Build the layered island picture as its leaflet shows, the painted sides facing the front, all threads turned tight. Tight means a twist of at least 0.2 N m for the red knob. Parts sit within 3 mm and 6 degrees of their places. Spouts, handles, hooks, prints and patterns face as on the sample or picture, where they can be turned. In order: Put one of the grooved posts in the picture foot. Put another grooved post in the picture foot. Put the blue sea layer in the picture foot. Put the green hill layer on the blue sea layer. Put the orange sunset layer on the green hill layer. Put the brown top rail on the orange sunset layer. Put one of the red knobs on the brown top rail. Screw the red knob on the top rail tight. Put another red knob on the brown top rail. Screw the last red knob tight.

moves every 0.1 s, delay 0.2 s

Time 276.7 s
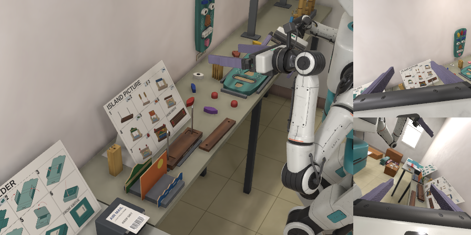C536 R587721634446526420417466545128e690734706 L534666557427524564568513572128e582719485

hold
B500500503
B500500510
B500500519
B500500529
L500500499 B500500538
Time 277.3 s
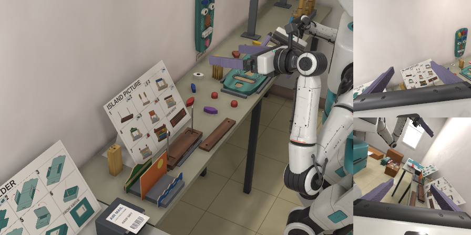C536 R586721632448526418416466543128e686734707 L535666553425524562566513574128e585719482

B500500546
R500500499 B500500554
L500500499 B500500561
B500500567
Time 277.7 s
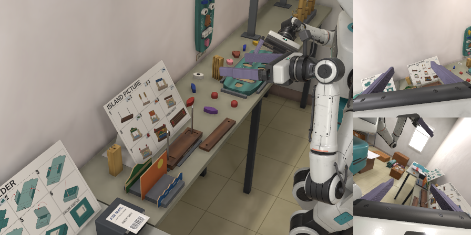C536 R580721621460526412411467531128e669734709 L540666536418524551555513582128e600719473

B500500571
L501500500 B500500575
B500500578
B500500580
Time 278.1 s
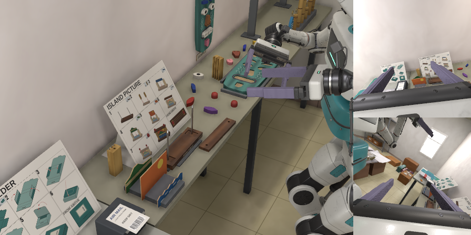C536 R576721605477526406407466514128e650734709 L552666514409524535539513591128e619719464

B500500580
B500500579
R500500500 B500500576
B500500573
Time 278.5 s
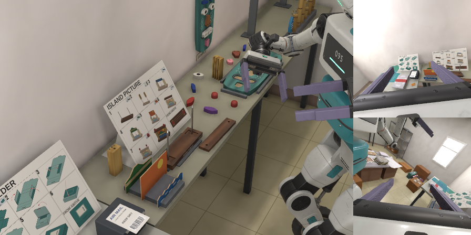C536 R574721580504526403407467488128e614734699 L577666487403524509513513598128e658719457

B500500569
B500500564
B500500557
L499500500 B500500550
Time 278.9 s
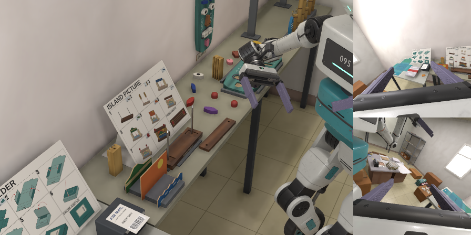C536 R578721562524526406411467468128e592734687 L600666471404524488491513599128e686719459

B500500542
B500500533
B500500524
R499500501 B500500514
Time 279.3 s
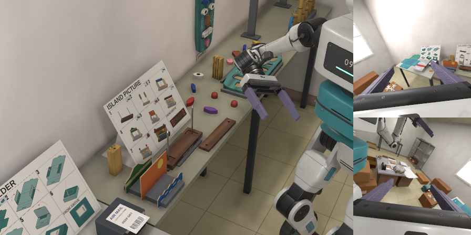C536 R582721552535526410416467457128e581734678 L615666464406524477479513597128e700719462

L499500501 B501500505
B507500500
L499500500 B518500500
B531500500
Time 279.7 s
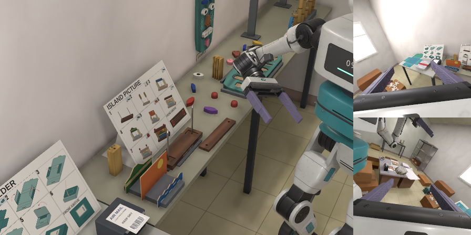C536 R583721549538526411418466454128e577734674 L619666463407524473476513596128e706719464

B542500500
B551500500
B558500500
B562500499
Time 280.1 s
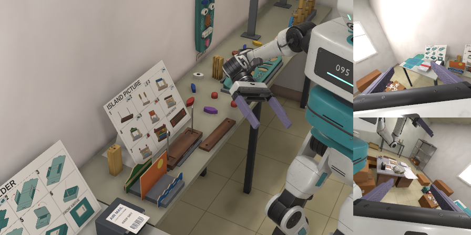C536 R568721538538526411417466455128e562734664 L605666452407524473476513596128e691719453

B564500499
B563500500
B560500500
B554500500
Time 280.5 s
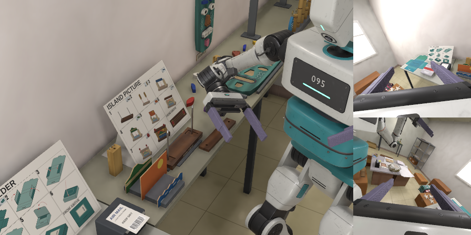C536 R545721522538526411417467455128e540734648 L581666436407524473476513596128e668719437

B546500499
B536500499
B525500500
B513500500
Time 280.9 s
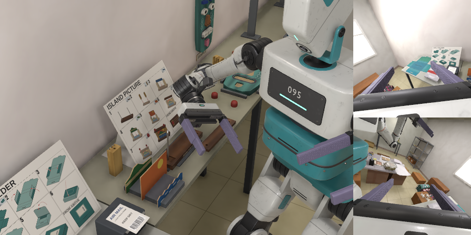C536 R530721511538526411417467455128e526734638 L565666424407524474476513596128e654719427

B504500498
B499500491
B499500482
B500500472
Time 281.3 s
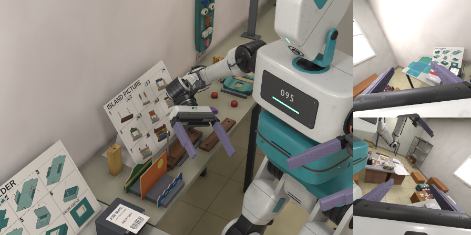C536 R525721509537526411417466456128e521734634 L560666422406524475477513596128e647719422

L498500500 B501500462
R500500501 B501500454
B500500446
B500500439
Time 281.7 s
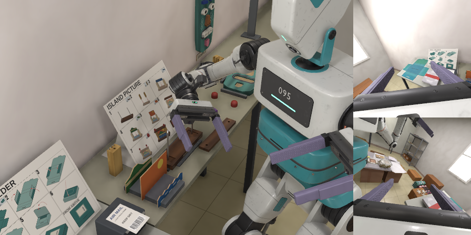C536 R522721516529526408413466463128e528734640 L549666427404524483486513598128e638719420

L500500501 B500500433
R499500500 B500500429
B500500425
B500500422
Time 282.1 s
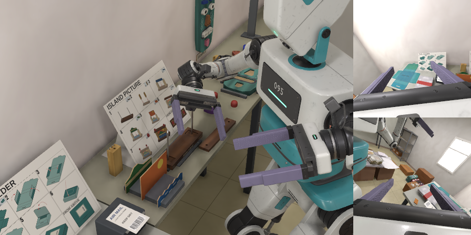C536 R518721533511526404408466481128e546734653 L527666440403524502505513599128e614719416

B500500421
B500500421
L500500500 B500500422
B500500424
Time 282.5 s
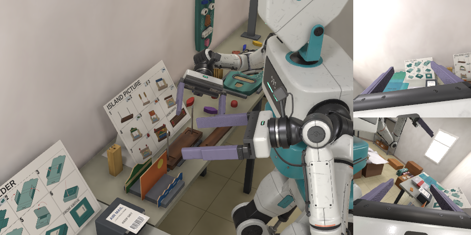C536 R517721554487526404406466503128e573734664 L504666462406524525528513595128e583719417

B500500428
B500500432
B500500438
B500500444
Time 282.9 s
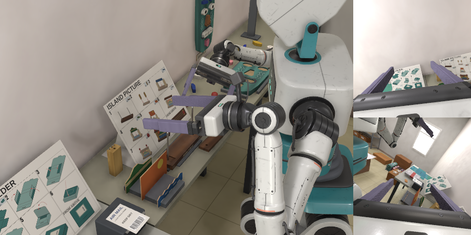C536 R521721574466526410409466525128e601734668 L487666487414524546549513586128e554719426

B500500452
B500500460
L500500499 B500500470
B500500479
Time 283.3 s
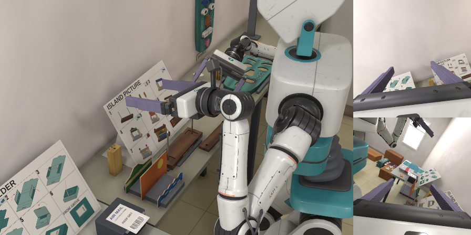C536 R527721589450526417415466540128e626734667 L478666509424524560564513576128e531719439

R500500499 L501500499 B500500488
L501500499
L500500499
hold
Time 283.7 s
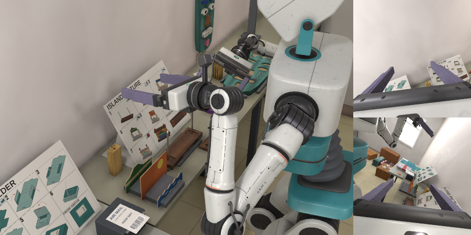C536 R529721592447526419417466544128e631734666 L477666514426524563567513573128e526719442

hold
hold
L497507505499499498460
L494515511499499496460
L491524519498498494460
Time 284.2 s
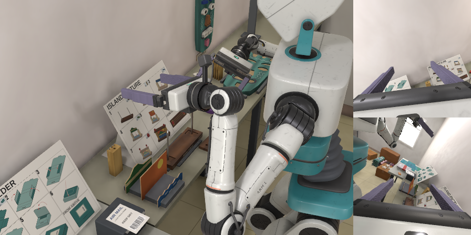C536 R529721592447526419417466544128e631734666 L477666514426524563567513573128e526719442

L487532524497497491460
L485538528496496490460
L485541530496496490475e489491505
L486543529496496490500e485498513
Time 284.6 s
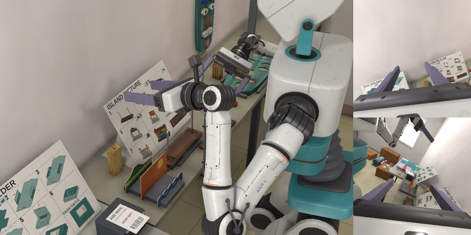C536 R529721592447526419417466544128e631734666 L473676522427533560566509575079e526717441

L486544528496496490500e483505520
L486545527497496490500
L487546526497496491500
L488547524496497492500
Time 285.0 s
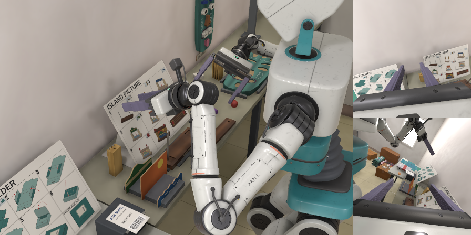C536 R529721592447526419417466544128e631734666 L466695534429547553562504579054e520716446

L489548522496497493500
L490549520497497493500
L491549519497498493500
L492550518497498494500
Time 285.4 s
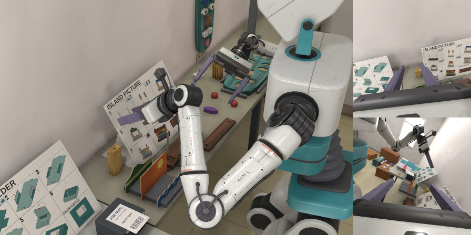C536 R529721592447526419417466544128e631734666 L461715545433559546558501582054e516723456

L492550517497498495500
L493546515497498496500
L494541512498499497500
L496530509499500498500
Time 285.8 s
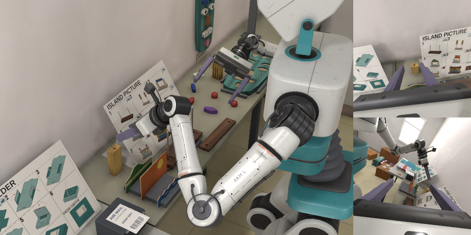C536 R529721592447526419417466544128e631734666 L456740554438568540555500584054e518732465

L498520505499500498500
L499509503
hold
hold
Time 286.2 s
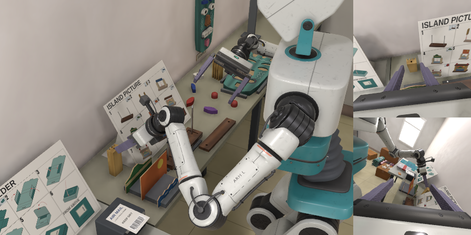C536 R529721592447526419417466544128e631734666 L455752557440570538554500584054e519735467

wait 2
L495505502500499500500
L489511505
L483518509
L480522511
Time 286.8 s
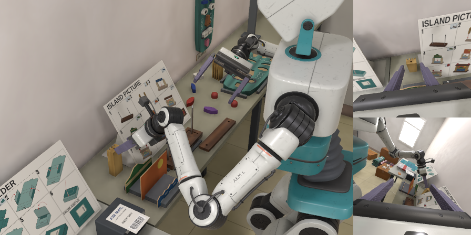C536 R529721592447526419417466544128e631734666 L454753558440571538554500584054e519735468

L481521510
L485517509
L489513507
L493509505
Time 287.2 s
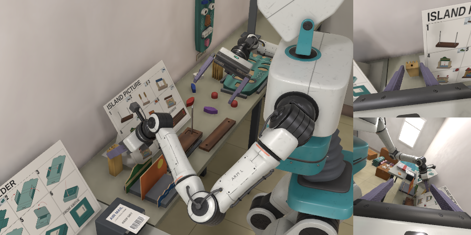C536 R529721592447526419417466544128e631734666 L446762562440571538553500585054e519737473

L496505502500499500500
hold
hold
L500500500500500500460
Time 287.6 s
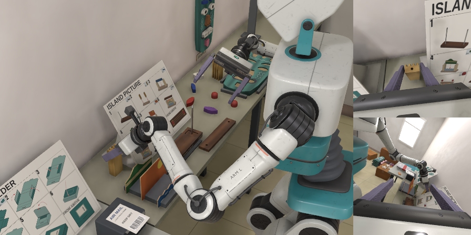C536 R529721592447526419417466544128e631734666 L442766564440571537553500585054e518738476

L500500500500500500460
L500500500500500500460
L500500500500500500460
L500500500500500500490
L500500500500500500490
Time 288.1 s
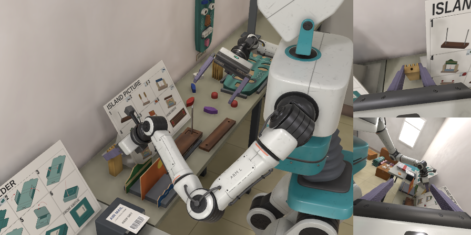C536 R529721592447526419417466544128e631734666 L442766564440571537553500585043e518738476

L500500500500500500490
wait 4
L500491500
L501480500
L502470498500502501500
L505464495501504501500
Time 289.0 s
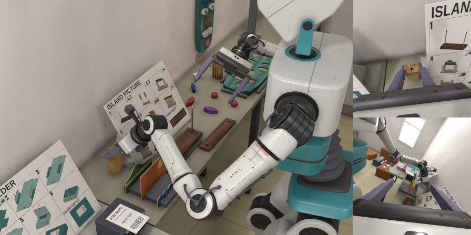C536 R529721592447526419417467544128e631734666 L442763564440571537553500585043e518737476

L512460488501509501500
L519457482501514502500
L523456478502516503500
L524457477503517502500
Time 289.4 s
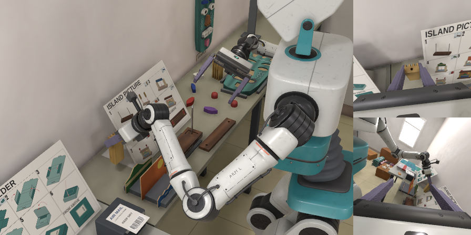C536 R529721592447526419417466544128e631734666 L446747561443569544561500579043e515732471

L525457477503518502500
L525457477503518502500
L526457477503518502500
L526457478503518502500e511480475
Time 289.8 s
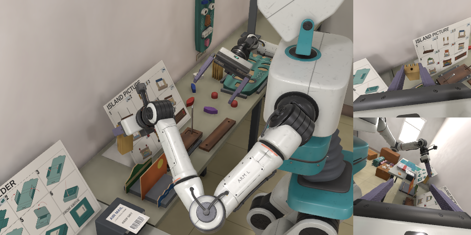C536 R529721592447526419417466544128e631734666 L457728550453565560579500561043e518723454

L526461482502519501500
L527467487502519500500
L526472493502519500500
L525478498501519500500
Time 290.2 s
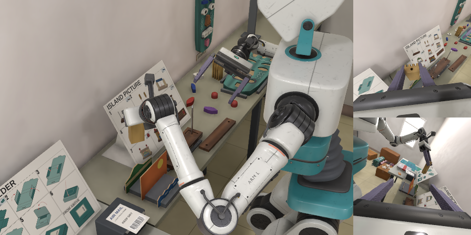C536 R529721592447526419417466544128e631734666 L468711542470562573593500538043e522713443

L524486505500519500500
L523493512499519500500
L523499518499518500500
L522504523498518500500
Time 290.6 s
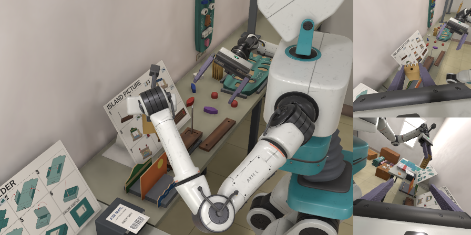C536 R529721592447526419417466544128e631734666 L479703542492561578599500510043e520711444

L521511528497518500500
L520516533496518501500
L520519535496518501500
L519519536496517501500
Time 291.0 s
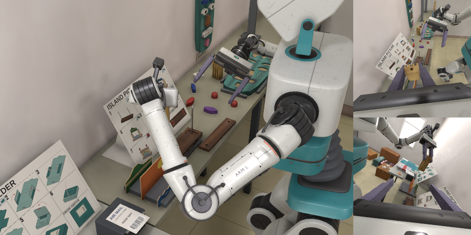C536 R529721592447526419417466544128e631734666 L489706553514565575598500482043e512712454

L518519534496516502500
L516517531497515502500
L512512523498511501500
L507508514499507501500
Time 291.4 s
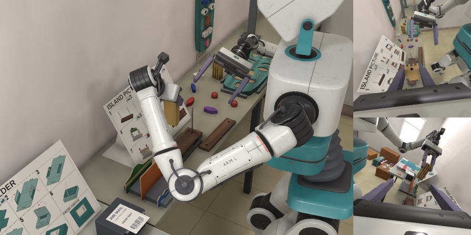C536 R529721592447526419417466544128e631734666 L497714569531570565590500457043e504714471

L503504507
hold
hold
hold
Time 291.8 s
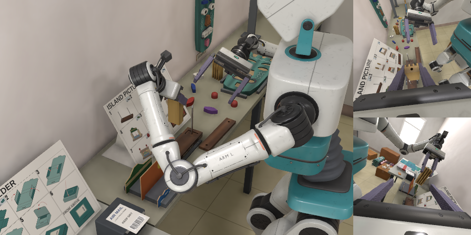C536 R529721592447526419417466544128e631734666 L500717574536571561586500449043e502715479

L496504502
L492510504
L489516507499500500500
L487518508
L489516506
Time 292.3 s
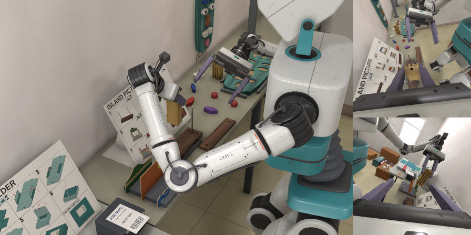C536 R529721592447526419417466544128e631734666 L498719575536571561586500449043e502715480

L493513504500499500500
L496510502
L499508501
L500507500
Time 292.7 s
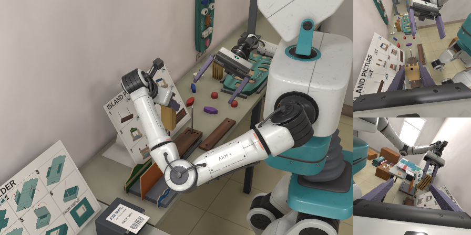C536 R529721592447526419417466544128e631734666 L494726578536571560586500449043e503717482

L500505500
L500503500
hold
hold
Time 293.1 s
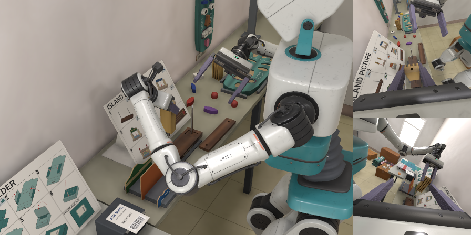C536 R529721592447526419417466544128e631734666 L493730578535571560586500450043e504718481

hold
L500502499
L500505499
L500506500
L500505500
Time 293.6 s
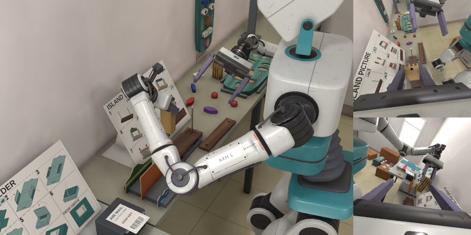C536 R529721592447526419417466544128e631734666 L493730578535571560586500450043e504719481

L500503500
hold
hold
L500508500
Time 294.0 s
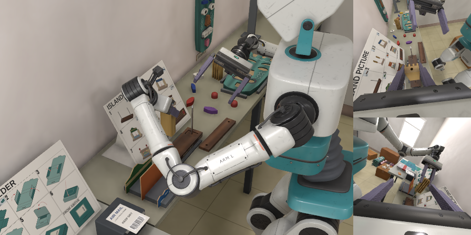C536 R529721592447526419417466544128e631734666 L493732578535571560586500450043e504720481

L500517500e505510500
L500525500
L500529500
L500531500
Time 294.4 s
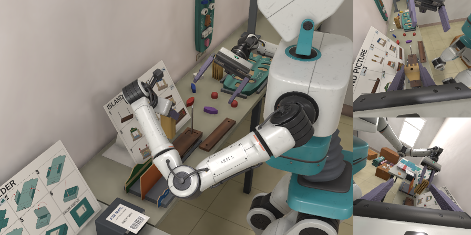C536 R529721592447526419417467544128e631734666 L493736578535571560586500450043e505722480

L500531500
L500531500
L500529500
L500523500
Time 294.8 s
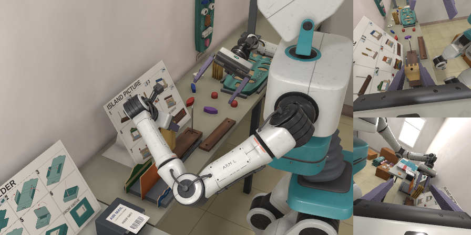C536 R529721592447526419417466544128e631734666 L494749578536571560586500449043e509727479

L500517500
L500512500
L500508500
hold
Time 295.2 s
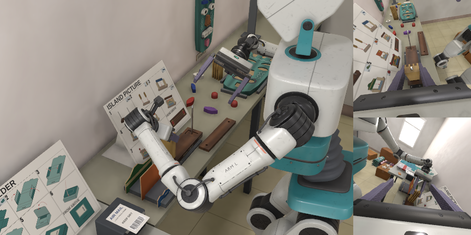C536 R529721592447526419417466544128e631734666 L493760578535571560586500450043e512731478

hold
L500500500
hold
L500500500500500500523
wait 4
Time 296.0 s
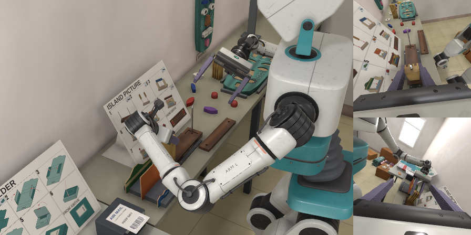C536 R529721592447526419417466544128e631734666 L494762578535571560586500449043e512731478

hold
hold
hold
R500502509501501498460 L498492497
R500504519502502496460 L496484493
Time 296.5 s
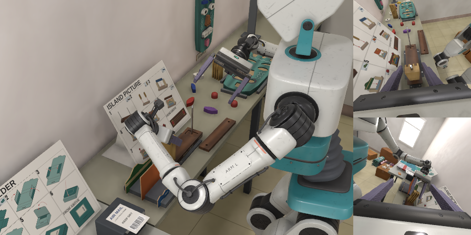C536 R529721592447526419417466544128e631734666 L494762578535571560586500449066e512731478

R501508531503502494460 L494476489
R501510541504503492500 L492472485
R500512549505504491460 L489473477
R501513553505505490500 L487479469
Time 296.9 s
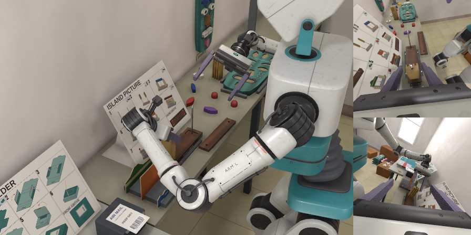C536 R529723600447531421416470545120e633731668 L492756575535571560586500450066e511729476

R501512554505505490500 L484487461
R501512554506505490500 L482495454
R500513553506506490500 L481499451e508494476
R500513554506506490500 L481500451
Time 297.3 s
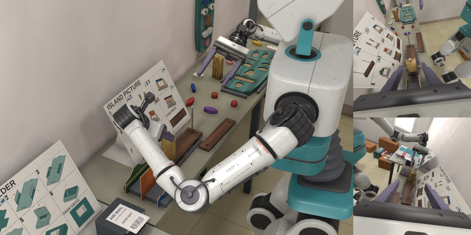C536 R530728622447544427415479549088e637723672 L486746562535572560586500450066e510723469

R501512554505506489500 L482501451
R501512554505506489500 L481501451500500500500
R502513554506507490500 L483500454
R503513554506507490500 L485500460
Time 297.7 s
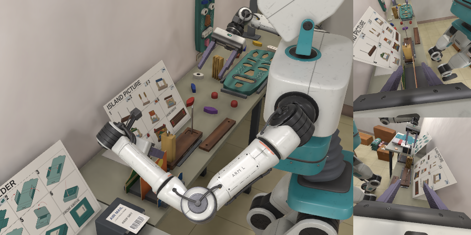C536 R530733646449557436417488555080e636714677 L478746540535571561586500450066e513720458

R505513554506506490500 L489500471
R507513554507506491500 L492500481
R510513554507506491500 L496500491
R512513553507506491500
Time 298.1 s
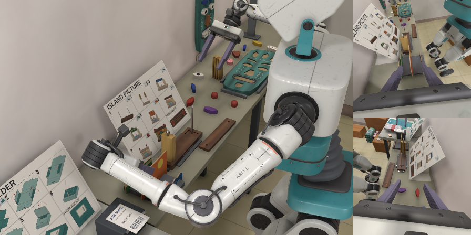C536 R532739670453569445421496562080e632707680 L471746523535571561586500450066e515716453

R513513553508505491500
R515513552508505491500
R517513551508505491500
R519513551509504491500
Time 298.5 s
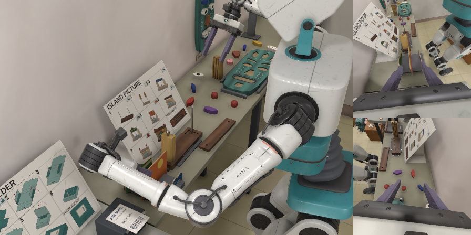C536 R538745697460581458427499568080e624705682 L470746520535571561586500450066e515715453

R519512547509503492500
R517511541508503493500
R513509530506502494500
R508506519504501496500
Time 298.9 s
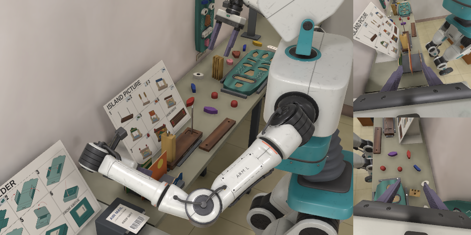C536 R545749715468589468431500572080e618703683 L470746521535571561586500450066e515715453

R504503510
hold
hold
hold
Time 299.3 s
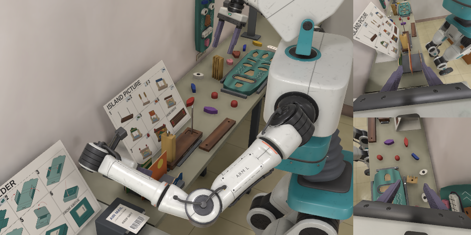C536 R550752725472592474432500574080e613702683 L470746521535571561586500450066e515715453

hold
hold
R498507498
R495516496
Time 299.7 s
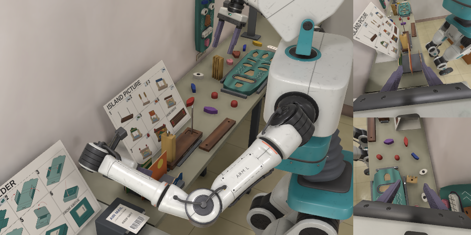C536 R550752725472593475432500574080e613702683 L470746521535571561586500450066e515715453

R493525493
R492530491
R492528492
R493523494
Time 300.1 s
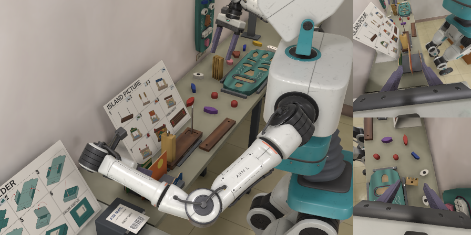C536 R547760723472593475432500574080e614704683 L470746521535571561586500450066e515715453

R495517495
R496513496
hold
R500502500
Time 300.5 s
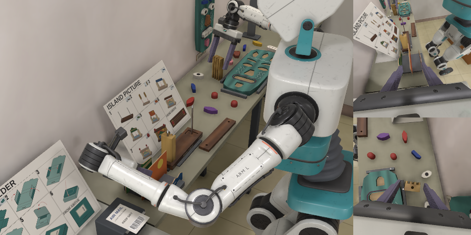C536 R545770720472593474432500574080e614709682 L470746521535571561586500450066e515715453

R501500501500500500460
R500500500500500500460
R500500500500500500460
R500500500
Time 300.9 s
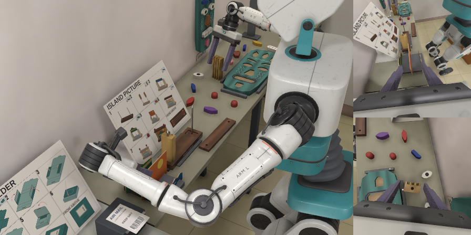C536 R544771720472593474432500574080e613709681 L471746521535571561586500450066e515715453

hold
R500500500500500500460
R500500500500500500460
R500500500500500500490
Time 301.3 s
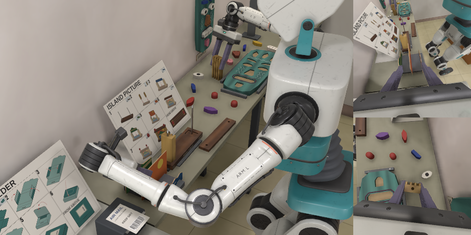C536 R544771720472593474432500574043e613709681 L470746521535571561586500450066e515715453

R500500500500500500490
R500500500500500500490
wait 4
R500491500
R500482499
R499472497
R498466493500499500500
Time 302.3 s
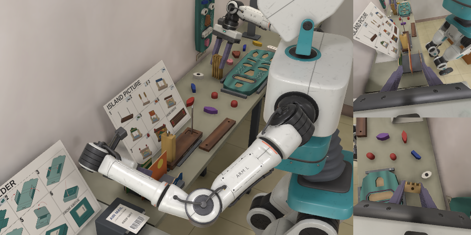C536 R544768720472593475432500574043e614709682 L470746521535571561586500450066e515715453

R496462484500498500500e505493502
R494461474500498500500
R492464465500497500500
R491468460499496500500
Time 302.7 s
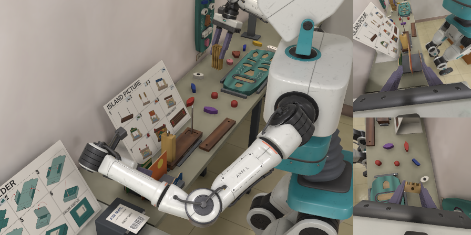C536 R543753715473593475431499573043e616705683 L470746521535571561586500450066e515715453

R489475455498496500500
R488480452499496500500
R488485450499495500500
R487487450499495500500
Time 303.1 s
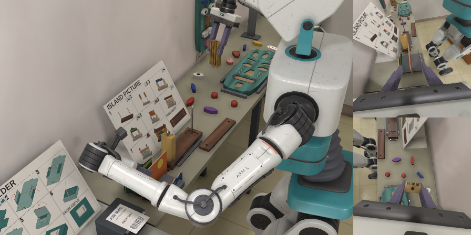C536 R539740697474593473427500569043e619703683 L470746521535571561586500450066e515715453

R487488449499495501500
R487487450499496501500e489501500
R487487450499496500500e484500500
R488487450499495500500e481499500
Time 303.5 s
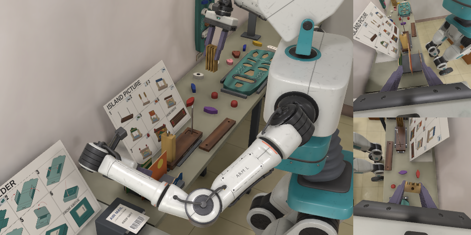C536 R532734672476593472422499563043e616704683 L471746521535571561586500450066e515715453

R488487449499495500500e477499499
R487487449499495500500e474499498
R487487450499495501500e471495497
R488487451499496501500e471495496
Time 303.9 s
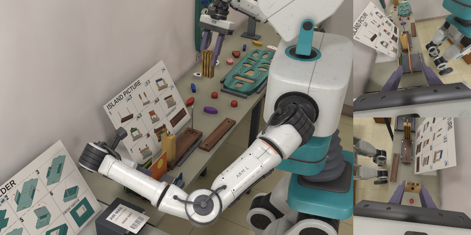C536 R528729652478593470419500558043e609704683 L471746521535571560586500450066e515715453

R489488454499496500500e471494495
R490490459499496500500e472493494
R492492470e479493495
R495495481499498500500
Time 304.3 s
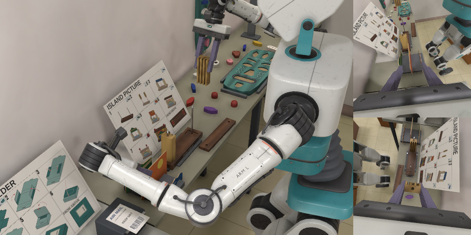C536 R523724631480593468415500553043e595701681 L470746521535571561586500450066e515715453

R498497491
hold
R500500500
hold
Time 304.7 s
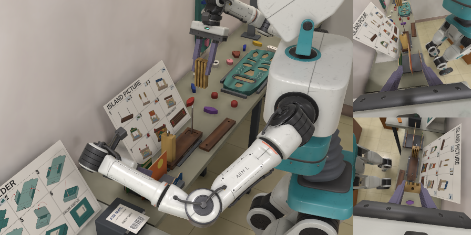C536 R521722624481593467414500551043e588699679 L470746521535571561586500450066e515715453

R499501499
R496504494
R492508487
R487513478
R484516472501500501500
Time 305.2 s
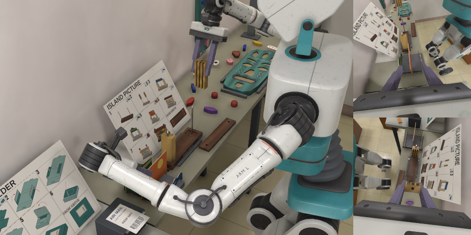C536 R520723622481592467414500551043e586700678 L471746521535571561586500450066e515715453

R485515473
R488513479
R493511488 L500500500
R497510495
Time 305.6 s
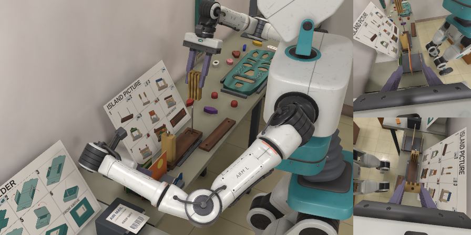C536 R514729612481593468414499551043e579703674 L470746521535571561586500450066e515715453

R500508499
R501507500
hold
hold
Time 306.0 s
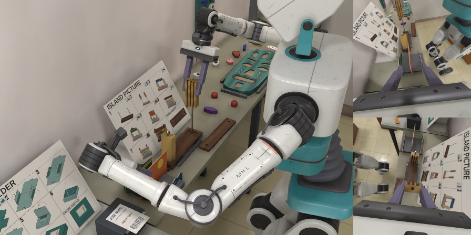C536 R512734609480593468414499551043e578705673 L470746521535571561586500450066e515715453

hold
R500502501
R500505501
R500507500
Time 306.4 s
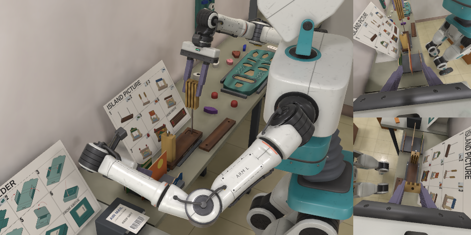C536 R512735609480593468414499551043e578706673 L470746521535571561586500450066e515715453

R500506500
R500505500
hold
hold
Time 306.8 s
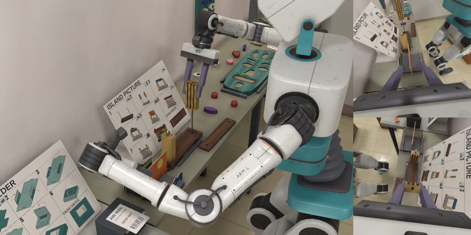C536 R512736609480593468414499551043e579706673 L471746521535571561586500450066e515715453

R500502500
R500499500
R499498500
hold
R499501500
R499504500
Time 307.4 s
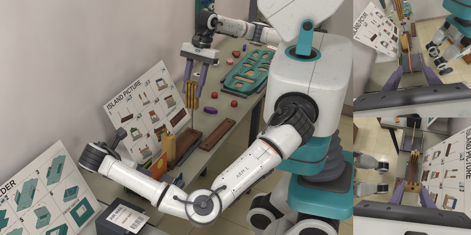C536 R512736609481593468414500551043e578706673 L470746521535571561586500450066e515716453

R499504501
R500505501
hold
hold
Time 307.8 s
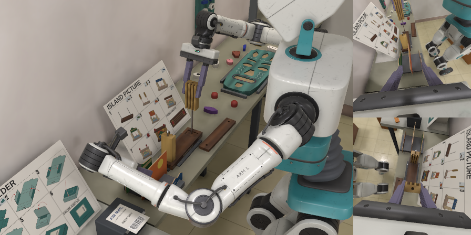C536 R512736609481593467414500551043e578706673 L471746521535571561586500450066e515715453

R499502501
R500499501
R501498500
hold
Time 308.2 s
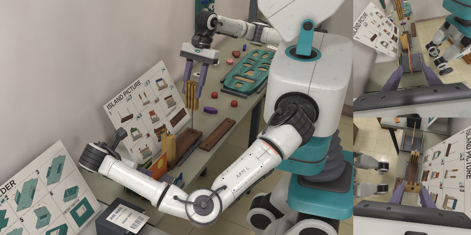C536 R512736609481593467414500551043e579707673 L470746521535571561586500450066e515715453

R501501500
R500504500
R500504500
R500505500
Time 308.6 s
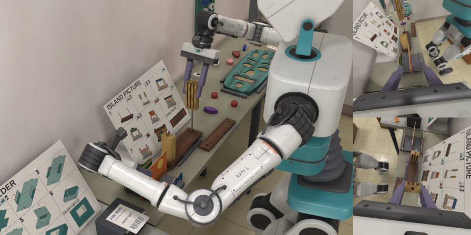C536 R512736609480593468414499551043e579706673 L470746521535571561586500450066e515715453

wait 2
R500502500
R500499500
R500498499
hold
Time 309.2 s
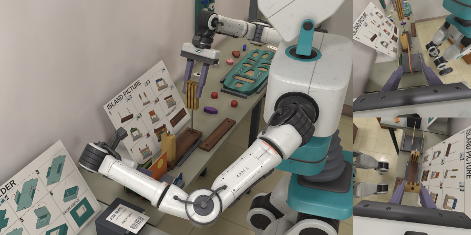C536 R512736609480593468414499551043e579706673 L471746521535571561586500450066e515715453

R500501499
R499504500
R500504500
R500503500
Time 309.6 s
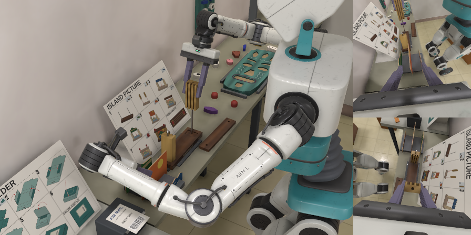C536 R512736609480593468414499551043e579706673 L470746521535571561586500450066e515715453

hold
hold
R500500500
hold
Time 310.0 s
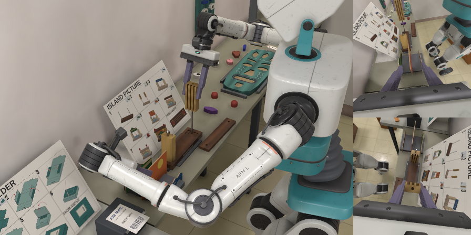C536 R512737609480593468414499551043e579707673 L470746521535571561586500450066e515715453

R500501500
R500508500
R500516500
R500524500
R500529500
R500530500
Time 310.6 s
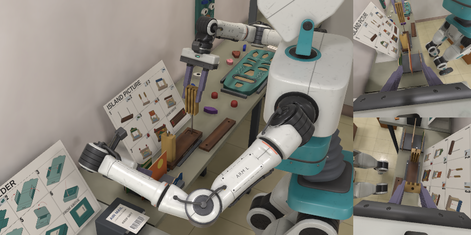C536 R512742609480593468414499551043e580709673 L470746521535571561586500450066e515715453

R500531500
R500531500500501500500
R500529500
R500523500
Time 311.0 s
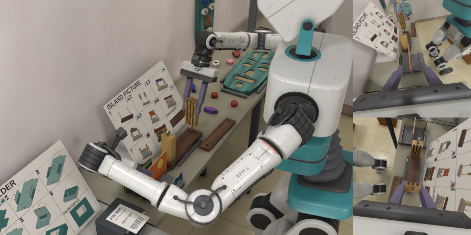C536 R512758609480593468414500551043e585715672 L470746521535571561586500450066e515715453

R500517500
R500512500
R501508500
hold
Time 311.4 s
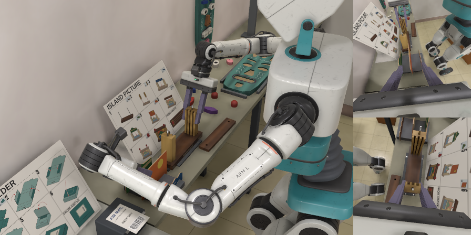C536 R512765609480593468414500551043e586718672 L470746521535571561586500450066e515715453

R500506500
hold
hold
R500503500
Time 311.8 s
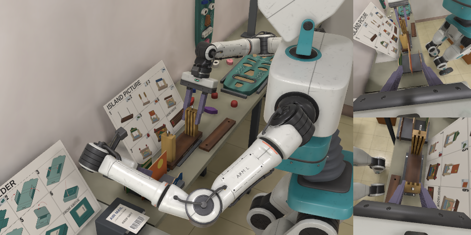C536 R512766609480592467414500551043e587718672 L471746521535571561586500450066e515715453

R500501500
R500499500
R500497500
hold
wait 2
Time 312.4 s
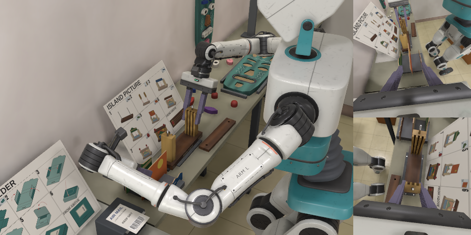C536 R512765609480593468414500551043e586718672 L470746521535571561586500450066e515716453

R501501500500499500500
R501502500
R501504500
R500504500
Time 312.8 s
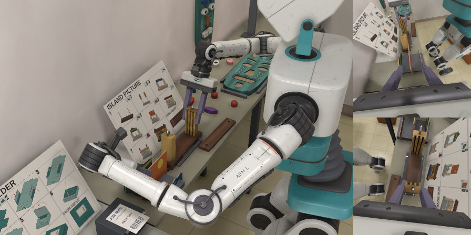C536 R512765609480593468414499551043e587718672 L470746521535571561586500450066e515715453

R500503500
hold
hold
R500500500500500500522
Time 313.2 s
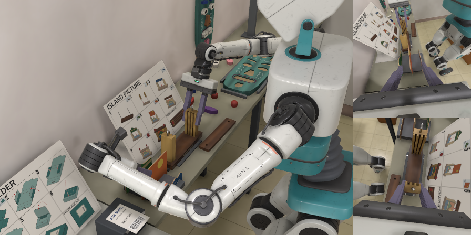C536 R512767609481593468414500551043e587719672 L470746521535571561586500450066e515715453

hold
hold
hold
hold
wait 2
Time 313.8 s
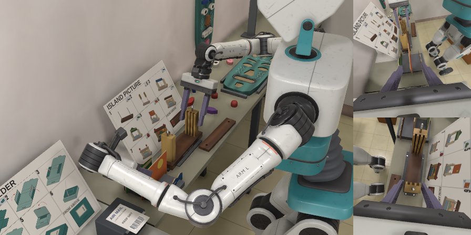C536 R512767609481593468414500551065e587719672 L470746521535571561586500450066e515715453

hold
R501491502
R502482504
R503472505
R503466504500500500464
R501463498
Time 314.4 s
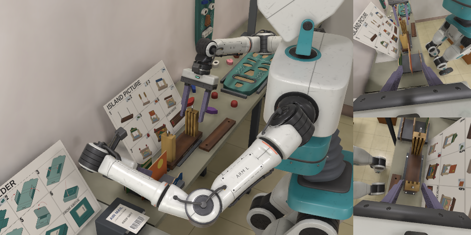C536 R513761610480593468414500551065e587717673 L470746521535571561586500450066e515715453

R499464489
R494466474499500500500
R490472461
R487483453
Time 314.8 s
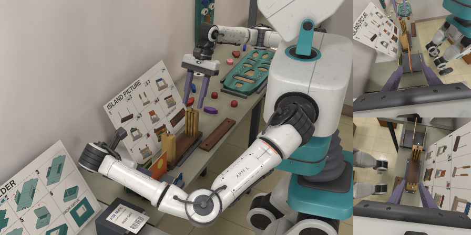C536 R513745607480592468414499551037e582711673 L470746521535571561586500450066e515715453

R486492449499500500500
R486498447
R485500447499500501500
R485505448499500501500
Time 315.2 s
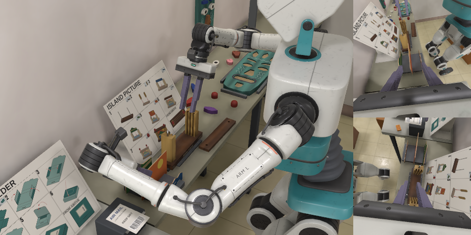C536 R507739586480592467414500551029e566709663 L470746521535571560586500450066e515715453

R486509449498500501500
R487515450
R487521452
R487527455499500502500
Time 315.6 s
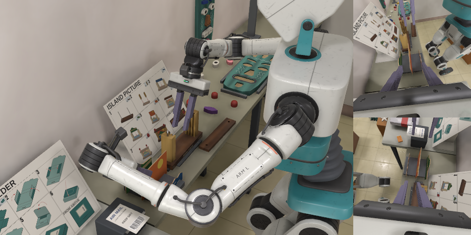C536 R501741563480592465414501551029e553709647 L470746521535571560586500450066e515715453

R488531458e493516467
R490532463498501501500
R491530468
R493523477499500501500
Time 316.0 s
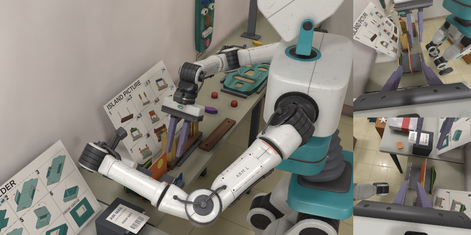C536 R495755542479591464414500551029e546714628 L470746521535571560586500450066e515715453

R496515485
R498508493
hold
hold
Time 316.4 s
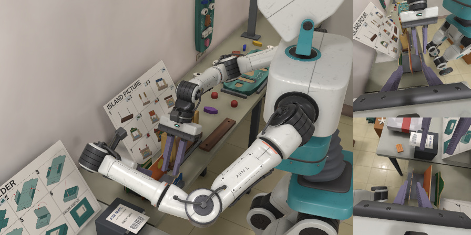C536 R493762535479591464414500551029e546717622 L470746521535571561586500450066e515715453

hold
R498506498
R497513494
R495521491
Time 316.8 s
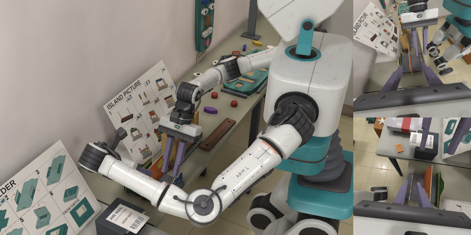C536 R493763535478591464414500551029e546717622 L470746521535571561586500450066e515715453

R494525489
R495524490
R495519492
R496515494
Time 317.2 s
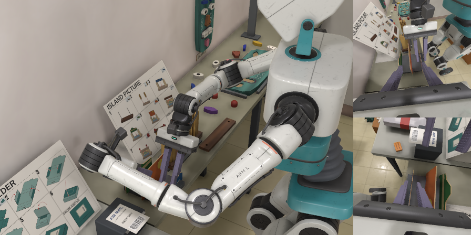C536 R491772530479591464414500551029e546720618 L470746521535571561586500450066e515715453

R497511496
R499505498
hold
hold
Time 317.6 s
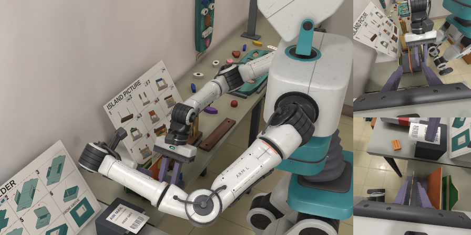C536 R489778528478591464414500551029e547722614 L470746521535571561586500450066e515715453

R500500500500500500471
hold
hold
hold
hold
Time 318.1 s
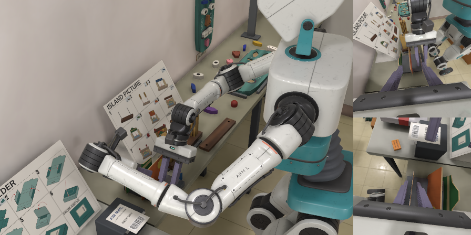C536 R489778528478591464414500551027e547722614 L470746521535571561586500450066e515715453

hold
hold
hold
R500492500
R500483501
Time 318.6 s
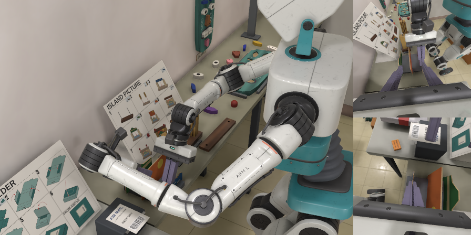C536 R489778528478591464414500551002e547722614 L470746521535571561586500450066e515715453

R500474502
R501467505
R503461511
R504458518e496486516
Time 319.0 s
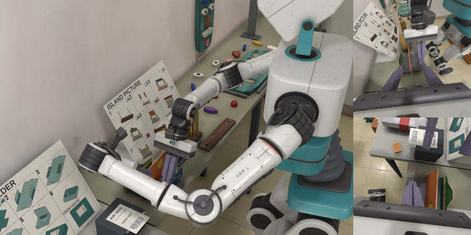C536 R489771528478591464414500551002e546719615 L470746521535571561586500450066e515715453

R505457522e497486518 Le500497498
R505457525
R506458529
R507462533
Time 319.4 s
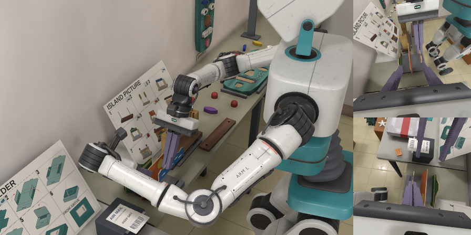C536 R491753535478590463414500551002e544713622 L470746521536571561586500450066e514715452

R508470538
R509477543
R509486547
R510493550
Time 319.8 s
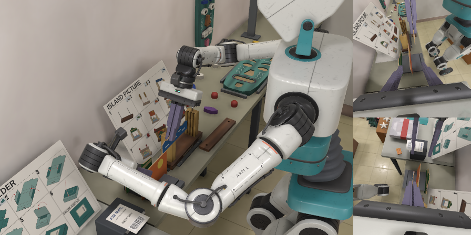C536 R494737550478590464414500551002e545706633 L470746521535571561586500450066e515715452

R511499551e523507535
R510503548
R508514539
R505522529
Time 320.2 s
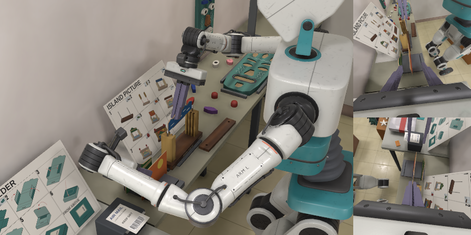C536 R499732571478590463414500551002e553706650 L470746521535571561586500450066e515715452

R503523516
R501518505
R500509500
R500503500
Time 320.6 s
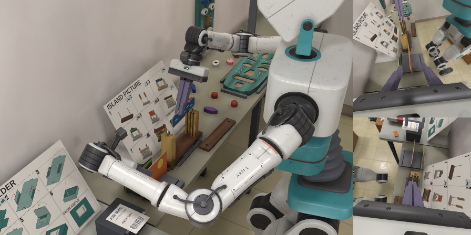C536 R501740585478590463414500551002e563711659 L470746521535571561586500450066e515715452

hold
hold
R500506499
R500512498500499500500
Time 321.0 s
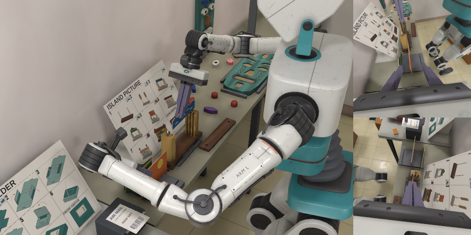C536 R501743585478591464414500551002e563712659 L470746521535571561586500450066e514715452

R500513499
R500511500
R500508500
R500506500
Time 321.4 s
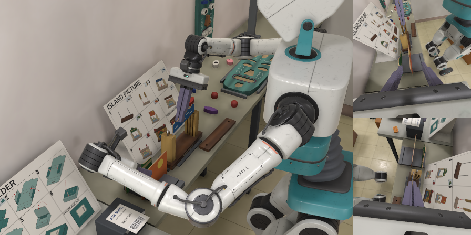C536 R501747584479591464414500550002e564714659 L470746521535571561586500450066e515715452

hold
hold
R500500500
hold
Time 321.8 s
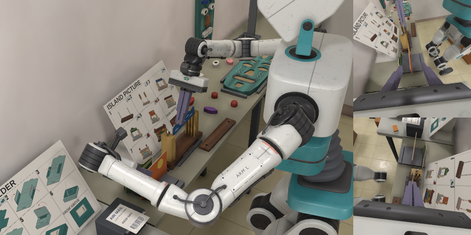C536 R501749584479591463414500550002e565716659 L470746521535571561586500450066e515715452

R500502500
R500509500
R500518500
R500526500
R500532500
R500534501
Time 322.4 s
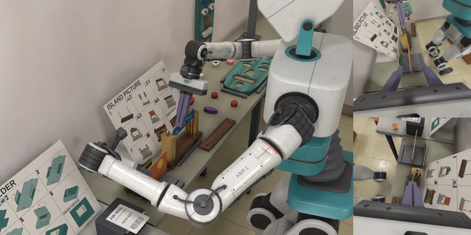C536 R501753584479591464414500550002e566717659 L470746521535571561586500450066e515715452

R500533501
R500527500
R500520500
R500513500
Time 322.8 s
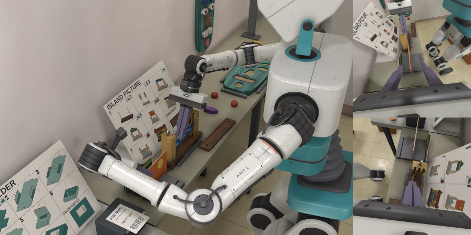C536 R501769584479591463414500550002e571724658 L470746521535571561586500450066e515715452

R500509500
R500505500
hold
hold
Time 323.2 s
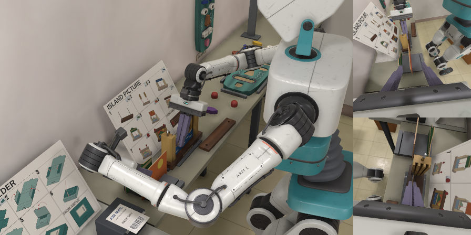C536 R501775584479591463414500550002e572726658 L470746521535571561586500450066e515715452

R500501500500500500514
hold
hold
hold
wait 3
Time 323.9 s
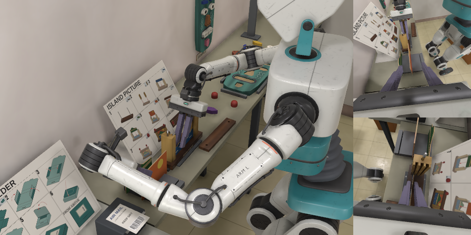C536 R501775584479591463414500550016e572726658 L470746521535571561586500450066e515715452

hold
R501492502
R502482503500500500513
R501472503
R498465500
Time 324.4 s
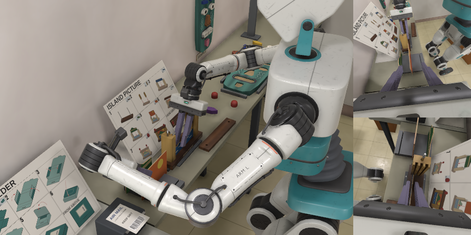C536 R502771585478591463414500550016e571725658 L470746521535571561586500450066e514715452

R491458493499500501500
R485455487497500501500
R482454483497500501500
R479456481497500502500
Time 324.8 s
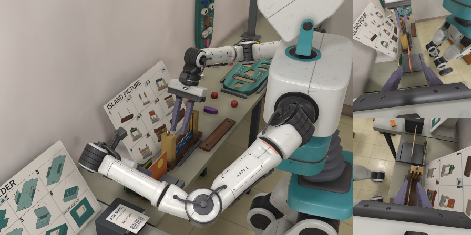C536 R499756583477590462414499551029e567720658 L470746521535571561586500450066e514715452

R473467474496500502500
R467482468495500503500e476494471
R464502467495501503500
R466519469495501503500
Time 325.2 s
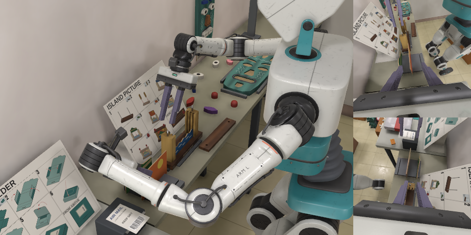C536 R489740573476587457414501550029e556711651 L471746521535571561586500450066e514715452

R472529474496500503500
R477532480497500503500
R484526486498501503500
R490517491
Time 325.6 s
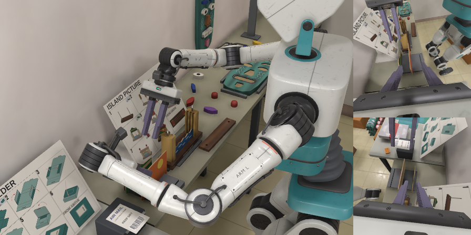C536 R474749560473583452414501551029e549715637 L470746521535571561586500450066e514715452

R495509496499500501500
hold
hold
hold
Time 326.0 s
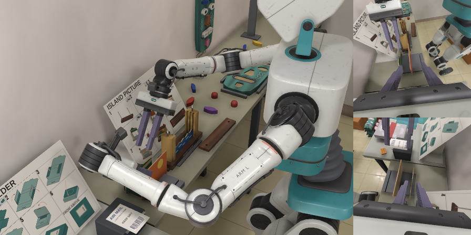C536 R471754557471582451414500551029e549717634 L470746521535571561586500450066e514715452

R498506497
R496513493
R493519488500500501500
R492523485
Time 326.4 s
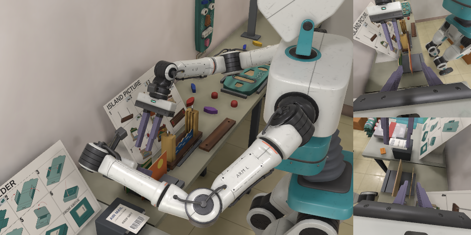C536 R471756557471582451414500551029e549717634 L470746521535571561586500450066e514715452

R492522487
R493517490
R495513492
R497510494
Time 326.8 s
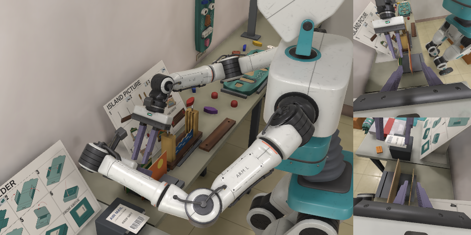C536 R467765551471582451414500551029e548720628 L470746521535571561586500450066e514715452

R499505497
hold
R500500500
R500500500500501500471
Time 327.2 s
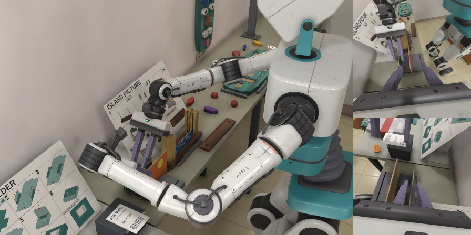C536 R466768549470582451414499551029e548721624 L470746521535571561586500450066e514715452

hold
R500500500500500500500
hold
hold
hold
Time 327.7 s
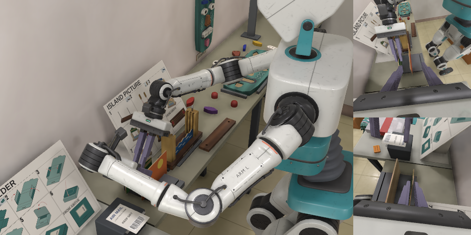C536 R466768549470582451414499551004e548721624 L470746521535571561586500450066e514715452

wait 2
R500491500
R500481501
R501470502
R503463504
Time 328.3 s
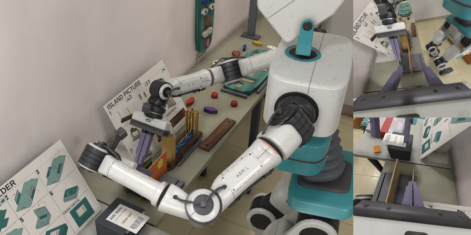C536 R466767549470582451414499551002e548720625 L470746521535571561586500450066e515715452

R507457507e496485509
R510452511e498484513
R512450514e498482515
R513449515
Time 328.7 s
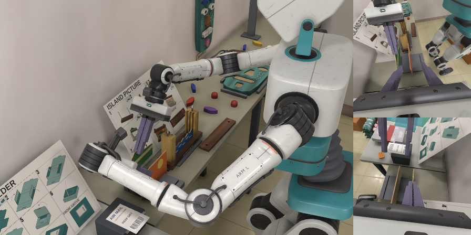C536 R468751551470582451414499551002e546714628 L470746521535571561586500450066e515715452

R513449516
R514450517
R518455521
R522461527
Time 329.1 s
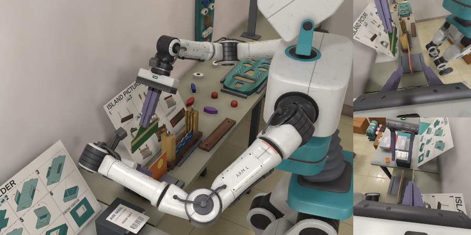C536 R473729557470582451414499552002e545705635 L470746521535571561586500450066e515715452

R528471533
R532481538
R534494540e524510533
R534505540
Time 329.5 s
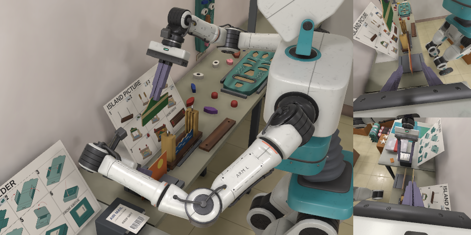C536 R483711569469582451414499552002e548699645 L470746521535571561586500450066e515715452

R531521536
R525534530
R516543518499499499500
R507544508
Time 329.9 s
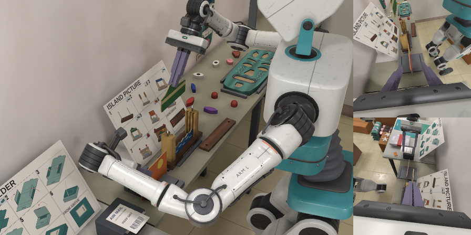C536 R497713586469581451414499552002e561705660 L470746521535571561586500450066e515715452

R502535503
R501522501501500499500
R501511500
R500503500
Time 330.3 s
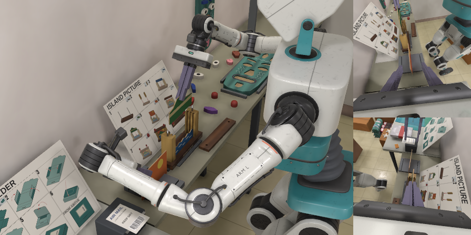C536 R502730591470581450414500551002e572715665 L470746521535571561586500450066e515715452

hold
hold
R500506500
R499512500500500501500
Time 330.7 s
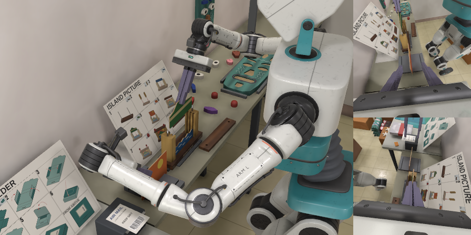C536 R502733591471582450414500551002e572716665 L470746521535571561586500450066e515715452

R499513500
R500510500
R501508500
R500507500
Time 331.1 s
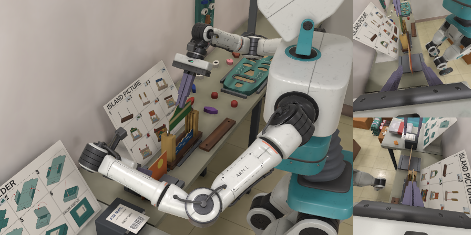C536 R502738591470581450414499551002e574718665 L470746521535571561586500450066e515715452

hold
hold
hold
R500509500
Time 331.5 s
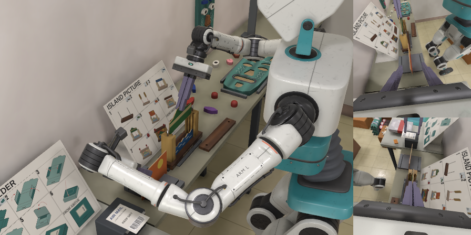C536 R502740591470582450414499551002e575719665 L470746521535571561586500450066e515715452

R500519500
R500527501
R500531501
R500534500
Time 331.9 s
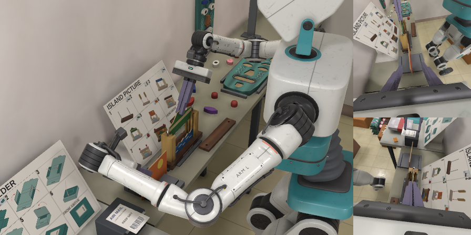C536 R501745591470581450414499551002e576721665 L470746521535571561586500450066e515715452

R500533500e511516495
R500528500
R500521500
R501514500
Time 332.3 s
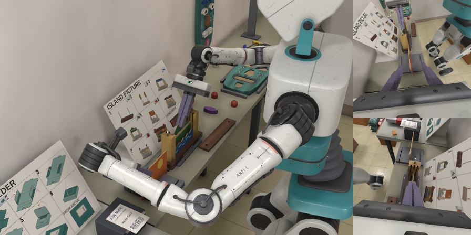C536 R502759591470581450414500551002e581727664 L470746521535571561586500450066e515714452

R500508500
R500504500
hold
hold
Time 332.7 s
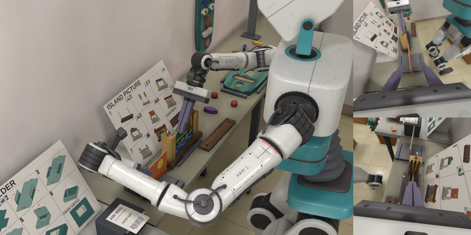C536 R501765591470582450414499551002e583730663 L470746521535571561586500450066e515714452

R500501500499500500514
hold
hold
hold
hold
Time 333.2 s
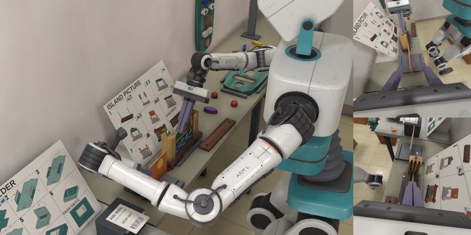C536 R502765591470581450414500551016e584730663 L470746521535571561586500450066e515714452

hold
hold
hold
hold
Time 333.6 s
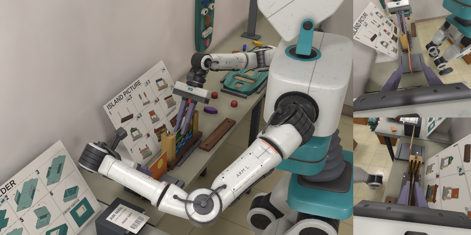C536 R502765591470581450414500551016e584730663 L470746521535571561586500450066e515714452

R502492503
R503482504500500500513
R502471501
R499465495499500500500
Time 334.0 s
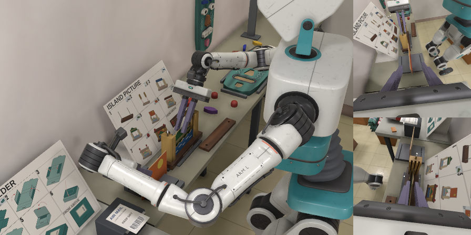C536 R502763592470581450414500551016e584729663 L470746521535571561586500450066e515714452

R493461482498500501500
R488461470497500502500
R484468460496500502500
R481478455496500502500
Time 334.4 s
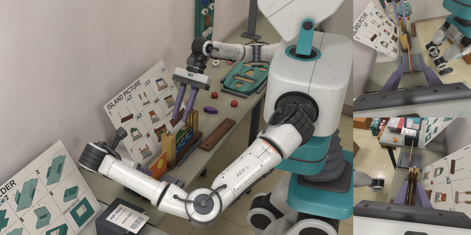C536 R500747587469580448414500551029e578725663 L470746521535571561586500450066e515714452

R479492452495500503500
R480505452495500503500
R482515457495500503500
R484520463496500503500
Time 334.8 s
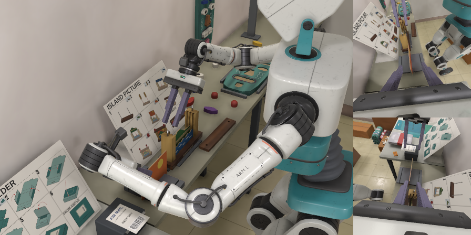C536 R492740567467575443414500551029e564723653 L470746521535571561586500450066e515714452

R489519473497501502500
R493513483498501502500
R497506493
R499502498
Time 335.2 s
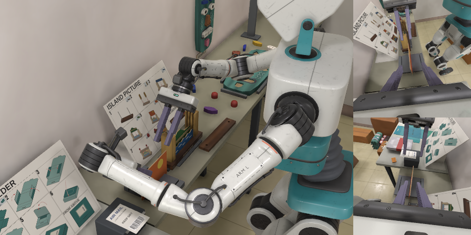C536 R486747553464571440414500551029e560727642 L470746521535571561586500450066e515714452

hold
hold
R497505497
R495511492
R492517486
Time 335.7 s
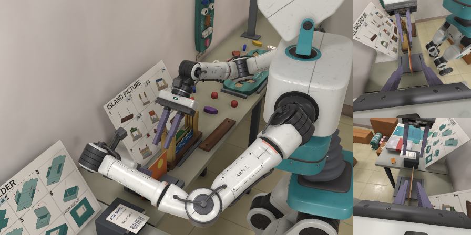C536 R485748551463571440414500551029e560728641 L470746521535571561586500450066e515714452

R490520483499499500500
R490519484
R492516487500500500500
R494511490
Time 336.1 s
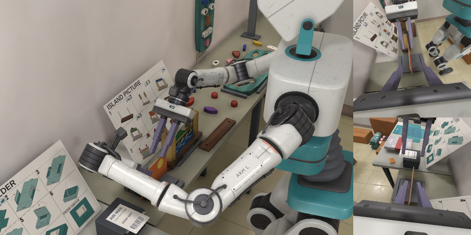C536 R482756545464570439414500551029e558731634 L470746521535571561586500450066e515714452

R496508493
R498504496
hold
hold
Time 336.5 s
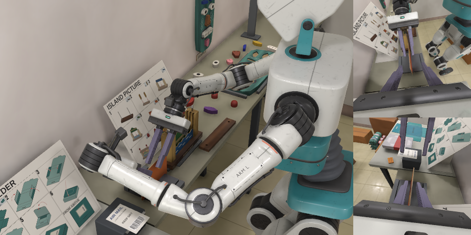C536 R479760541464571439414500551029e557731631 L470746521535571561586500450066e515714452

R500500500500500500471
hold
hold
hold
hold
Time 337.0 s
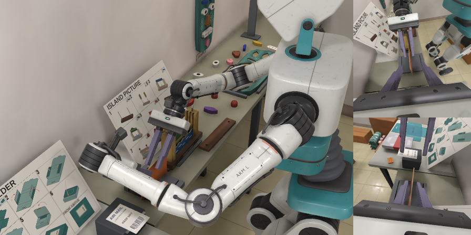C536 R479761541464571439414500551023e557731631 L470746521535571561586500450066e515714452

hold
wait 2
R500491501e499500499
R500481501
R499472501
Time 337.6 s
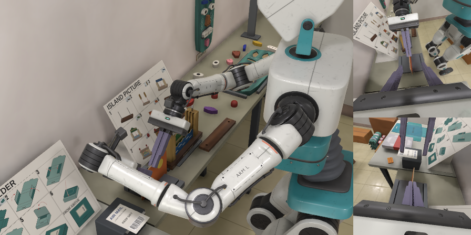C536 R479761541464571439414500551002e557731631 L470746521535571561586500450066e515714452

R498466503
R497459509
R495454514
R493452518
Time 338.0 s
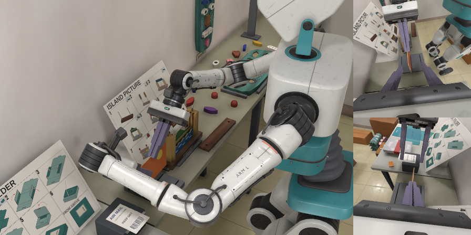C536 R479747542464571439414500551002e553725632 L470746521535571561586500450066e515715452

R494453521
R499456526
R506462532
R514472539e509494523
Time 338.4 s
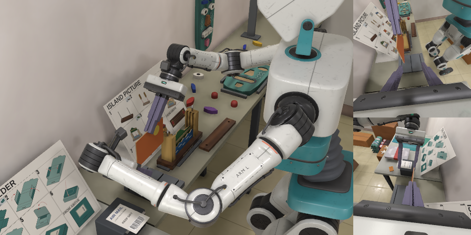C536 R476729549464571439414500551002e550716635 L470746521535571561586500450066e515715452

R521483543
R525492544
R527498545
R529501545
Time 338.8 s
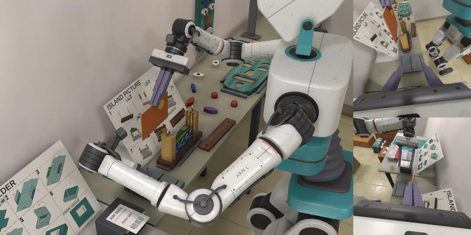C536 R482716566464570439414500551002e553713646 L470746521535571561586500450066e515715452

R528504543
R524514536
R518524527
R510524514
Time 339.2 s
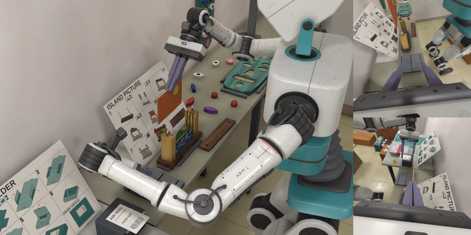C536 R494715585463570439414500551002e566715660 L470746521535571561586500450066e515715452

R503519505500500500500
R500511501
hold
hold
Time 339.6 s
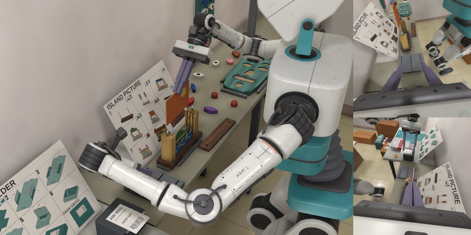C536 R499725593464570439414500551002e577721665 L470746521535571561586500450066e515715452

hold
R500506499
R500512498
R500513499
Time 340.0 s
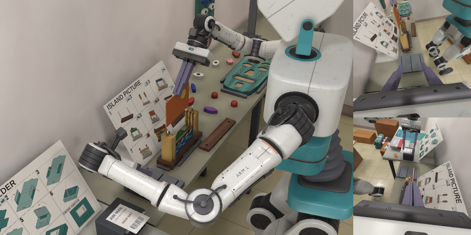C536 R499725593464570439414500551002e577721665 L470746521535571561586500450066e515715452

R500510500
R500508500
R500506500
R500504500
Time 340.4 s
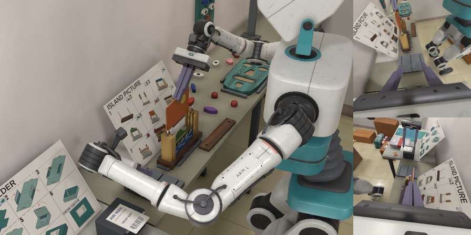C536 R499731593464570439414500551002e579723665 L470746521535571561586500450066e515715452

hold
hold
hold
R500509500e502506497
R500519500e506511496
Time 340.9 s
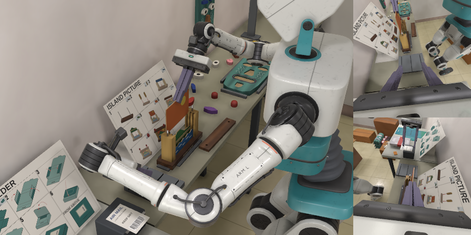C536 R499732593464570439414500551002e580724665 L470746521535571561586500450066e515715452

R500527500
R500531500
R500533500
R500533500
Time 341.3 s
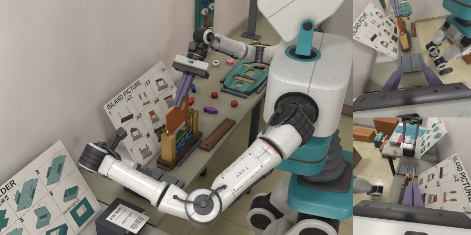C536 R499739593464570439414500551002e582728664 L470746521535571561586500450066e515715452

R500528500
R500521501
R500514501
R500509500
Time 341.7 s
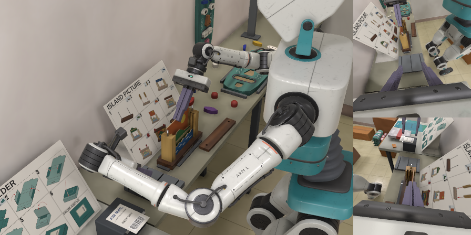C536 R499753592464570439414500551002e587733662 L470746521535571561586500450066e515715452

hold
R500502500
hold
hold
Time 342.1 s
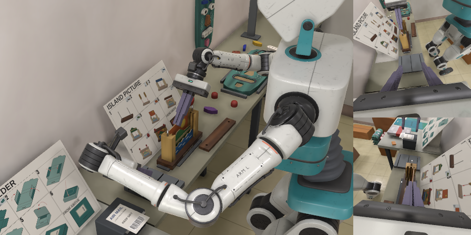C536 R499757593464570439414500551002e589734662 L470746521535571561586500450066e515715452

R500502500500500500514
hold
hold
hold
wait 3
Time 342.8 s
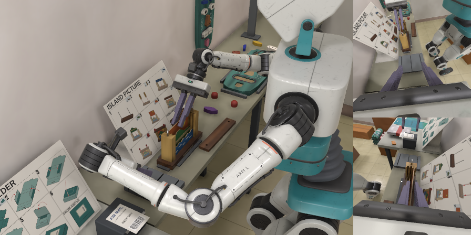C536 R499758593464571439414500551016e589734662 L470746521535571561586500450066e515715452

hold
R502492503
R504485507500500500540
R509478511500500500540
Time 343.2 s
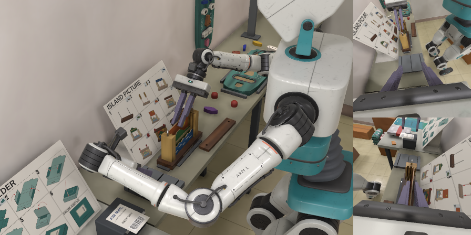C536 R499758593464570439414500551016e589734662 L470746521535571561586500450066e515715452

R515474514500500499540
R524473519500500500540
R533475522500501500540
R538480523500501499521
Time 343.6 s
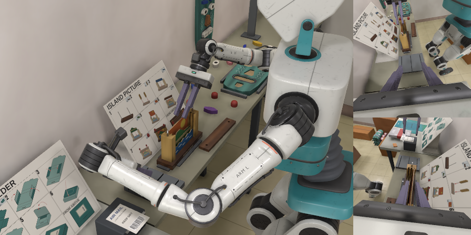C536 R503749597464571439414500551033e591730666 L470746521535571561586500450066e515715452

R541486524500501499500e544486517
R542496526
R541506526499501500500
R536521522
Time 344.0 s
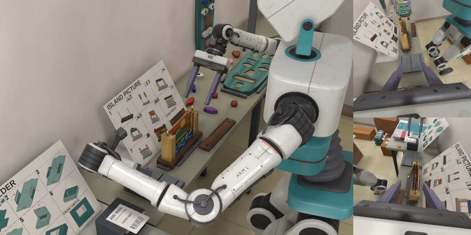C536 R519739607462571440415500553075e607724674 L470746521535571561586500450066e515715452

R530534517
R524542514500500499500
R521544513
R520542512501501500500
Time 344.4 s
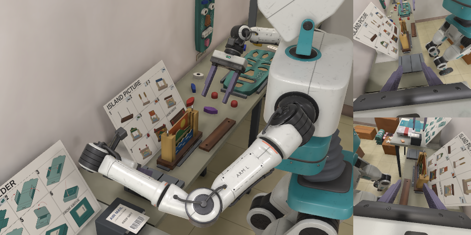C536 R534748617461570440416500554075e632714678 L471746521535571561586500450066e515715452

R518537511e520496494
R513527508
R508517505500500499500
R504508502
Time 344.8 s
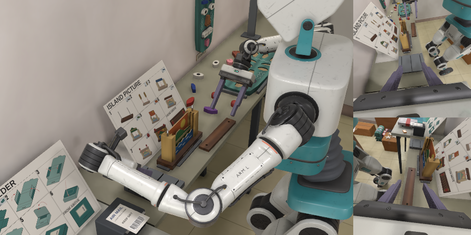C536 R543765622461570441416499555075e643710676 L470746521535571561586500450066e515715452

hold
hold
hold
R498506496
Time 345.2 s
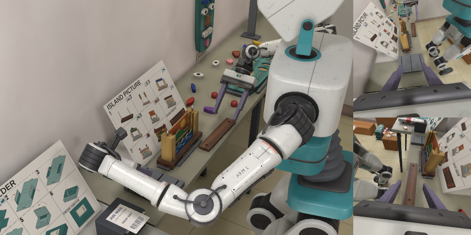C536 R545770624461571441416500555075e645711675 L470746521535571561586500450066e515715452

R494512491
R490518486
R489521483
R489520483
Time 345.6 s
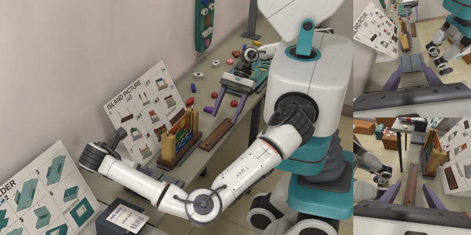C536 R543773621461571441416500555075e643714674 L470746521535571561586500450066e515715452

R491517486
R493512490
R495508492
R497504496
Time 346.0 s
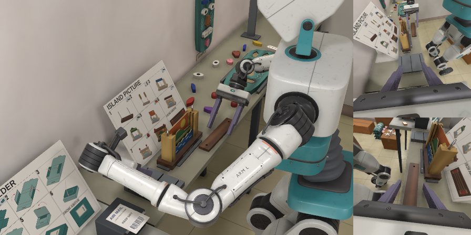C536 R539782614461571441416500555075e638726670 L470746521535571561586500450066e515715452

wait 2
R500500500500500500460
R500500500500500500460
R500500500500500500460
hold
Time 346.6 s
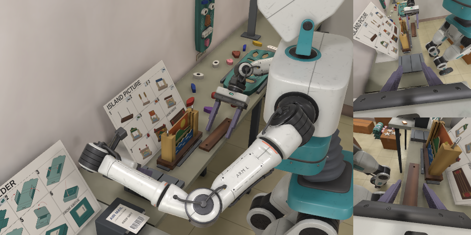C536 R538783612461571441416500555075e637728669 L470746521535571561586500450066e515715452

R500500500500500500460
R500500500500500500460
R500500500500500500490
R500500500500500500490
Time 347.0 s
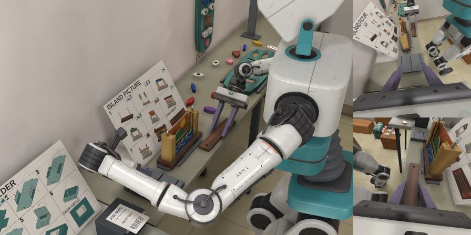C536 R538783613461571441416500555042e637728669 L470746521535571561586500450066e515715452

R500500500500500500490
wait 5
R500493500
R500484500
R499474499
R498466498
R495459496
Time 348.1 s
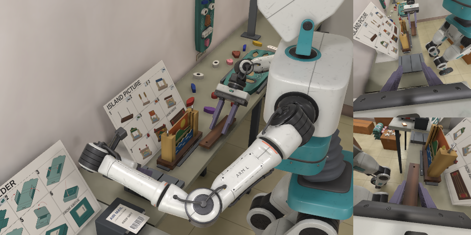C536 R538779613461571441416500555042e637726670 L470746521535571561586500450066e515715452

R492455493
R488455489
R484458485
R477465479499498500500
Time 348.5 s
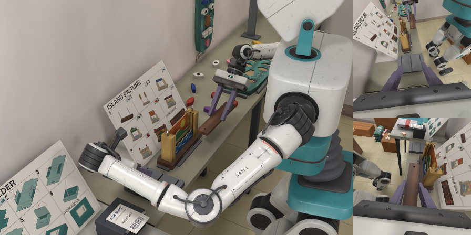C536 R534758610461571441416500555042e630722674 L470746521535571561586500450066e515715452

R471473474
R467481471500498501500
R466486469
R468489471500499501500
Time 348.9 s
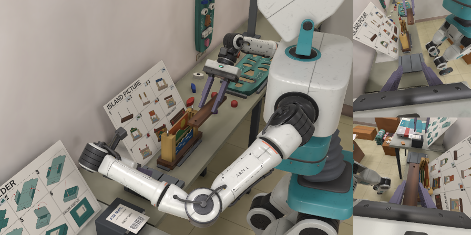C536 R524746600463571440415501553042e614727673 L470746521535571560586500450066e515715452

R472491476
R480493483499499500500
R488496489
R494498495
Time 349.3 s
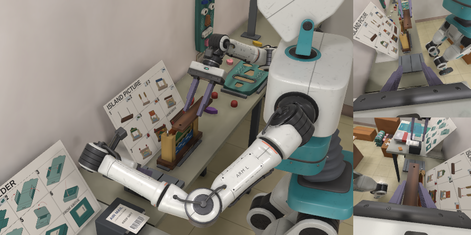C536 R511742589464571439414500551042e592731666 L470746521535571560586500450066e514715452

R498499498500500501500
hold
hold
R494501505
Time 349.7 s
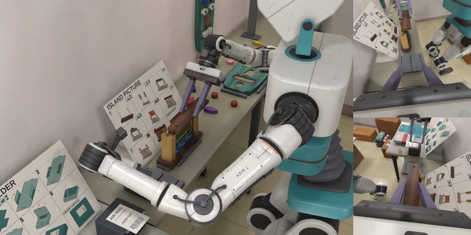C536 R509741587464571439414500551042e587731664 L470746521535571561586500450066e515715452

R487503508
R483504510
R484506510
R490507506
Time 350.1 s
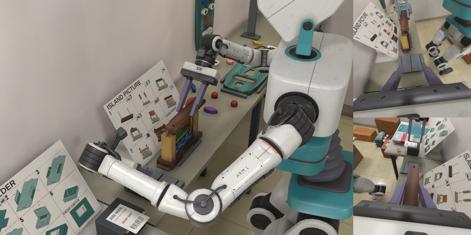C536 R504743589464571439414500551042e586731663 L470746521535571561586500450066e515715452

R496508502e501505496
R499508501
R500506500
R500503500
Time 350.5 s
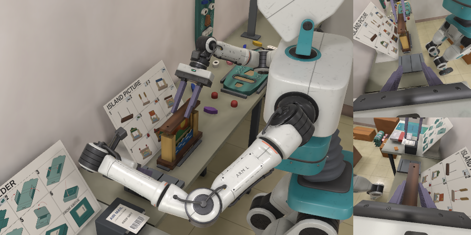C536 R502746591464570439414500551042e586732662 L470746521535571561586500450066e515715452

R500501500
hold
hold
R500502500
R500505500
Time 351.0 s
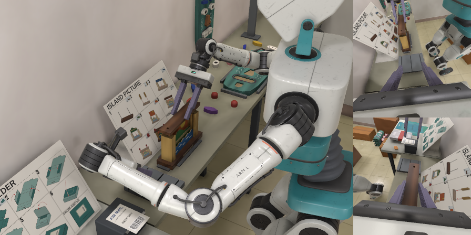C536 R501747591464571439414500551042e586733662 L470746521535571561586500450066e515715452

R500507500
R500506500
hold
hold
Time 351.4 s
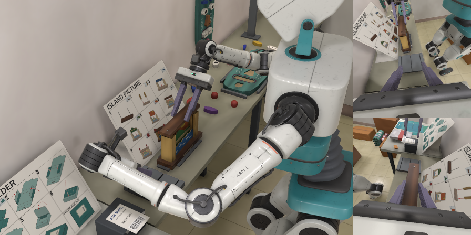C536 R501749591464570439414500551042e587734662 L470746521535571561586500450066e515715452

hold
R500503500
R500505500
R500505500
R500504500
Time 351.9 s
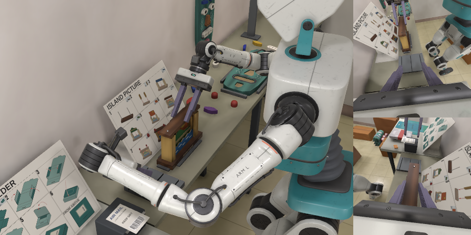C536 R501750591464571439414500551042e587734661 L470746521535571561586500450066e515715452

R500503500
hold
hold
R500501500500500500521
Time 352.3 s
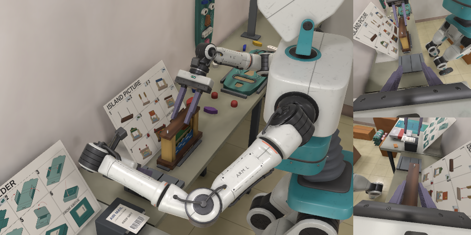C536 R501752591464571439414500551042e588734661 L470746521535571561586500450066e515715452

hold
hold
hold
hold
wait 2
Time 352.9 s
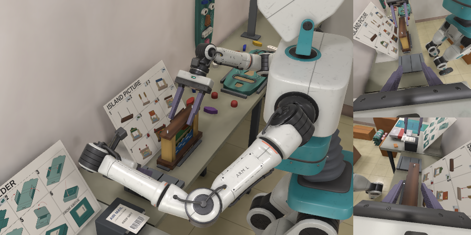C536 R501752591464571439414500551063e588734661 L470746521535571561586500450066e515715452

hold
R502492503
R505484508501500500492
R509480517502497499500
R514481526504493498500
R517489533507489497500
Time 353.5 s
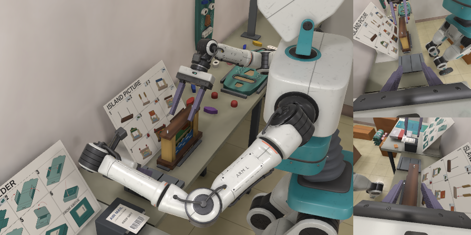C536 R503748593465571439413500550063e588733663 L470746521535571561586500450066e515715452

R519498537509486496500
R519502539510485495500
R519502540510485496500
R519502540510485497500
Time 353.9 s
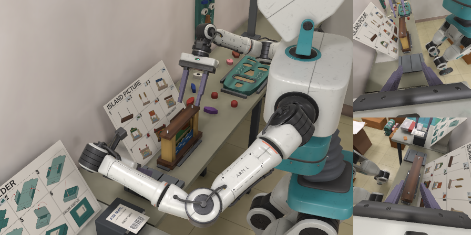C536 R511744608478579443406499534055e589725669 L470746521535571561586500450066e515715452

R519502540511485498500
R518503540511485498500e505476513
R517504540511485498500e509470516
R517506541511485500500e511472514
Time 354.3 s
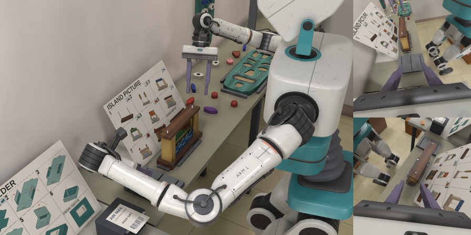C536 R519745626494588452401499512055e590718673 L470746521535571561586500450066e515715452

R517509541511485500500e512481510
R517512542511485501500e513489507
R517515541511485502500e515493506
R517518541511485502500
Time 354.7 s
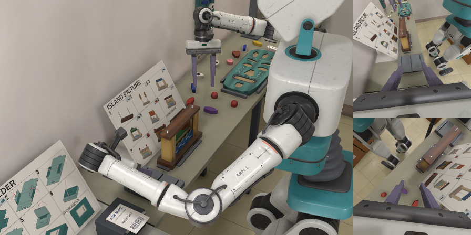C536 R527749646504595469401499486055e596706680 L470746521535571561586500450066e515715452

R516520541511485502500
R515524541510485503500
R514526541510485504500
R514528539510486504500
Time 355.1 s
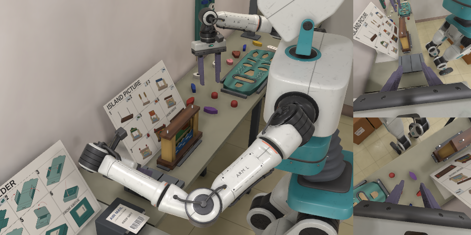C536 R534756662506598483406500466055e602704682 L470746521535571561586500450066e515715452

R512527534509487504500
R509521525506490504500
R506513516504494503500
R503506508502497501500
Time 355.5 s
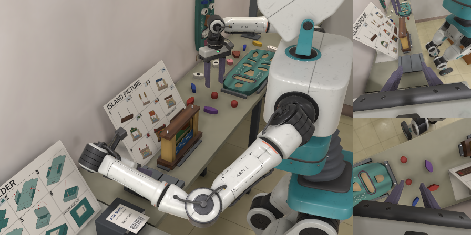C536 R540769679501600498415500447055e614703683 L470746521535571561586500450066e515715452

hold
R499500500
hold
hold
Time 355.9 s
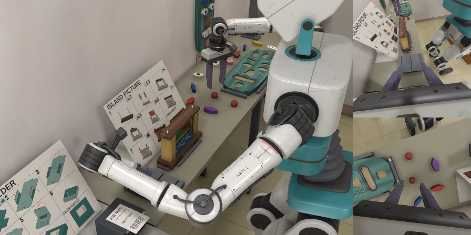C536 R540770681500600500417500444055e616703683 L470746521535571561586500450066e515715452

hold
R500506500
R499513500
R499520501501500500500
R500524501
R500522500
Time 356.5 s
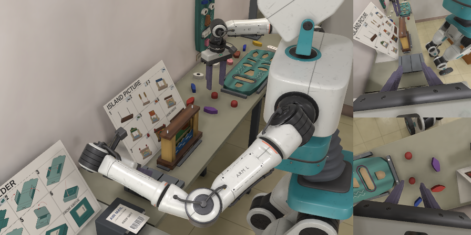C536 R540773681500600500417500444055e615703683 L470746521535571561586500450066e515715452

R500518500
R500513500
R500510500
hold
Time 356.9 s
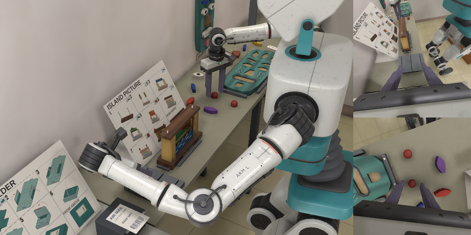C536 R540782682500600500417500444055e615706682 L470746521535571561586500450066e515715452

hold
R500500500
R500500500500500500460
R500500500500500500460
R500500500500500500460
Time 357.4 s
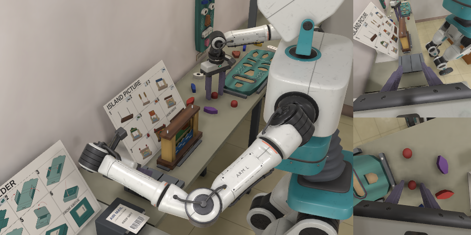C536 R540785682500600500417500444055e614707682 L470746521535571561586500450066e515715452

R500500500500500500460
R500500500500500500471
hold
hold
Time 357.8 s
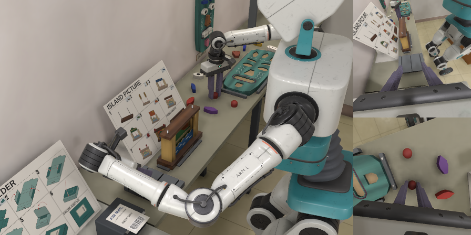C536 R540785682500600500417500444028e614707682 L470746521535571561586500450066e515715452

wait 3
R500492500
R499483499
R497473493500497500500
R495467486500493500500
R492464477500488500500
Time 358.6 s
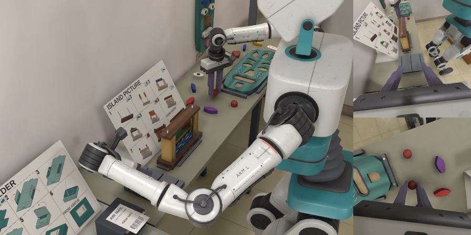C536 R539778680500600501418500443028e615705683 L470746521535571561586500450066e515715452

R489463470499485500500
R487464467499483499500
R487466467500483499500
R487471466500483500500
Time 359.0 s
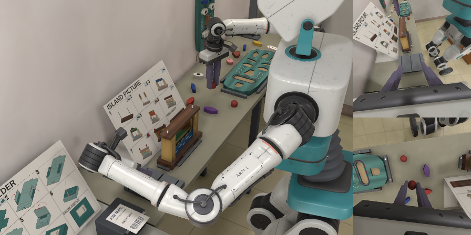C536 R536764670499600500429500429028e611704683 L470746521535571561586500450066e515715452

R487475466499483500500
R487480466499482500500e473492496
R487485466500482500500e474484497
R487489466500483500500e473485495
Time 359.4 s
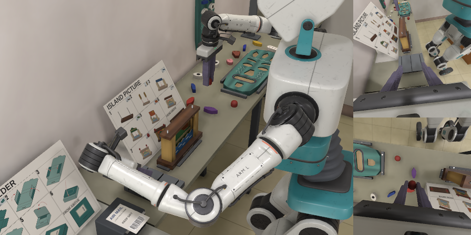C536 R530752655500600500451500413028e600704681 L470746521535571561586500450066e515715452

R487491466499483500500e474490493
R487492466499483500500e473490491
R487493467500483500500e474487491
R488493467500483500500e475487490
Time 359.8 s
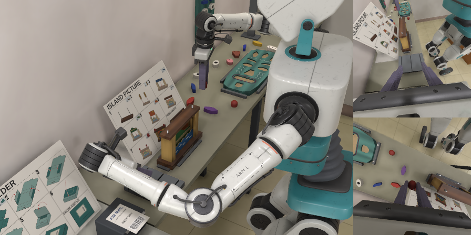C536 R524747640500600500476500403028e588698679 L470746521535571561586500450066e515715452

R487493466499483500500e475490488
R487493466499483500500e474487486
R487493467500483500500e475487485
R488493469500484501500e477492484
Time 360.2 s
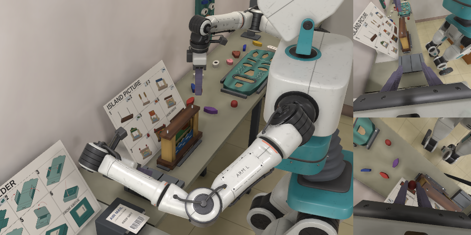C536 R519744625500600500502500400028e576693674 L470746521535571561586500450066e515714452

R490496473500487501500e480497485
R493502482499492500500e487499490
R496507491499496500500e494503495 Le500502500
hold
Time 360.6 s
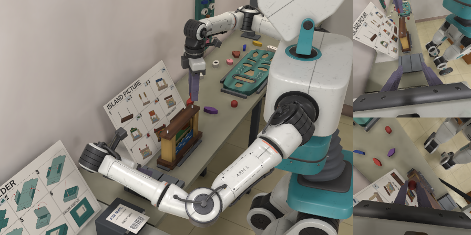C536 R514742613500600500523500403028e565689667 L471747521535571561586500450066e515714452

R501502500500499500500
hold
hold
R500504500
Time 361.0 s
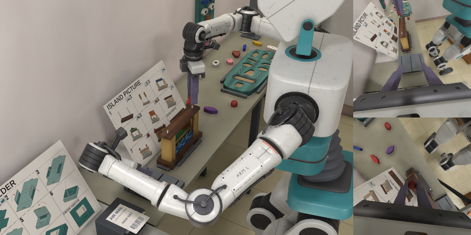C536 R514744612500600500526500403028e564689666 L470746521535571561586500450066e515715452

R500509500501500501500
R500510500
R500508500
R500507501
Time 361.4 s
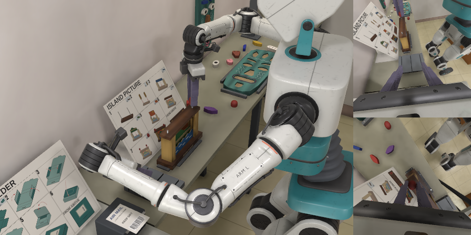C536 R514746612499600501526501403028e564690666 L470746521535571561586500450066e515715452

R500506500
hold
hold
hold
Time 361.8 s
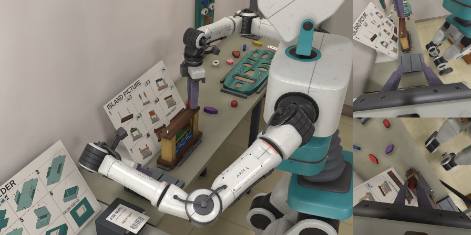C536 R514749612499600500526501403028e564692666 L470746521535571561586500450066e514715452

R500501500
R500503500
R500504500
R500503500500503500500
R500501501500514500500
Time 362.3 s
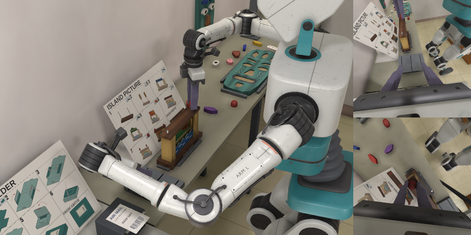C536 R514750612499600501526501403028e564692666 L470746521535571561586500450066e514715452

R500501501500527500500
R500501500500540500500
R500501500500548500500
R500501500500552501500
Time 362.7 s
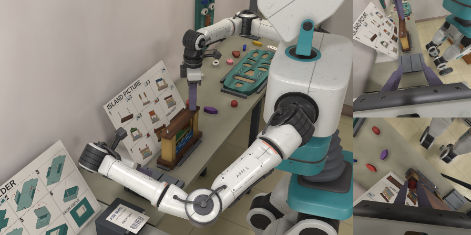C536 R513750612500600500497500400028e565693666 L470746521535571561586500450066e514715452

R501501500500553501500
R500501500500553500500
R500501500500553500500
R500501500500553501500
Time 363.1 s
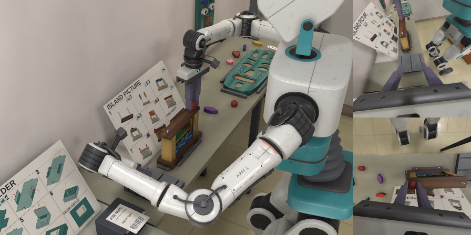C536 R514750612500600501428500431028e564694666 L470746521535571561586500450066e514715452

R500501500500553501500
R500501500500553501500
R500501500500554501500
R500501500500554501500
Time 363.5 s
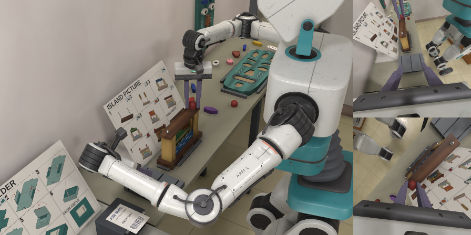C536 R514750612500600501400500504028e564695665 L470746521535571561586500450066e514715452

R499501500500553501500
R499501500500553501500
R499501500500553501500
R499501500501553501500e501499501
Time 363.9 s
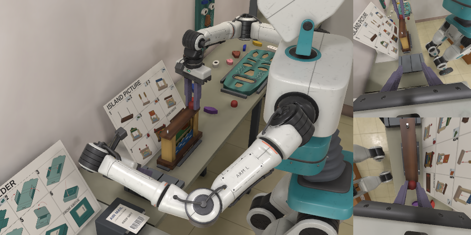C536 R514750612501600500434500575028e564696665 L470746521535571561586500450066e514715452

R499501500501553501500e500489502
R499501500501553501500
R499501500501553501500
R499501500501553501500
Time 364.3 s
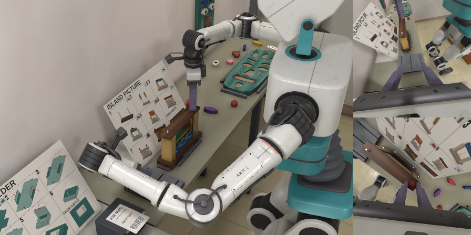C536 R514750612500600500508500600028e564695666 L471746521535571561586500450066e515715452

R499501500501554501500
R499501501501554501500
R499501501501553500500
R500501501501553500500
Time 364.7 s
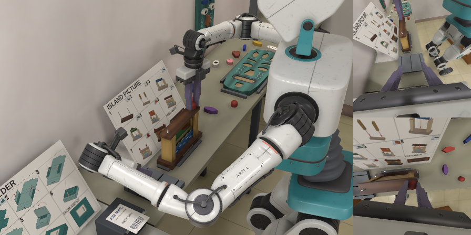C536 R514750612500600500584500554028e565696665 L471746521535571561586500450066e515715452

R500501501500552500500
R500501501500544500500
R500501501500534500500
R500501501500519500500
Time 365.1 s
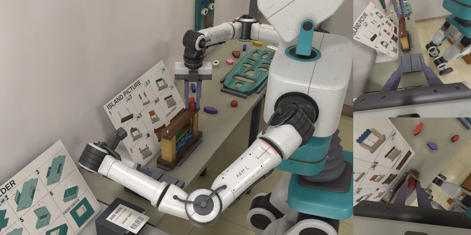C536 R514750612500600500599500483028e564698665 L470746520535571561586500450066e515715452

hold
R500501501500501500500
hold
hold
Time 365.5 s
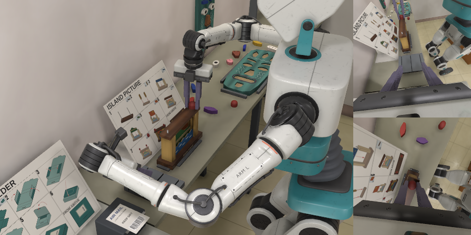C536 R514750612500600500594500466028e564698665 L470746521535571561586500450066e515715452

R500501501500499500511
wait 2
R500501501500500500500
R500500500500498500500
R500499499500487500500
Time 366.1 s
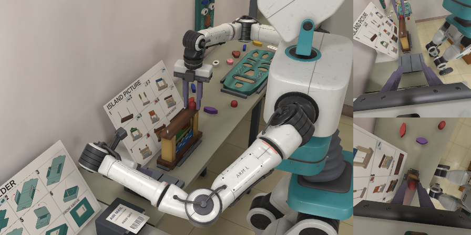C536 R514751612500600501594500466039e564698665 L470746521535571561586500450066e514715452

R500499499500474500500
R500500500500461500500
R500500500500452500500
R500500500500449500500
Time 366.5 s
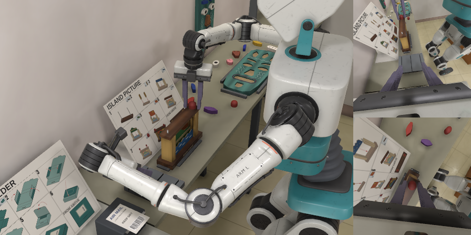C536 R514750612500600500600500493039e564698665 L470746521535571561586500450066e514715452

R500500500500449500500
R500500500500449500500
R500499500500448500500
R500499500500448500500
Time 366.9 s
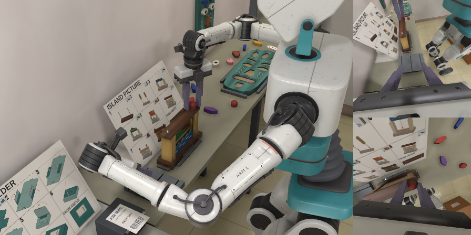C536 R514750612500600500577500564039e564696665 L470746521535571561586500450066e515715452

R500500500501449500500
R500500500501449500500
R500500500500448500500
R500500500500448500500
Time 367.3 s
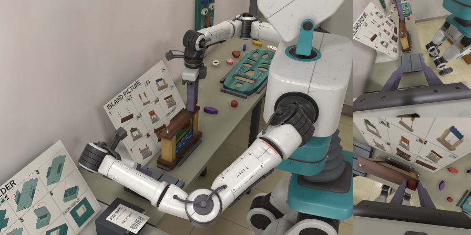C536 R514750612500600501519499598039e564695665 L470746521535571561586500450066e515715452

R500500500500449500500
R500500500500449499500
R500500500500449499500
R500499500500448500500
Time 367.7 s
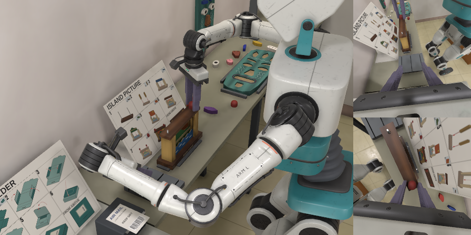C536 R514750612499600501444499583039e565694666 L470746521535571561586500450066e515715452

R500499500500448500500
R500500500500449500500
R500500500500449500500
R500500500501448500500e500493501
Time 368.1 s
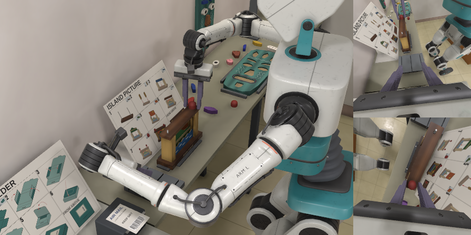C536 R514750612500600500402500519039e565693666 L470746521535571561586500450066e515715452

R500500500501448500500
R500499500500449500500
R500499500500449499500
R500500500501448499500
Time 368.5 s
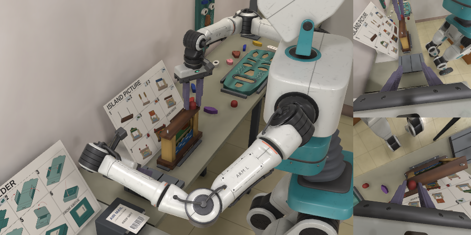C536 R514750612499600501423500437039e565691666 L470746521535571561586500450066e514715452

R500500500501448500500
R500500500500449500500
R500500500500450500500
R500500500500457500500
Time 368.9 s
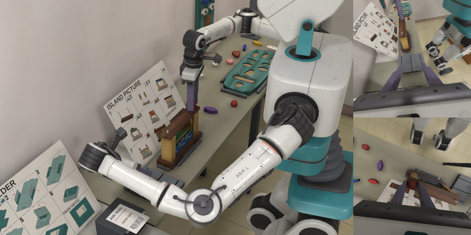C536 R513750612499600501480501402039e564691666 L470746521535571561586500450066e514715452

R500500500500467500500
R500500500500482500500
R500500500501494500500
hold
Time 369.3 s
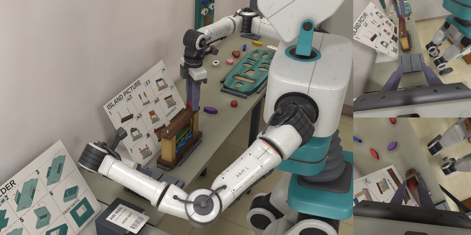C536 R514750612499600500543500410039e565691666 L470746521535571561586500450066e514715452

R500500500500500500462
hold
hold
hold
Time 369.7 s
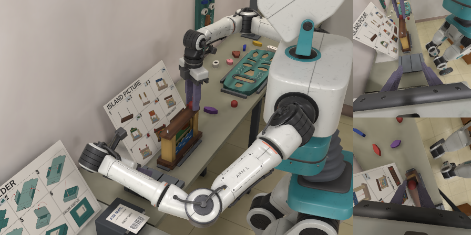C536 R514750612499600501548501412039e565690666 L470746521535571561586500450066e514715452

hold
hold
R500500500500503500500
R500500500500513500500
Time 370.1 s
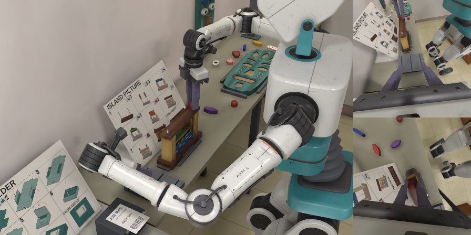C536 R514750612499600500548501412027e565691666 L470746521535571561586500450066e514715452

R500500500500526500500
R500500500500539500500
R500500500500547500500
R500500500499551500500
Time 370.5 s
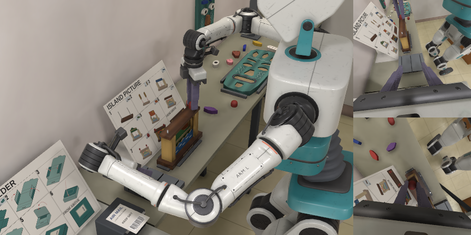C536 R514750612499600501529501404027e565691666 L470746521535571561586500450066e514715452

R500500500499552501500
R500500500500551501500
R500500500499551501500
R499500500499552501500
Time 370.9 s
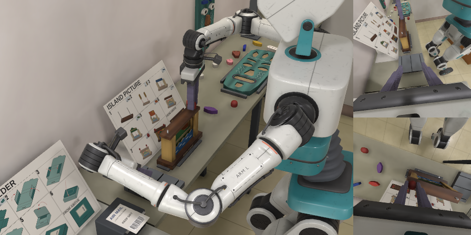C536 R514750612500600501456501410027e564692666 L470746521535571561586500450066e514715452

R499500500499552501500
R500500500499552501500
R500500500500552501500
R500500500500551501500e501499501
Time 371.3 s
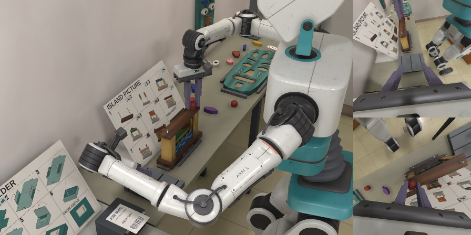C536 R514750612500600501406501467027e564693666 L470746521535571561586500450066e514715452

R500500500500551501500
R499500500500552501500
R499500500500552501500
R500500500500551501500
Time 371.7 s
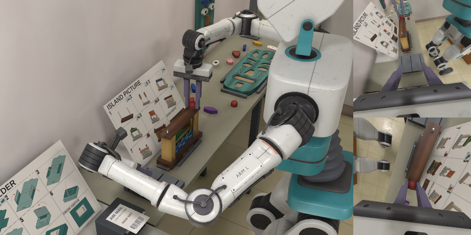C536 R514750612500600500410500543027e564693666 L470746521535571561586500450066e514715452

R500500500500551501500
R500500500501552501500
R499500500501552501500
R499500500501552501500
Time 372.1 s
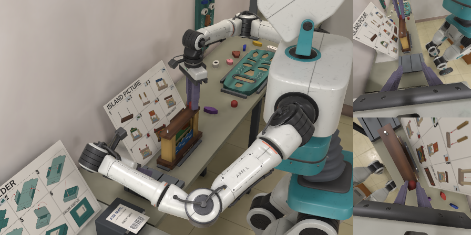C536 R514750612500600500466500594027e564694666 L470746521535571561586500450066e514715452

R499500500501552501500
R500500500501551501500
R500500500501551500500
R500500500500552500500
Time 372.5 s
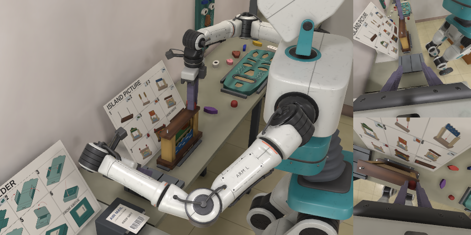C536 R513750612500600500543500590027e565695666 L470746521535571561586500450066e514715452

R500500500500552500500
R500500500500551500500
R500500500500550500500
R500500500500543500500
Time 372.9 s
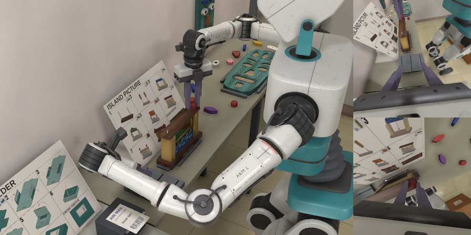C536 R514750612500600500597500525027e564697665 L470746521535571561586500450066e514715452

R500500500500533500500
R500500500500519500500e500498500
hold
hold
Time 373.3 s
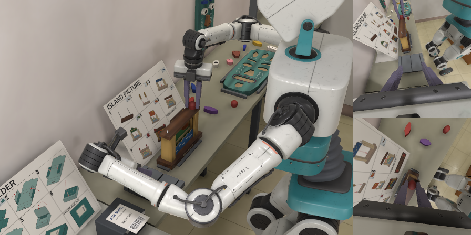C536 R514750612500600500596500471027e564698665 L470746521535571561586500450066e514715452

hold
R500500500500500500512
hold
hold
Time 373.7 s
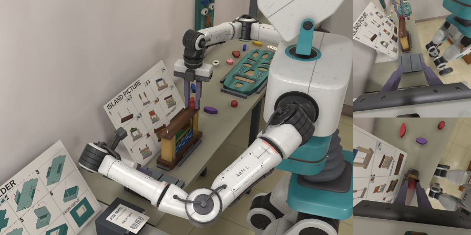C536 R514750612500600500594500466027e564697665 L470746521535571561586500450066e515715452

hold
R500500500500498500500
R500500500500487500500
R500500500500474500500
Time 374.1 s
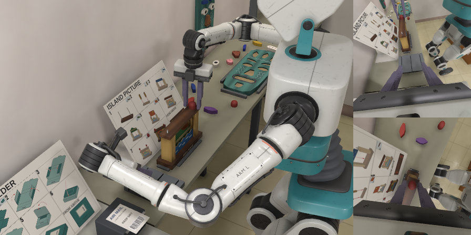C536 R514750612500600500594500467039e564697665 L470746521535571561586500450066e515715452

R500500500500461500500
R500500500500453500500
R500500500500449500500
R500500500500448500500
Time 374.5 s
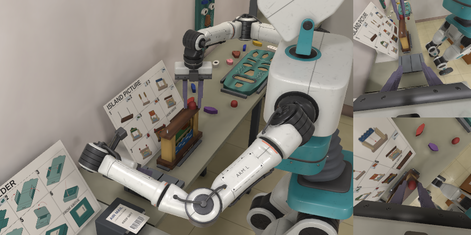C536 R514750612500600500599500511039e564697665 L470746521535571561586500450066e515715452

R500500500500449500500
R500500500501449500500
R500500500501448500500
R500499500500448500500
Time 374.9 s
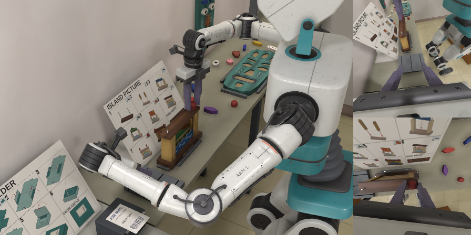C536 R514750612500600501555500583039e564695665 L470746521535571561586500450066e515715452

R500500500500449500500
R500500500500449500500
R500500500500448500500
R500500500500448499500
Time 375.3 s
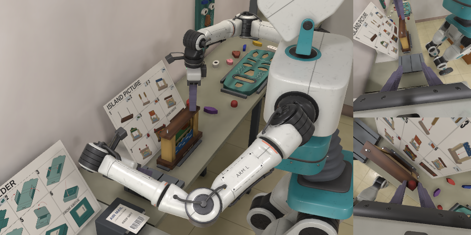C536 R514750612499600501490499599039e564694666 L470746521535571561586500450066e515715452

R500500500500449499500
R500500500500449500500
R500500500500449500500
R500500500500448500500
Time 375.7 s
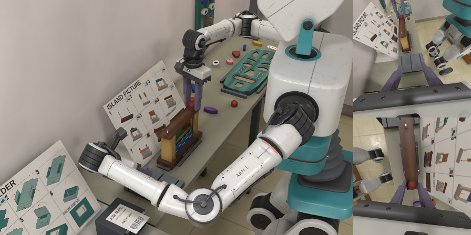C536 R514750612500600500423500564039e564694666 L470746521535571561586500450066e515715452

R499500500500448500500
R500500500501449500500
R500500500501449500500
R500500500500448500500
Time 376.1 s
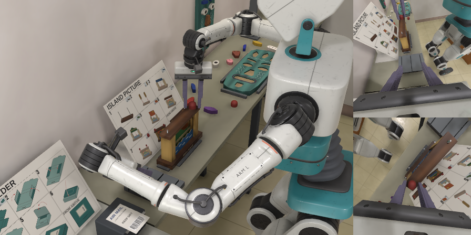C536 R513750612500600500400500491039e565693666 L470746521535571561586500450066e515715452

R500500500500448499500
R500500500500449499500
R500499500500449500500
R500499500500448500500
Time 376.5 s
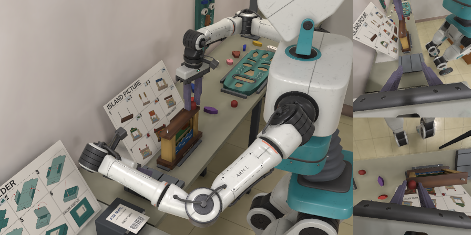C536 R514750612500600500436500423039e565692666 L470746521535571561586500450066e515715452

R500500500501448500500
R500500500501450500500
R500500500500457500500
R500500500500467500500
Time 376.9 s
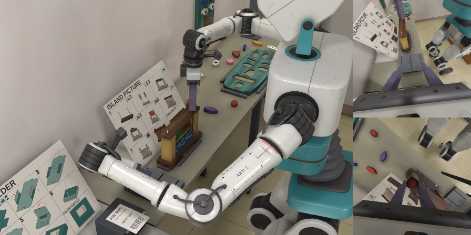C536 R513750612499600501509501400039e565691666 L470746521535571561586500450066e515715452

R500500500500482500500
hold
hold
R500500500500500500461
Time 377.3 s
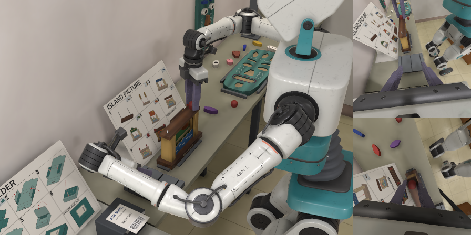C536 R513750612499600500547500412039e565691666 L470746521535571561586500450066e515715452

hold
hold
hold
hold
hold
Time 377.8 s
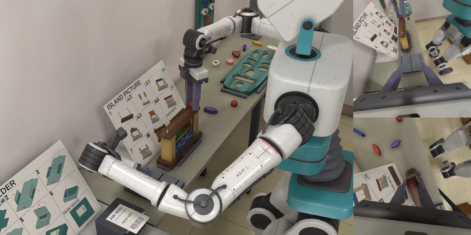C536 R513750612499600500547500412028e565691666 L470746521535571561586500450066e515715452

hold
R500502500
R500503500
R500504500
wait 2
R500504500500513500500
R500504500500528500500
R500504500500540500500
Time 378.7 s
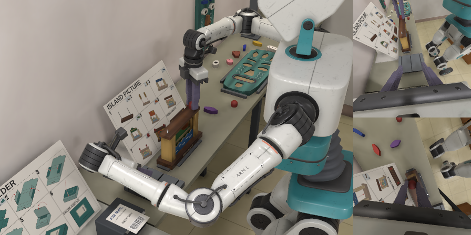C536 R513750612499600500545501411028e565691666 L471746521535571561586500450066e515715452

R500504500500547500500e500501500
R500504500500551500500
R500504500500552500500
R500504500499552500500
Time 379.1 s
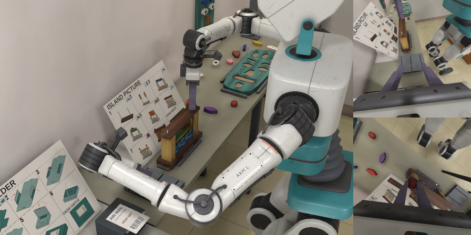C536 R513750612499600501485501401028e564691666 L471746521535571561586500450066e515715452

R500504500499553500500
R500504500500553501500
R500504499500552501500
R500504499499552501500
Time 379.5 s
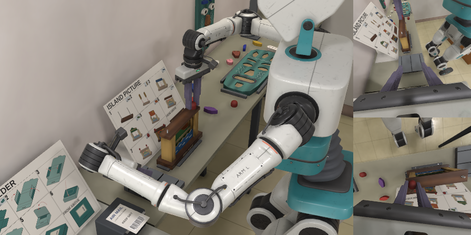C536 R514750612500600501419500441028e564692666 L471746521535571561586500450066e515715452

R500504499499552501500
R500504499499552501500
R500504499499552501500e502500502
R499504500499553501500e502500502
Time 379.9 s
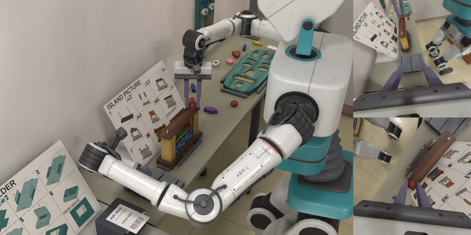C536 R514750612500600501401500515028e564693666 L471746521535571561586500450066e515715452

R499504500500553501500e501505500
R499504500500552501500e501505500
R499504500500552501500
R499504500500553501500
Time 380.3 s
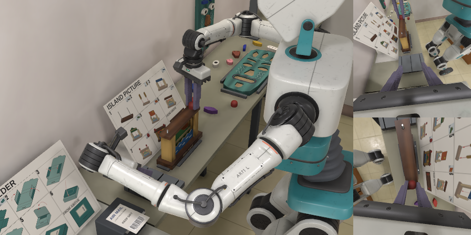C536 R514750612500600500440500580028e564693666 L471746521535571561586500450066e515715452

R499504500500553501500
R499504500501552501500
R499504500501552501500
R499504500500552501500
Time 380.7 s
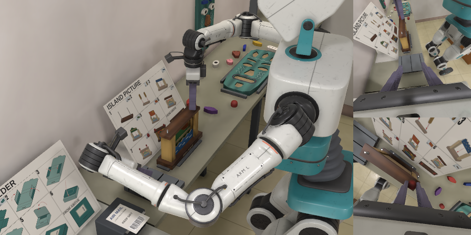C536 R514750612500600500514500599028e564695666 L471746520535571561586500450066e515715452

R499504500500552501500
R499504500500553500500
R499504500500553500500
R500504500500553500500
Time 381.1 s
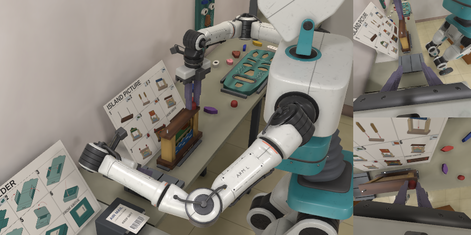C536 R514750612500600500579500561028e564696665 L471746521535571561586500450066e515715452

R500504500500551500500
R500504500500545500500
R500503501500536500500
R500503501500521500500
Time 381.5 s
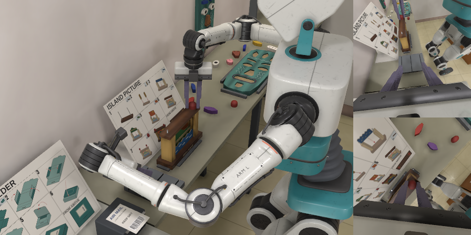C536 R514750611500600501600500491028e564698665 L471746521535571561586500450066e515715452

hold
R500503501500504500500
hold
R500503501500503500512
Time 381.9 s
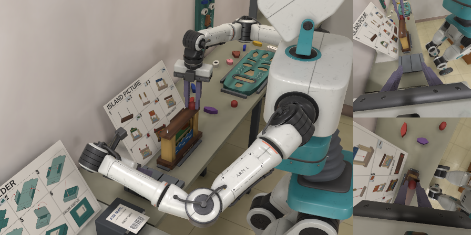C536 R514750612500600500595500468027e564699665 L470746521535571561586500450066e515715452

hold
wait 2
R500501500500500500500
R500499500500489500500
R500499500500476500500
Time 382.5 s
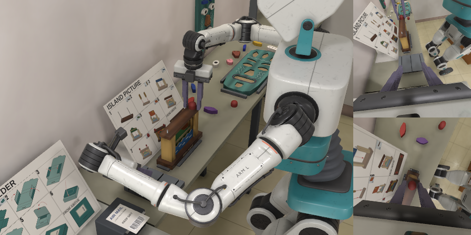C536 R514751612500600501594500466039e564699665 L470746521535571561586500450066e515715452

R500499500500464500500
R500499500500456500500
R500499500500453500500
R500500500500452500500
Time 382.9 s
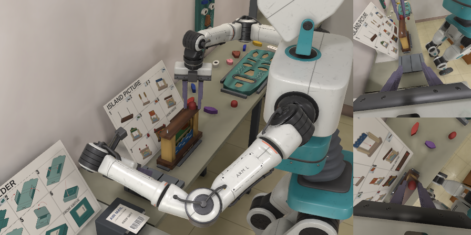C536 R514751612500600500600500499039e564698665 L470746521535571561586500450066e515715452

R500499500500452500500
R500499500500452500500
R500499500500452500500
R500499500500454500500
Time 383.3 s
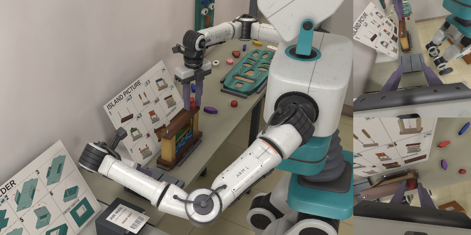C536 R514750612500600500576500565039e564697665 L470746521535571561586500450066e515715452

R500499500500460500500
R500500500500469500500
R500500500500483500500
hold
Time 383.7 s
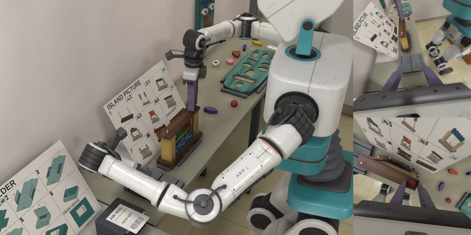C536 R514750612500600500518500598039e565696666 L470746521535571561586500450066e515715452

hold
R500500500500500500461
hold
hold
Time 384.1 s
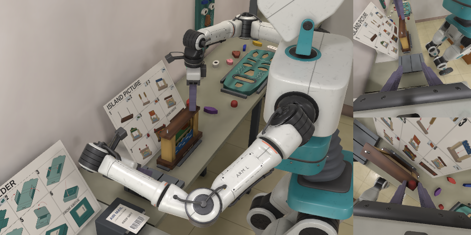C536 R514750612500600500503500600039e565695666 L470746521535571561586500450066e515715452

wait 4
R500502500
R500503500
hold
hold
R500504500500513500500
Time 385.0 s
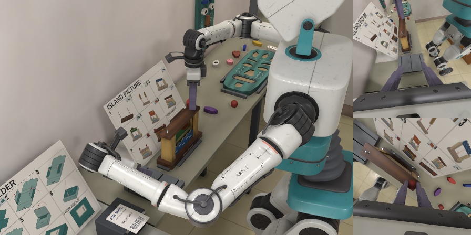C536 R514750612500600500502500600028e565695666 L471746521535571561586500450066e515715452

R500504500500526500500
R500503500500538500500
R500503500500546500500e500501500
R500503500500551500500
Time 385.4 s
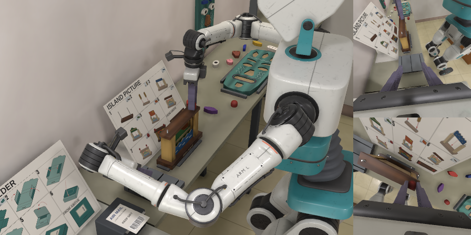C536 R514750612499600500526500596028e565696665 L471746521535571561586500450066e515715452

R500503500500553500500
R500503500500552500500
R500502500499551500500
R499502500499552500500
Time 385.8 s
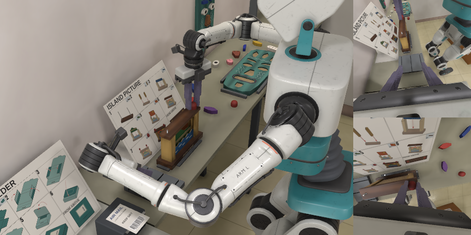C536 R514750612500600501584500555028e564696665 L471746521535571561586500450066e514715452

R499502500500550500500
R499502499500543501500
R498502499500535501500
R498501500500521500500
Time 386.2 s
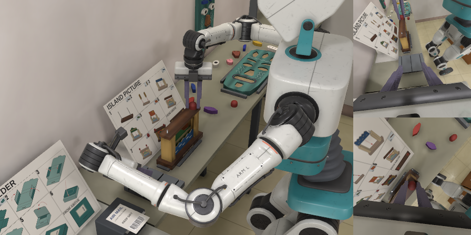C536 R514750612500600501599500488028e564698665 L471746521535571561586500450066e514715452

hold
hold
R499501500500502501512
hold
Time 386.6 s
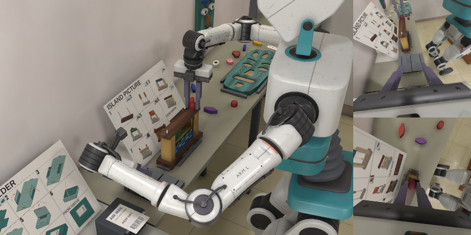C536 R514750612500600501594500465027e564699665 L470746521535571561586500450066e515715452

hold
hold
hold
hold
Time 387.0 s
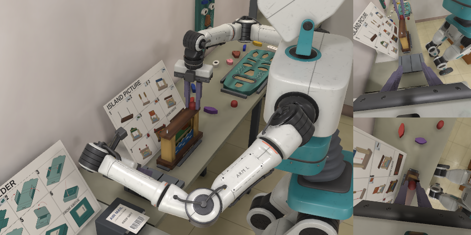C536 R514750612500600501593500464036e564699665 L470746521535571561586500450066e515715452

hold
hold
R500492500
R501484501500499500516e500485503
R506482508500495500500e507475510
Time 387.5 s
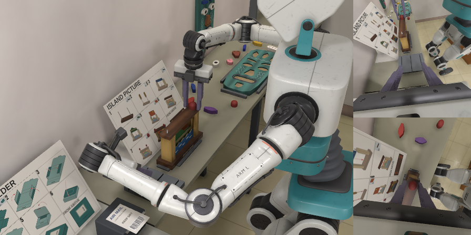C536 R514750612500600501593501463039e564698665 L470746521535571561586500450066e515715452

R514484516500490500500e516479516
R520491523499486500500e525490520
R523498526499484500500
R524501527500483499500
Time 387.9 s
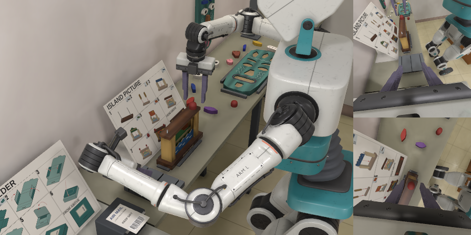C536 R517744615499600501596501470055e567691669 L470746520535571561586500450066e515715452

R524502528501483499500
R523502528500483500500
R524503528500483500500
R524506528500483499500
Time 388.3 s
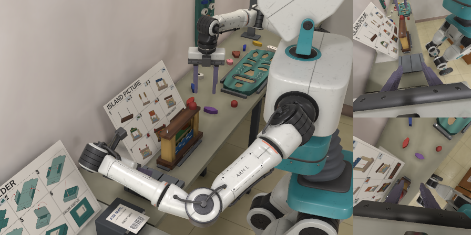C536 R527743627499600500600501495055e581690677 L470746521535571561586500450066e515715452

R524508527500482499500
R524512527500482499500
R524515528501483500500
R524519528501483500500
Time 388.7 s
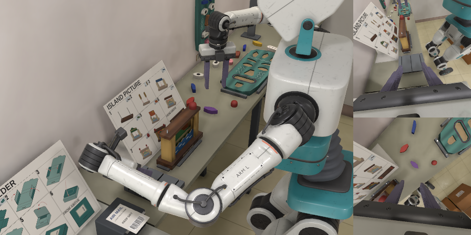C536 R539746641499600499597501525055e602691684 L470746521535571561586500450066e515715452

R523522528500483500500
R523526528500483500500
R524529527500483500500
R522530525500484499500
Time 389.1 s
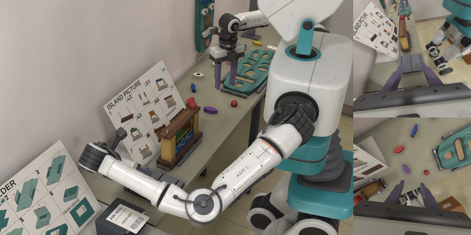C536 R548754652499600500589501546055e615691685 L470746521535571561586500450066e515715452

R518528522501486500500
R513522516501490500500
R509514510500494500500
R504507505
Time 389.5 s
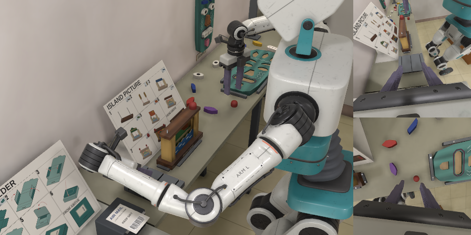C536 R557767663500600500575500566055e629690684 L470746521535571561586500450066e515715452

hold
hold
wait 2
R500499499
hold
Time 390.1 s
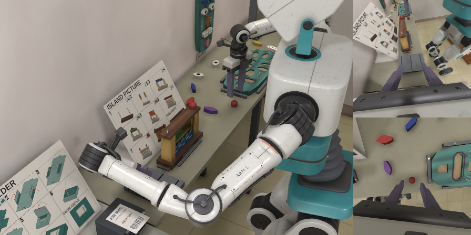C536 R560771665500600500571500570055e631689683 L470746521535571561586500450066e515715452

hold
R499500500
hold
R500500500
R501503500
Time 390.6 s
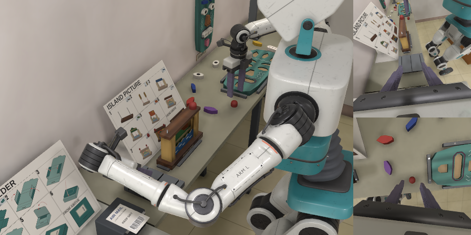C536 R559770665500600500571500570055e631689683 L470746521535571561586500450066e515715452

R501509500500499500500
R500516500
R500523500
R500524500
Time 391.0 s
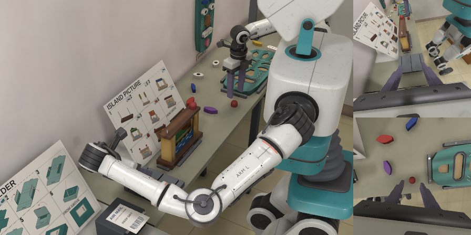C536 R560772665500600500571500570055e631690683 L470746521535571561586500450066e515715452

R500520500
R500515500
R500512501
R500508500
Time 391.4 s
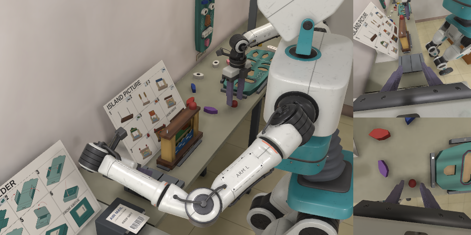C536 R560782665500600500571500571055e629692684 L470746521535571561586500450066e515715452

R500503500
hold
R500500500501500500460
R500500500501500500460
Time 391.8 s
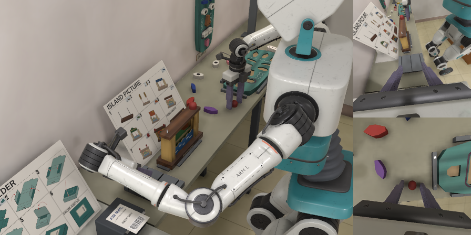C536 R560785665500600500571500571055e628693684 L470746521535571561586500450066e515715452

R500500500500500500460
R500500500500500500460
R500500500500500500468
hold
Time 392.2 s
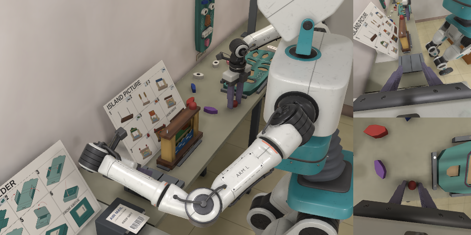C536 R560785665500600500571500571032e628693684 L470746521535571561586500450066e515715452

hold
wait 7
R500491500
R499480499500499500500
R494470493500495500500
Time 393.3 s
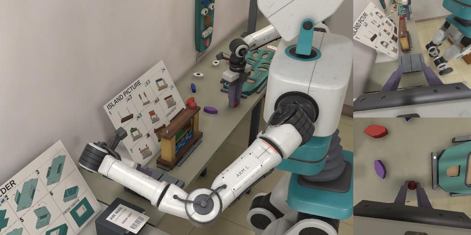C536 R560785665500600500571500571027e628693684 L470746521535571561586500450066e515715452

R489465485500491500500
R483461477500486500500
R479459472499483500500
R478459471499482499500
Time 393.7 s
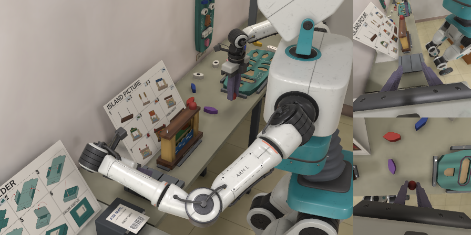C536 R556771661499600501563500577027e628692684 L470746521535571561586500450066e515715452

R478460470500481499500e462498502
R477463470500481500500
R477466470500482500500
R477471470500482500500
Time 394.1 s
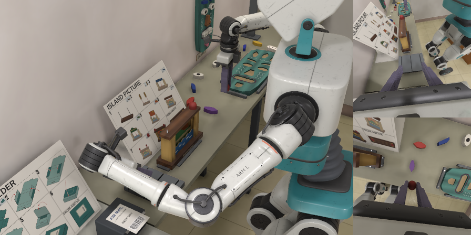C536 R546753648500600500539500592027e614692685 L470746521535571561586500450066e515715452

R477475469500481500500
R477480469499481500500
R477484470499482500500e463489488
R477489470500482500500e465484487
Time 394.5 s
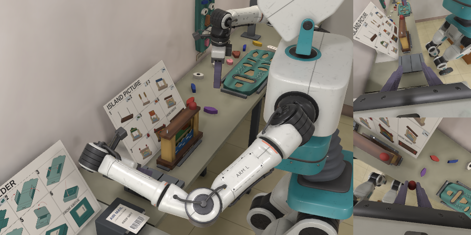C536 R536741634500600500511500599027e594691682 L470746521535571560586500450066e515715452

R477493470500482501500e466489484
R477497469500482501500e467496482
R477499470500481500500e467498480
R477501470499481500500e471491479 Le500500500
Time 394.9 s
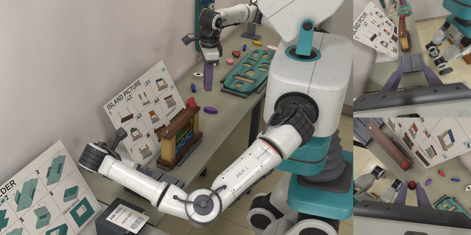C536 R526736621500600500484500599027e578686676 L470746521535571561586500450066e515715452

R477501470499482501500e474489479
R477501470500482501500e474494477
R477502470500481501500e475498476
R477503469499481501500
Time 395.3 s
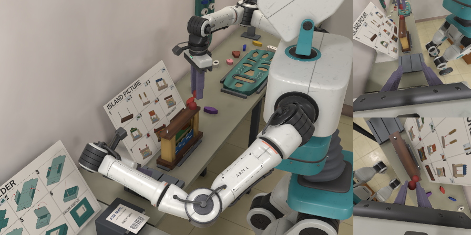C536 R516737607500600500456500590027e564682666 L470746521535571560586500450066e515715452

R478504469499482500500
R477504470500482500500
R477504470500482501500
R477505470500481501500
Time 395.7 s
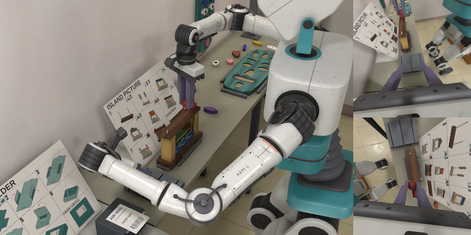C536 R506738594501600500433501574027e553682654 L470746521535571561586500450066e515714452

R478505470500481501500
R478504471500483501500
R481505475500485501500
R487508483499490501500
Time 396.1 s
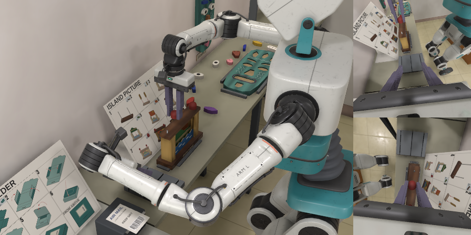C536 R496740581501600500415500552027e544682640 L470746521535571560586500450066e515714452

R493510492499495501500
R498507498
R500503499500499500500
hold
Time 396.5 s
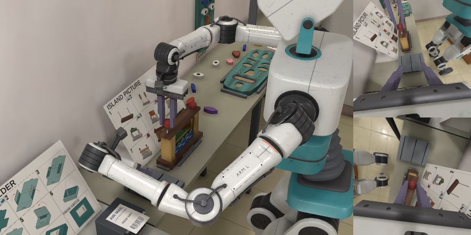C536 R491744574500600500409500540027e541683631 L470746521535571561586500450066e515714452

hold
R500504500
R500508500
R500510499
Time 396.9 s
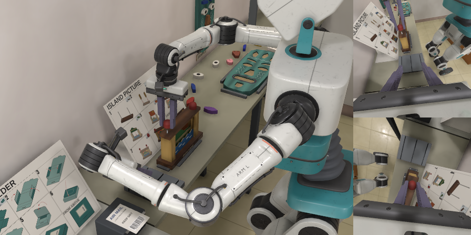C536 R491744574500600500408500540027e541684631 L470746521535571561586500450066e515714452

R500508500
R500506500
R500505500
R500504500
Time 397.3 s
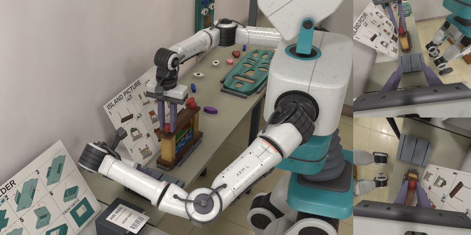C536 R491748574500600500408500540027e541685630 L470746521535571561586500450066e515714452

R500502500
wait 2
R500501500
R500503500
R500504500
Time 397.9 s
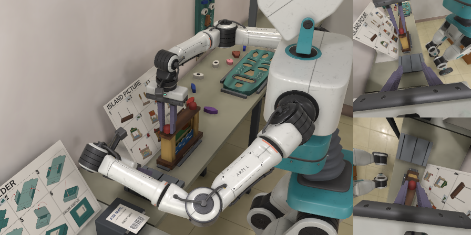C536 R491749574500600500408500540027e541686631 L470746521535571561586500450066e515714452

R500502500500502501500
R500501500500513501500
R500501500500525500500
R500501500500537500500
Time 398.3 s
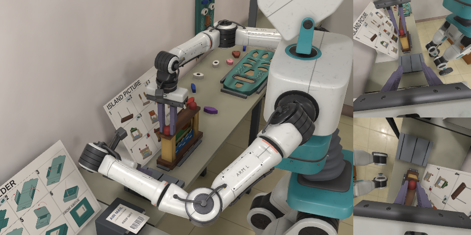C536 R491750574499600500410500543027e541687631 L470746521535571561586500450066e515714452

R500501501500545500500
R500501501500548500500
R500501501500549500500
R500501501500549500500
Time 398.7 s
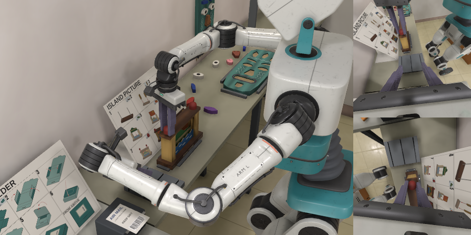C536 R491750574500600500441500581027e541687631 L470746521535571561586500450066e515714452

R500501501500549500500
R500501501500549500500
R500501501500549500500
R500501501500549500500
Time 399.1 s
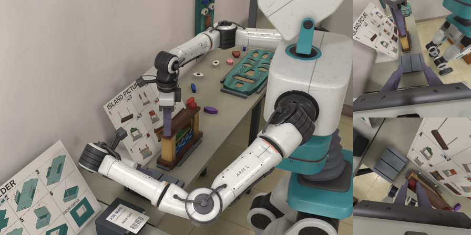C536 R491750574500600500511500599027e541688630 L470746520535571561586500450066e515714452

R500501501500549501500
R500501501500549501500
R500501501500549500500
R500501500499549500500
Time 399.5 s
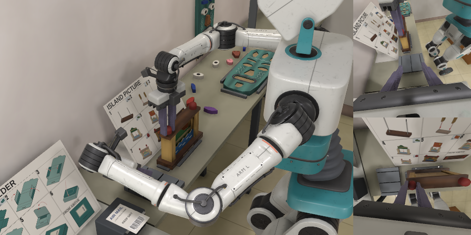C536 R491750574500600500575500566027e541688630 L470746521535571561586500450066e515714452

R500501500499548501500
R500501500499541501500
R500501500500531500500
R500501500500518500500
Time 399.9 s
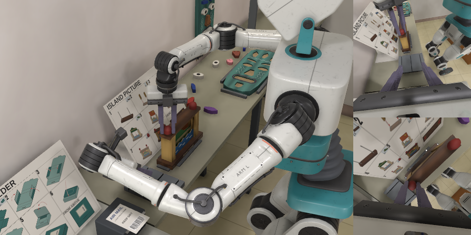C536 R491750574500600500600500491027e541689630 L470746521535571561586500450066e515714452

hold
hold
R500501500500499500512
hold
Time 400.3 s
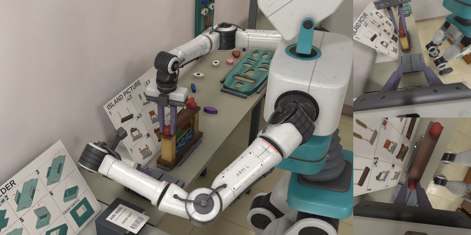C536 R491750574500600500595500468027e541689630 L470746521535571561586500450066e515714452

hold
hold
hold
hold
R500499500500498501500
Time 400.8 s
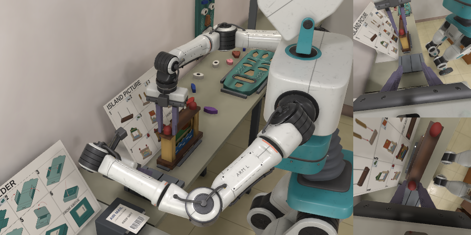C536 R491751574500600500595500469039e541689630 L470746521535571561586500450066e515714452

R500499500500487500500
R500500500500474500500
R500500500500461500500
R500499500500453500500
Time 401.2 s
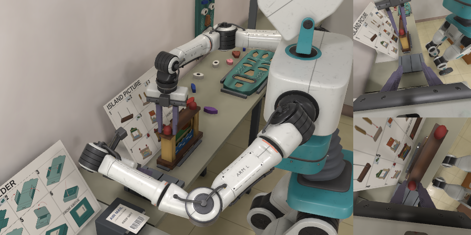C536 R491751574500600500598500482039e541689630 L470746521535571561586500450066e515714452

R500499500500449500500
R500500500500448500500
R500500500500449500500
R500500500500449500500
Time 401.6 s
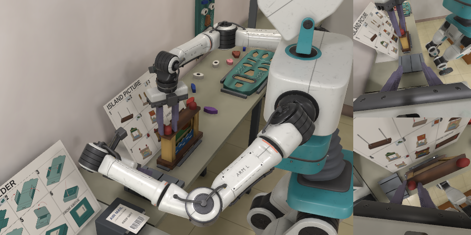C536 R491750574500600500586500551039e541688631 L470746521535571561586500450066e515714452

R500500500501448500500
R500500500501448500500
R500499499500449500500
R500499500500449500500
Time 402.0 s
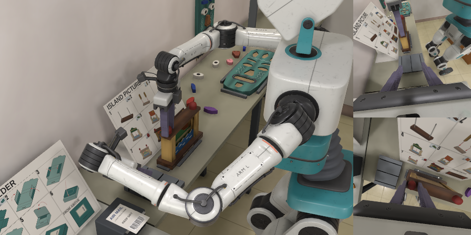C536 R491750574500600501525499597039e541687631 L470746521535571561586500450066e515714452

R500500500500448500500
R500500500500448500500
R500500500500449500500
R500500500500449500500e499503499
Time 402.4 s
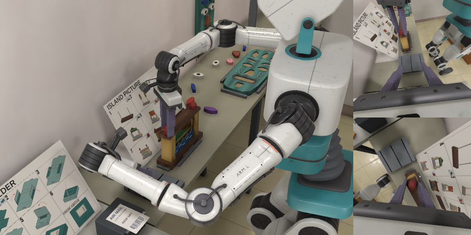C536 R491750574499600500441499581039e541686631 L470746521535571561586500450066e515714452

R500500500500448500500
R500500500500448500500
R500499500501449500500
R500500500501449500500
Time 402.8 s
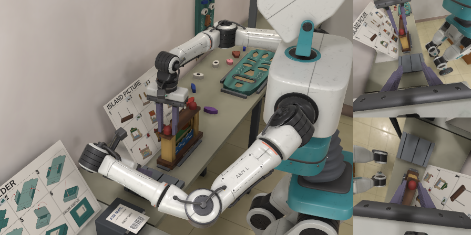C536 R491750574499600500403499526039e541687631 L470746521535571561586500450066e514715452

R500500500500448500500
R500500500500448499500
R500499500501448500500
R500499500501449500500
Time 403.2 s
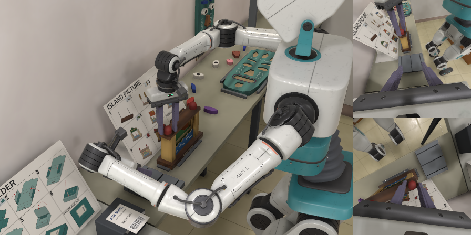C536 R491750574499600500413499450039e541686631 L470746521535571561586500450066e514715452

R500500500500449500500
R500500500500448500500
R500500500500448500500
R500500500501450500500
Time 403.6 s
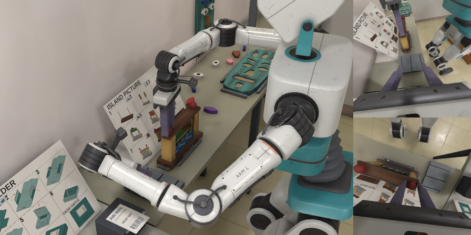C536 R491750574499600500473500404039e541686631 L470746521535571561586500450066e514715452

R500500500501457500500
R500500500500467500500
R500500500500482500500
R500500500500494500500
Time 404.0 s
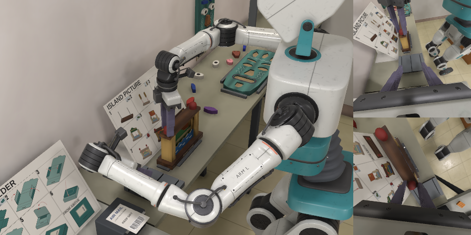C536 R491750574499600500541501409039e541685631 L470746521535571561586500450066e514715452

hold
R500500500500501500461
hold
R500500500500500500500
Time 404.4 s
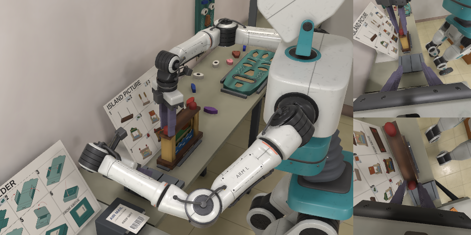C536 R491750574499600500551500414039e541685631 L470746521535571561586500450066e514715452

hold
R500500500500502500500
R500500500500513500500
R500500500500526500500
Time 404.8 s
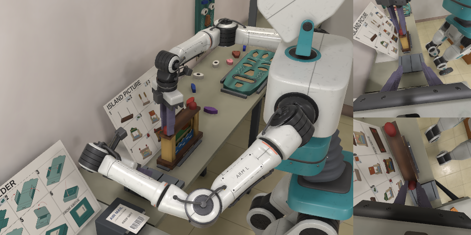C536 R491750574499600500549500413028e541685631 L470746521535571561586500450066e514715452

R500500500500539500500
R500500500500547500500
R500500500500551500500
R500500500499552500500
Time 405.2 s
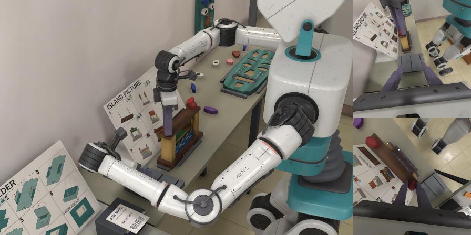C536 R491750574499600500507500400028e541685631 L470746521535571561586500450066e514715452

R500500500499551500500
R500500500499551500500
R500500500499552500500
R500500500499552501500
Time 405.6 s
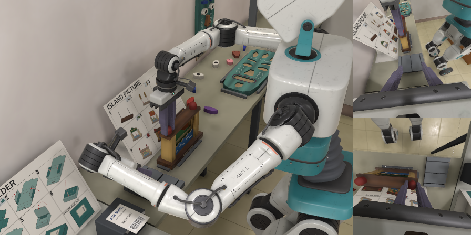C536 R491750574500600501435500424028e541685630 L470746521535571561586500450066e514715452

R500500500499552501500
R500500501499552501500
R500500501499551501500
R500500501500551501500e500505501 Le500500501
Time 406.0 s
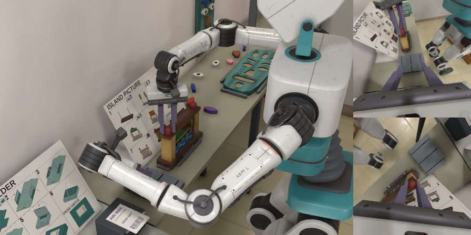C536 R491750574500600500400500493028e541685630 L470746521535571561586500450066e514715452

R500500501500552500500
R500500501500552500500
R500500501500552501500
R500500500500551501500
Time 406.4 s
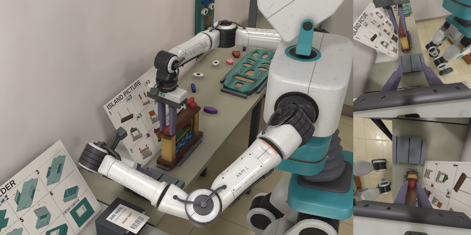C536 R491750574500600500431500572028e541687630 L470746521535571561586500450066e515715452

R500500500500551500500
R500500500500552500500
R501500500500552500500
R501500500500552500500
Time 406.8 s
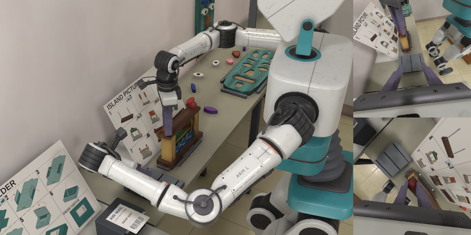C536 R491750574500600500491500600028e541687631 L470746521535571561586500450066e515715452

R501500500500551500500
R500500500500551500500
R500500500500552500500
R500500500500552500500
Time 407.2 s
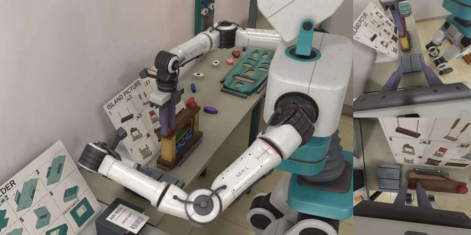C536 R491750574500600500564500577028e541688631 L470746521535571561586500450066e515715452

R500500500500551500500
R500500500500550500500
R500500500500543501500
R500500500500533501500
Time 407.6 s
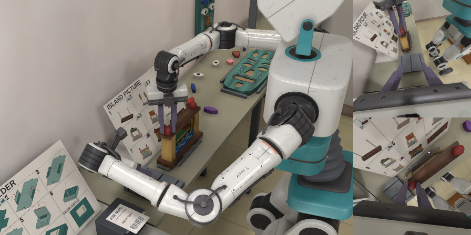C536 R491750574500600500600500510028e541688630 L470746521535571561586500450066e515715452

R500500500500519500500
hold
hold
R500500500500500501511
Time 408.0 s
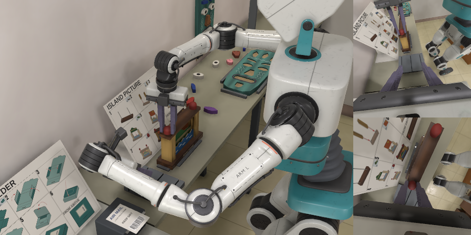C536 R491750574500600500595500469028e541688630 L470746521535571561586500450066e515715452

hold
hold
hold
hold
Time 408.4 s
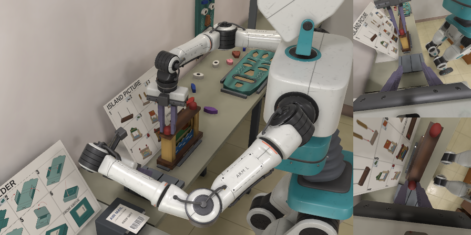C536 R491750574500600500595501469031e541688630 L470746521535571561586500450066e515715452

hold
R500500500500498500500
R500500500500487500500
R500500500500474500500
R500499500500461500500
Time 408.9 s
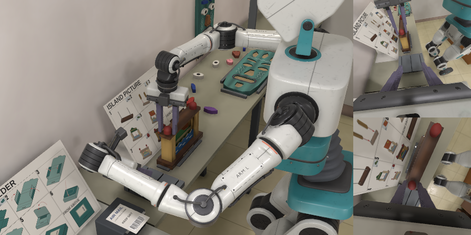C536 R491750574499600500595501470039e541688631 L470746521535571561586500450066e515715452

R500499500500453500500
R500500500500449500500
R500501500501448500500
R500500500501449500500
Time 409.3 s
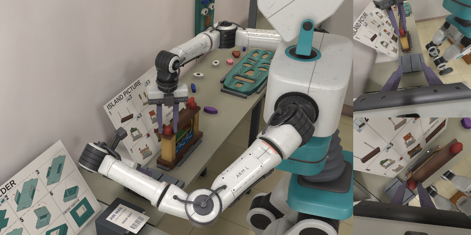C536 R491750574499600500597501524039e541688631 L470746521535571561586500450066e515715452

R500500499500449500500
R500500500500448500500
R500500500500448500500
R500500500500449500500
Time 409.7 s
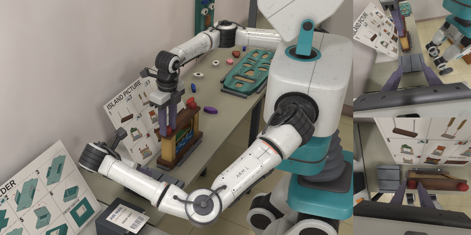C536 R491750574499600500552500585039e541687631 L470746521535571561586500450066e515715452

R500500500501449500500
R500500500501448500500
R500500500500448500500
R500500500500449500500
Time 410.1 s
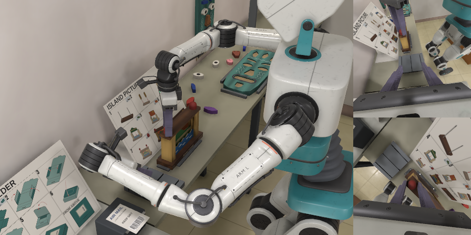C536 R491750574499600500477500597039e541686631 L470746521535571561586500450066e515715452

R500500500500449500500
R500500500500448500500
R500500500501448500500
R500499500501449500500
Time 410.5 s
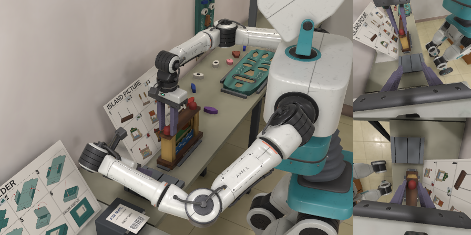C536 R491750574499600500415499553039e541686631 L470746521535571561586500450066e515715452

R500499500500449500500
R500500500500448499500
R500500500500448500500
R499500500501449500500
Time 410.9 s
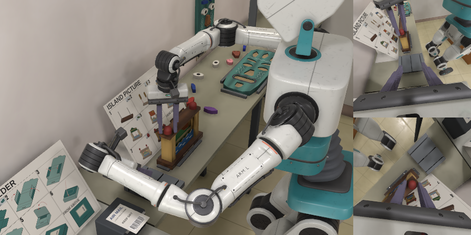C536 R491750574499600500403499478039e541685631 L470746521535571561586500450066e515715452

R499500500501449500500
R500500500500448500500
R500500500500448500500
R500500500500449500500
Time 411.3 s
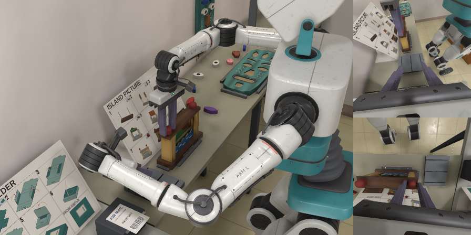C536 R491750574499600500447500416039e541685631 L470746521535571561586500450066e515715452

R500500500501450500500
R500500500501457500500
R501500500500467500500
R500500500500482500500
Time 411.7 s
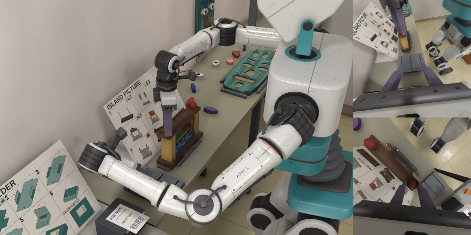C536 R491750574499600500521500402039e541685631 L470746521535571561586500450066e515715452

R500500500500494500500
hold
R500500500500500500462
hold
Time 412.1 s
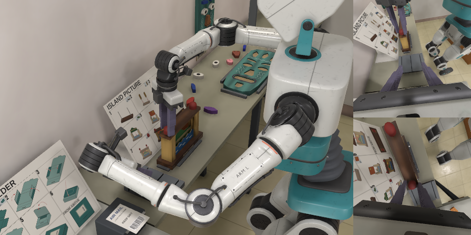C536 R491750574499600500551500414039e541685631 L470746521535571561586500450066e515715452

hold
hold
hold
hold
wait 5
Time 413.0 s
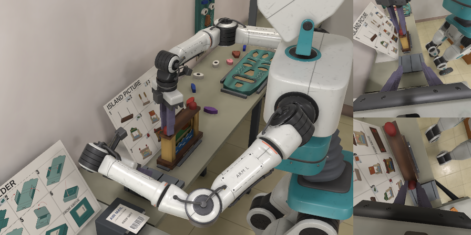C536 R491750574499600500550500414028e541685631 L471746521535571561586500450066e515715452

R500502500
R500503500
R500504500
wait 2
R500504500500513500500
R500504500500528500500
R500504500500540500500
R500504500500547500500
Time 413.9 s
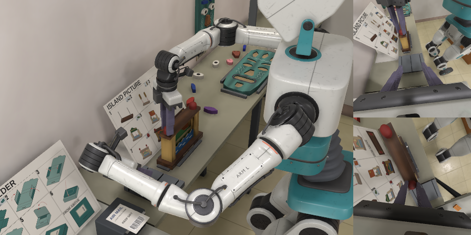C536 R491750574499600500532500405028e541685631 L471746521535571561586500450066e515715452

R500504500500551500500
R500504500500552500500
R500504500499552500500e501507501
R500504500499552500500
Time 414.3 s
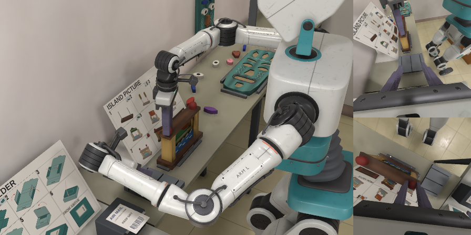C536 R491750574499600500469500405028e541685631 L471746521535571561586500450066e515715452

R500504500499553500500
R500504500499553500500
R500504500499552500500
R500504500499552501500
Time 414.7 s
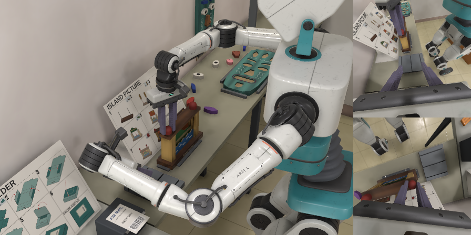C536 R491750574500600501411500454028e541686630 L471746521535571561586500450066e515715452

R500504500499552501500
R500504500499552501500
R500504500500553501500
R500504500500553500500
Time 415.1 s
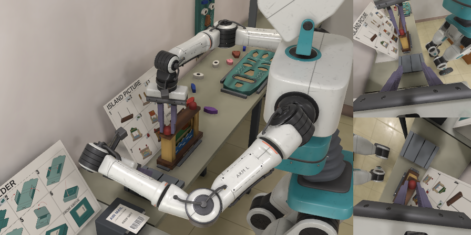C536 R491750574500600500405500530028e541686630 L471746521535571561586500450066e515715452

R500504500500552500500
R500504500500552501500
R500504500500552501500
R500504500500552500500
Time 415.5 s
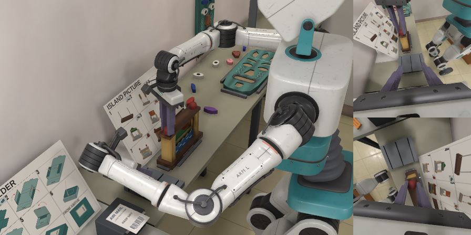C536 R491750574500600500462500593028e541687630 L471746521535571561586500450066e515715452

R500504500500553500500
R500504500500553500500
R500504500500552500500
R500504500500552500500
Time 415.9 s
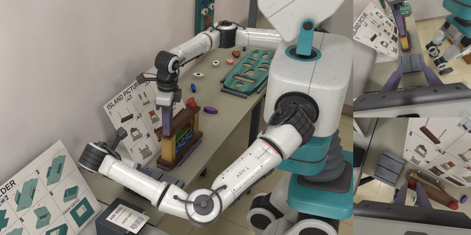C536 R491750574500600500530500595028e541687630 L471746521535571561586500450066e515715452

R500504500499552500500
R500504500499552501500
R500504500500553501500
R500504500500551500500e500506499
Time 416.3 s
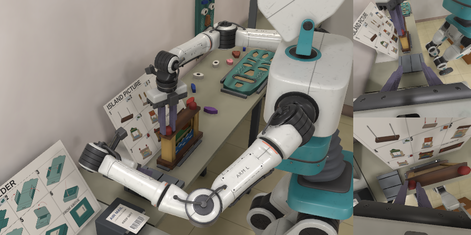C536 R491750574500600500592500538028e541688630 L471746521535571561586500450066e515715452

R500504500499543500500e500508500
R500504500499534500500
R500504500500520500500
hold
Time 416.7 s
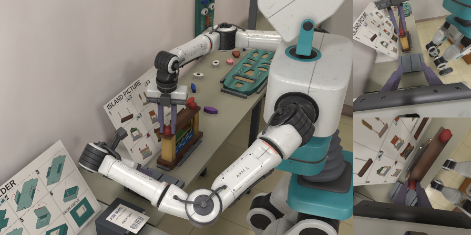C536 R491750574500600500597500475028e541690630 L471746521535571561586500450066e515715452

hold
R500504500500500500511
hold
hold
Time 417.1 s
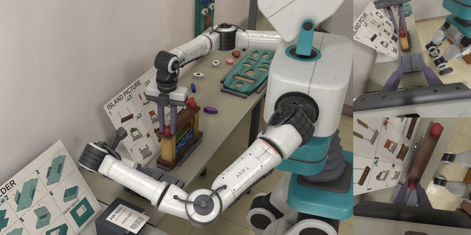C536 R491750574500600500595500470028e541690630 L471746521535571561586500450066e515715452

R500502500
R500499501500498501500
R500499501500487501500
R500500500500474500500
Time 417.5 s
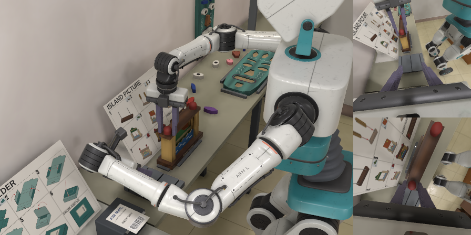C536 R491751574500600500595500470039e541690630 L470746521535571561586500450066e515715452

R500500500500462500500
R500500500500453500500
R500500500500449500500
R500500499501449500500
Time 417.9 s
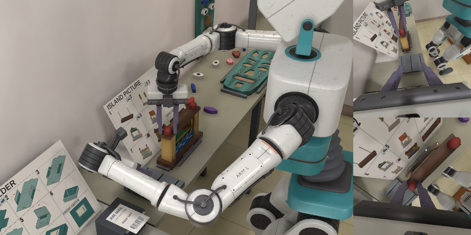C536 R491751574499600500599501514039e541689631 L470746521535571561586500450066e515715452

R500499500501449500500
R500499500500448500500
R499500500500448500500
R500500500500449500500
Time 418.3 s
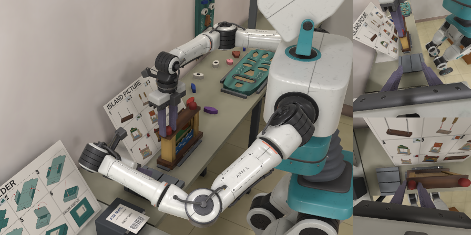C536 R491750574499600500560500580039e541688630 L470746521535571561586500450066e515715452

R500500500500449500500
R500500500500449500500
R500499500500449500500
R500499500501448500500
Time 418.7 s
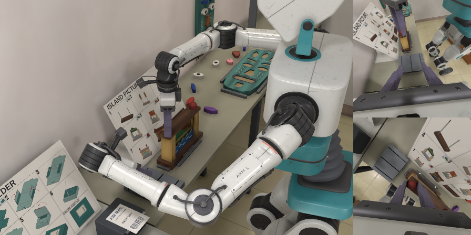C536 R491751574499600500477500597039e541687631 L470746521535571561586500450066e515715452

R500500500501448500500
R500500500500449500500
R500500500500449500500
R500500500500448500500
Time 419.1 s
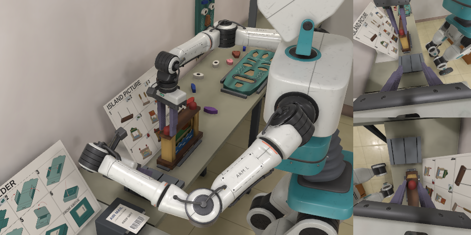C536 R491750574499600500415499553039e541687631 L470746521535571561586500450066e515715452

R500499500500448500500
R500499500501449500500
R500500500501449500500
R500500500500448499500
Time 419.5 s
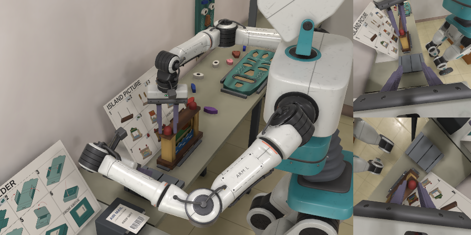C536 R491750574499600500401499487039e541686631 L470746521535571561586500450066e515715452

R500500500500448499500
R500499500500449500500
R500499500500449500500
R500500500501449500500
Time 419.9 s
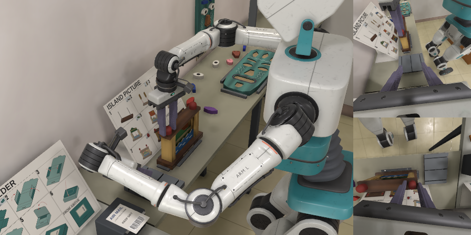C536 R491750574500600500438500421039e541686631 L470746521535571561586500450066e515715452

R500500500501449500500
R500500500500450500500
R500500500500457500500
R500500500500467500500
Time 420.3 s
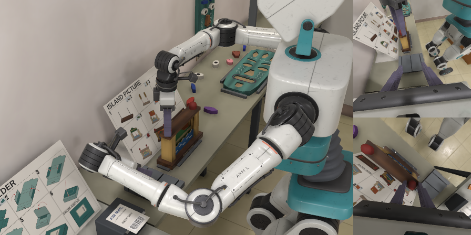C536 R491750574500600500511500401039e541685631 L470746521535571561586500450066e515715452

R500500500500481500500
hold
R500500500
R500500500500500500462
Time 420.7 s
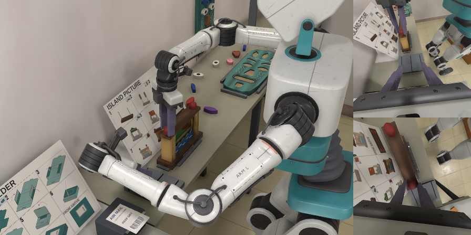C536 R491750574500600500550500413039e541685631 L470746521535571561586500450066e515715452

hold
hold
hold
hold
hold
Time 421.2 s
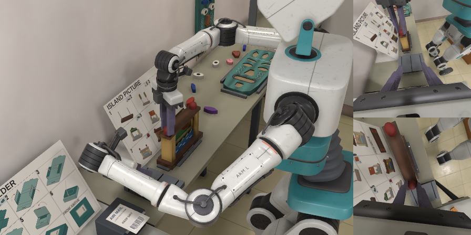C536 R491750574500600500550500413028e541685631 L470746521535571561586500450066e515715452

hold
R500502500
R500503500
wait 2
R500503500500513500500
R500503500500528500500
R500504500500540500500
R500504500500548500500
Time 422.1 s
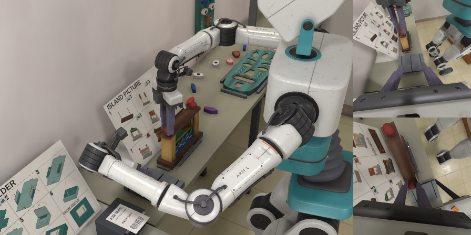C536 R491750574499600500543500410027e541685631 L471746521535571561586500450066e515715452

R500504500499551500500
R500504500499552500500
R500504500499552500500
R500504500499552500500
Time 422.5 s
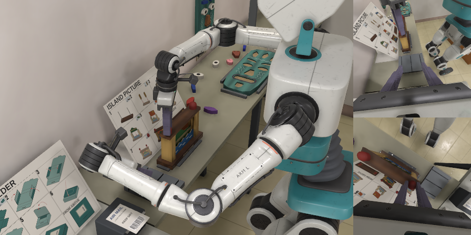C536 R491750574499600501478500402027e541685631 L471746521535571561586500450066e515715452

R500504500499553500500e501506502
R500504500499553501500e500508501
R500504500500553501500e501505502
R500503500499554500500
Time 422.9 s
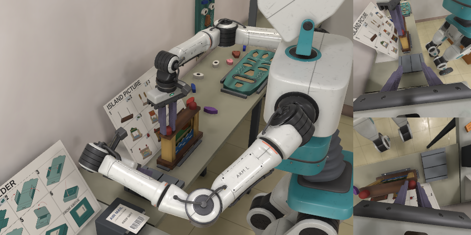C536 R491750574500600500416500446027e541686630 L471746521535571561586500450066e515715452

R500503501499554500500
R500503501500555500500
R500503500500554500500
R500503500500554500500
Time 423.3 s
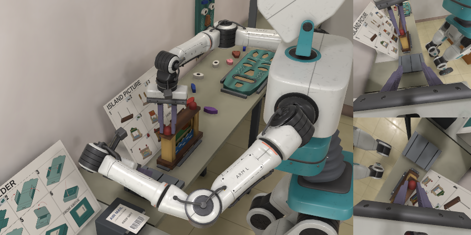C536 R491750574499600500404499529028e541687631 L470746521535571561586500450066e514715452

R500502501500555500500
R501502500500555500500
R500502500500555500500
R500502500499554500500
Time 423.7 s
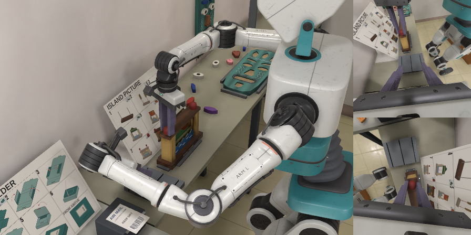C536 R491750574500600500444499583028e541687630 L470746521535571561586500450066e514715452

R500502500499553500500
R500501500500555500500
R500501500500555500500
R500501500500553500500
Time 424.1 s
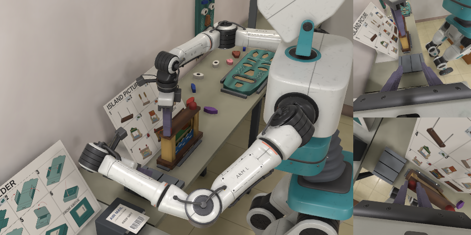C536 R491750574499600500519500598029e541688631 L470746521535571561586500450066e514715452

R500501500499554500500
R500501500500554500500e501507500
R500501500500554500500
R500501500500552500500
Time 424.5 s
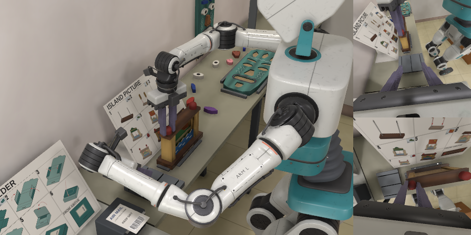C536 R491751574499600500583501556028e541688631 L470746521535571561586500450066e514715452

R500501500500544500500
R500501501500536500500
R501501501499521500500
R501501500500508500500
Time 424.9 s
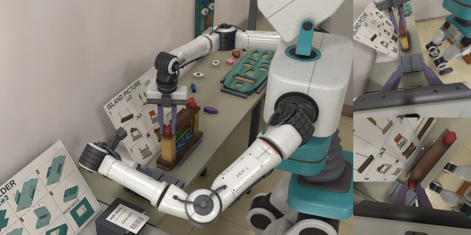C536 R491751574499600500599501487028e541690630 L470746521535571561586500450066e515715452

hold
R500501500500501500500
R500501500500500500512
hold
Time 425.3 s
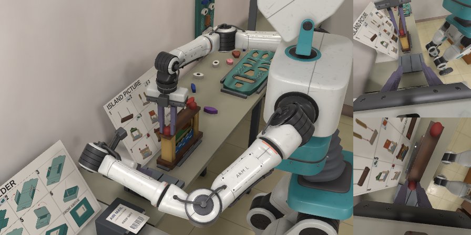C536 R491751574499600501595501469027e541690630 L470746521535571561586500450066e515715452

R500501500500500500500
hold
hold
hold
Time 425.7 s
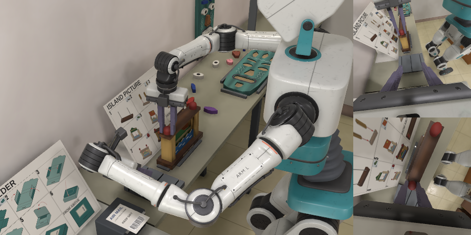C536 R491751574500600500595500469036e541690630 L470746521535571561586500450066e515715452

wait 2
R500492500
R502484499500499500540
R507479495500497500540
R514478492500493500540
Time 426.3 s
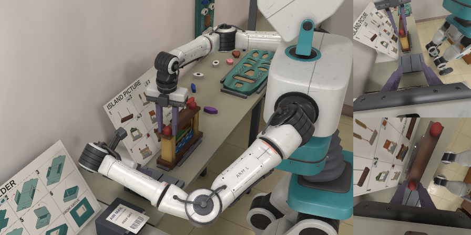C536 R491750574500600500595500469039e541690630 L470746521535571561586500450066e515715452

R521481487500489500540
R527486484500485500522
R530489482500484500500e501492502
R530489483500485500500e500484499
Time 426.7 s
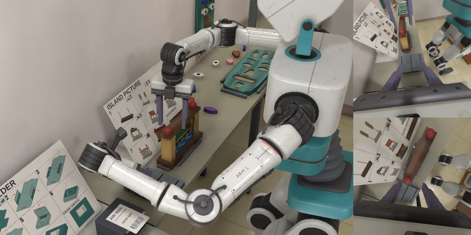C536 R499740570499600500598501481080e541685631 L470746521535571561586500450066e515715452

R527490484500486499500e500486498
R523492486500487499500e500492498
R517494490500491499500e500493498
R511496494500495499500e500492498
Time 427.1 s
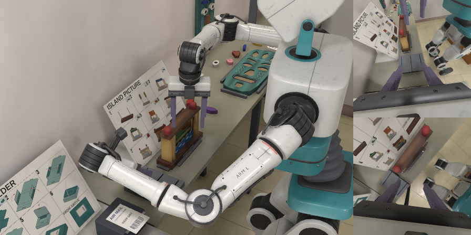C536 R510736563499600500600501501080e541681631 L471746521535571561586500450066e514715452

R506498497500497499500
hold
hold
hold
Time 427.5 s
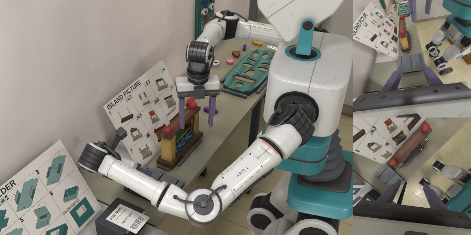C536 R515734560499600500599501512080e541678630 L470746521535571561586500450066e515715452

hold
hold
hold
hold
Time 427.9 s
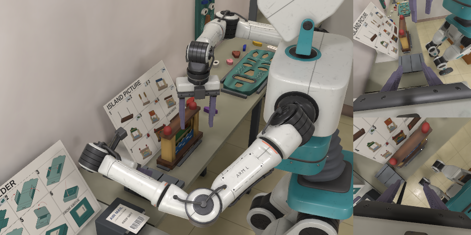C536 R515734560500600500599500512080e541678630 L470746521535571561586500450066e515715452

hold
hold
hold
hold
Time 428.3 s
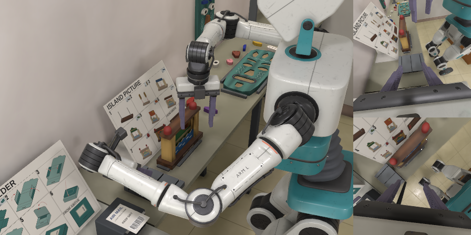C536 R515734560500600500599500512080e541678630 L470746521535571561586500450066e515715452

done
